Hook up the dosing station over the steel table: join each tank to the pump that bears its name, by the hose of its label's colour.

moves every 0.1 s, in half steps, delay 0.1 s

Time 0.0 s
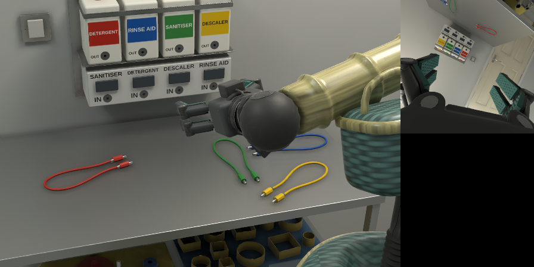C529 R506624514468534588410517460112e633589514

hold
B500500503
B502500511
B504500521
B505500532
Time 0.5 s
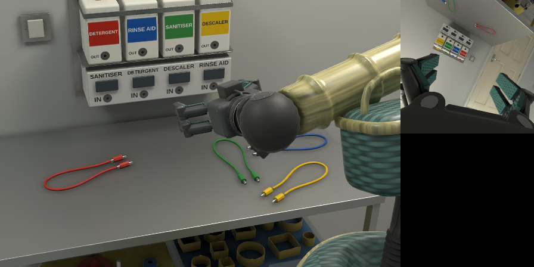C529 R505624512466534588411517458112e632589515

R497500501 B506500542
B508500550
R498500499 B510501558
B511501565
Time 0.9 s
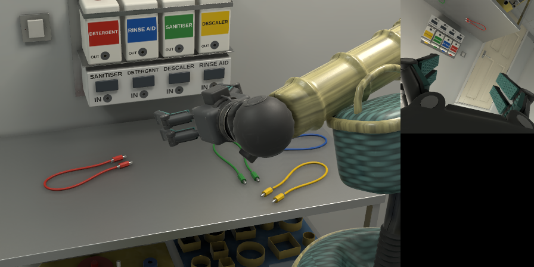C529 R495624505454534582417517447112e622589524

B511501570
R500500497 B512501574
B513501577
B513501577
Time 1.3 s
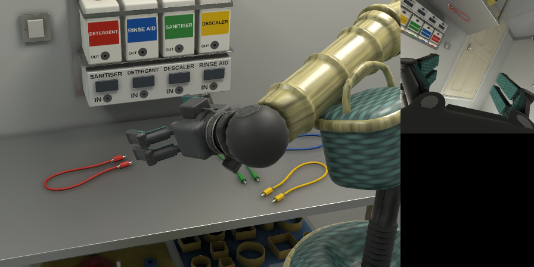C529 R483624491437534570431517430112e603589536

B512501578
B512501576
B512501572
B511501567
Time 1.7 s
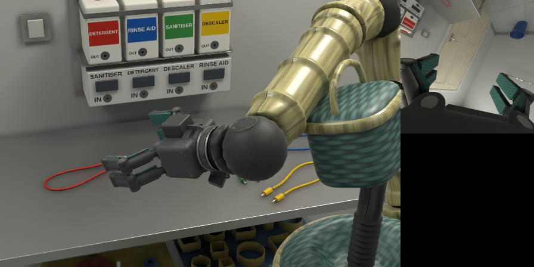C529 R473624473422534553449517416112e579589545

B510501561
B509501554
B507501546
B506501537
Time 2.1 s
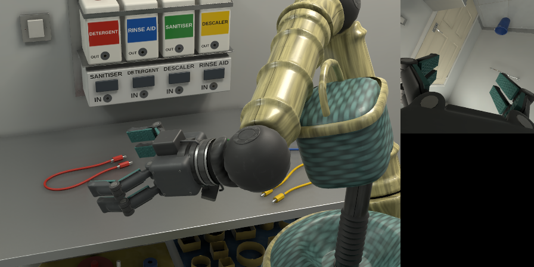C529 R469624458414534539465517408112e559589549

B504500527
B503500516
R501500502
hold
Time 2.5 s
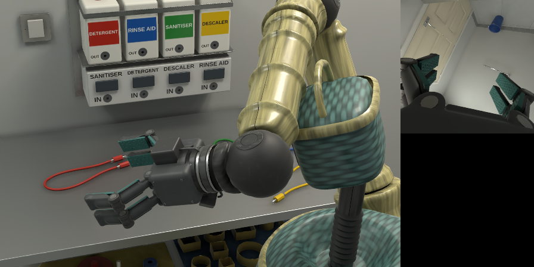C529 R468624452412534532472517406112e550589549

hold
hold
hold
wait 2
E491501
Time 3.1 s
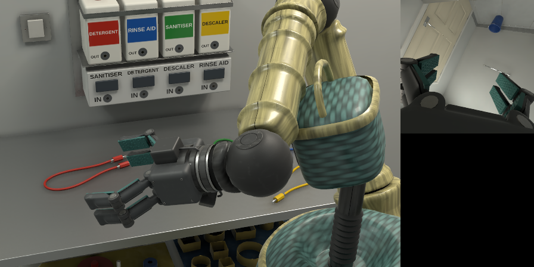C529 R468624453412534532472517406112e550589549

E468503
E435507
E402510
E377513
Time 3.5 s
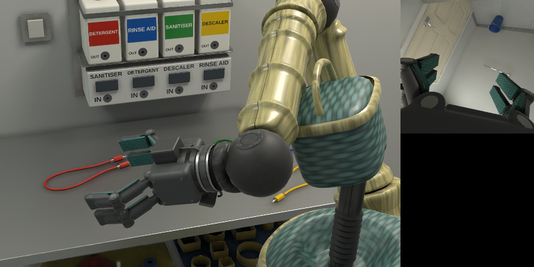C529 R468624452412534532472517406112e550589549

E365514
E368514
E384512
E413509
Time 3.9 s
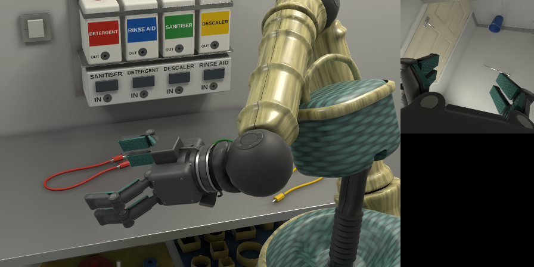C529 R468624452412534532472517406112e550589549

E449506
hold
hold
hold
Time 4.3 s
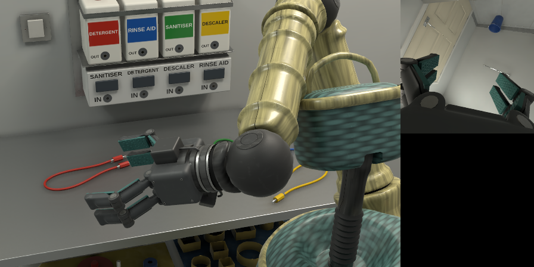C529 R468624452412534532472517406112e550589549

hold
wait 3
R498498499
R496496501502498501500
R490494503504496501500
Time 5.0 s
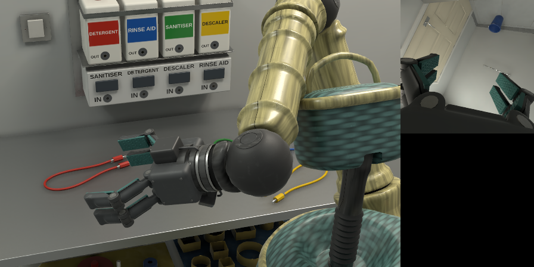C529 R467623452412534532472517406112e550589549

R487490506505494504500e512498508
R483484507509490505500e518498510
R481480506511488506500e516498514
R476478509513488506500e518500517
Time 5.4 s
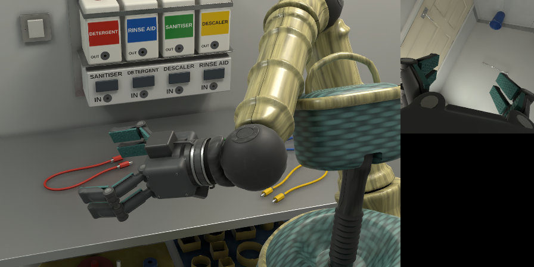C529 R464621454409529529477522405112e552589551

R473474512516486508500e521500520
R472468514519482511500e526500524
R471464516521482512500e527500526
R471462517526480511500e531502528
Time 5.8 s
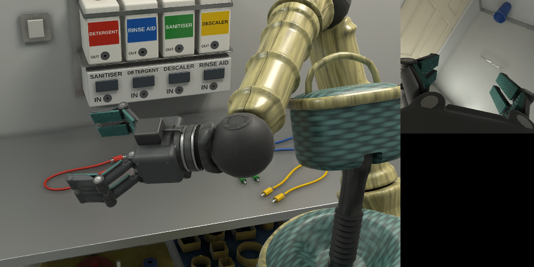C529 R458615456404520521486533407112e556589555

R468460519530480512500e535502529
R471456524533480516500e536502531
R474456525538478517500e539504535
R477456530543478517500e542506538
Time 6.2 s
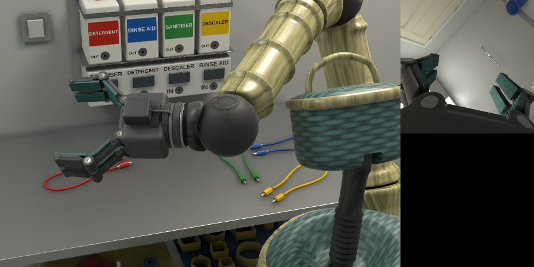C529 R451605461401507510495554416112e563589561

R481456531547480518500e544508538
R484456535550480519500e546510539
R488462536554480521500e548512540
R493466540559482520500e550514540
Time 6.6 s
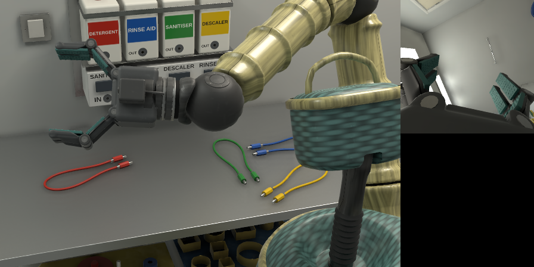C529 R447596468401492494497581441112e573590569

R498474542562484521500e553516542
R503482546567484521500
R506492549571486522500
R511502555573486521500
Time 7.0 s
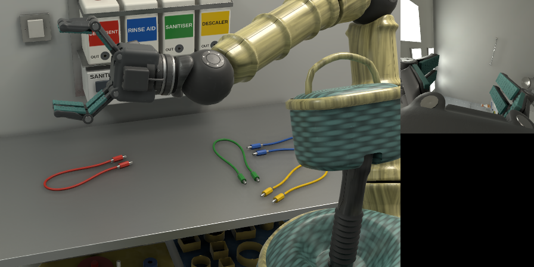C529 R447591478404484475488598486112e585594577

R513514560576486520500
R520524566578488520500
R523534575581490524500
R526540585583490524500
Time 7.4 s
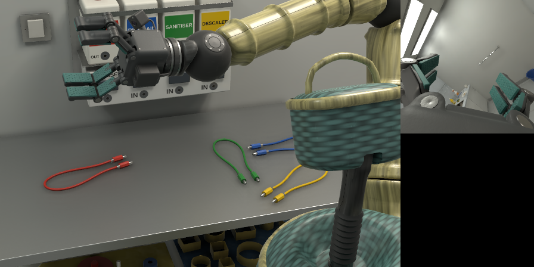C529 R451595492410489458470586541112e598599586

R527544598585492523500
R529548607583494522500
R529556612582494520500
R529566620581496515500
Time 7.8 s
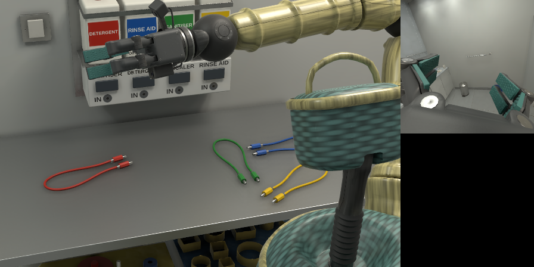C529 R457605514414503449454538580112e612609597

R532574627582496513500
R535582631582496509500
R537592638579496504500
R540596641577496499500
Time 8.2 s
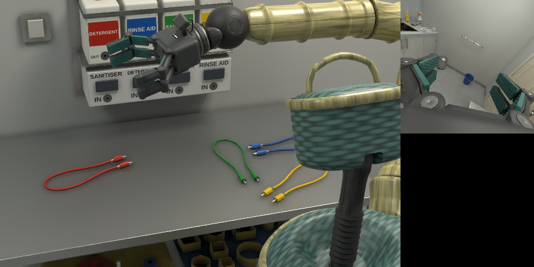C529 R465623543415525455450480584112e626621605

R547602647576494494500
R551604647573494491500
R555608646570494488500
R561606642567494483500
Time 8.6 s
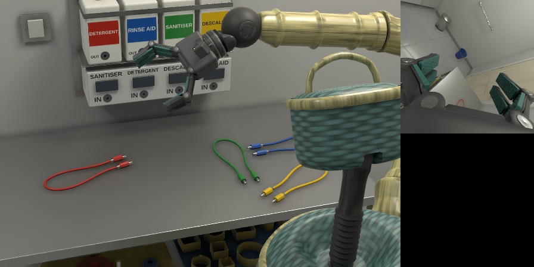C529 R476646576418549471444440557112e640634610

R566604639562494479500e545552511
R570602634557492475500e540554512
R575602632554492472500e540552507
R577596622550492471500e536550506
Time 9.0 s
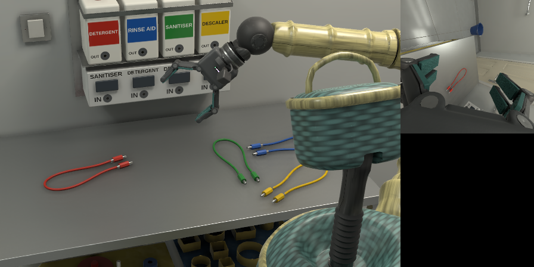C529 R492670607428569493431431522112e651648614

R578590611546492469500e532548505
R579588603541492468500e530548504
R577580594536494468500e527544503
R576574586533494467500e525542502
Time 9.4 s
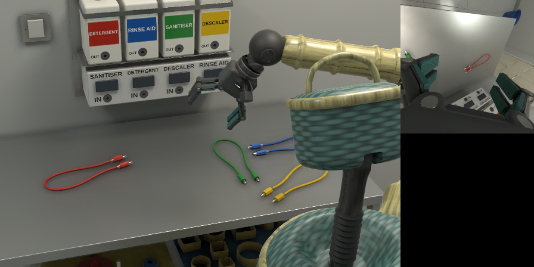C529 R510691632445583513416445495112e659661615

R576568575528494467500
R570562566523494470500
R565554558521494471500
R560548548518494472500
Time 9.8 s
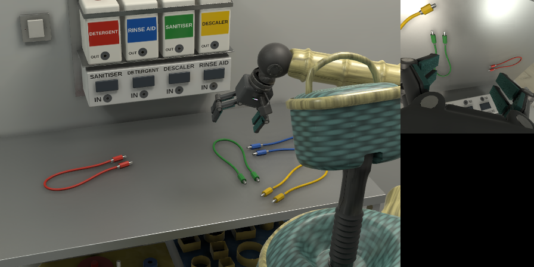C529 R527706649464589527407468481112e665671615

R553542542515494475500e512534502
R549538536513496479500
R543532530511498481500
R535524521508498484500
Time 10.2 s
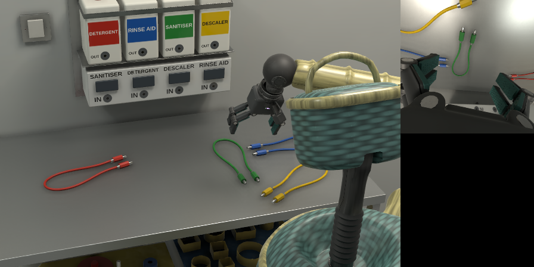C529 R539716658478591536404487474112e668679615

R526518515506498487500
R519514511504498489500
R514510507503498492500
R505504504501500496500
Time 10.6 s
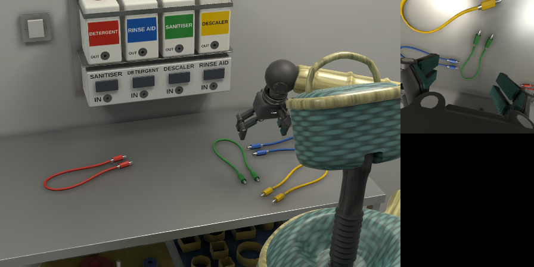C529 R545720662487591539404498472112e670683615

hold
R499498497
hold
hold
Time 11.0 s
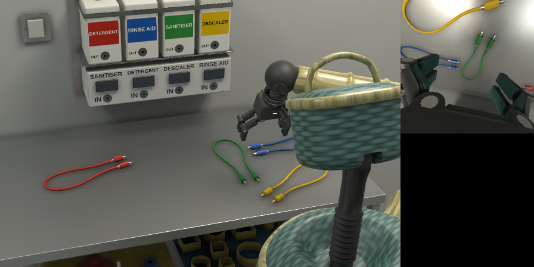C529 R546721662487591539404499472112e670683615

hold
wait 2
R497496497
hold
hold
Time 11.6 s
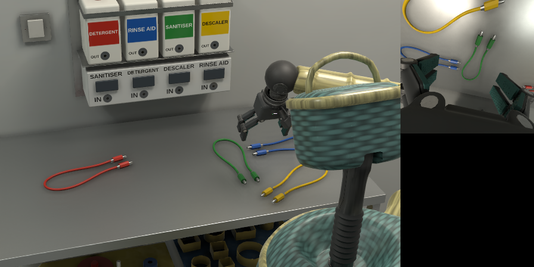C529 R546720662487591539404499472112e670683615

R500500500
hold
R500502500498500499460
R497506501492500497460e494498504
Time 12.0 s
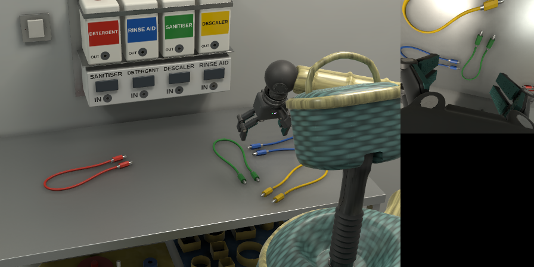C529 R546720662487591539404499472112e670683615

R496514505487500495460e487492508
R497522509479500493460e479486512
R497526509474500491484
R495530509470500490500
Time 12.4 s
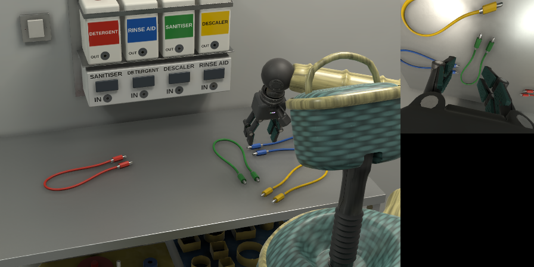C529 R545724663490595529404499472060e667681617

R494530511469498491500
R495528513469498491500
R496528511472500490500
R495526509474500491500
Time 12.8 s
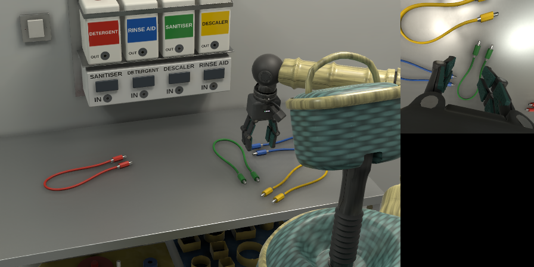C529 R545730666498600506404499472060e659673620

R497520508479500493500
R499514504487500495500
R499508502492500497500
R500502500496500499500
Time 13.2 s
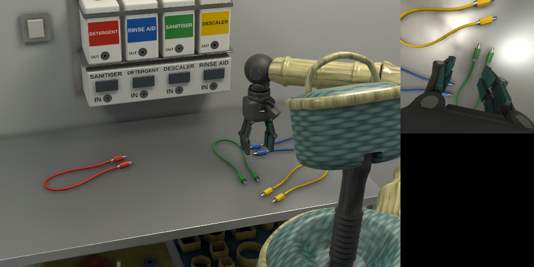C529 R544735668503599490404500472060e651669623

R500500500
hold
R498500499500500500500
hold
hold
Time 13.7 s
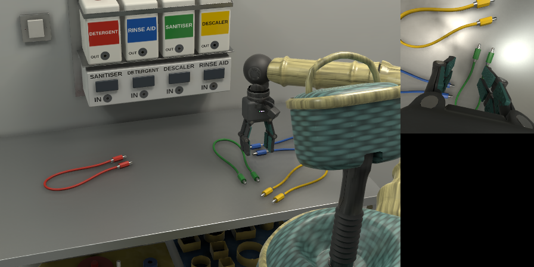C529 R544736668504599488404500472060e650669623

hold
R493514489500500500467
R486530480500498500500
R484540478
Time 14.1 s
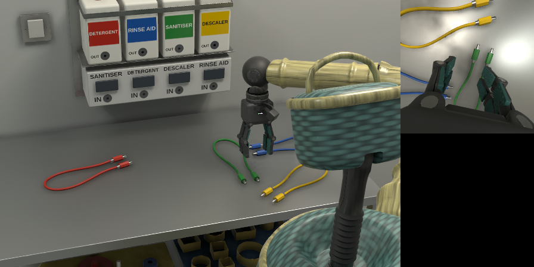C529 R543738667504599488404500472054e650669623

R486544480500498500500
R489544488e493514508
R496538494
R499530497
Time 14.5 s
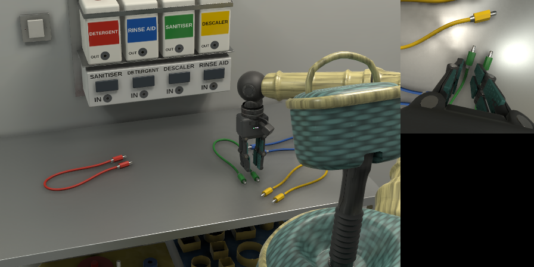C529 R540748664504599488405500470027e648670625

R501520498
R498510499
hold
R500502500498498499473
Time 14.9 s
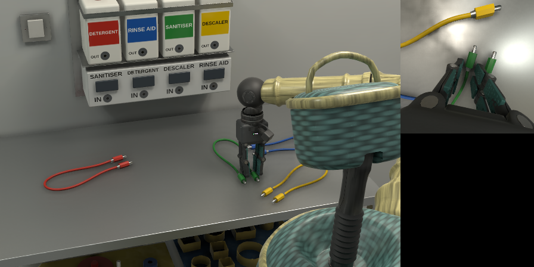C529 R540751664504599488404500470027e647671625

hold
R498502499499500502500
R499502497
hold
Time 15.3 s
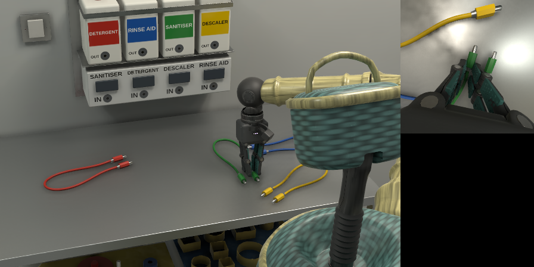C529 R540751664504599488405500470015e647671625

hold
R499480497
R501456498500504500500
R503432499499518502500
R506420500496530505500
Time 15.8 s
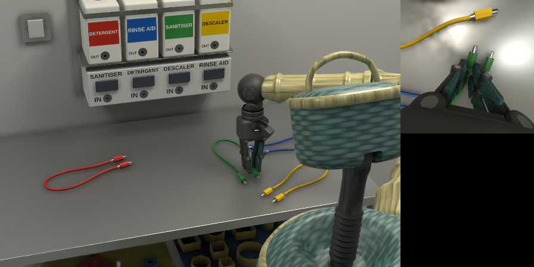C529 R540747664503599487404500471015e648671625

R508418501496538507500e528502486
R510420501496544505500e528504486
R510422501494546504500
R508418501494546506500
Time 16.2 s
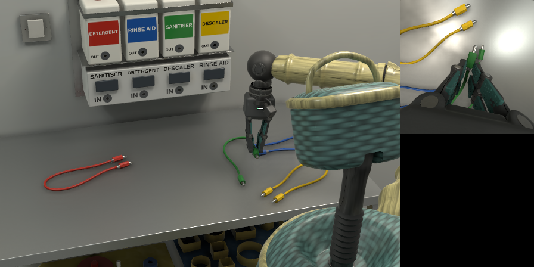C529 R542730664495599485400495499015e654670621

R507420498494546506500
R508422496492544506500
R506422496491544508500
R504422493489546507500e516502491
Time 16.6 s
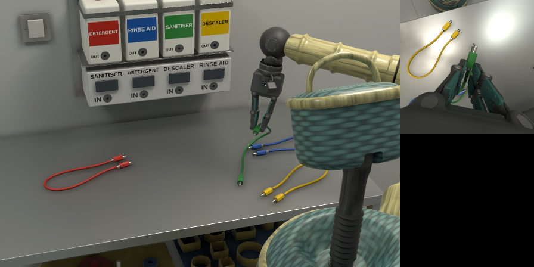C529 R544712664485598484406491534015e659669618

R503424491487544506500e514516496
R501426490487542508500e511520499
R502428488485542507500e511516498
R503426486484544509500e511516498
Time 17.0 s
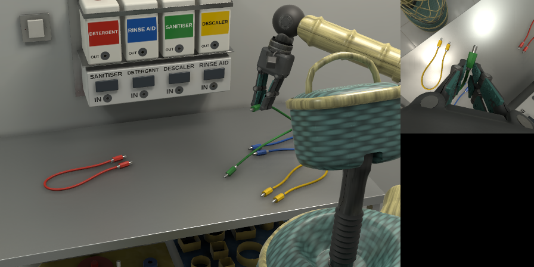C529 R545695663474595482424491564015e662672617

R499428485484542509500e510510497
R497430484482542509500e504508499
R494434485480540508500e504508499
R494438487480540508500
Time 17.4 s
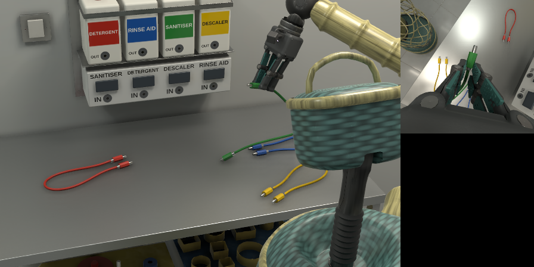C529 R545679660461590482450496586015e664674616

R490444486480540508500e503502499
R487454487483536507500e499506502
R486468491487526506500
R489480494490516503500
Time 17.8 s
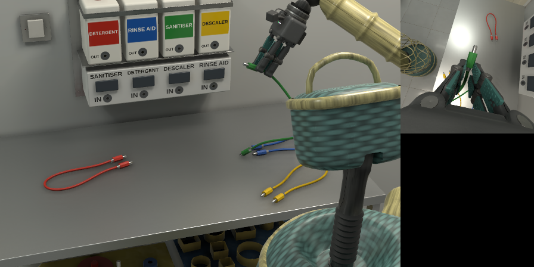C529 R543667657451585482478507597015e665675616

R495488496495508502500
hold
hold
hold
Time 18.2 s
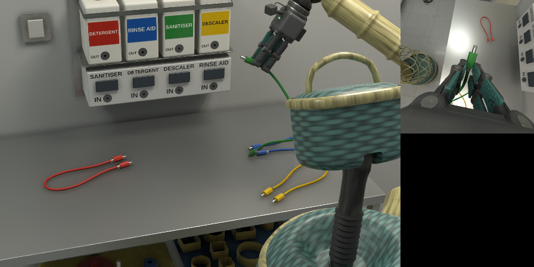C529 R542665657448583483485511598015e665675616

hold
R493492496496508501500
R485486495490516503500
R473484493486524504500
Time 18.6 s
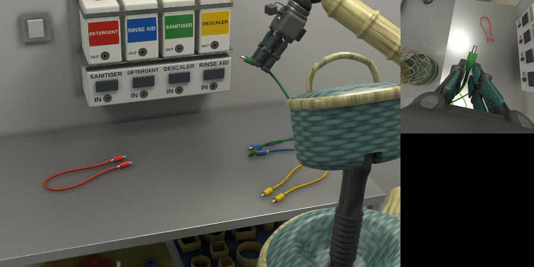C529 R541664657447583483487513598015e665675616

R462486493479532505500
R451492494475536506500
R442498495472536507500
R437500497471534509500
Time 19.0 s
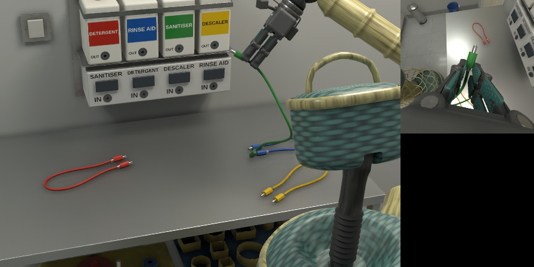C529 R534662655440579483509527596015e663672617

R437500497470534509500
R440500496467534510500
R439498498468532512500
R439498498466530512500
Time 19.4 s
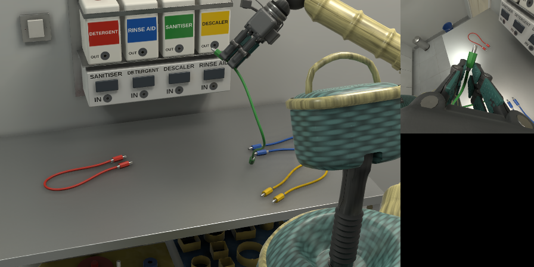C529 R520662655432571483531549581015e660669618

R441504501466528514500
R442516503465528515500
R445530506464526517500
R450550510465522522500
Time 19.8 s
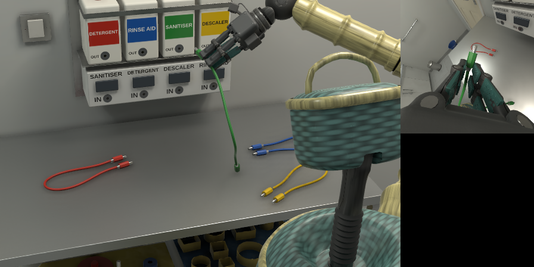C529 R507664656422559482541571558015e656667619

R453570513466520526500e506554513
R459590520464516530500e510568514
R464602524466512531500e509562511
R468602521471510530500e504542508
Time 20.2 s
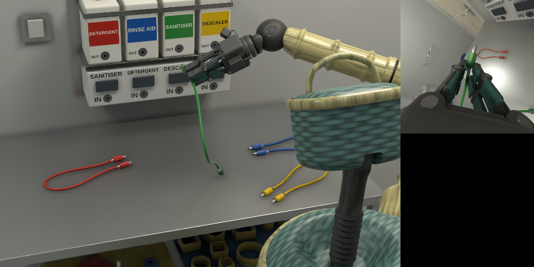C529 R496678659410539482533589530015e657677622

R470594519473510529500e495532509
R466584520476510526500e482528515
R459578522481508523500e469526521
R454572522483506524500e457524526
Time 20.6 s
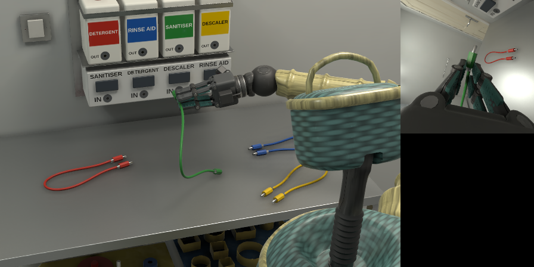C529 R489699664403515482514599508015e655685625

R445564525485506525500e441520530
R431554527490506522500e422512535
R421546528492504523500e409510536
R412540529494502523500e392508537
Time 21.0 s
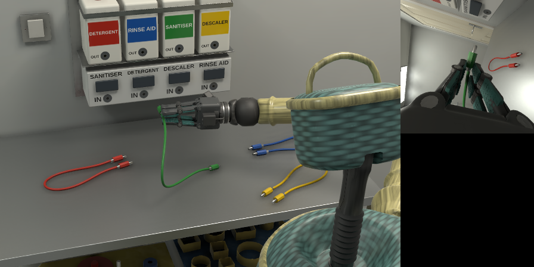C529 R477713670401497486497600497015e642688631

R409534532499502523500e385518534
R416524535500502517500
R431512535498502512500
R447500532
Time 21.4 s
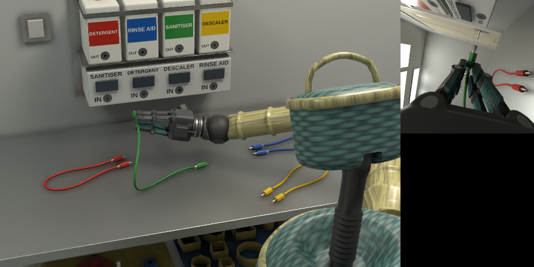C529 R458722677403481487482598495015e618692638

R460494531501502503500
R470492526
R478494520
R487494514
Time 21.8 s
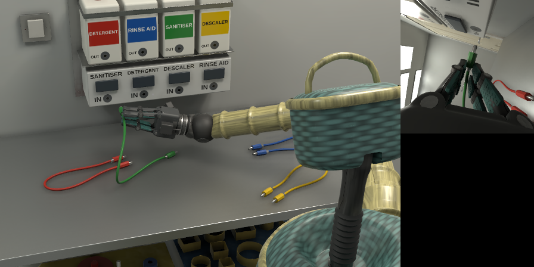C529 R448722684403478487479598495015e605693640

R492494506
R496496501
hold
hold
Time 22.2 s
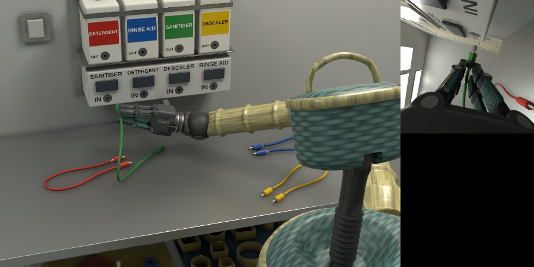C529 R446721686403478487479598495015e602693640

hold
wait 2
R487498495
R474498491
R470498488497500501500
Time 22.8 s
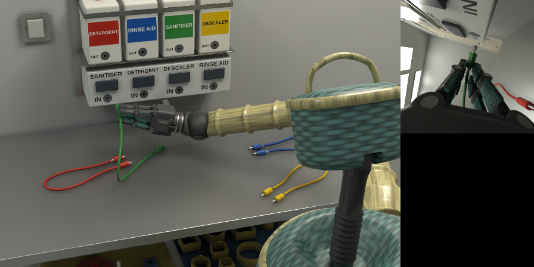C529 R445721686403478487479598495015e602693640

R478498490
R487500494500500500500
R492500497
hold
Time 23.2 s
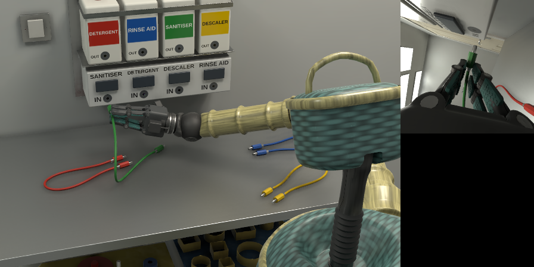C529 R440721684403477487478597494015e598694641

R499498497
R499498497
hold
hold
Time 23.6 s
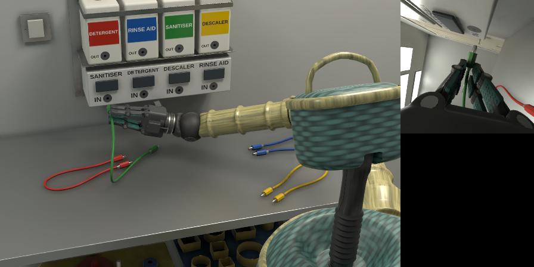C529 R440721684403478487478597494015e598694641

hold
R503494510500498500500
R504490520500496500500
R503488522500494500500
R502488520500496500500
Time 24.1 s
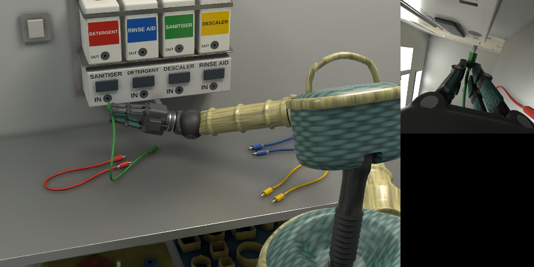C529 R440720686404478486478597494015e596693641

R498492512500498500500
R493494508
R490496505
R492496504
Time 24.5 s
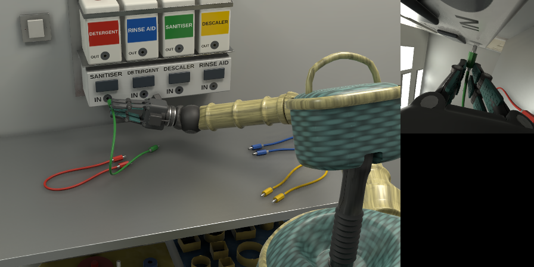C529 R440718690404478484478597493015e593692641

R496498505
R497498508
R496500511500502500500
R495500513
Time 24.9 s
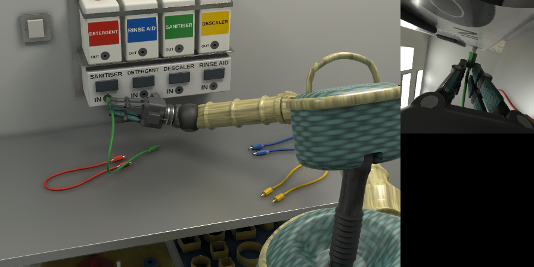C529 R439718691404477484478597493015e591692641

R496500511
R497500508
hold
hold
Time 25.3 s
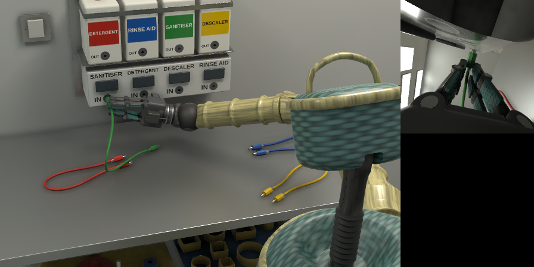C529 R439718693404477484478597493015e590692641

R496500511
R493500519498504499500
R492500523
R493500525500506500500
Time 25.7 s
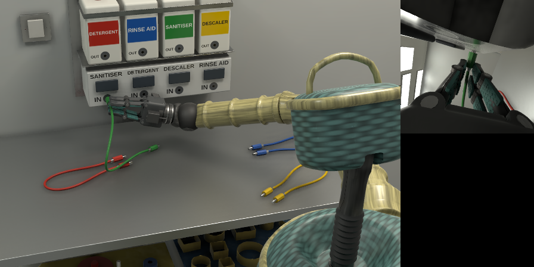C529 R438718693404477484478597493015e590693641

R495500521
hold
hold
R496500511500502500500
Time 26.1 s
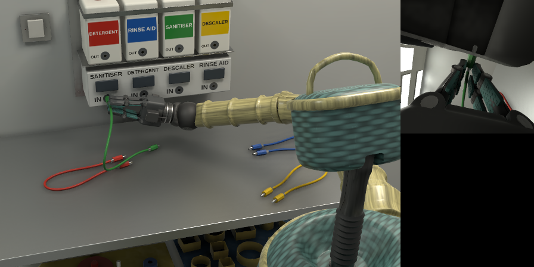C529 R438718694404477484478597493015e589693640

R499500504500500500500
R501500498
R501500496
hold
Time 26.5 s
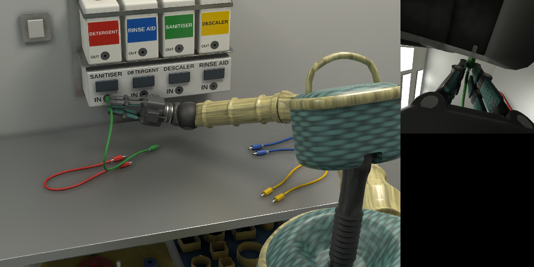C529 R438718694404477484478597493015e589692641

hold
hold
R501500498
R500500500500500500515
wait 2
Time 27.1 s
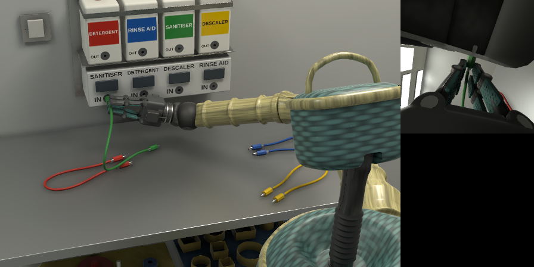C529 R438718694404477484478597493020e589692641

hold
hold
hold
R518502496
R537506490
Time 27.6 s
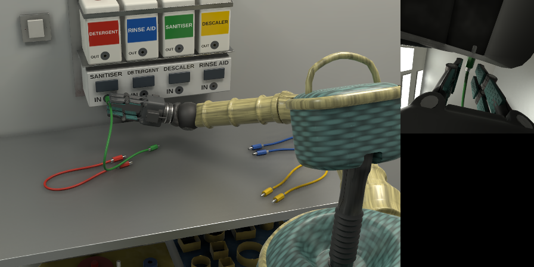C529 R438718694404477484478597493031e589693640

R552508478
R552510465501500498529
R547508455496502486500
R538506452492504474500
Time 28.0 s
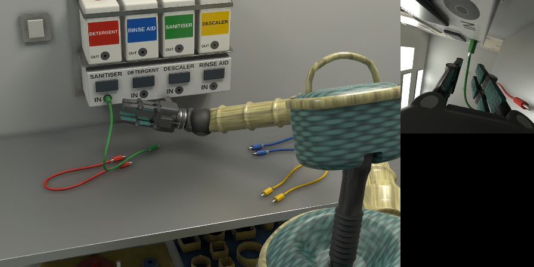C529 R449721689403479485480598492035e601692640

R530504455490506467500
R522506465492506463500
R521506471490506463500
R521506471489508464500
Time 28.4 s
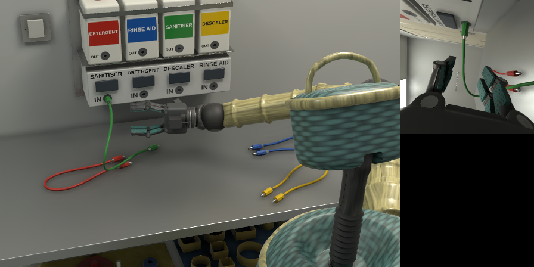C529 R456722680400503491504599485060e615682637

R517506474492508463500
R514508477492508463500
R511508481490510463500
R510508484490512463500
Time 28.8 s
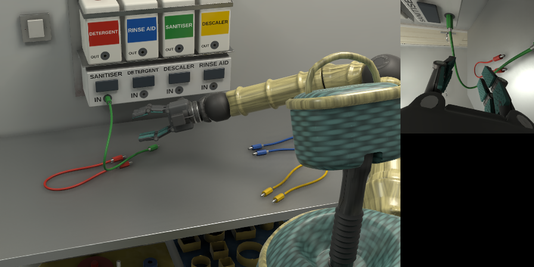C529 R460725675404529496529593476060e617663632

R507506492492514463500
R504508495491514465500
R501508498491514465500
R497510503493516464500e382396430
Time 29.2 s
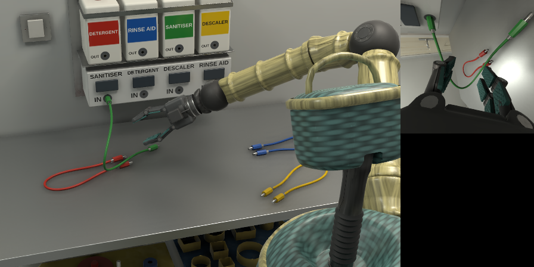C529 R463726674415552503548581466060e604637622

R494508506493518464500e382416432
R492510510493518464500e379434433
R491512514493518466500e375450434
R488512515495518466500e372464437
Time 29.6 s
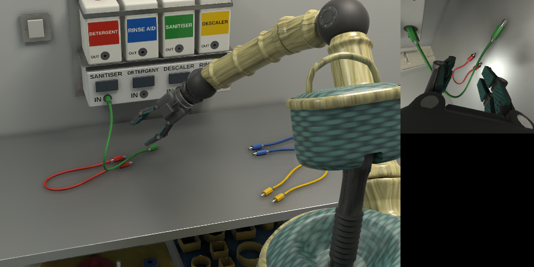C529 R463728676432572510562564454060e580619608

R486512516495518465500e363478432
R487514514493518464500e353492430
R487514514493516466500e354508433
R486514516493516466500e361526442
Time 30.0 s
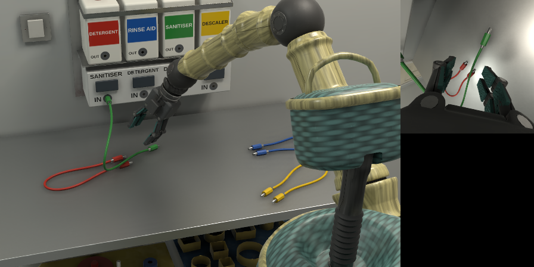C529 R461730680454588514568545442060e553614594

R486516516493518466500e375542453
R485518518493518464500
R485518518493516464500
R486518516493516466500
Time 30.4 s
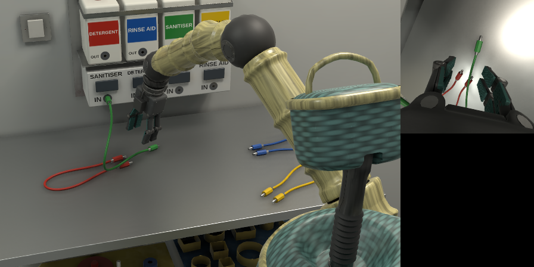C529 R459733685480597513569524431060e526622583

R488518517492516468500
R488516517493514470500
R492512512495510477500
R494508506498506487500
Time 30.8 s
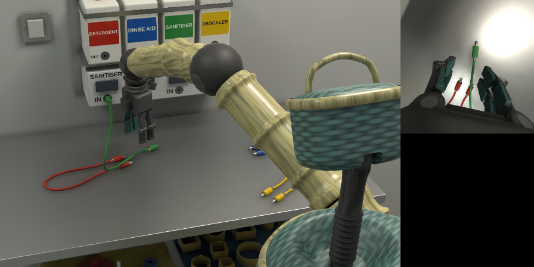C529 R457736689504600508564504423060e510638583

R499502504500502494500
R500500500499500496500
R500502500
hold
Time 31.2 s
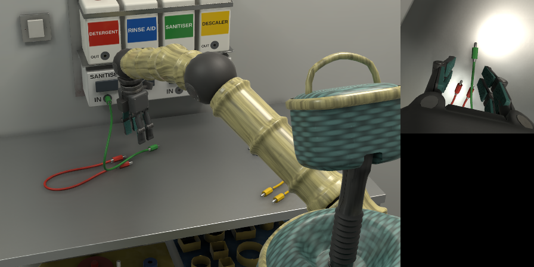C529 R456737690510599508562500422060e506643584

hold
hold
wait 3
R502500501
hold
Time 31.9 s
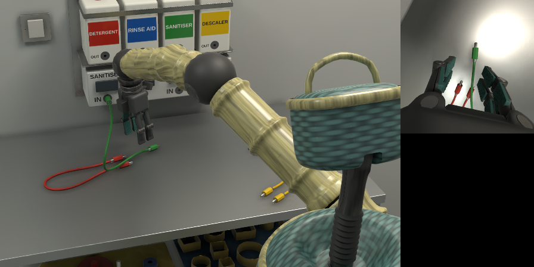C529 R456737690510599508563500422060e506644585

hold
hold
R505504498499494502468
R511512498497488503500
R518520496494482504500
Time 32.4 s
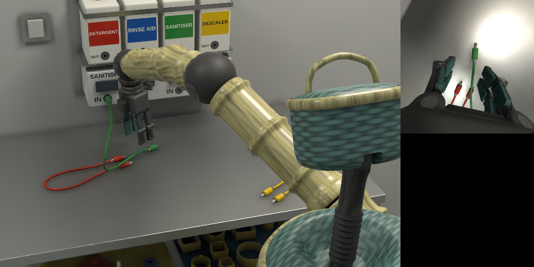C529 R457738690509599508564500423058e507643585

R523528495494476506500
R520532496496476507500
R518532498496482505500
R509532499
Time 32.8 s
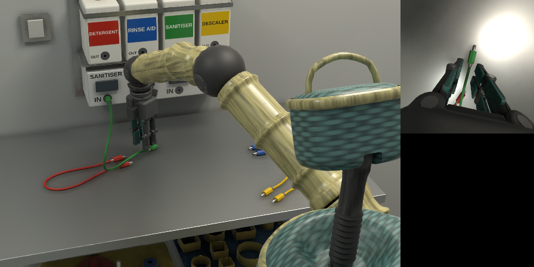C529 R461744689504600505575500434028e512640588

R503534499500498500500
R500528500
R500518500
hold
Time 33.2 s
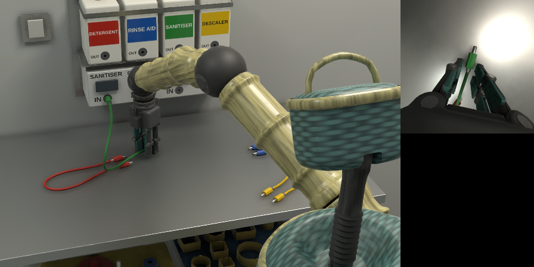C529 R462751689503600504578500437028e512642590

R501504498
R501504498500500500473
hold
hold
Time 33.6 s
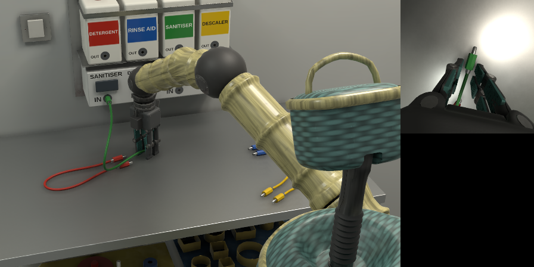C529 R463751689503600504578500437027e512643590

hold
hold
hold
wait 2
R498484499
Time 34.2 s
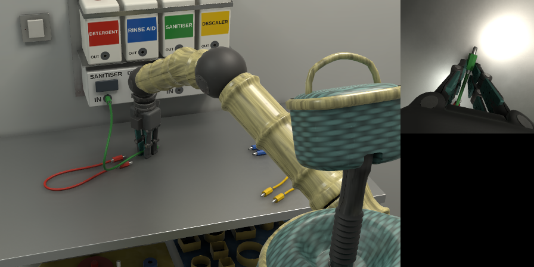C529 R463752689503600503578500437015e512643590

R501464496500498500500
R513438481501492504500
R523424464503488510500
R530418449502482513500
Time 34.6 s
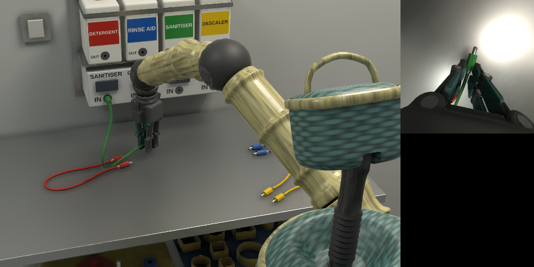C529 R464743686500600504580502441015e515637588

R535422440501478515500
R540424440501476515500
R540422440501476515500
R540418446503476516500
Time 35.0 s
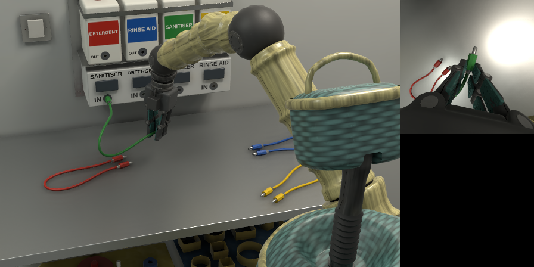C529 R473726674488599506588514455015e530615578

R541416455502474518500
R542414470504470518500
R543416487507470517500
R540420505507470517500
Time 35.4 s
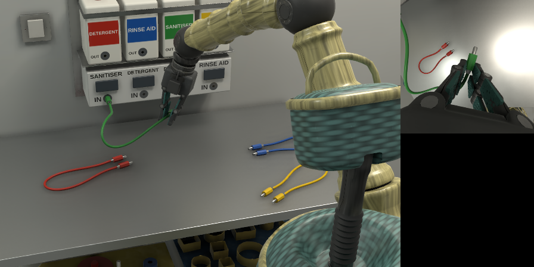C529 R482707665473596506593527475015e553598572

R537424521509470518500
R536428538511470518500
R536432548511470517500
R535442563511470517500
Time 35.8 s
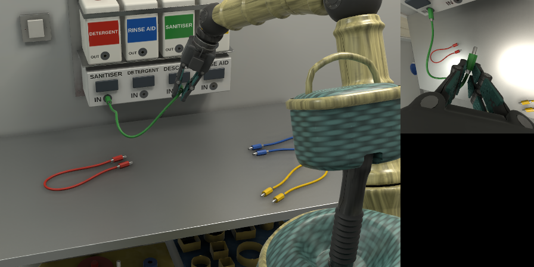C529 R490690671460591505591541498015e576594576

R535456571511472517500
R529476582513476513500
R519492585511482510500
R505500572506490506500
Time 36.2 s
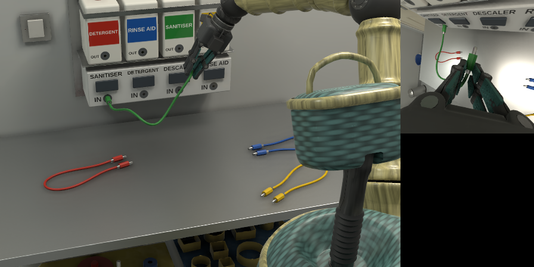C529 R497683688450586503585549520015e592601588

R495502558503494503500
R491500539504498501500
R491498526
R495496515
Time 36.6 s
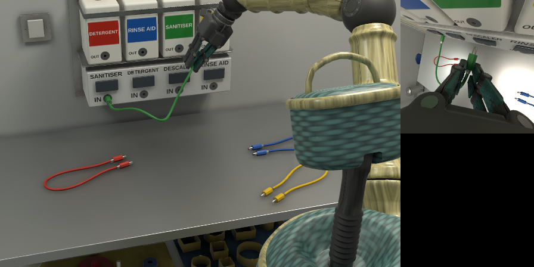C529 R496683700447585504583550525015e592609598

R497500508
hold
R498498499
hold
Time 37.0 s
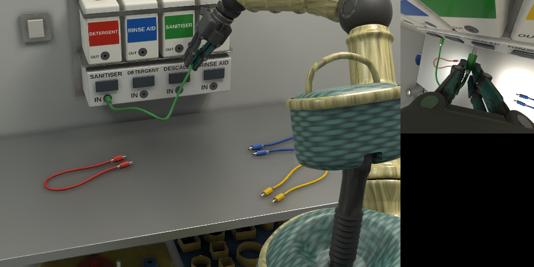C529 R496683702447585504583550525015e590610600

hold
hold
hold
R491492508
R484486516
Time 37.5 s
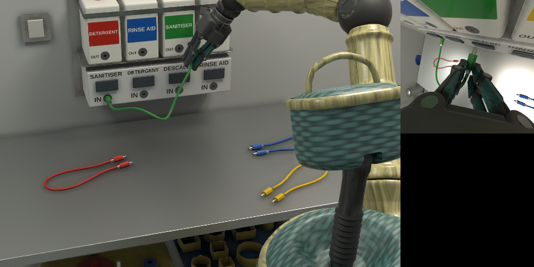C529 R496683702447585504583550525015e590610600

R481486517
R482490515
R486494510
R491500508
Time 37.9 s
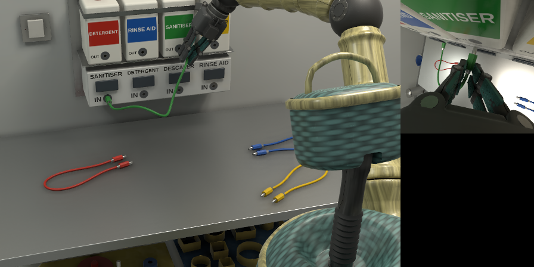C529 R492681705448585504583550525015e585613602

R494502504
R494502504
R496500507
R497498508
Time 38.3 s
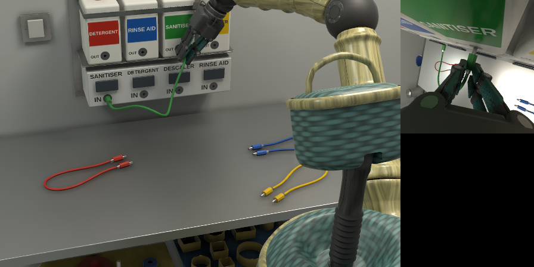C529 R491681707447585504583550525015e584614603

R496498511
R495498515502500501500
R495498513
hold
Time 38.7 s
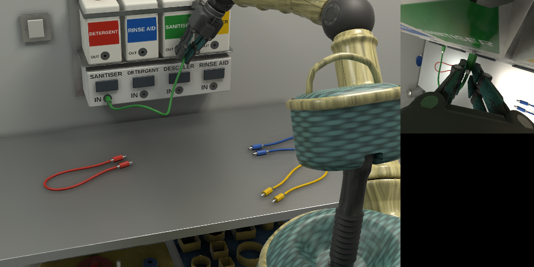C529 R490681709448585503583550525015e582616605

hold
R495498515504502501500
R493498521
R493498525506502502500
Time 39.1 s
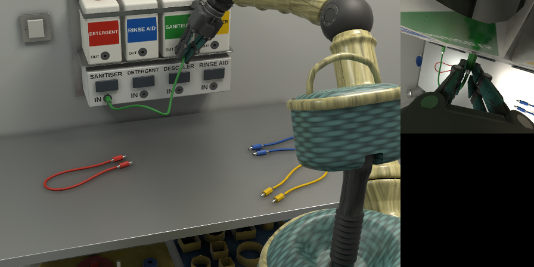C529 R490681709448585503583550524015e581616605

R492498529
hold
hold
hold
R496498511503500503500
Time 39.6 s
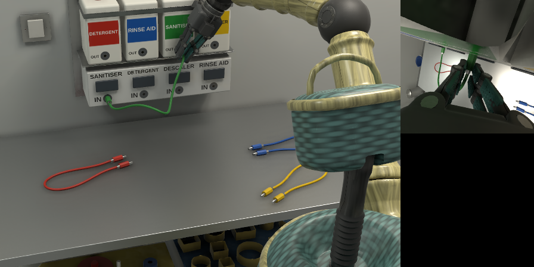C529 R490681710448585503583550524015e580618606

R499498504501500503500
R501498498502500501500
R499498496
R499498496
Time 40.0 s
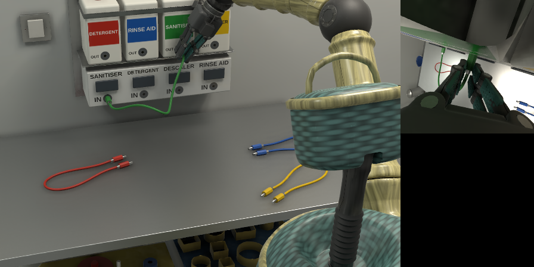C529 R490681710448585503583550524015e581617606

hold
hold
R499498497
R499498497500500500515
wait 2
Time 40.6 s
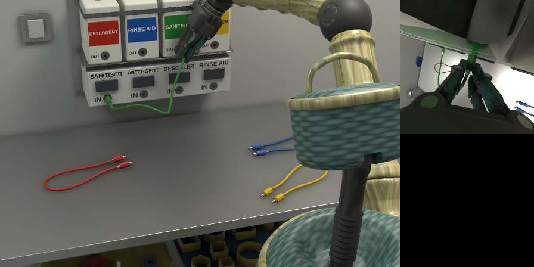C529 R490681710448585504583550524017e581617605

R500500500
R500500500
hold
hold
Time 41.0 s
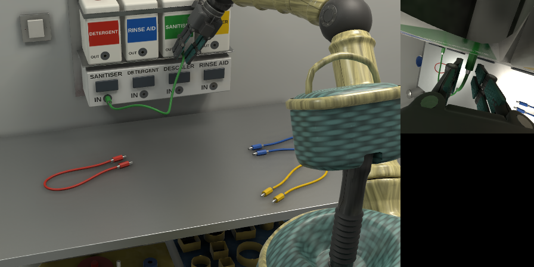C529 R490681710448585503583550524030e581617605

hold
hold
R509486492
R518474485
R527462476
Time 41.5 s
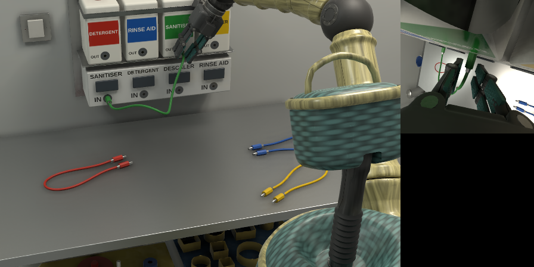C529 R491680710448585504583550524030e582616605

R531462464500500500530
R533470441503500497500
R534480421507500492500
R533484405513502486500
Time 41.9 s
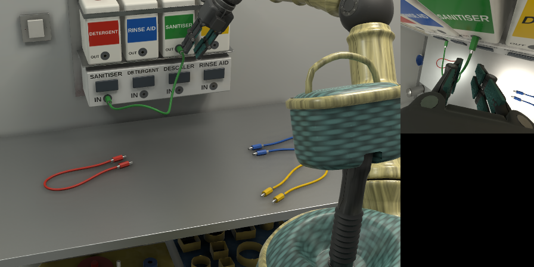C529 R498673700449586505584549525030e590608597

R529490402515506482500
R528494402515506480500
R529496404518504479500
R531494405518504479500
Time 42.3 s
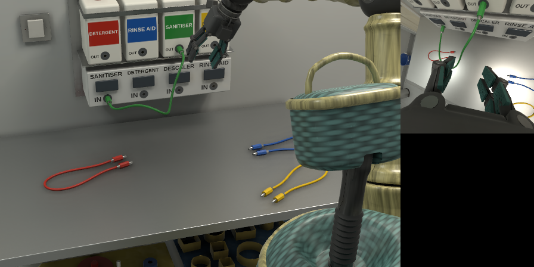C529 R505671679460590518590535527060e594592575

R528494406515506480500e465448374
R520496424512504483500e432460377
R514498446508502488500e402476386
R511500455506502489500e393488393
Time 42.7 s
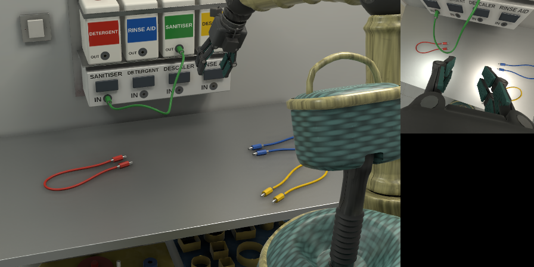C529 R511670661472591530594520527060e586580547

R512498458508504490500e404496404
R511496462507504492500e420502418
R510498472504502493500e442506442
R504500489e469506473
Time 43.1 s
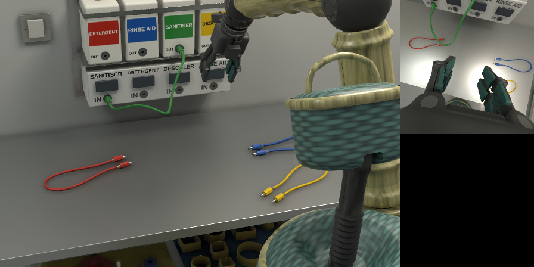C529 R513670652478591535596513526060e566579526

hold
hold
hold
hold
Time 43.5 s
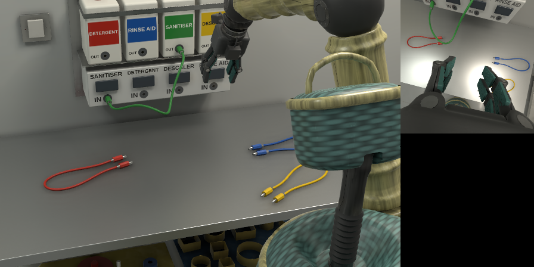C529 R514670651480591535596512526060e562580522

R494504498
R488510498496500499500e497502509
R480516497495500496500e494502517
R470524494493500496500e492504523
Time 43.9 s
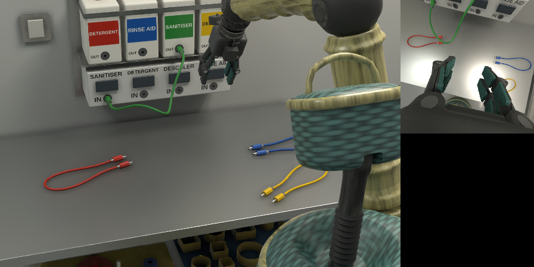C529 R512671651480592534596511525060e562580523

R463532491491500495500e490506530
R455536491489500494500e486508535
R448542491489500494500e483512543
R443550487488500492500e483514549
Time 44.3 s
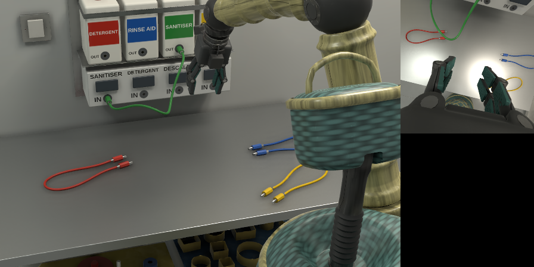C529 R503679649485595527597509525060e559581529

R438554483486500491500e481516555
R434556482486502491500e480520559
R431560478486504491500e480524565
R430562476487504489500e478528569
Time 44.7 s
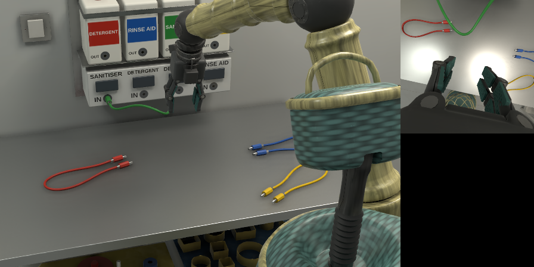C529 R489691645492598517597504523060e554585541

R428562475487504489500e477532573
R427562473489506490500e478536575
R429560473491508490500e480540576
R429558473491508490500e479544579
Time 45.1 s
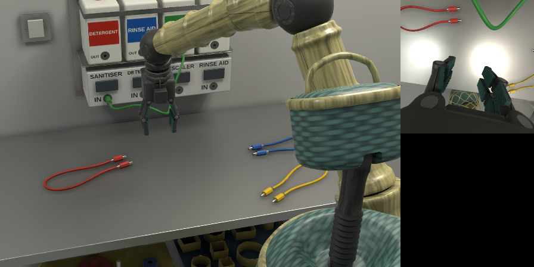C529 R473705640502600509598497518060e549592556

R428554475492510491500e478550581
R431552478494514492500e482552578
R435548480498516493500e482558578
R437540487499516496500e487558576
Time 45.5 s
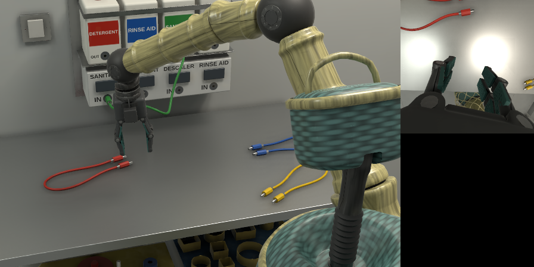C529 R458717635510599503599490509060e543603574

R439536492499518497500e488564576
R444532498501522498500e490566573
R451528502504524499500e494566568
R455524508506526502500e497566564
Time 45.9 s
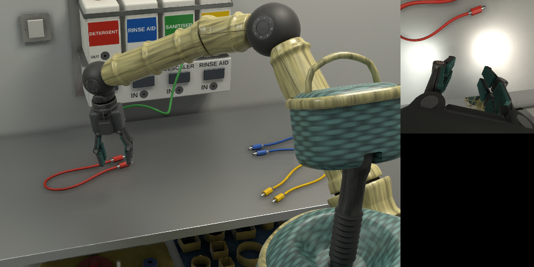C529 R445725634514599502599487494060e540617590

R459520515505528504500e497568563
R464518524505530504500e498570561
R471516530505532504500e502570556
R478514535505532504500e504566550
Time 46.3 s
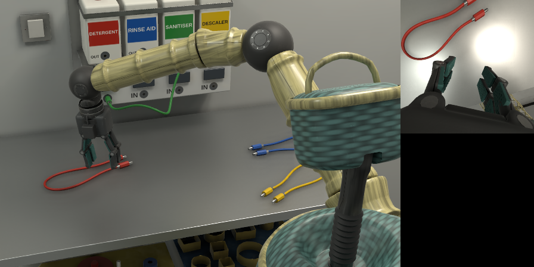C529 R436729638513599504595489472060e539632603

R483512538507532504500e505564546
R489512543507534504500e508562543
R496512543505534504500e510558539
R500512544505532504500e509554535
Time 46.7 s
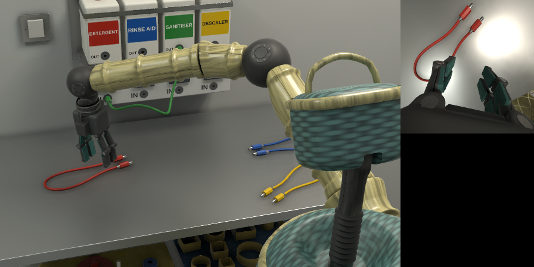C529 R433732647511599505585493448060e540647614

R502510543506530502500e509550529
R505510542506528502500e511546525
R507510541506526502500e511542523
R510510537506524502500e511534518
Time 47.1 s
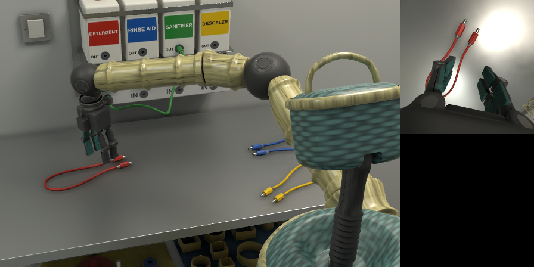C529 R433734656511599506571497430060e542658620

R509508530504520501500e510528514
R509506524502516501500e509524511
R508504520502512501500e508518509
R506504515502510501500e506512506
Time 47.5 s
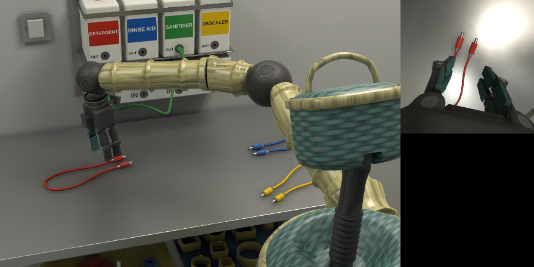C529 R435736663511599507560499420060e544665624

R502502507502506501500e503506503
hold
hold
hold
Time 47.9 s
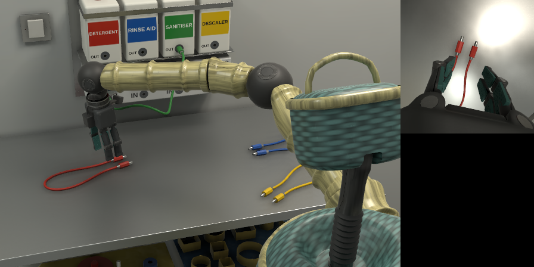C529 R436737665511599507557500418060e544667625

hold
R508514503500500500467
R518528504500502500500
R521540505
R518542504500502500500
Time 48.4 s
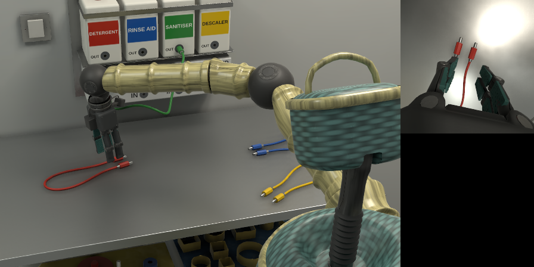C529 R438740665511599508557500418039e546667626

R510540501e511520510
R503536499
R500528500
R500518500
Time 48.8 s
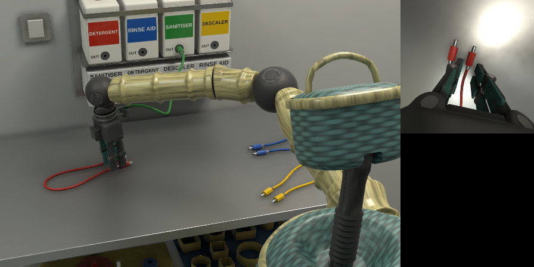C529 R440749666511599507556500417027e548671628

R501508498
hold
hold
R500500500500500500473
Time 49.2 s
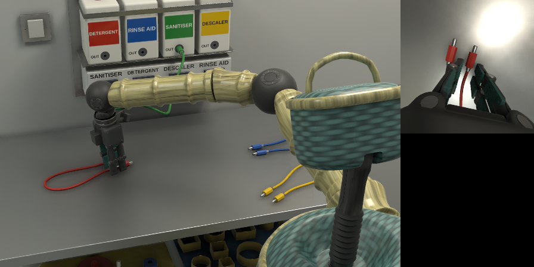C529 R440751666511599507556500417027e548672628

hold
hold
hold
hold
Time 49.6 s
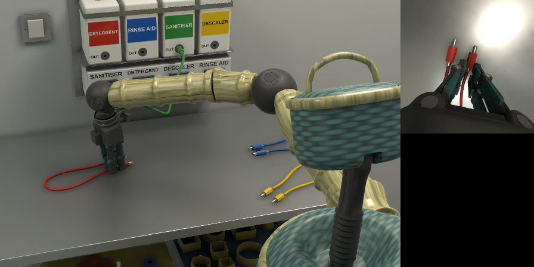C529 R440752666511599507556500417015e548672628

hold
R500476500
R499448497499498502500e510480497
R495418484498494506500e520468496
R493402470499490510500e522458497
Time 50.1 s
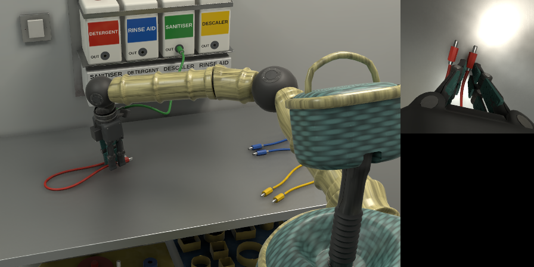C529 R440746666510599507556500417015e548669628

R486386459498486512500e526450492
R483376452497482514500e527450490
R491368459497480516500e536454493
R505364468496480518500e547458497
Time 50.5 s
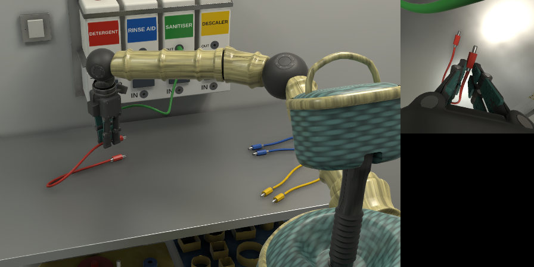C529 R438722658501600507564505424015e554659626

R519362481495480520500e558460499
R527364488497478522500e562460498
R530364491499478523500e566468499
R536364493500478523500e563474501
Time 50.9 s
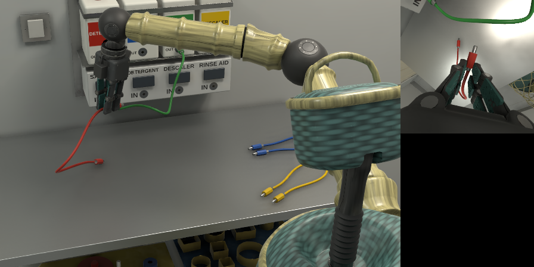C529 R441692653485599503574514435015e566650625

R540368495500478523500e563478501
R546372495502478526500e570484501
R567382489503476528500e589494505
R589400482503474528500e613508509
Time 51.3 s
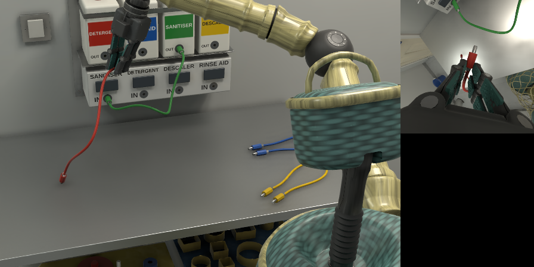C529 R449663652466594500581529448015e581644625

R613436478504476527500e635528515
R626470478506478525500e649550515
R632496486506478525500e650568512
R632508497507480523500e647580504
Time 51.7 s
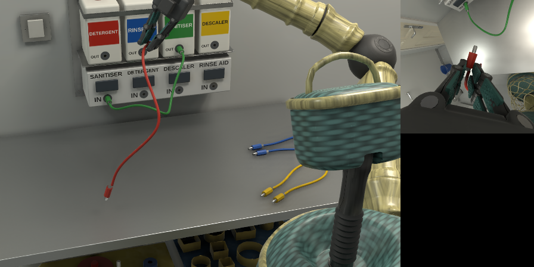C529 R473648647448585497580548465015e610650628

R632514516506480525500e639588495
R630520534507480528500e634596487
R622530551510480533500e627606480
R609546559512482538500
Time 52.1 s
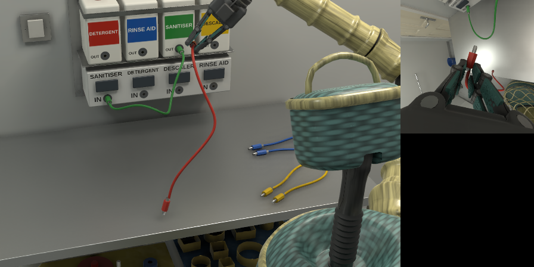C529 R502650650432573493573566480015e641669627

R576578556510484544500
R542608544507488547500
R512628532505492546500
R494632523503494541500
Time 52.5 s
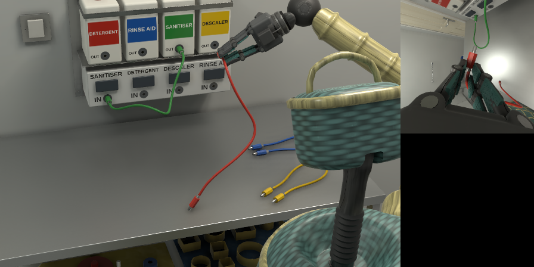C529 R519666662413548488549587494015e665692620

R483626518501494539500
R478612516503496535500
R469604517502498532500
R452592517500498530500
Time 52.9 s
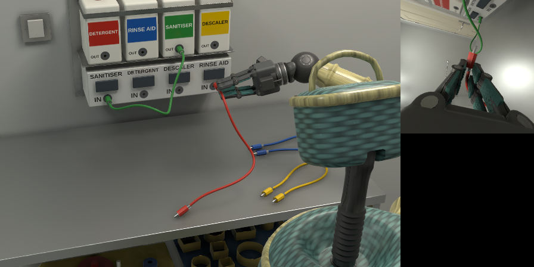C529 R518693668403520485521598497015e674702614

R436582520501498528500
R412572527499500527500
R389558534497500527500e402514564
R379546539497500527500
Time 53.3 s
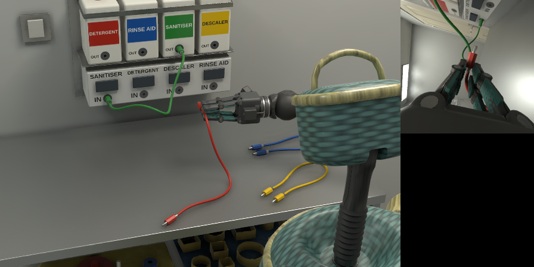C529 R505712673401498483499600497015e664702621

R381540539496500524500
R398526539495502520500
R422516541497502514500
R445506543
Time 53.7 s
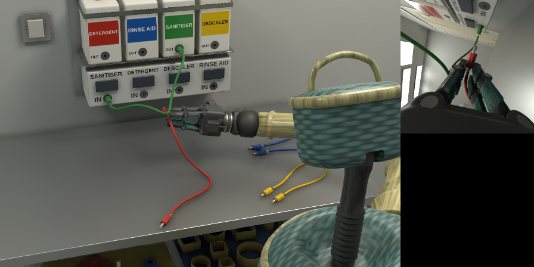C529 R480721682403481483482598494015e639708633

R462500542499502504500e446514515
R471496535
R476492521
R482492511
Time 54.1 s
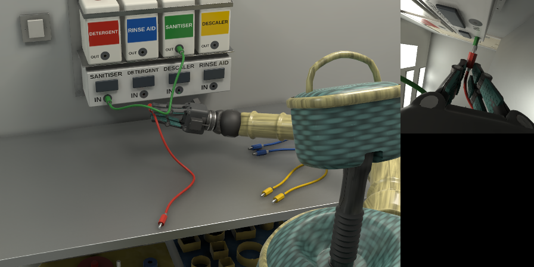C529 R470722690404478484478597494015e626711637

R490494505
R495496502
R499498504
hold
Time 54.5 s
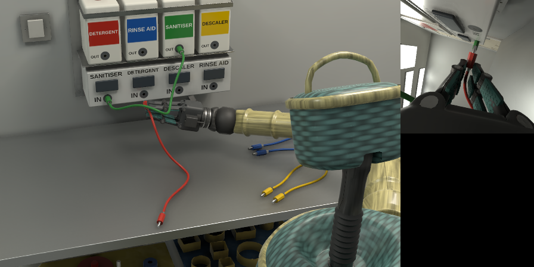C529 R467721692404478484478597494015e622710638

hold
hold
hold
R501494509
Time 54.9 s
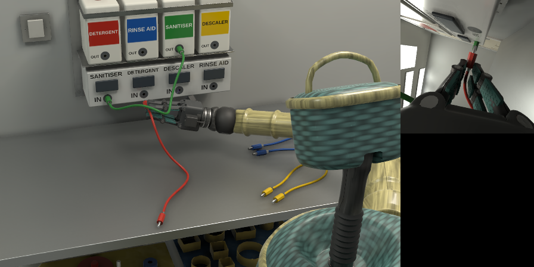C529 R467721692404478484478597494015e622710638

R502488518
R502488520500498500500
R500490517
R495492513
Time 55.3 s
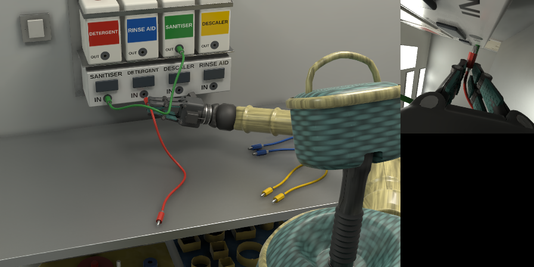C529 R467719696404478484478597494015e620710639

R493492508
R492494504
R492496504
R494498504
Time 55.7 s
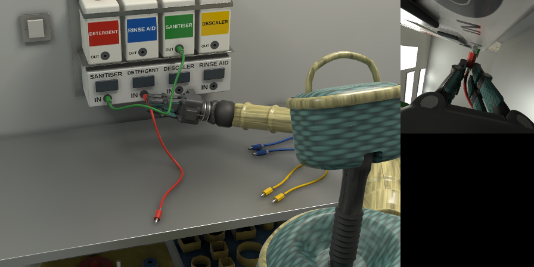C529 R466718698404478483478597494015e618709639

R496498507500502500500
R496498511
R495498513500502500500
R495498513
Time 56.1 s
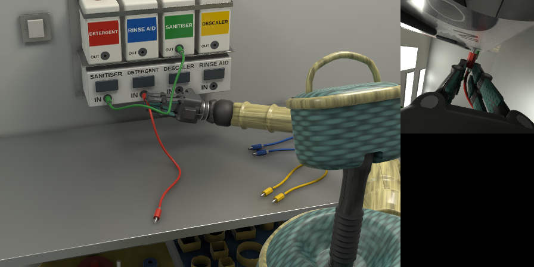C529 R465718700404478484478597494015e616709639

hold
hold
hold
R496498511498504499500
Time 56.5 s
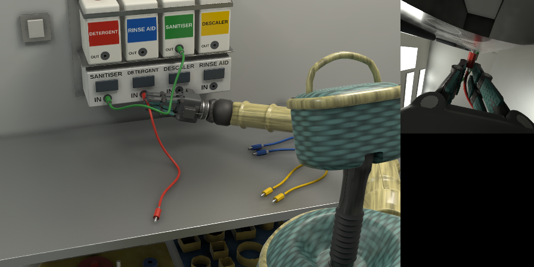C529 R465718700404478484478597494015e616709639

R494498517
R494498523500504500500
R493500527
hold
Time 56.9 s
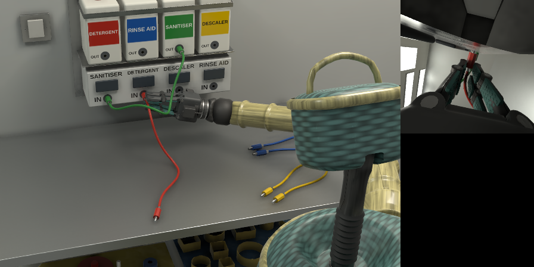C529 R465718701404478483479598493016e615709640

hold
hold
hold
R497500514500506500500
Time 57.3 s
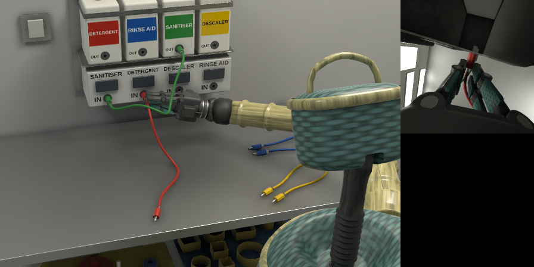C529 R465718701404478483479597493015e614709640

R498500506500502500500
R499500502
R500500500500502500510
R501498498
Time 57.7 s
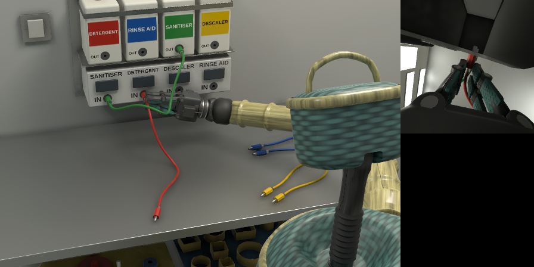C529 R465718701404478483479597493015e614709640

hold
hold
R499500497
R499500489
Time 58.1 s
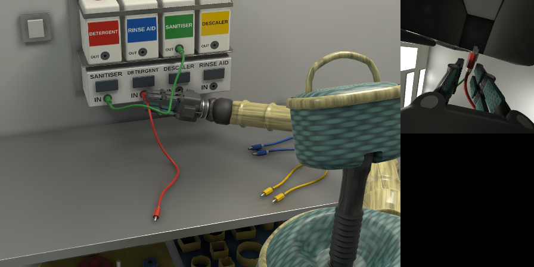C529 R465718701404478484479597493026e615709640

R500498481
R501496479
R499496478
hold
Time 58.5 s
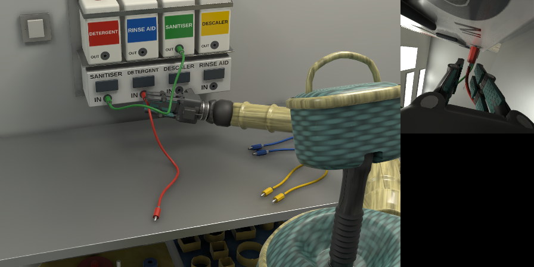C529 R465718698404478484479597493026e617709639

hold
hold
R499498497500500500474
hold
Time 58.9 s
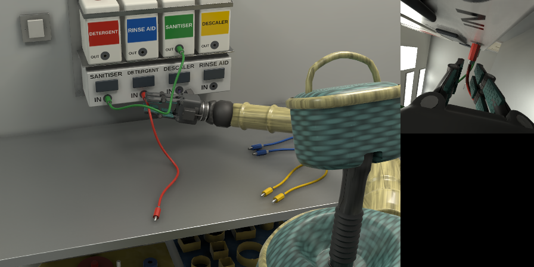C529 R465718697404478484479597493026e618709639

hold
hold
hold
hold
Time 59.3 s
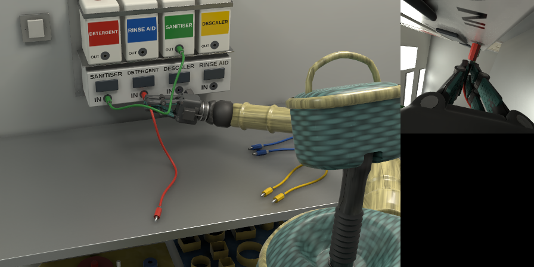C529 R465718697404478484479597494008e618709639

R499500502
R497500508500502500500
R495500513
R493500521498504499500
R491500526498506499500
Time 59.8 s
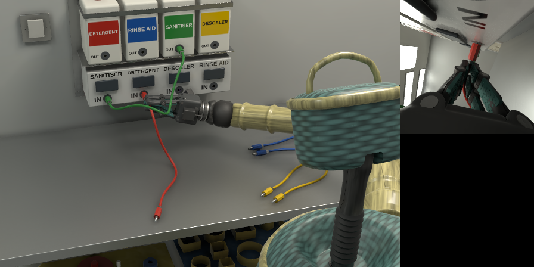C529 R465718697404478484478597494007e617709639

R491500533
R490500535498508499500
hold
hold
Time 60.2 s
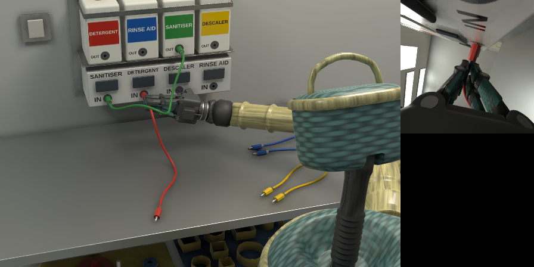C529 R464717697404478483479598493008e617709639

hold
R495500534
R496500537
R497500533
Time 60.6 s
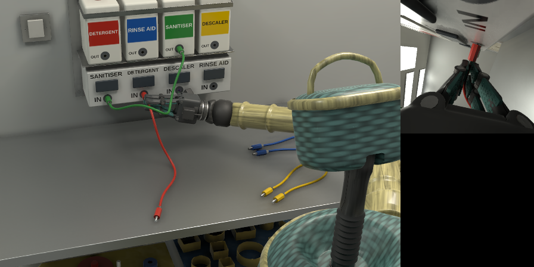C529 R464717698404478484479598493008e617709639

hold
hold
R498500518499504502500
R500502506501502503500
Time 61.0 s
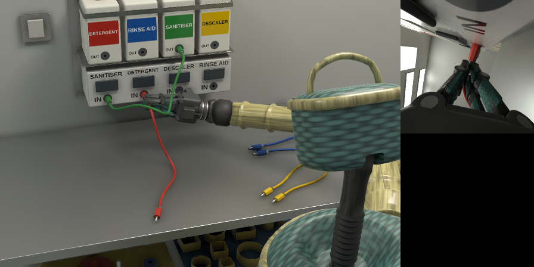C529 R464717698404478483479598493007e616709639

R500502500502502501500
R501500496
hold
hold
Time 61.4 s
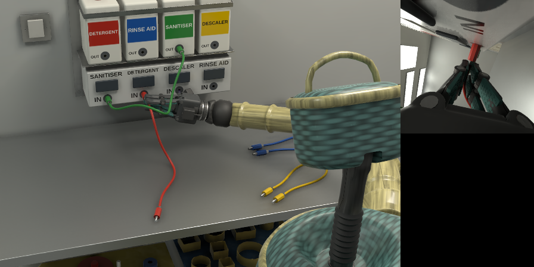C529 R464718698404477484478597494008e617709639

hold
R501500498
R500500500500500500522
hold
hold
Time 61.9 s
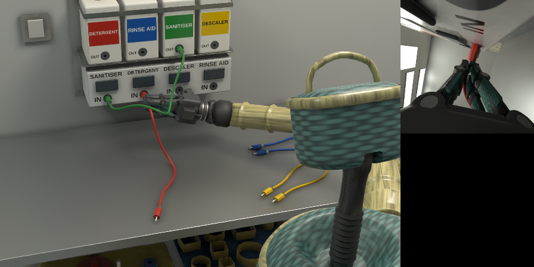C529 R465718698404478484478597494014e617709639

hold
hold
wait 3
R499496497
hold
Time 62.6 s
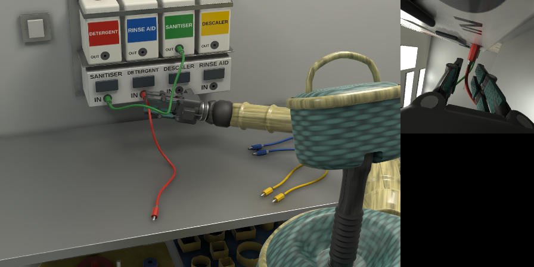C529 R465718698404478484478597494030e617709639

R499498497
hold
hold
R516502495
R538506488
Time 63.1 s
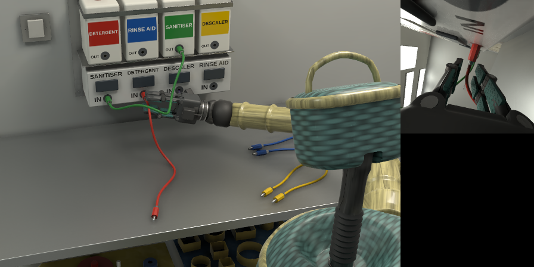C529 R464718698404478484478597494030e617709639

R553508474
R560508455503500499530
R562506424517502493500
R564502399533504490500e610492462
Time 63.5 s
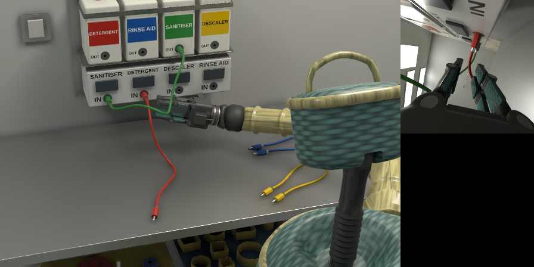C529 R475720692404478484479598495030e629709636

R561500390543504487500e607492459
R553502396548504485500
R534504408549502485500
R519502420549498485500
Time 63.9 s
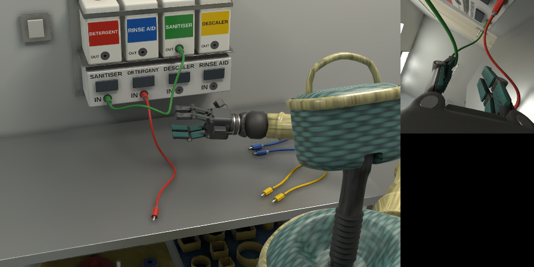C529 R488720670402492484488596524060e652707628

R505506432549496485500
R496504439549496485500
R488506443549494485500
R485506446549494485500
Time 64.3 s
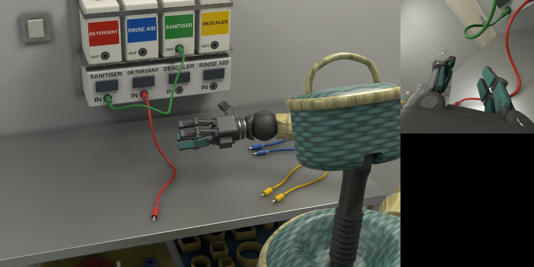C529 R490722655402509483497582558060e660704624

R482506449549494485500
R482506449549494485500
R482506449548494485500
R483506452548494485500
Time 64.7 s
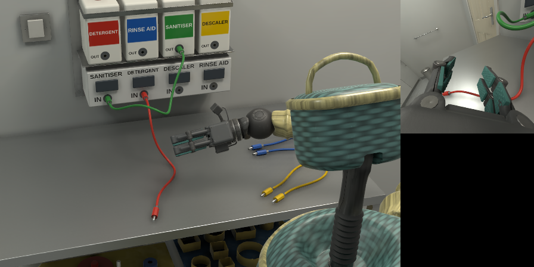C529 R487723643404525485501554584060e659699624

R484506454548490485500
R483508456548486485500e476466509
R484508461546484484500
R485508465543480481500
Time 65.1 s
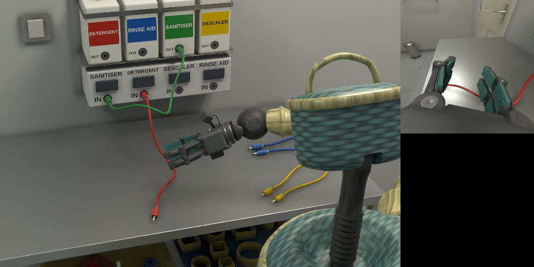C529 R483725633409540490498521598060e655690625

R483508469541476480500
R483508471539474480500
R485510476537472479500
R486508480535470478500
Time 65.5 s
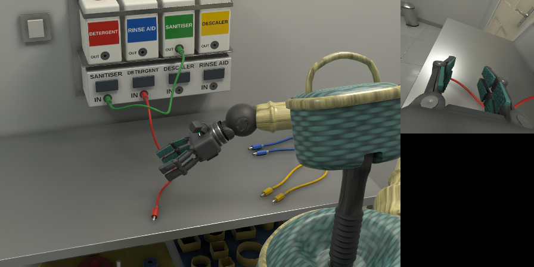C529 R480727626418556490482491598060e647682628

R487508483531468477500
R486508485529468476500
R487508487529468476500e444468510
R488508485530468474500e442466510
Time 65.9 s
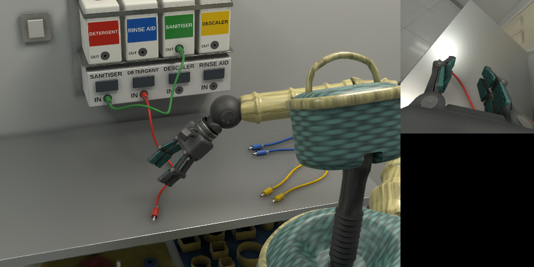C529 R477729623431572487456473586060e637674630

R488510485530468474500
R486508487529466476500
R487508487529466476500
R489510488528466474500
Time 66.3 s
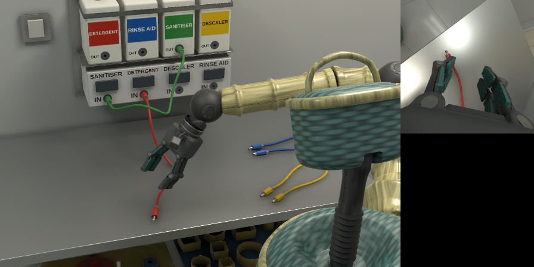C529 R475731620449585489431466564060e624666632

R489510488524464474500
R489510490517464474500e432474500
R490510492512462472500e430482501
R491512495506460470500e426486500
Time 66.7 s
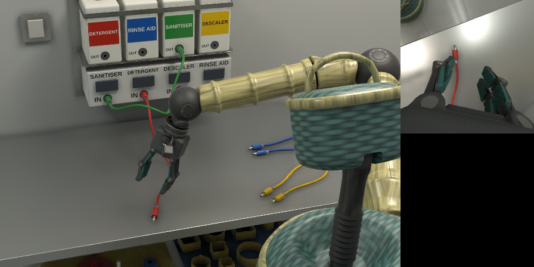C529 R473733617469595494411473536060e609658632

R491514495500462470500e426490500
R494512494497464472500e432496500
R497508497496474480500e449500499
R498504499498484487500
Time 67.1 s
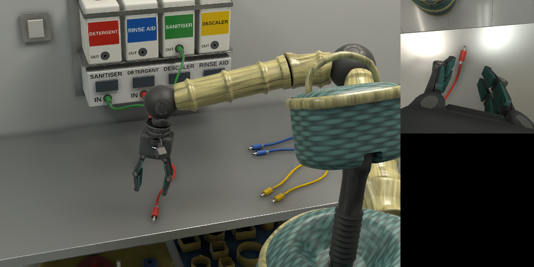C529 R471736616493599489400493507060e593656632

R499502497500492494500
hold
R500500500501498498500
hold
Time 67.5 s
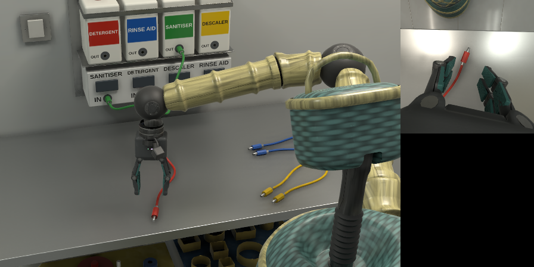C529 R471737616500599488400499499060e589656631

R498500499500500500500
hold
hold
R506514500504506499467
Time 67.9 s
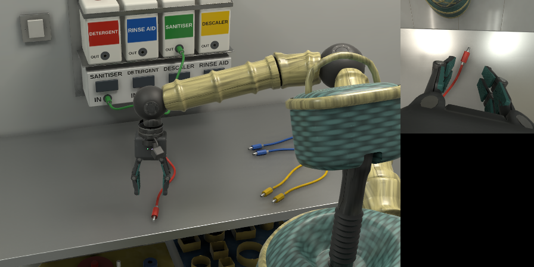C529 R471737616500599488400500499060e588656631

R510528501509512499500
R513540500511514499500
R515546501511514499500
R510544501506510500500e501512504
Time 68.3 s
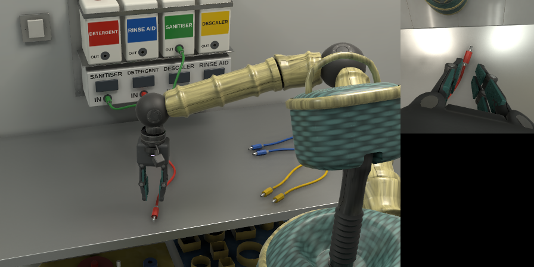C529 R473742617500600493400500506026e589655631

R504538499
R500530500
R500522500502500501500
hold
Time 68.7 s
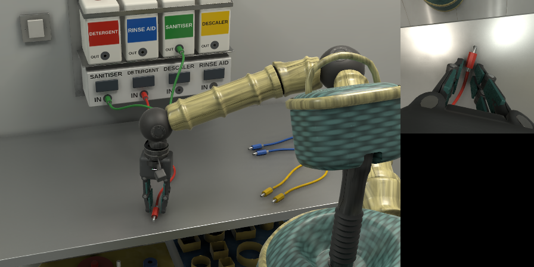C529 R474751617500600496401500510027e588658632

hold
hold
R498504499500500500473
hold
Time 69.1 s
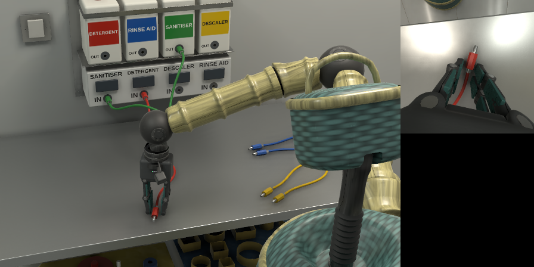C529 R474752617500600497401500510027e588658632

hold
hold
hold
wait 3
R501480498
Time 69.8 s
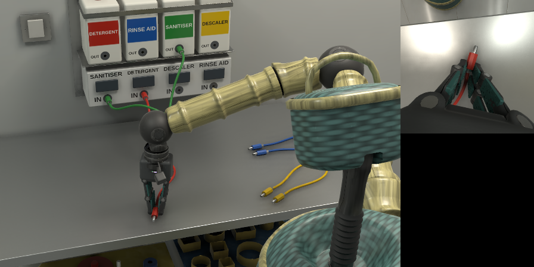C529 R474752617500600497401500510015e588658632

R500458500499504502500
R504442501497518503500e525486496
R508444503496532505500
R507450504496538507500
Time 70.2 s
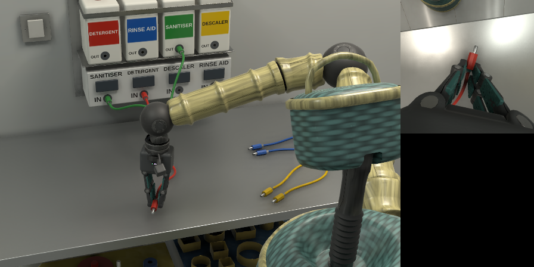C529 R474745617498600496401499516015e591655631

R507454504495542509500
R507456504495542509500
R509458505495542509500e536490493
R508458507496542507500e534492495
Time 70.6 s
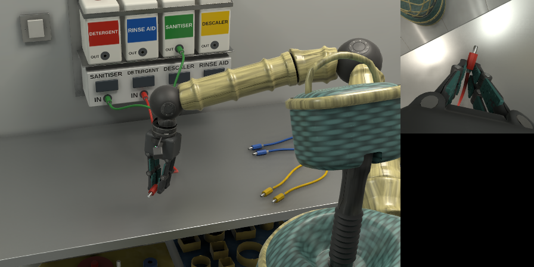C529 R476734618490599495411494546015e599651630

R508458507494542506500
R506456506493542508500
R506458506495542509500
R503458510496542507500
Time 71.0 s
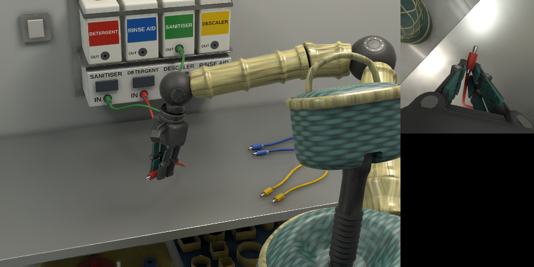C529 R478725620483598495431492572015e607649628

R501456511494542506500e522488491
R497456514493540508500
R495458520491540508500
R492456523489542507500
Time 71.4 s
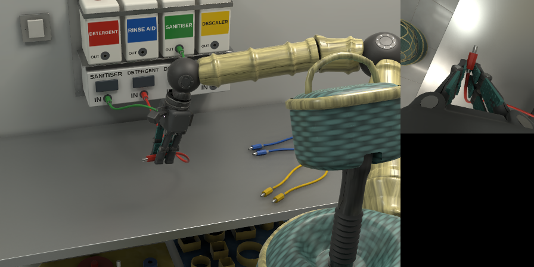C529 R478715623475597497458492591015e612646626

R488456523489542507500
R485456525491540508500e503488492
R481454530489540507500
R478456533487540508500
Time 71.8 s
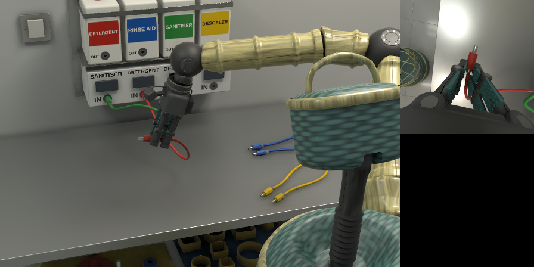C529 R476706628469595498489498599015e613642623

R475456536487540508500
R474454538487540508500
R472452539487540508500
R472454539485538507500e482488496
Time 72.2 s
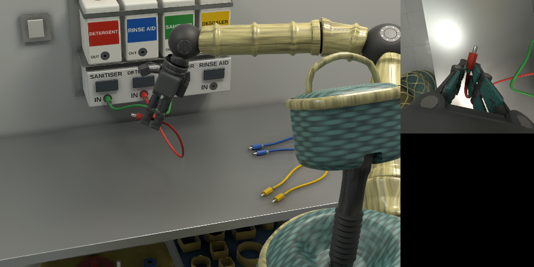C529 R470696637463593498520509598015e611639622

R472454539485540507500e480490497
R471458541487540508500
R470456543487540508500
R469460542485540507500
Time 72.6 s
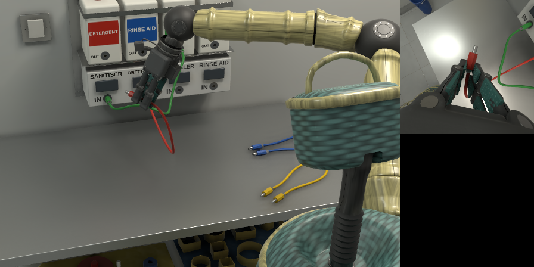C529 R464686646458591500547522586015e606635620

R468468544484538509500
R464476549484538509500
R463482553483540507500e460498499
R460494556483540507500
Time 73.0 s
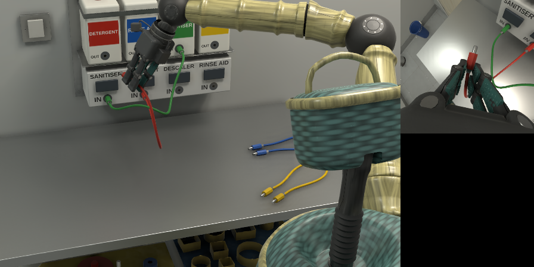C529 R457679656453588502568535565015e599632619

R456506561482538509500
R456514567482534509500
R458520568483530507500
R464518562490522505500e449526512
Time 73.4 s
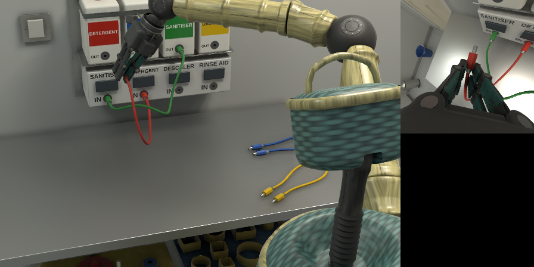C529 R448679670449586504581546537015e588634620

R473512554495512502500
R484506541499506502500
R490504528
R495502515
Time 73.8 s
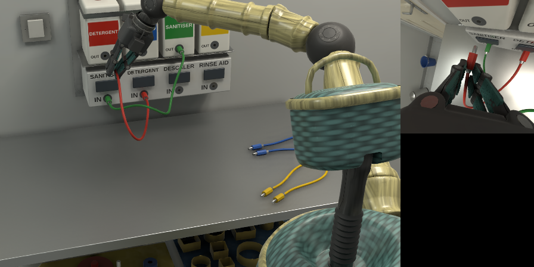C529 R441682682448585504583550525015e578639622

R497502508500500500500
R499502504
R499500502
hold
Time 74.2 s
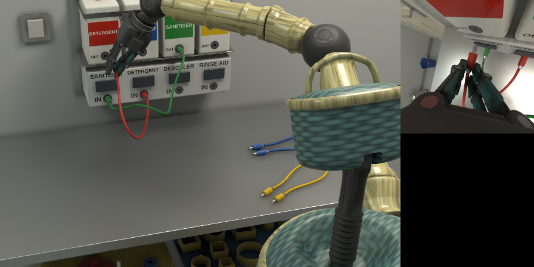C529 R441683685447585505583550525015e576640622

hold
hold
R493494508
R488492517
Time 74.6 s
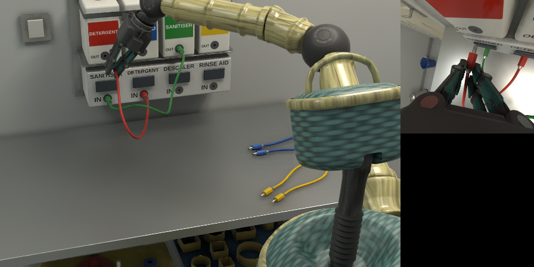C529 R441683685447585505583550525015e575640622

R485492518
R488492517
R492496512
R491500508
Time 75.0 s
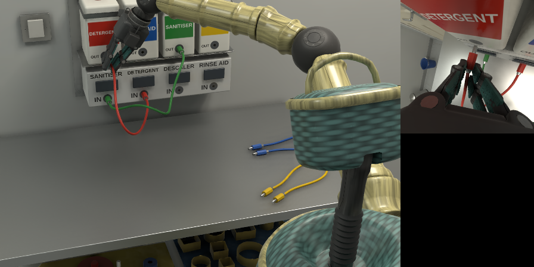C529 R438681689447585505583550525015e570642622

R492502506
R494502504
R496502505
R497500509
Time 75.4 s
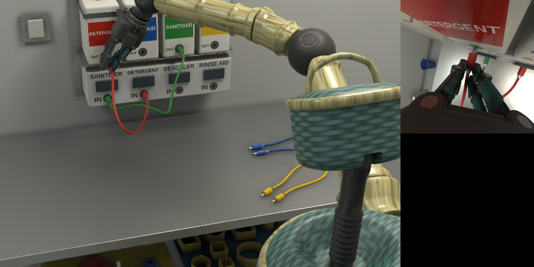C529 R437682691447585505583550525015e567643622

R495498513502502501500
R495498515
R496498511
hold
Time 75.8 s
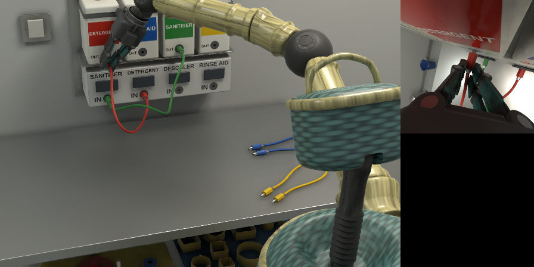C529 R436682692448585505583550524015e565644622

hold
R497500516
R494500523504502501500
R493500527506502502500
R493500527
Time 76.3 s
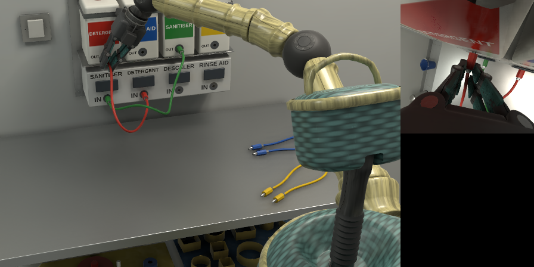C529 R436682693448585505583550524015e564644622

R493500525
R493500525
R493500525
hold
R495500521
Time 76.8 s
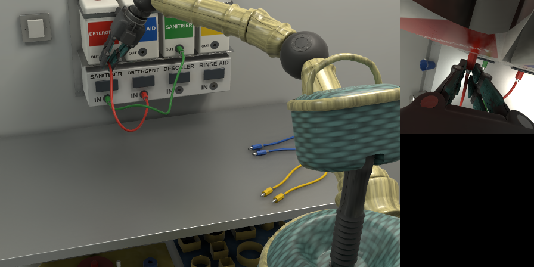C529 R435682694448585505584549524015e563645622

R497500514503500503500
R501500504499500502500
R501500498
R502500494e508504507
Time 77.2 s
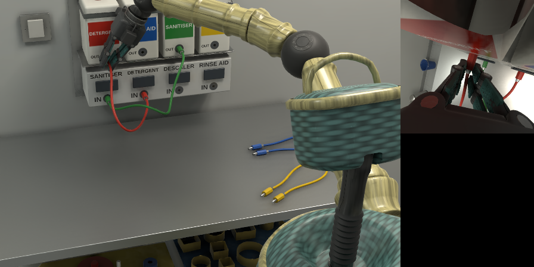C529 R436682694447585505583550524015e564644622

R502500494500500500500e507504504
hold
hold
R501500496
R501500498498500499515
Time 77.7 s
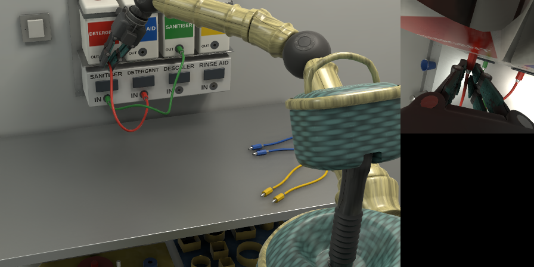C529 R436682694447585505583550525015e565645622

hold
hold
hold
hold
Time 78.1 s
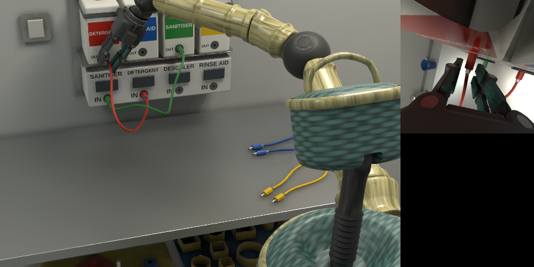C529 R436682694447585505583550524030e565645622

hold
R509486492
R520472486
R529462472
R535460461503498499530
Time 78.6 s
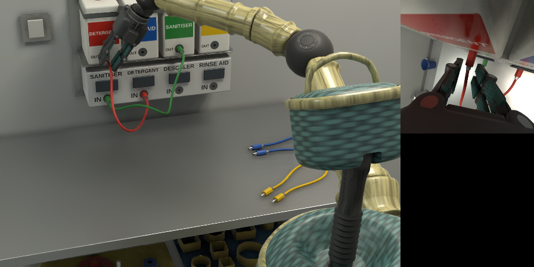C529 R438680693447585504583550524030e567643622

R543472449508492494500
R552484440514486490500e572464489
R554492447519480488500e565472491
R553498457522476484500e555474489
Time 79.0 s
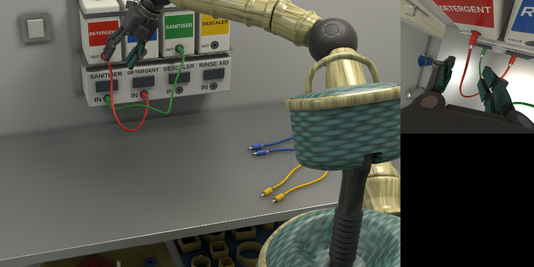C529 R447674682450586507583546532060e581635620

R549502462523476483500e547476487
R549502462523476483500e547478487
R549502462520476484500
R552504461520476484500
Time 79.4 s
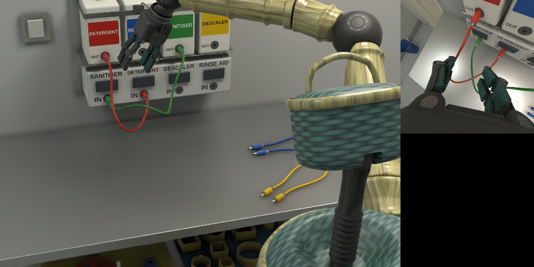C529 R459674673458590515580529553060e593629617

R552506461520476484500
R552506461520474484500e551490488
R554508461520472484500e551496492
R554514461519472483500e552496490
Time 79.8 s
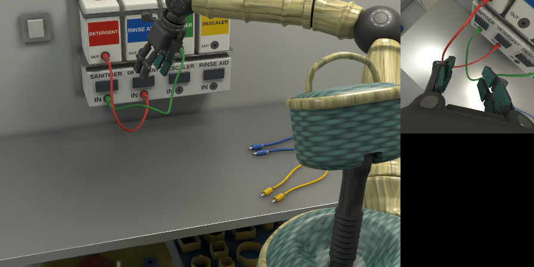C529 R470675665465591522570510571060e605626614

R554516459516474484500e550498490
R553516457516472484500e551504492
R557518458514472484500e553508493
R560522461514472484500e554512495
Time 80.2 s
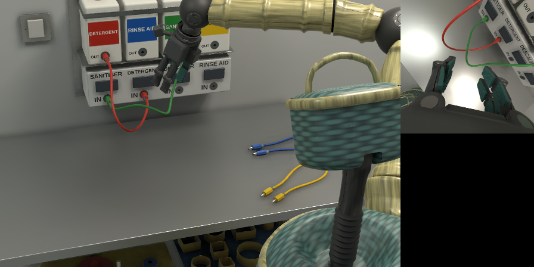C529 R482678656470591528553491584060e617626612

R560526466512470483500
R562528468510468484500
R565532470508468484500
R568536475507468486500e564542505
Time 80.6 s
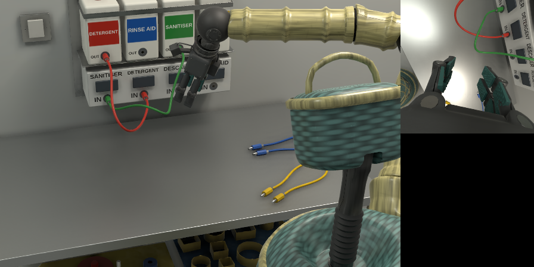C529 R496684648474592531530478593060e630630611

R569538479505466487500e567570519
R572542482503466486500e566594529
R572548487501468485500e563608532
R572552489499468485500e561600521
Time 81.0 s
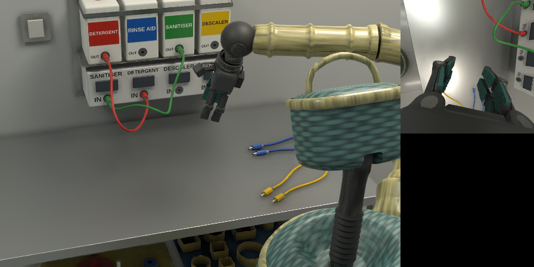C529 R511692643476593528503472596060e645644614

R570552488496466486500e557598513
R570554486494466487500e556600509
R572560489491466489500e554596502
R570564488489466488500
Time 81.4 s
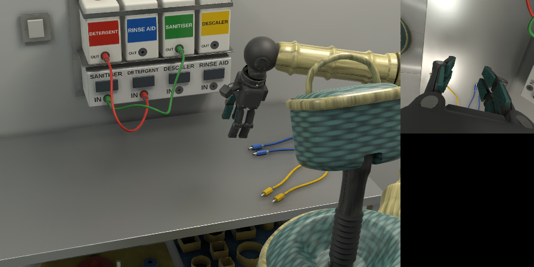C529 R527704640478595521476474593060e658667618

R568564487489468490500
R565564489489468490500
R565568489487468489500
R563568488485468488500
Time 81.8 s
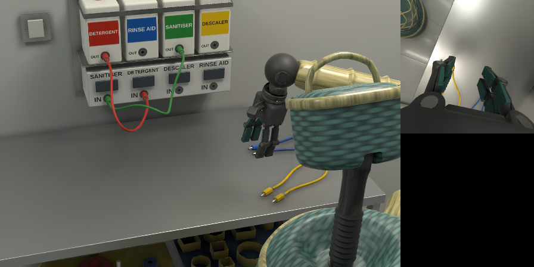C529 R543718638482598508451484586060e670687616

R561564487485470488500
R555558489487472489500
R539542492492480493500
R525526496495488496500
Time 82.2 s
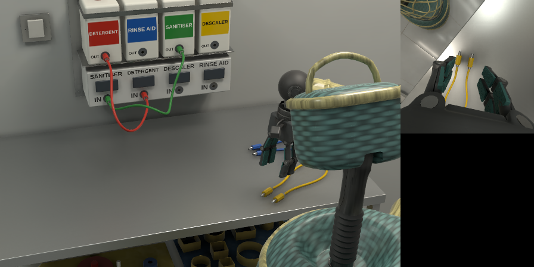C529 R556732635489599494431496573060e677702612

R514512496497494497500
R505506498
hold
R500500500
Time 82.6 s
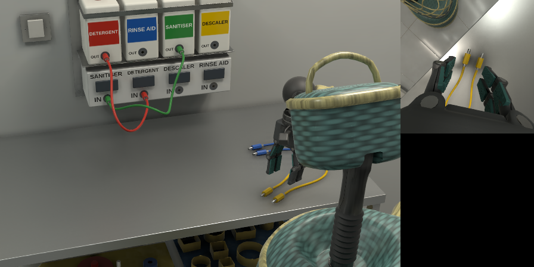C529 R560736635491599491427500568060e679707610

hold
hold
R499500497500498500500
hold
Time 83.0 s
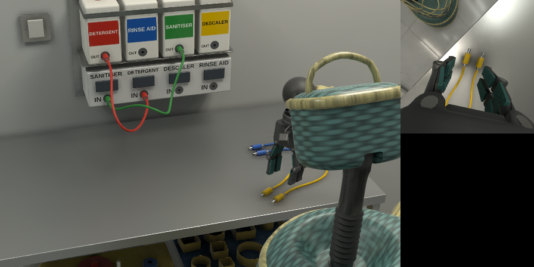C529 R560737635491599491427500568060e679707610

hold
R504514499500502500467
R509530499
R511542499500502500500
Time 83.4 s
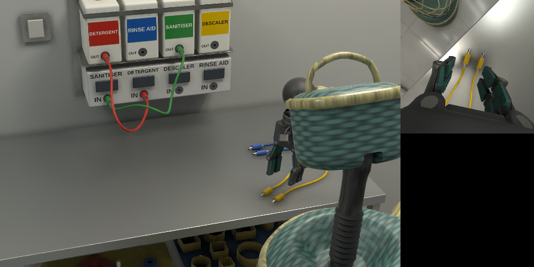C529 R560738635491599491427500568060e679708610

R509544499
R505540498
R501534498
R498526499
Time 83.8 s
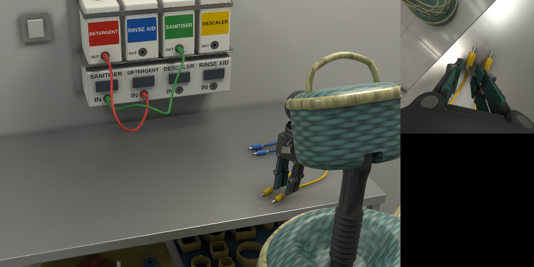C529 R562747635491599491427500569027e681714608

R500518500
hold
R499504497500500500473
R498504499
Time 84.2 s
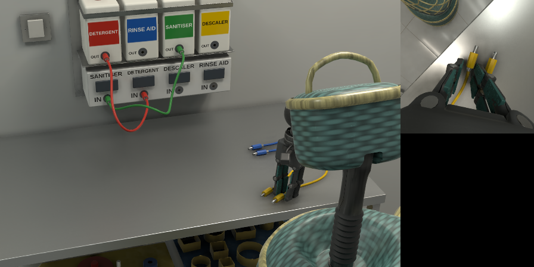C529 R562751635491599491427500569027e682714607

hold
hold
hold
hold
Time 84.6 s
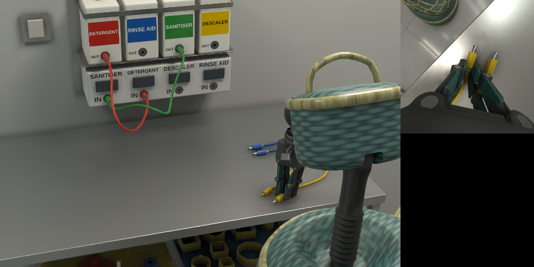C529 R563751634491599490427500569015e682714607

R498480499500502500500
R499454502499504502500
R499424508496514505500
R500404513493528508500
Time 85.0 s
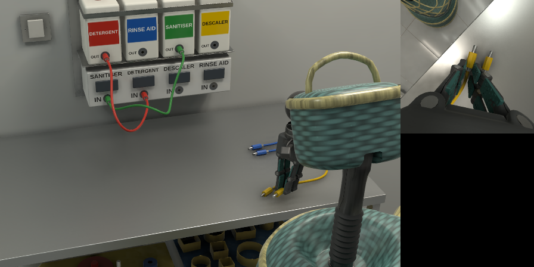C529 R562745635490599490429500571015e681714608

R502394520490538509500
R503388522488542511500
R500384523487544514500
R497384522487546514500
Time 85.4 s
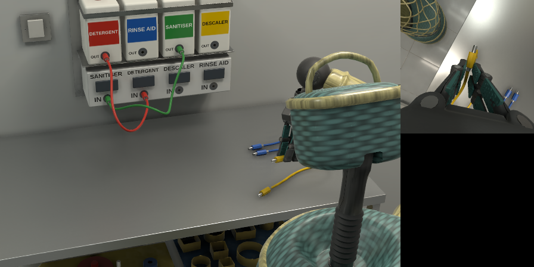C529 R563721640478597487453501588015e680710609

R495386520485544514500
R494386517482542515500
R492386516480542516500
R490390516478540516500
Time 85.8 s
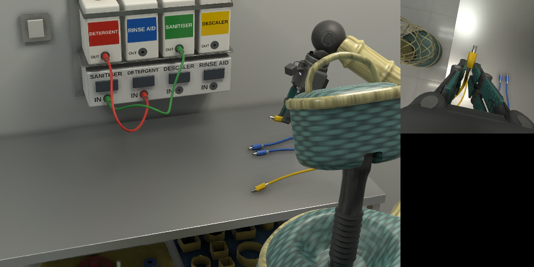C529 R562696644463592485484510598015e679704610

R488394515476540515500
R488400517476540515500e489468509
R487414519475538517500e489480507
R485420525469542517500e489482507
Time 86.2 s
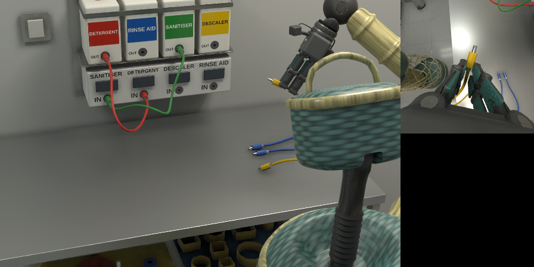C529 R560674648449584483511526596015e676696612

R485438526469538517500
R483458526469534515500
R482470528468534514500
R483482530468532514500
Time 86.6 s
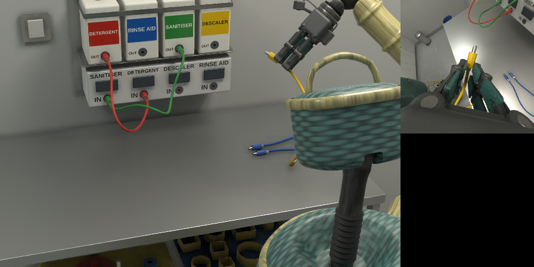C529 R556661654434573481533551580015e675692613

R483494532465530515500
R482504534465530515500
R479516535464530517500
R477530536464528519500
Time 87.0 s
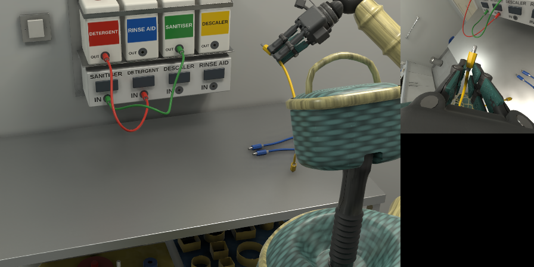C529 R552661662422559480542573554015e675694613

R473550535464524524500
R470570532466520526500
R467594529469514529500
R466612526472510533500
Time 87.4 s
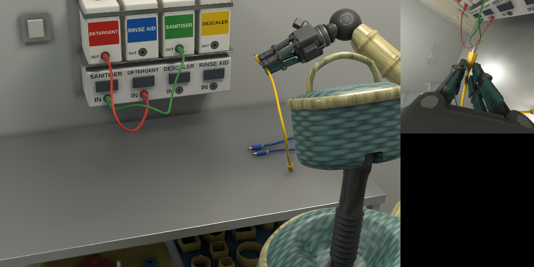C529 R546674670410539481534591525015e679703610

R464620526474508533500
R461616522477508530500
R450604521481506530500
R442588522485504526500
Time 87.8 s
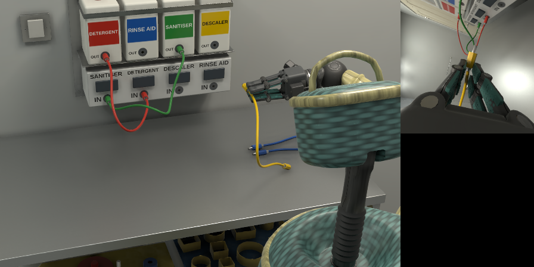C529 R539699677403512481511599504015e682712607

R431572523488504523500
R420556523493502521500
R414546523495502520500
R409538526496504518500e410444558
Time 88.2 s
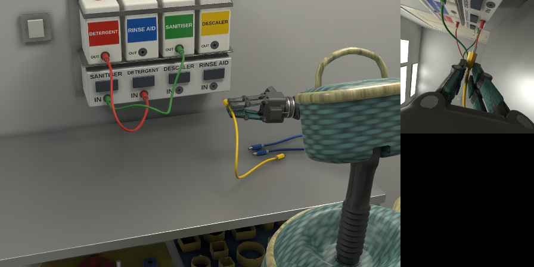C529 R525714684402492482493600495015e673702614

R407532525499502516500e397460560
R410526528499502515500e391470558
R419518533500502513500e399482548
R438508534499502508500
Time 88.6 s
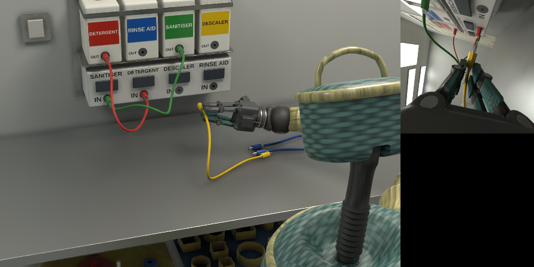C529 R506721691403481484482598493015e652690627

R455500533
R468498531
R479500529501500503500
R490502522
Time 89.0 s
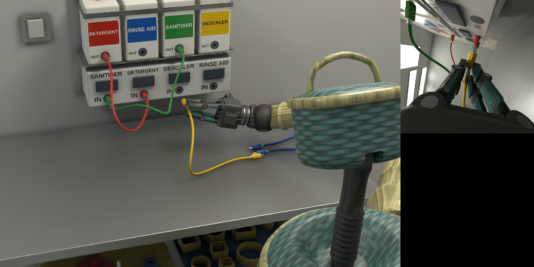C529 R495720697404479484479598494015e637688633

R499504516
R499502508
R494496500
hold
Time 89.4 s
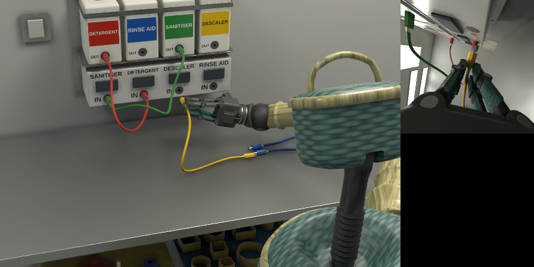C529 R495721701404477484478597493015e633688634

hold
hold
hold
hold
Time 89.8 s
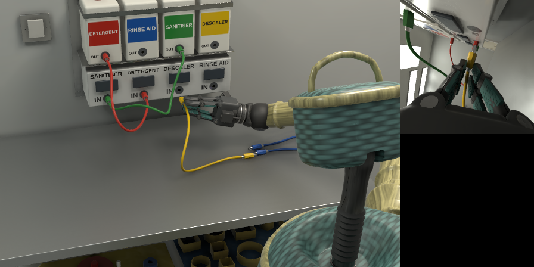C529 R494721700404478484479597494015e632688634

hold
hold
hold
R502500501
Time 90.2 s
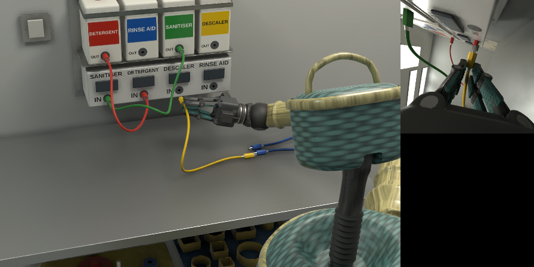C529 R494721700404478484479597494015e632688634

R502498501
hold
R501500498
R499500497
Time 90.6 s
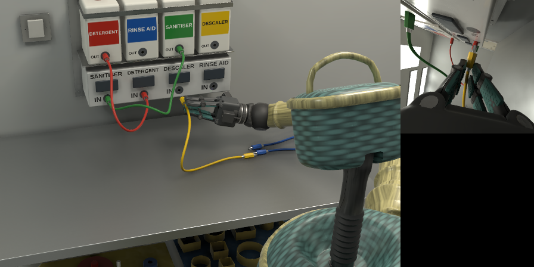C529 R494721701404478484478597494015e632688634

hold
hold
hold
hold
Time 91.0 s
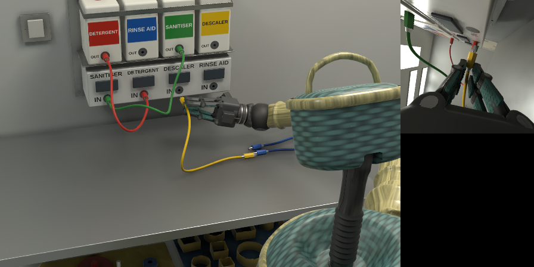C529 R495722701404478484478597494015e632689634

hold
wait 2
R499492508498500499500
R500486519
R499484521
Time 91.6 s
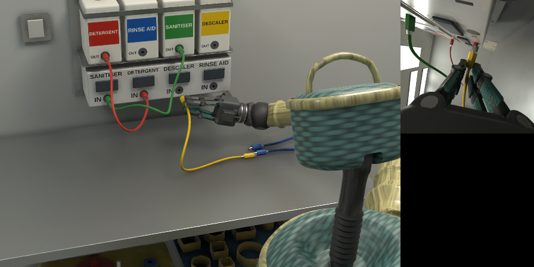C529 R495720702404478484479597493015e632688635

R500486519
R496490511
R492494506499502502500
R490496503
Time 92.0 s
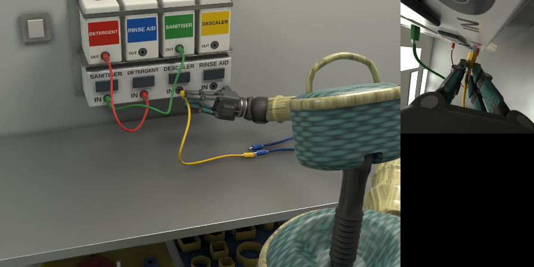C529 R494718706404478484479597493015e629687635

R492498504
R494498506
R496498507
R496498511
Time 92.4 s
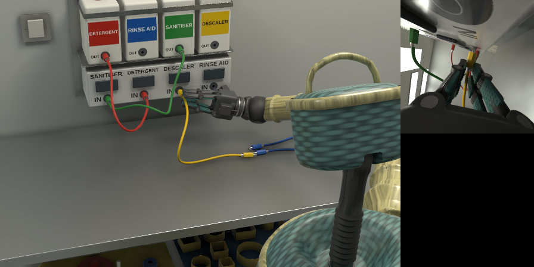C529 R493718707404477485478597493015e627688636

R495498515500502500500
R496498511
hold
hold
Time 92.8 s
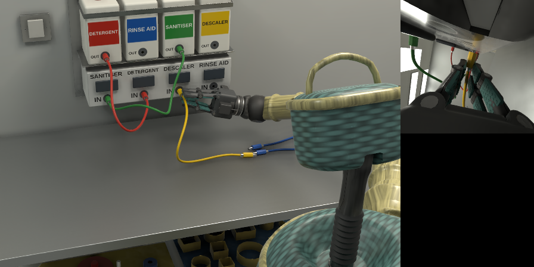C529 R492718709404477485478597493015e625688636

R496498511498504499500
R494498517
R494500523500506500500
R493500525500506500500
hold
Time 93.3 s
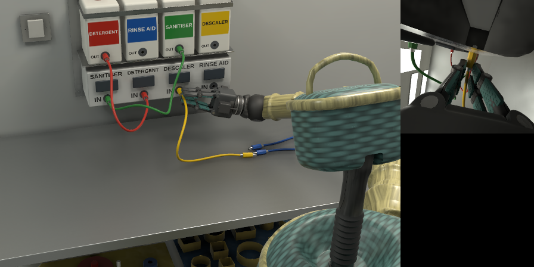C529 R492718710404477485478597492015e624688637

hold
hold
R498500512500504500500
R501500504500500500500
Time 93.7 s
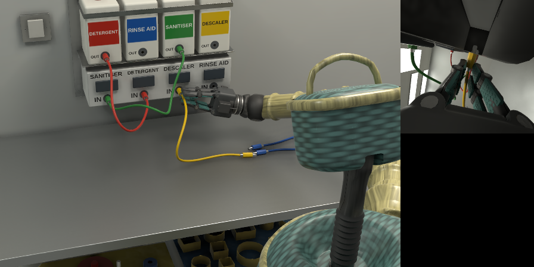C529 R492718710404478485479597492015e624688637

R502500501
R501500498
R501500496
hold
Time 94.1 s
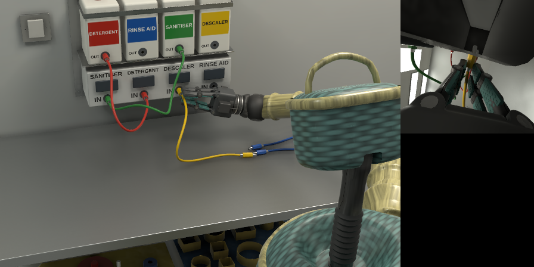C529 R492718710404477484478597492015e624688637

hold
R501500498
R500500500500500500515
hold
hold
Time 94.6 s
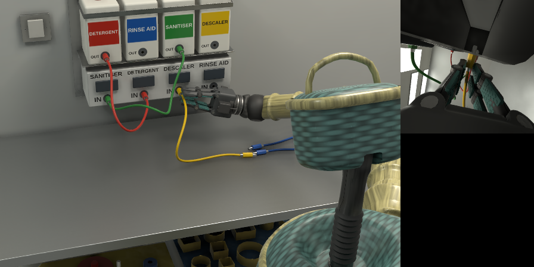C529 R492718710404477485478597493024e624688637

hold
hold
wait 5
R498496495
R496494494
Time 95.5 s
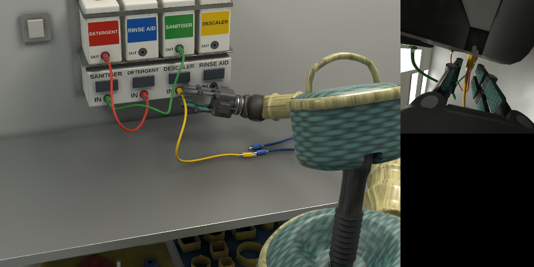C529 R492718710404477485478597492031e624688637

R497496497
hold
hold
R516502495
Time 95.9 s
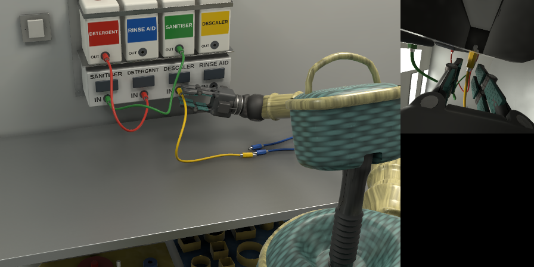C529 R492718710404477485478597492031e624688636

R533506490
R549508481
R553508470499500497529
R548506464495502490500
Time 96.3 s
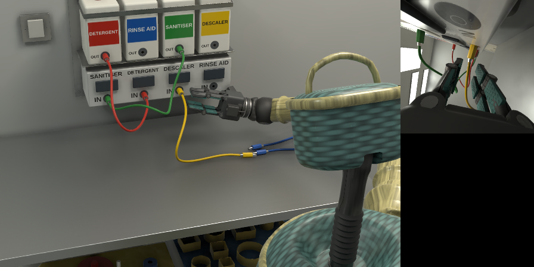C529 R500719707404478485479597492031e631688635

R539506461488504479500
R529506470484506471500
R521504482483506469500
R517504487481506468500
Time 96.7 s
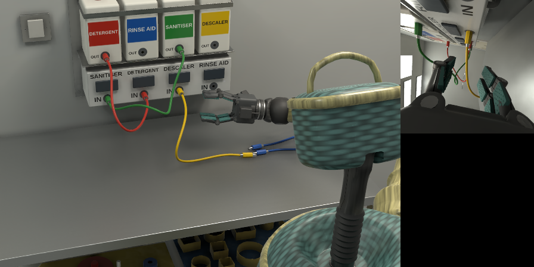C529 R508721701401492491494598483060e647687629

R517502487481506468500
R517502487481508468500
R517504487481508468500
R515506486483508469500
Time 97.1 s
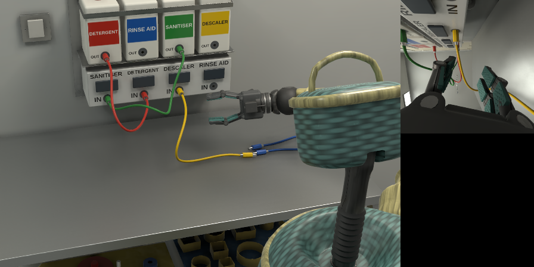C529 R512722698401515496515594469060e654680624

R515504486483508469500e492420480
R513504486483510469500e479408480
R513506487483512469500e469404479
R513508487483514469500e459402477
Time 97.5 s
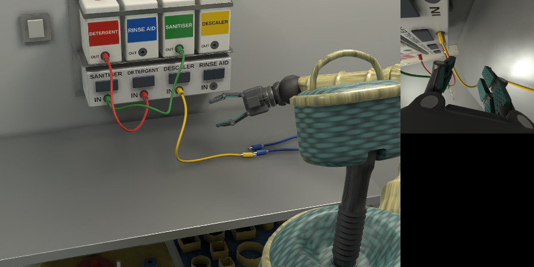C529 R517724696407536500533583455060e653663619

R513506487483514471500e449402476
R511508487484516471500e440404473
R512508489485518469500e431406472
R513510492485518469500e423410471
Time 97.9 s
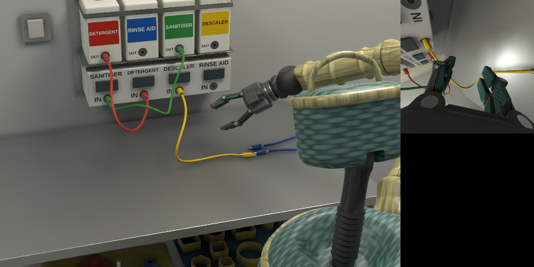C529 R520725694417556505543568441060e643641613

R511510491486518472500e416416469
R513512494488520473500e408420466
R511512493488522473500
R506508489488522473500
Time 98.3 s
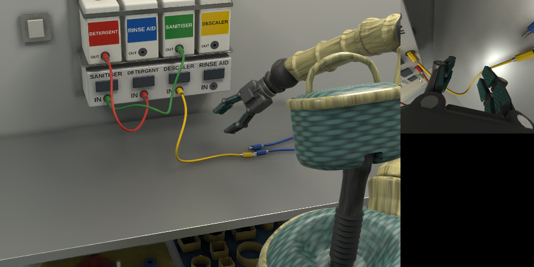C529 R523727692432573510545552428060e625622606

R503506486489522471500
R505506487489522471500
R506510489489522471500
R507512492489522471500
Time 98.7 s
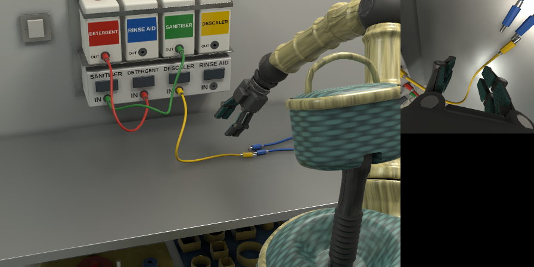C529 R524729690451586513541536416060e601608598

R504510493490520473500
R503510491490520473500
R505512491491522471500
R503512492491522471500
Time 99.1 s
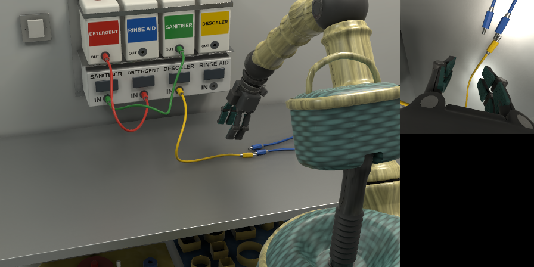C529 R526731688472595512532521408060e574604590

R503510492491522471500
R505512491489522471500
R504514493489522471500
R502514494490520473500
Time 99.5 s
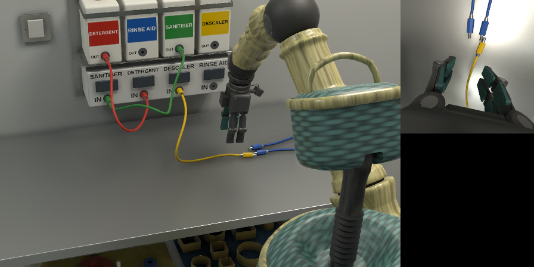C529 R527734686495600507519508402060e548608584

R502510494493518477500
R503506497496514482500
R501504498498508489500
R501504498498504493500
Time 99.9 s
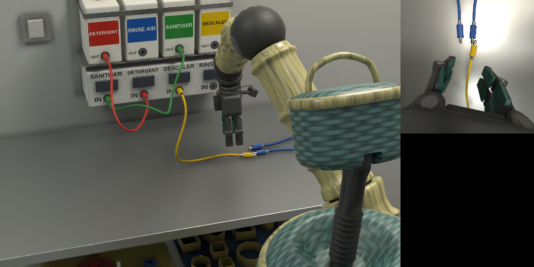C529 R527736686511599502508501400060e531616581

hold
hold
R501498498
hold
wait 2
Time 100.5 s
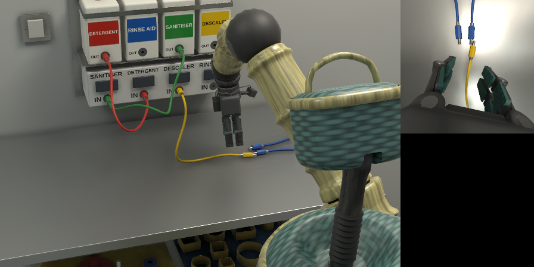C529 R527736686513599502507501400060e528618581

hold
R500500500
hold
hold
R500500500
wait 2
R508512496499496502468
R517528493499490504500
R521538495499486504500
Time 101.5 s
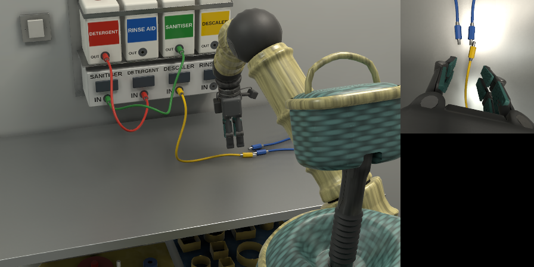C529 R529738685512599501509500400046e529618582

R518542496499486504500
R510540497
R503536497499496502500
R501528498500498500500
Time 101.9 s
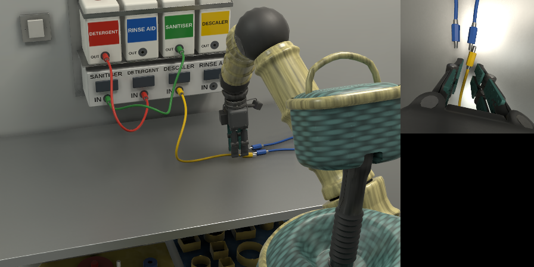C529 R532748685510600501517500401028e533618586

R501520498
hold
hold
R500502500
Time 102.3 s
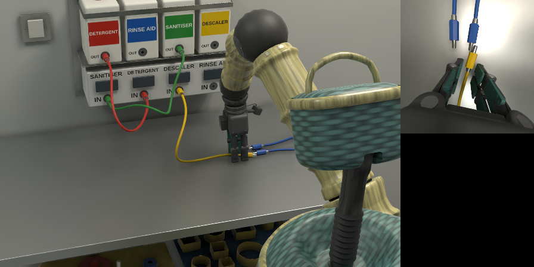C529 R532751684510600502517500402028e533620588

R500502500500500500490
R500502500500500500490
R500502500500500500476
hold
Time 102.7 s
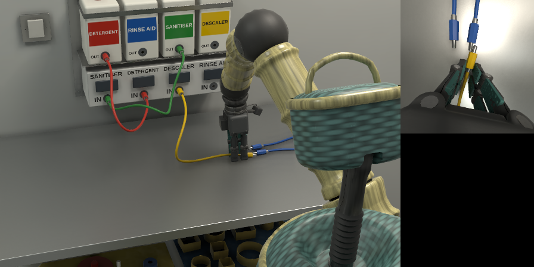C529 R532751684509600501517500402016e533620588

hold
hold
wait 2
R500480500
R501458498500498500500
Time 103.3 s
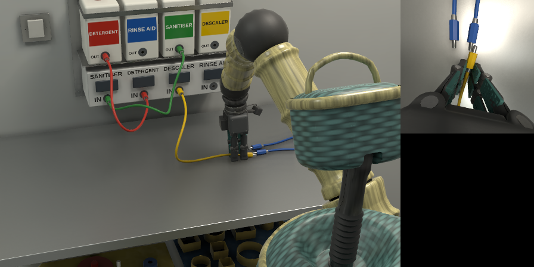C529 R532751684509600502517500402015e533620588

R502436494502486505500
R503424492502476511500
R503422491502470513500
R503430491501466515500
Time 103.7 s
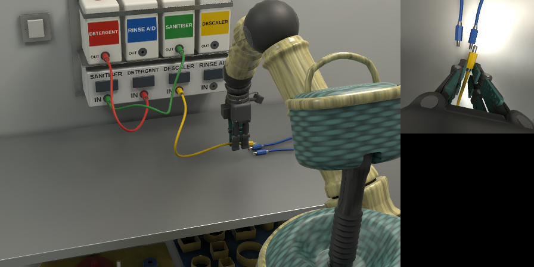C529 R532739684505600504527502404015e540612584

R501434490501466515500
R503432491502466513500e593456488
R503432491504464514500e593462488
R503434492504464514500e588468490
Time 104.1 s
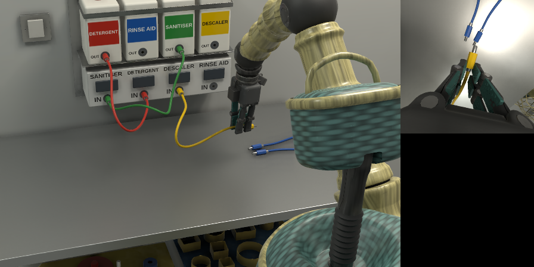C529 R533724682493600505550508414015e559601580

R500438494504466514500e585474493
R501440498504466514500e582482494
R500442500506466515500e581488498
R501444503508466513500
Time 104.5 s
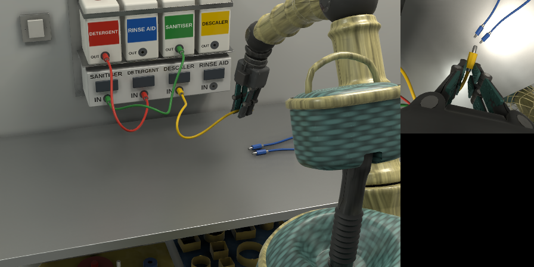C529 R533710681481598505570517431015e577595578

R498446506508466513500
R496448507509466511500
R495450509511466512500
R496452511513466513500
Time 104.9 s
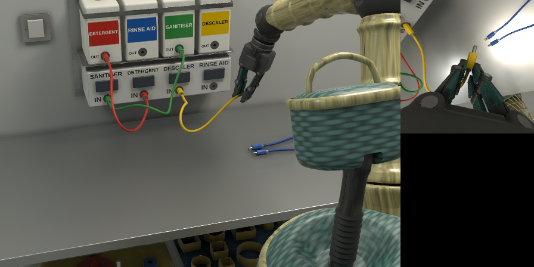C529 R533698682471596504584528453015e593594578

R495454513513466513500
R495458515513466513500
R492462518513468513500
R490464522513468511500
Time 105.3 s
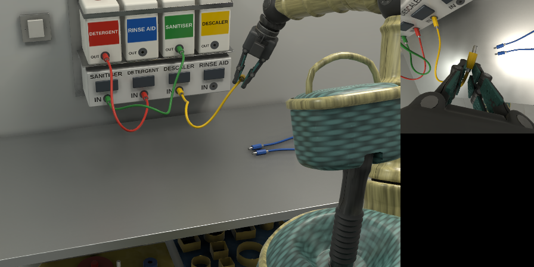C529 R532688685461592504590539479015e607596581

R488468528515466512500
R484478535515466512500
R479492548516470510500
R473502560514472509500
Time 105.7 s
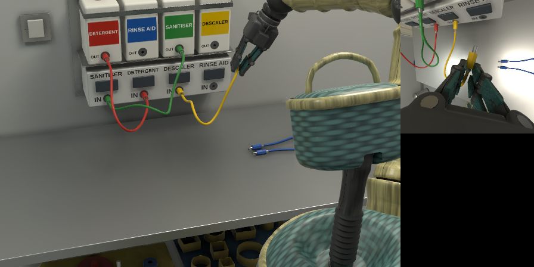C529 R529682691453588503588547507015e615603588

R473504560511480506500
R479502556507490504500
R484498541
R489498526
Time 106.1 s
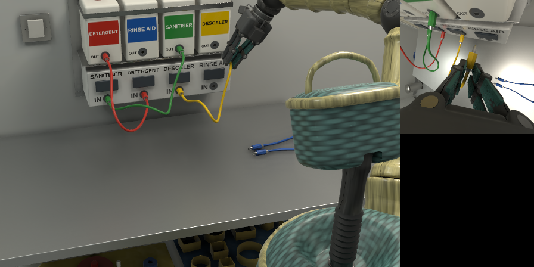C529 R524682705448586502583550524015e613612600

R493498514502500501500
R497498508
R499498504
hold
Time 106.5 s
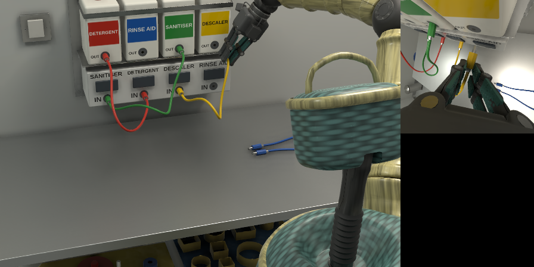C529 R523682709448585502583550525015e610615603

hold
hold
hold
R494494506
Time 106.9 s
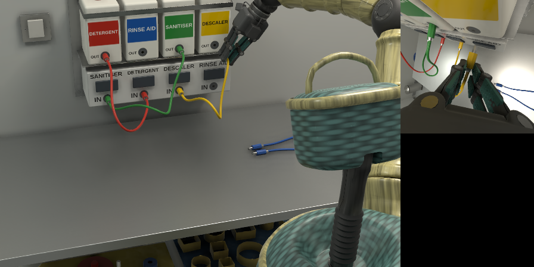C529 R522682709448585503583550525015e610615603

R487488514
R484486516
R485488514
R489494509
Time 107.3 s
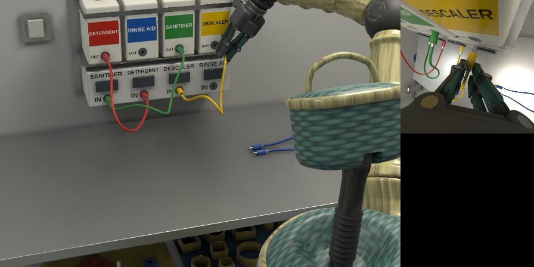C529 R520680713448585502583550525015e607616605

R491500508
R494502506
R494502504
R496500505
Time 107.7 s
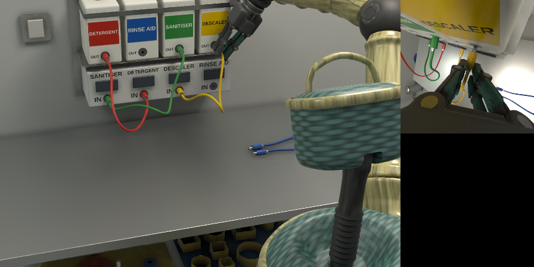C529 R518681715448585502583550525015e604617607

R496498507
R496498511
R495498515502500501500
R495498513
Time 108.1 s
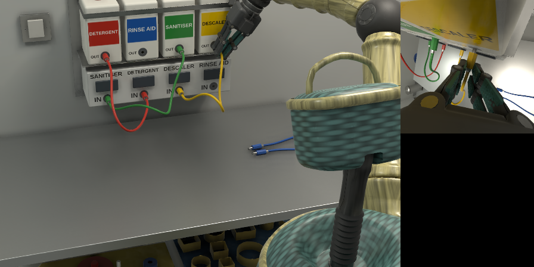C529 R518681716448585502583550525015e602619608

R497498508504502501500
hold
hold
R495498513
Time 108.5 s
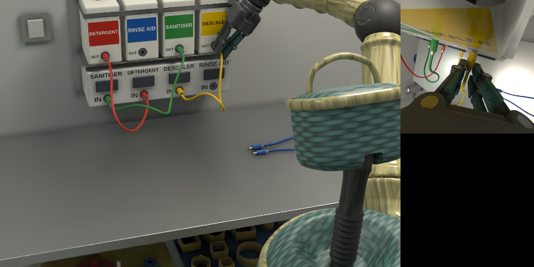C529 R517681716448585502583550525015e602619608

R493498519504502501500
R493498525
R492498529506502502500
hold
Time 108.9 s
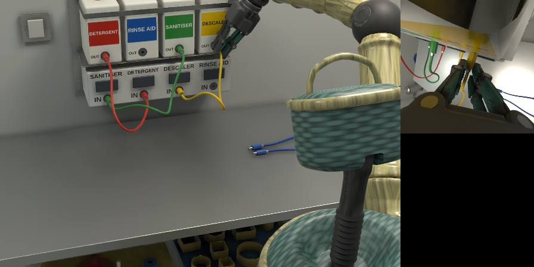C529 R517680718448586502583550524015e600620610

R495500521508504503500
hold
hold
R498498512504502501500
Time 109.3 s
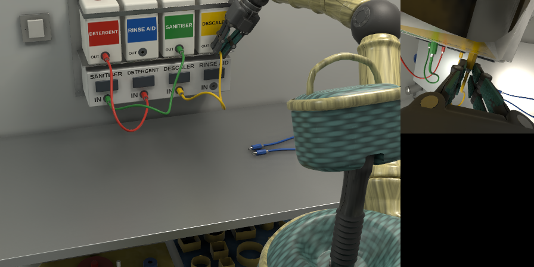C529 R517680718448586502583550524015e600621610

R501498503502500501500
R501498498
R501498496
hold
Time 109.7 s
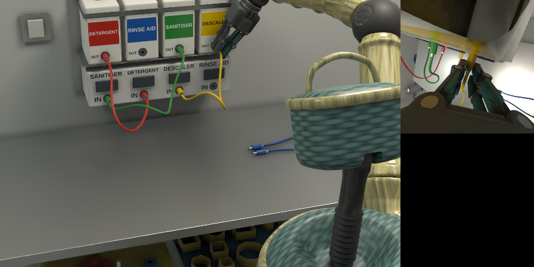C529 R517680718448585502583550525015e601620609

hold
hold
R499498497
R500498500500500500515
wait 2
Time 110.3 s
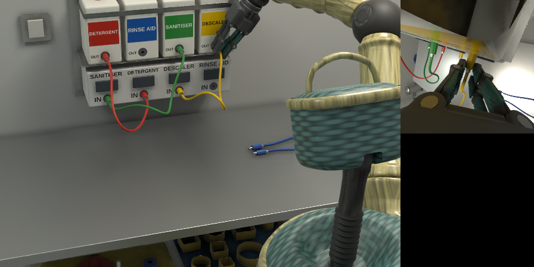C529 R517680718448585502583550525027e601620609

hold
R499498497
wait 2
R509486492
R518474485
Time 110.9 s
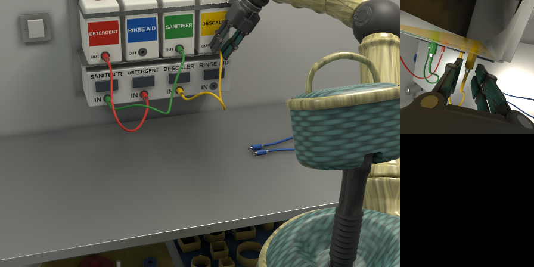C529 R517680718448585502583550525030e601620609

R526464475
R529464465500500500529
R532470443504500495500
R534478421508502490500e550440428
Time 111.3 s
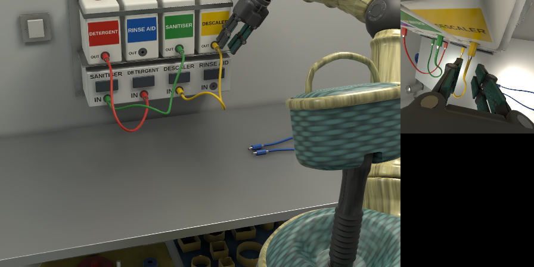C529 R523674712448585503583550525036e607615604

R533484405514504484500
R530490407517504481500
R522494425515504482500
R516498446510504484500
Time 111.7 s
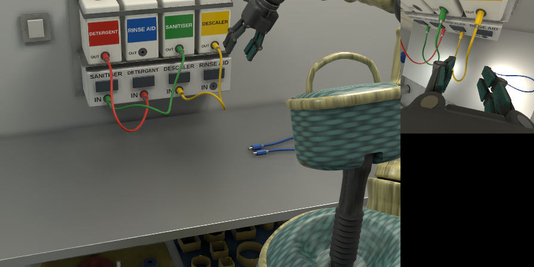C529 R530671693458590514589537527059e615600585

R512500458506502487500e464454433
R511498455508502488500e426444415
R511494449511502487500e399442400
R513494445511504487500e392450397
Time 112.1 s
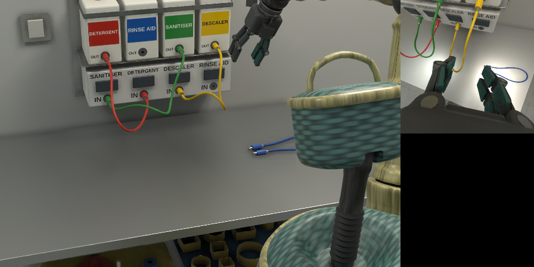C529 R534671683467592521592527527059e608589568

R514496446511504487500e393462398
R521498446512504485500e395472398
R521498439512504483500e394480391
R519494433512504483500e390488388
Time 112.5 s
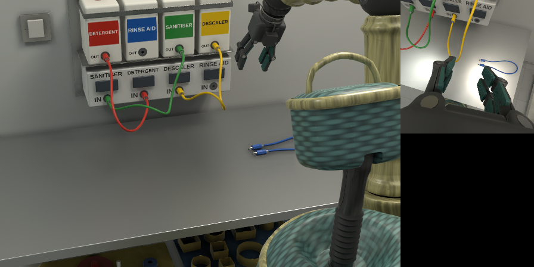C529 R538670671477592531595515526059e585580545

R516494442511504487500e409498407
R512498460508502490500e436504434
R509502480503502492500
hold
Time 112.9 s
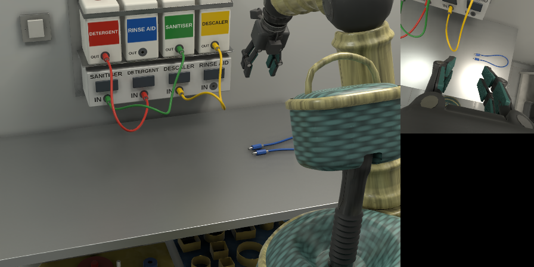C529 R541669660486591538597505525059e567579525

hold
hold
hold
R500502500500498500500
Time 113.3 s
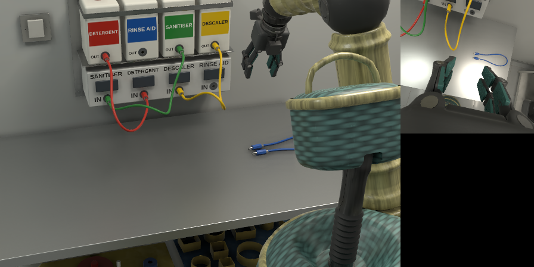C529 R541669659487592538597504525059e565579524

R499506504501494498500
R499514510499488496500e500502519
R497522516496482492500e500504532
R495530520495478490500e505504542
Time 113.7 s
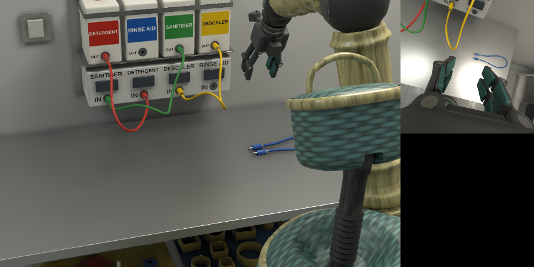C529 R541671661486592537595502531059e565579526

R498536525495470490500e508506549
R498542529496464488500e510508558
R500550532496460488500e509512566
R501556534494458487500e511516572
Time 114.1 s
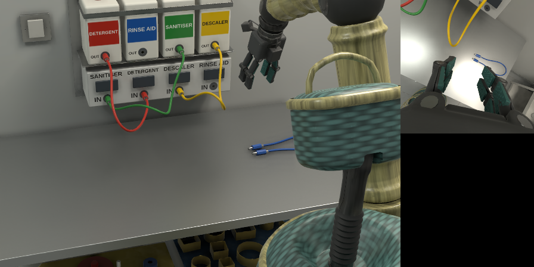C529 R541680667487595530585495553059e566581537

R503562535494454487500e513520579
R504566537494450487500e514522581
R506570538495448490500e516526584
R508574537495448490500e518532584
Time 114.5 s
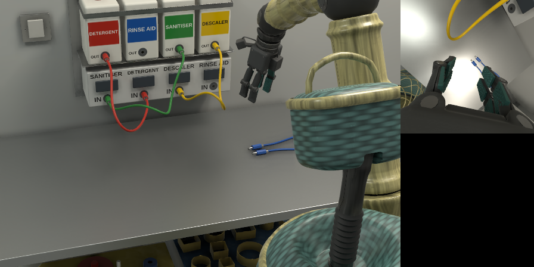C529 R541694675487597520559492580059e569585554

R514574534494448492500e518534582
R516572533494448494500e519538581
R517574531494450494500e520540577
R519574530496452494500e521540573
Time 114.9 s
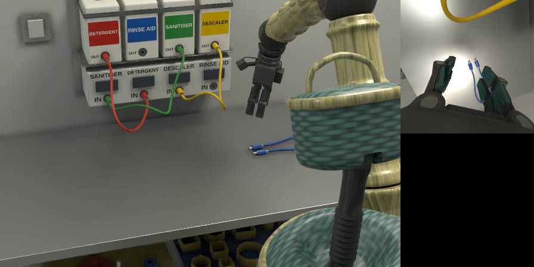C529 R544711683487599509522494597059e573593573

R521568526497454497500e521538567
R520562522496458499500e520538560
R519558519496462499500e518536553
R519552517497468501500e517532544
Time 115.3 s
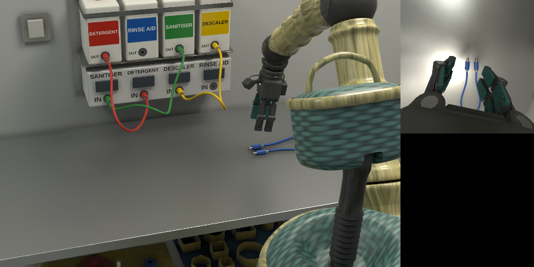C529 R549726688488599501488498599059e578602588

R519542513497474501500e515528537
R514532509498480499500e512522527
R509524505500484500500e508516520
R506514502500490500500
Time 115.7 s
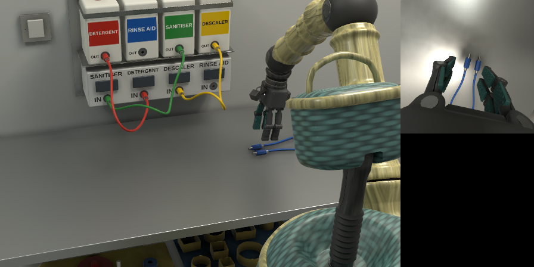C529 R553735691488599496470500595059e581608597

R504506501
R500500500
R499498497500500500500
hold
R500498500500500500468
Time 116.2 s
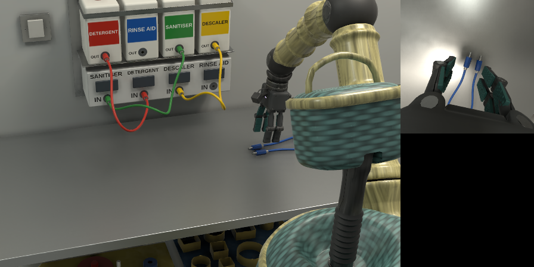C529 R553737692488599496467500594059e581609598

R504508501
R510524501500502500500
R516536501500504500500
R516540503500504500500
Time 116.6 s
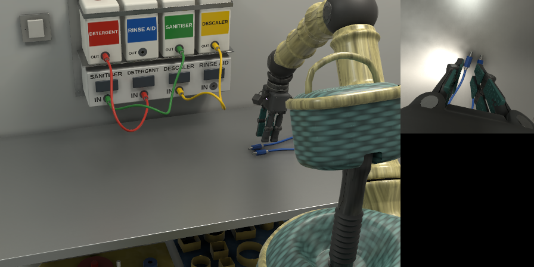C529 R554739692488599495467500594027e582610600

R512540502500504500500
R504536499
R501528498
R499520497
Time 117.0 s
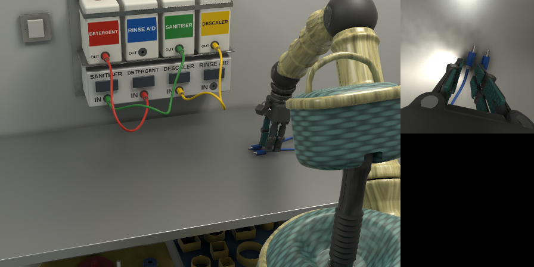C529 R557748693488599496470500595027e583614604

R500512500
R500504500
hold
R500502500502500501473
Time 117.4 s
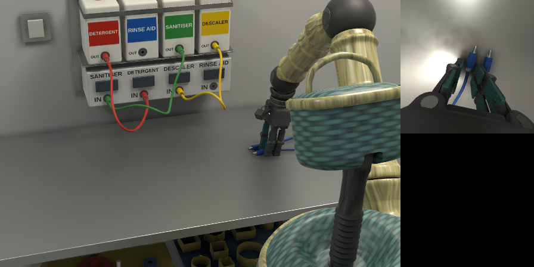C529 R557751693488599496470500595027e583616605

hold
hold
hold
hold
hold
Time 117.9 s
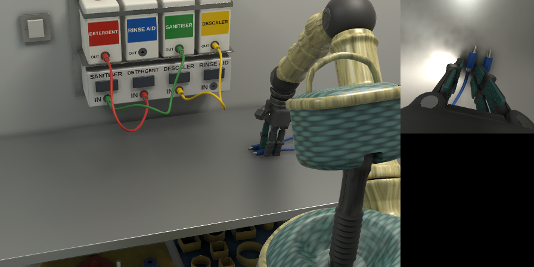C529 R557751693488599496470500595027e583616605

hold
hold
R500502500
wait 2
R501480498e497492490
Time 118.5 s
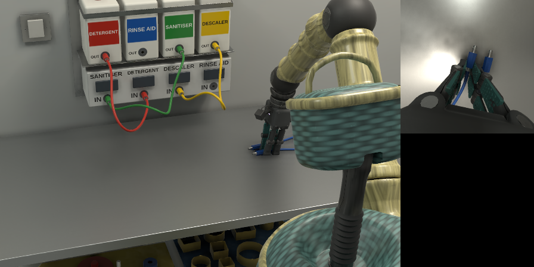C529 R557751693488599496470500595015e583616605

R501456498499502502500e503480480
R503428492496512507500e516470472
R507412486492524510500
R510404482489532513500
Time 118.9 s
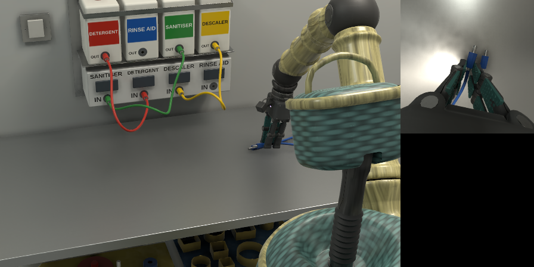C529 R557742692485599496473500596015e584612601

R511404481486534516500
R511404480483536518500
R509404480483536518500e533468460
R508404482483536518500e526470460
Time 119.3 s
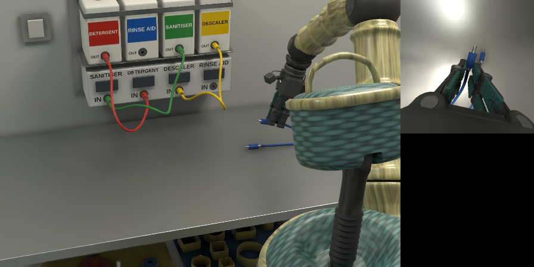C529 R560721688472596492499508600015e593603591

R505402480481534517500e528472463
R504404482480532516500e529476466
R503404484479532518500e520480467
R503406484476532519500e484480467
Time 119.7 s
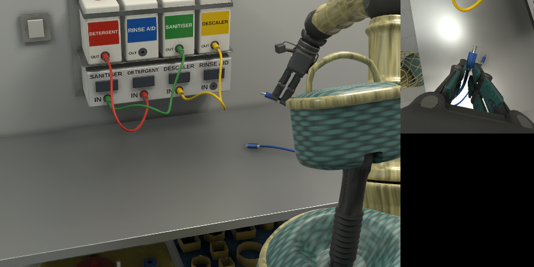C529 R561700684457590489523522595015e599596582

R502404482476530519500e445480468
R498408482477528517500e427484473
R499412485475528517500e429490480
R507420486473528518500e454494486
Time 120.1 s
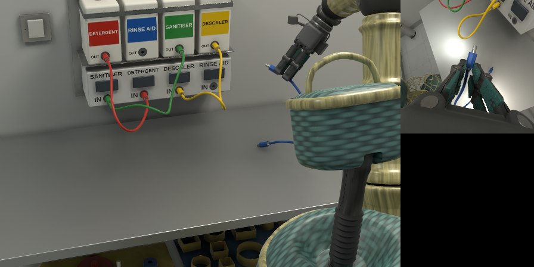C529 R562679681442580487540542581015e591592575

R513428486472528520500e472498490
R519438488472528520500e496498492
R524454487472526520500e525496496
R534474488470524519500e541498504
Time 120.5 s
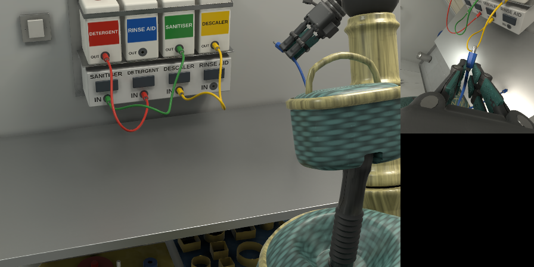C529 R564663678428568486548563561015e584591572

R543496492468522519500e549504512
R534524499468518521500e550514528
R521550505470514526500e551524541
R504576512471512528500e550534557
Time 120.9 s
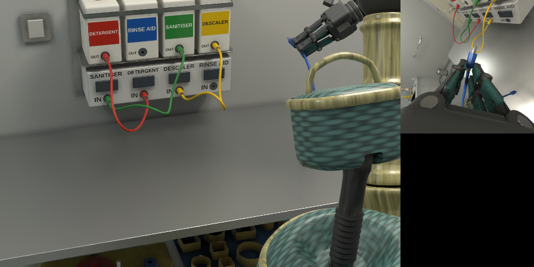C529 R572661676417553485546582536016e594591574

R490596518473510529500e550546570
R478604522477506530500e547558578
R471608522481506530500e544568581
R466606524482506528500e540574581
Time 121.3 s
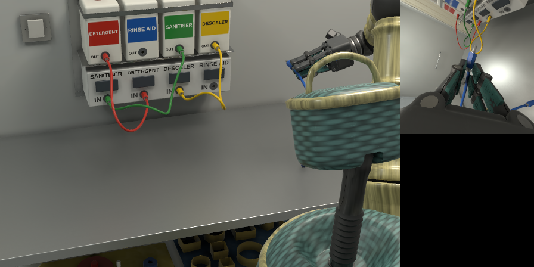C529 R571681680406530482527595515016e604601589

R462604525482504528500e537582583
R450598529484504528500e531588583
R437586535486504527500e529590576
R422568535492502525500e528588565
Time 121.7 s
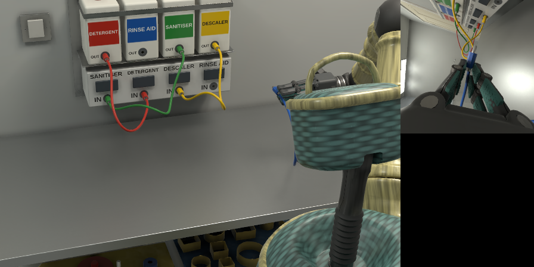C529 R562704686402506483506600501016e613619607

R414550534495502521500e510580556
R407540536495502520500e486574552
R401532536496502518500e472572550
R409524536499502515500e467566541
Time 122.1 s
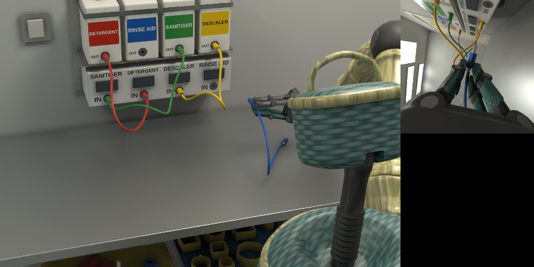C529 R544718694402487483488599494016e615638621

R422512535501502511500e464554532
R438502532e467538522
R451496532499502502500e469528517
R465494528
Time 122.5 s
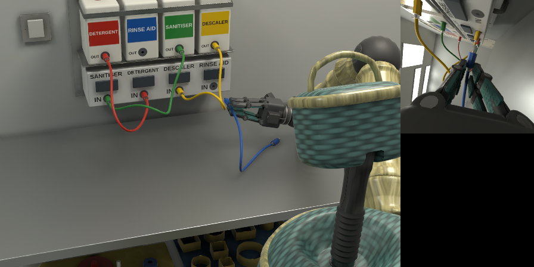C529 R528722703404478484479598493016e607650628

R473494523
R484496516
R493498508
R495498502
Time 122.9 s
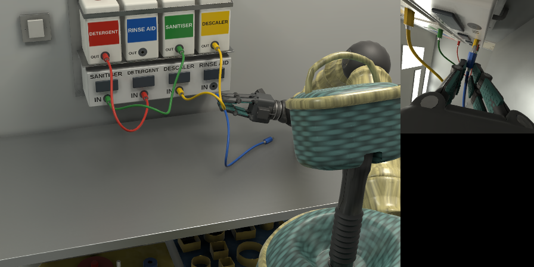C529 R522721708404478484478597493016e603654630

hold
hold
hold
hold
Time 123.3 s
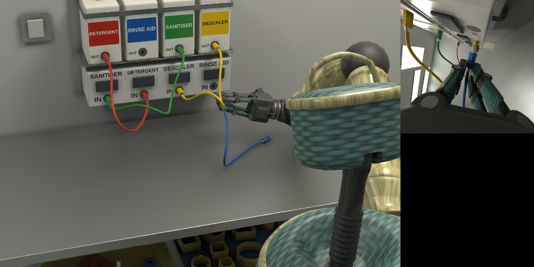C529 R521721708404478484479597493016e603654630

R499492510
R500486519
R501486522
R502488520500502500500
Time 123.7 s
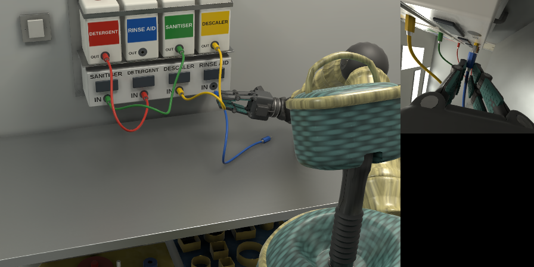C529 R521719711404478484479597493016e602655631

R497490514
R492492506
R490494503
R492498504
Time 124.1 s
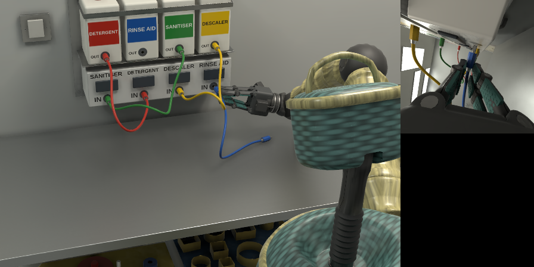C529 R521718714404478485479597493016e602656631

R496498505
R497498508e489504502
R496498511498502499500
R495498515
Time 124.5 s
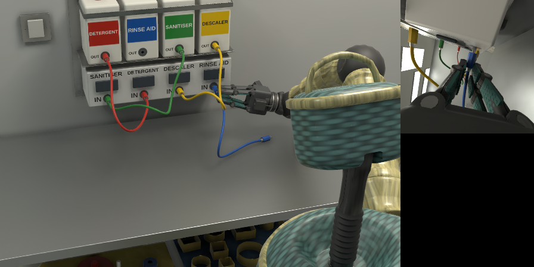C529 R520718716404478485479598493015e600657632

R495498513
hold
hold
hold
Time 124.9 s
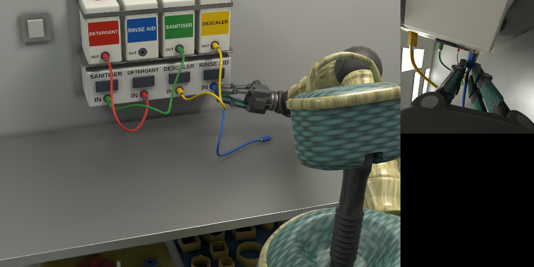C529 R519717717404478485479598493015e599658632

R496498511500504500500
R494498517500506500500
R492500523
R492500525
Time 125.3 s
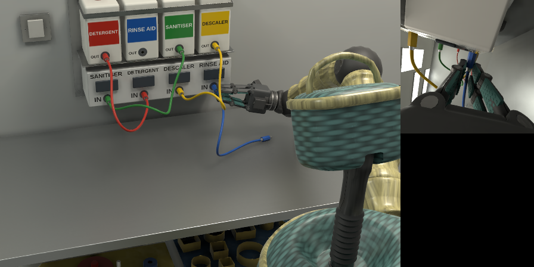C529 R519717717403479485480598492015e599658632

R492500525499508502500
hold
hold
hold
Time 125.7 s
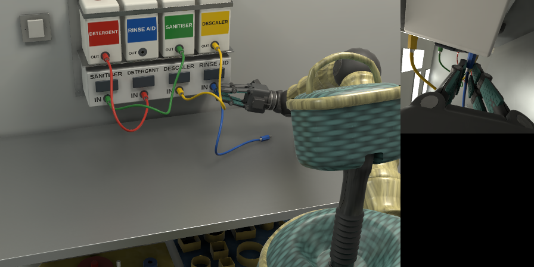C529 R519717718404478485479597493015e599659633

R497498508500502500500
R499500502500500500500
R501500498
R499500496
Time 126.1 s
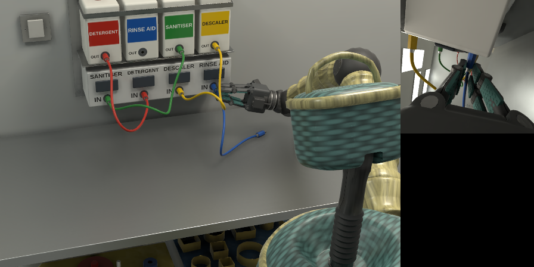C529 R519717718404478485479597493015e599659633

hold
hold
hold
R501498498
R500498500500498500515
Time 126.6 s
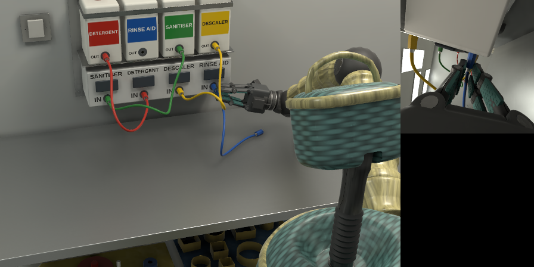C529 R519717718404478486479597493015e599659633

hold
hold
R499498497
hold
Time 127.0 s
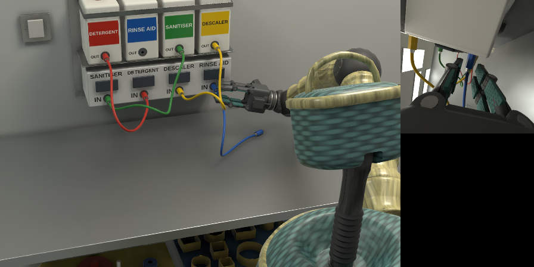C529 R519717719404478485479597492031e599659633

hold
hold
R516502495
R533506490
R547508480e528488493
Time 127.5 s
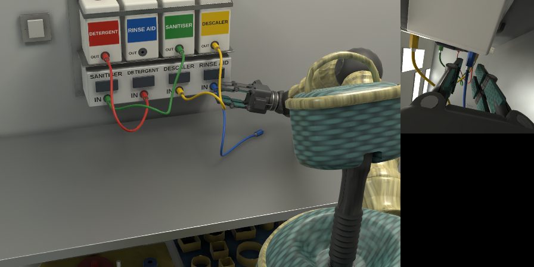C529 R521718718404478485479597492031e600659633

R550508471501500498529e529478489
R543508466500502487500e526458479
R534506467498506476500e514440473
R524504479496506469500e493436470
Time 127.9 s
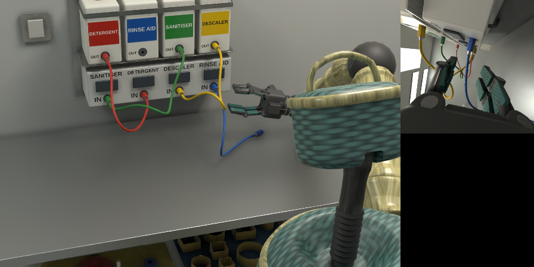C529 R532721713402483487484598492060e606654630

R516504491495506465500e476444473
R511506499496508463500
R511506499496508463500
R511506499495508465500
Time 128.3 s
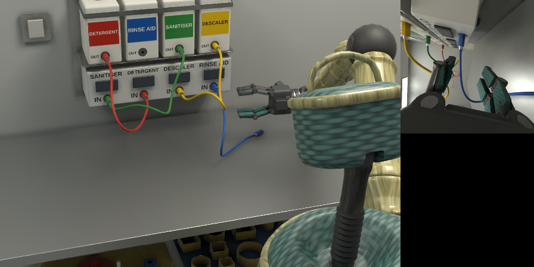C529 R536722711401509493510599488060e602640623

R512508502495508465500
R513510505495508465500e443464476
R513512505495510466500e437464474
R508510503495512466500
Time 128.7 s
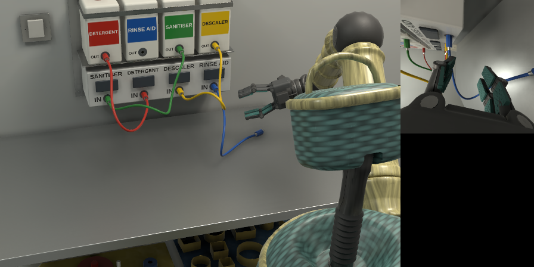C529 R539724712406535499535592483060e592631618

R506508500495512465500
R506508502497512465500
R503510503497514465500
R501510503497516465500
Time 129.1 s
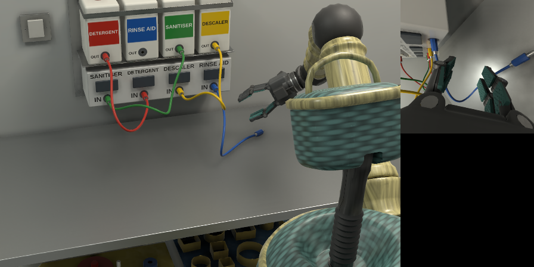C529 R541726713419558506555580476060e579624612

R500508500497516467500e413490470
R499506502497514467500
R499510504497516465500
R499512504497516467500
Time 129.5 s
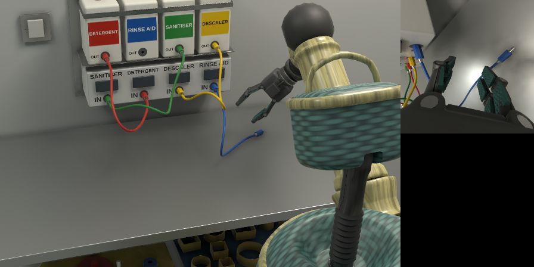C529 R541728713437576512570563467060e561622605

R497512501497516467500
R497512501495514466500
R497514501493514466500e408540479
R499514504495516466500
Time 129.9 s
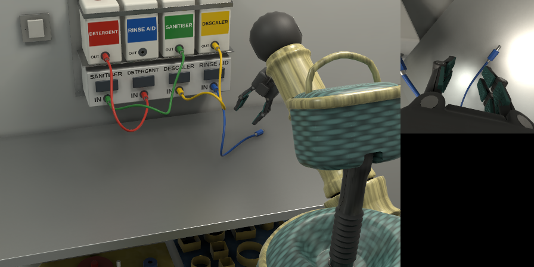C529 R541731714459590515579543456060e542625600

R497514501495514466500
R497514501492514468500
R497516501490514467500
R496516501491514470500
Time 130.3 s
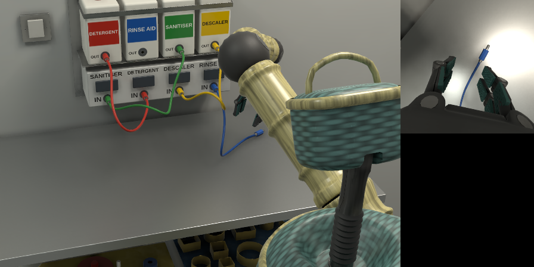C529 R541734715485598513581520445060e525636597

R497514501493512472500
R497508501495508479500
R500506500496506488500
R500502500498502493500
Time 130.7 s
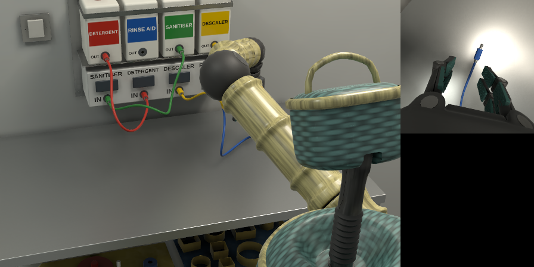C529 R540737715504600508579502438060e515647596

R501500498499500497500
Re494510500
hold
hold
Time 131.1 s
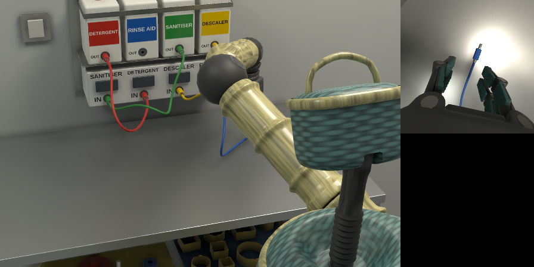C529 R540737715505600507578500438060e513650596

hold
hold
hold
R509514499501504498468
R520526498501506498500
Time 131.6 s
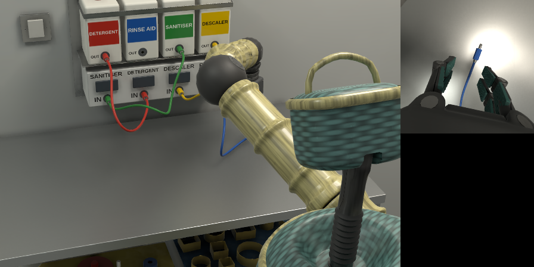C529 R541737715506600507578500437060e513650596

R524536498498506499500
R522538499
R513536498500502500500
R503532497
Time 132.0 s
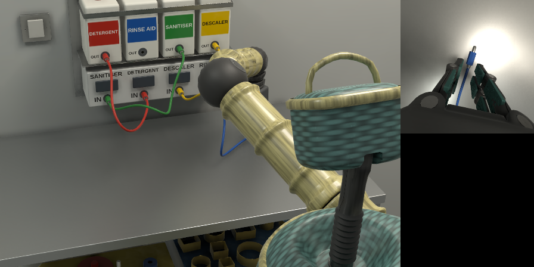C529 R545745715507600506576499435028e514653599

R499526497
R500520500
R500510500
hold
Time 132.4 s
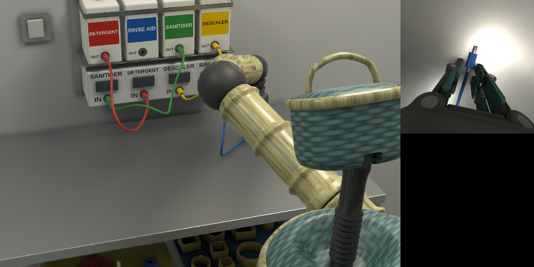C529 R546751715507600507575499434028e514655600

R498500499500500500472
hold
R501500498
hold
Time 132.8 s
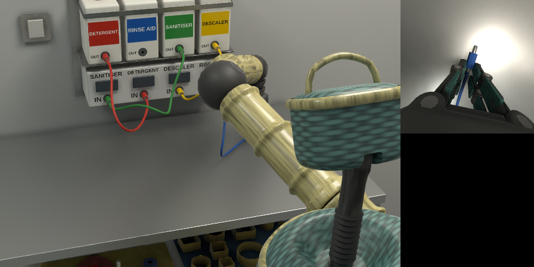C529 R545751715506600507575500434015e514655600

R501500498
hold
hold
R501480498
R500458494e498482489
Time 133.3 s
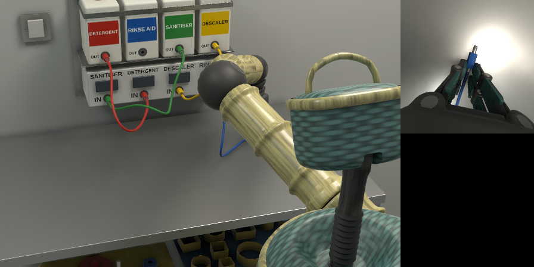C529 R546751715506600507575500434015e514655600

R502436475501494504500e499456472
R503424454501488509500e505432460
R504416438501482511500e512412447
R505418430500480513500e517410445
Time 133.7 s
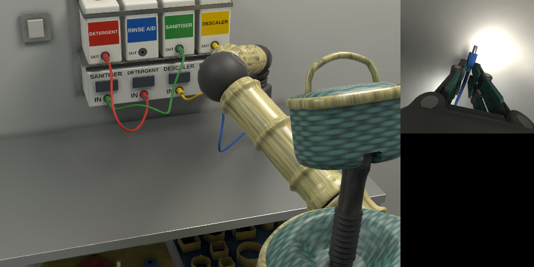C529 R546739710503600508578503438015e514645594

R506422426499480515500e522412442
R506422426497478514500e527414440
R502418427497478514500e532418439
R495416428499476515500e533422435
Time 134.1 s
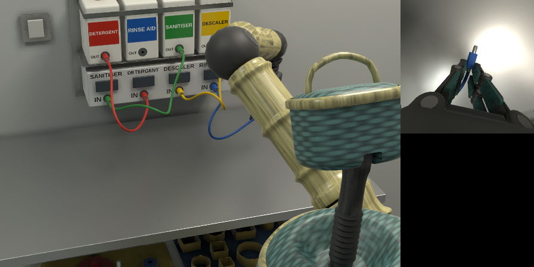C529 R548721694491599508586512451015e519625581

R487416432501476515500e533428435
R477414437501476515500
R467414442502474513500
R458414450502474513500e529450440
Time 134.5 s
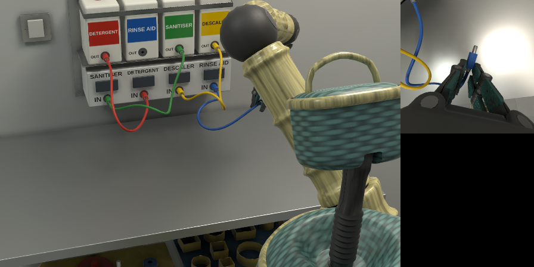C529 R545703679479597506592522467015e526609565

R447416458503476516500e525460445
R437418468506476515500e523466451
R428422475506476515500e520472460
R420428481506476515500e515478469
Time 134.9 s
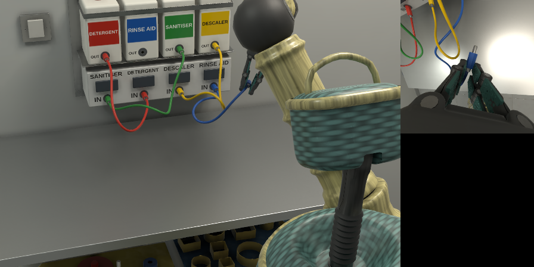C529 R534685670468595505593533486015e531599553

R411442488506476515500e511486481
R404452497506478515500e508492490
R400468508506480513500e500502506
R399484518507482511500e493512519
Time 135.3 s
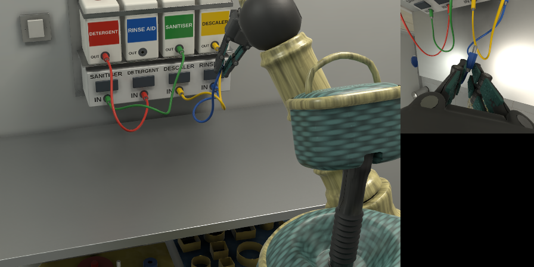C529 R514671667458591502591542504015e533596548

R399506529507484511500e486522533
R402520538506486508500e481528544
R405530543506490508500e477534549
R410536545506492506500e474538550
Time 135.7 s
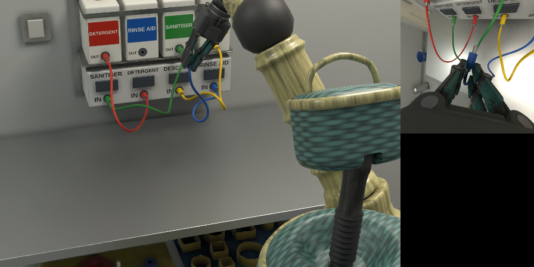C529 R492671673452588501587547517015e529601554

R417538545504494506500e477542554
R429534547502496505500e482542553
R448528548503496503500e487540550
R467518546e494536549
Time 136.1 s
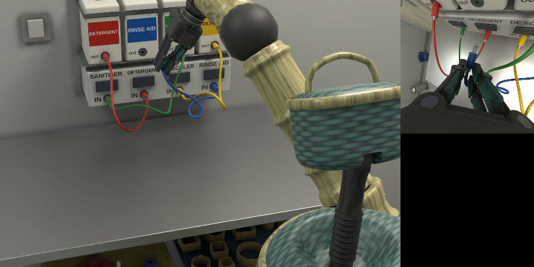C529 R474679683450586500584549524015e524610565

R483510538e499528540
R490506528e501518528
R496504518e502510520
R497502509e501506509
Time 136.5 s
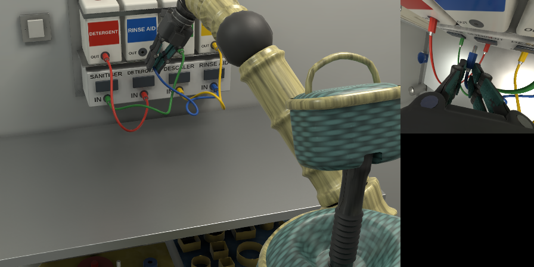C529 R469682692449586500583549525015e523616574

Re501504504
R499498502499500502500
hold
R500500500
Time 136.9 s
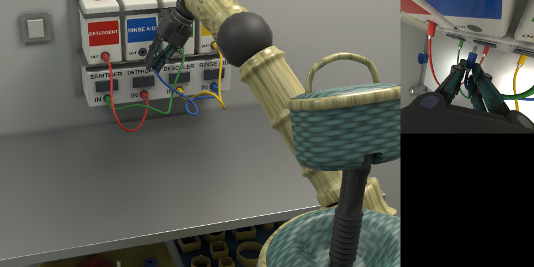C529 R468682693449586501583550525015e524617576

hold
hold
hold
hold
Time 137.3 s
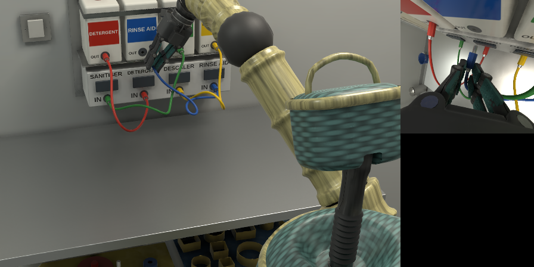C529 R468682693448586500583550525015e524617576

R494492506
R487486514
R485486518
R488490517
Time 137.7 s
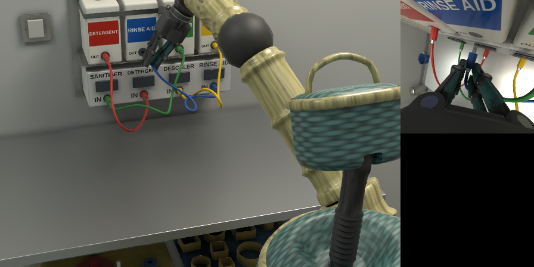C529 R467680695449586500583549525015e524619578

R490494511
R491500508
R492504506
R494504504
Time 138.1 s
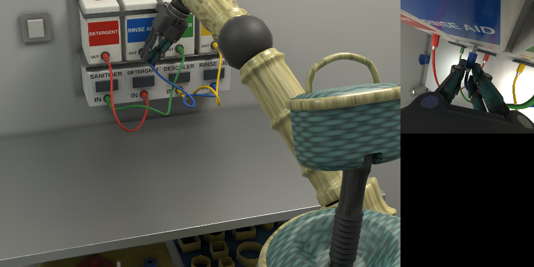C529 R465680698449586500583550525015e524621581

R496500507
R496498507
R496500511502502501500
R495500515
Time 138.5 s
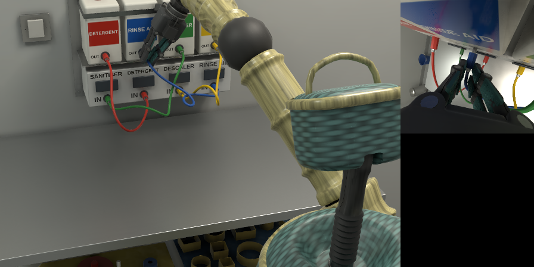C529 R464680699449586500583550525015e524623583

R495500513
hold
hold
R495500513504502501500e493506502
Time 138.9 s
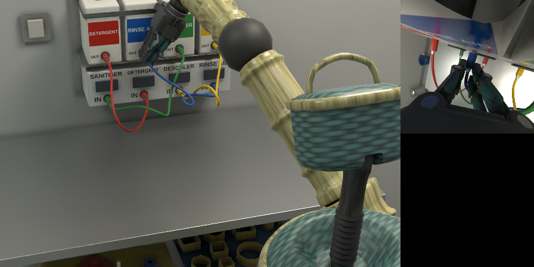C529 R464680700449586500583550525015e524624584

R493500519
R492500523506504502500
R491500526
hold
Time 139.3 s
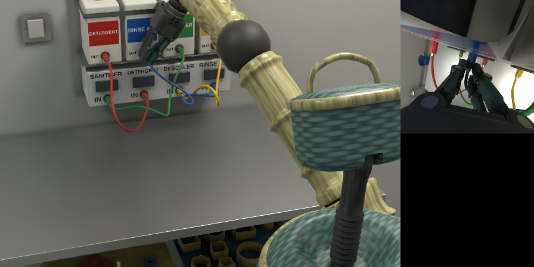C529 R463680702449586501583549524015e524625585

hold
R497500509503500503500
R499500502501500503500
R501500498
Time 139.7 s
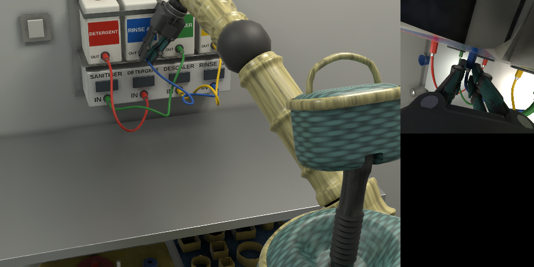C529 R463680702449586500583550525015e524625586

R499500496
hold
hold
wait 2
R501500498500500500515
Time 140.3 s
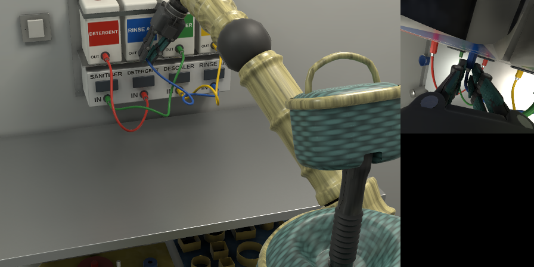C529 R463680702448586501583550525015e524624585

hold
hold
R498498499
hold
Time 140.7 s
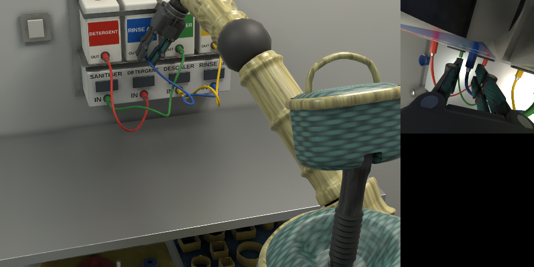C529 R463680702448586501583550525030e524624585

hold
hold
R511486493
R522470484
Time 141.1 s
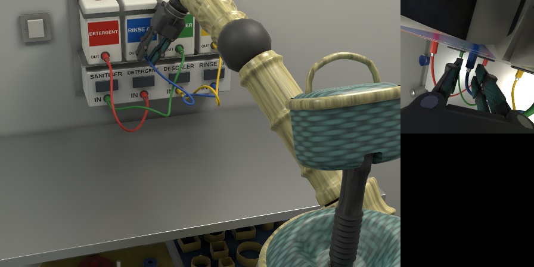C529 R464680702448586501583550525030e524624585

R531460471
R535458455501500498529e504458451
R539460435504502493500e493448422
R544458420510502489500e487440392
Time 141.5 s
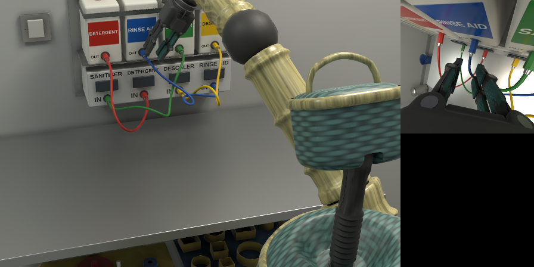C529 R471672694449586502583549525037e526617578

R550454409516504484500e482442375
R550456416517504482500
R530474449510502489500e510462429
Re541466486
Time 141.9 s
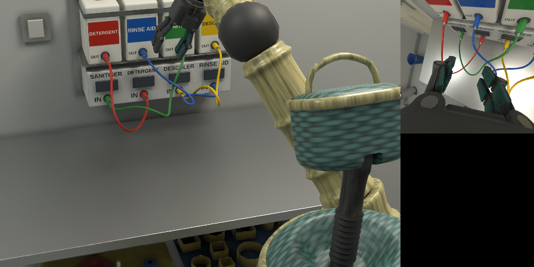C529 R481662676457589513588538527059e523604552

R502504505e557470513
Re562472517
Re562472517
Re561476519
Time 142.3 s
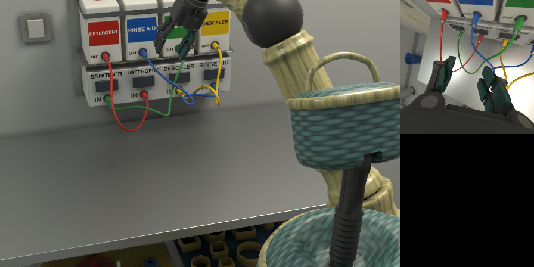C529 R481663676458590513589537527059e534597553

R500500500e562480521
R500500500500500500500e562482521
R508492488503502497540e554478502
R534476457514504490540
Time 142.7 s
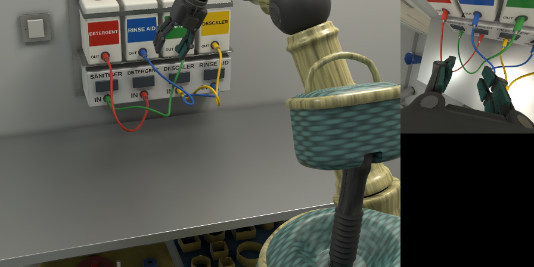C529 R482663676459590513589537527059e548593557

R554464430520504484540
R562460420524506479535
R561468432524508481500
R547480455516506484500
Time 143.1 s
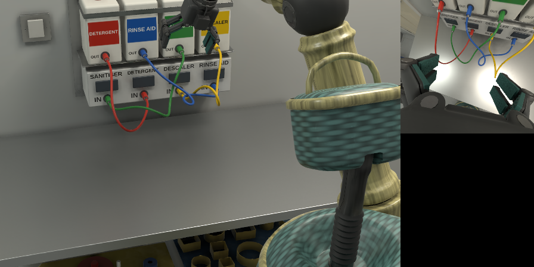C529 R493656662470591529594521528112e551585537

R533488473510502489500e497494446
R515496486504502493500e501498477
R504498495e500500494
Re497500501
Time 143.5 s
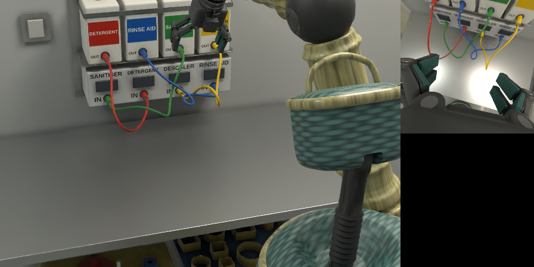C529 R499654657477590536595513527112e551583524

hold
hold
hold
hold
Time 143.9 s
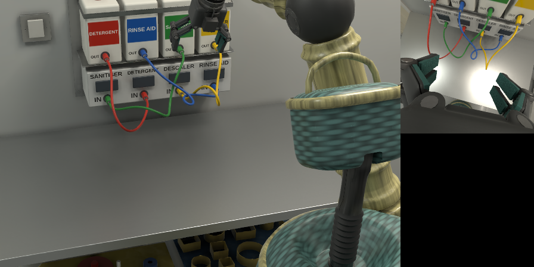C529 R499653657477591536595513527112e551583524

hold
hold
hold
hold
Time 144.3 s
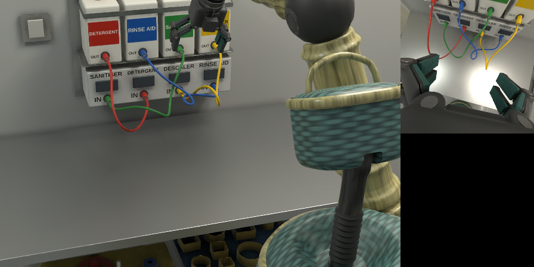C529 R499653657477591536595513527112e551583524

hold
hold
hold
hold
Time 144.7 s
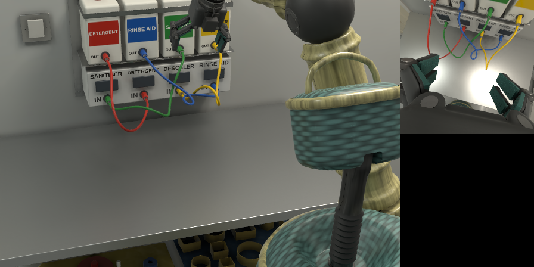C529 R499653657477591536595513527112e551583524

done
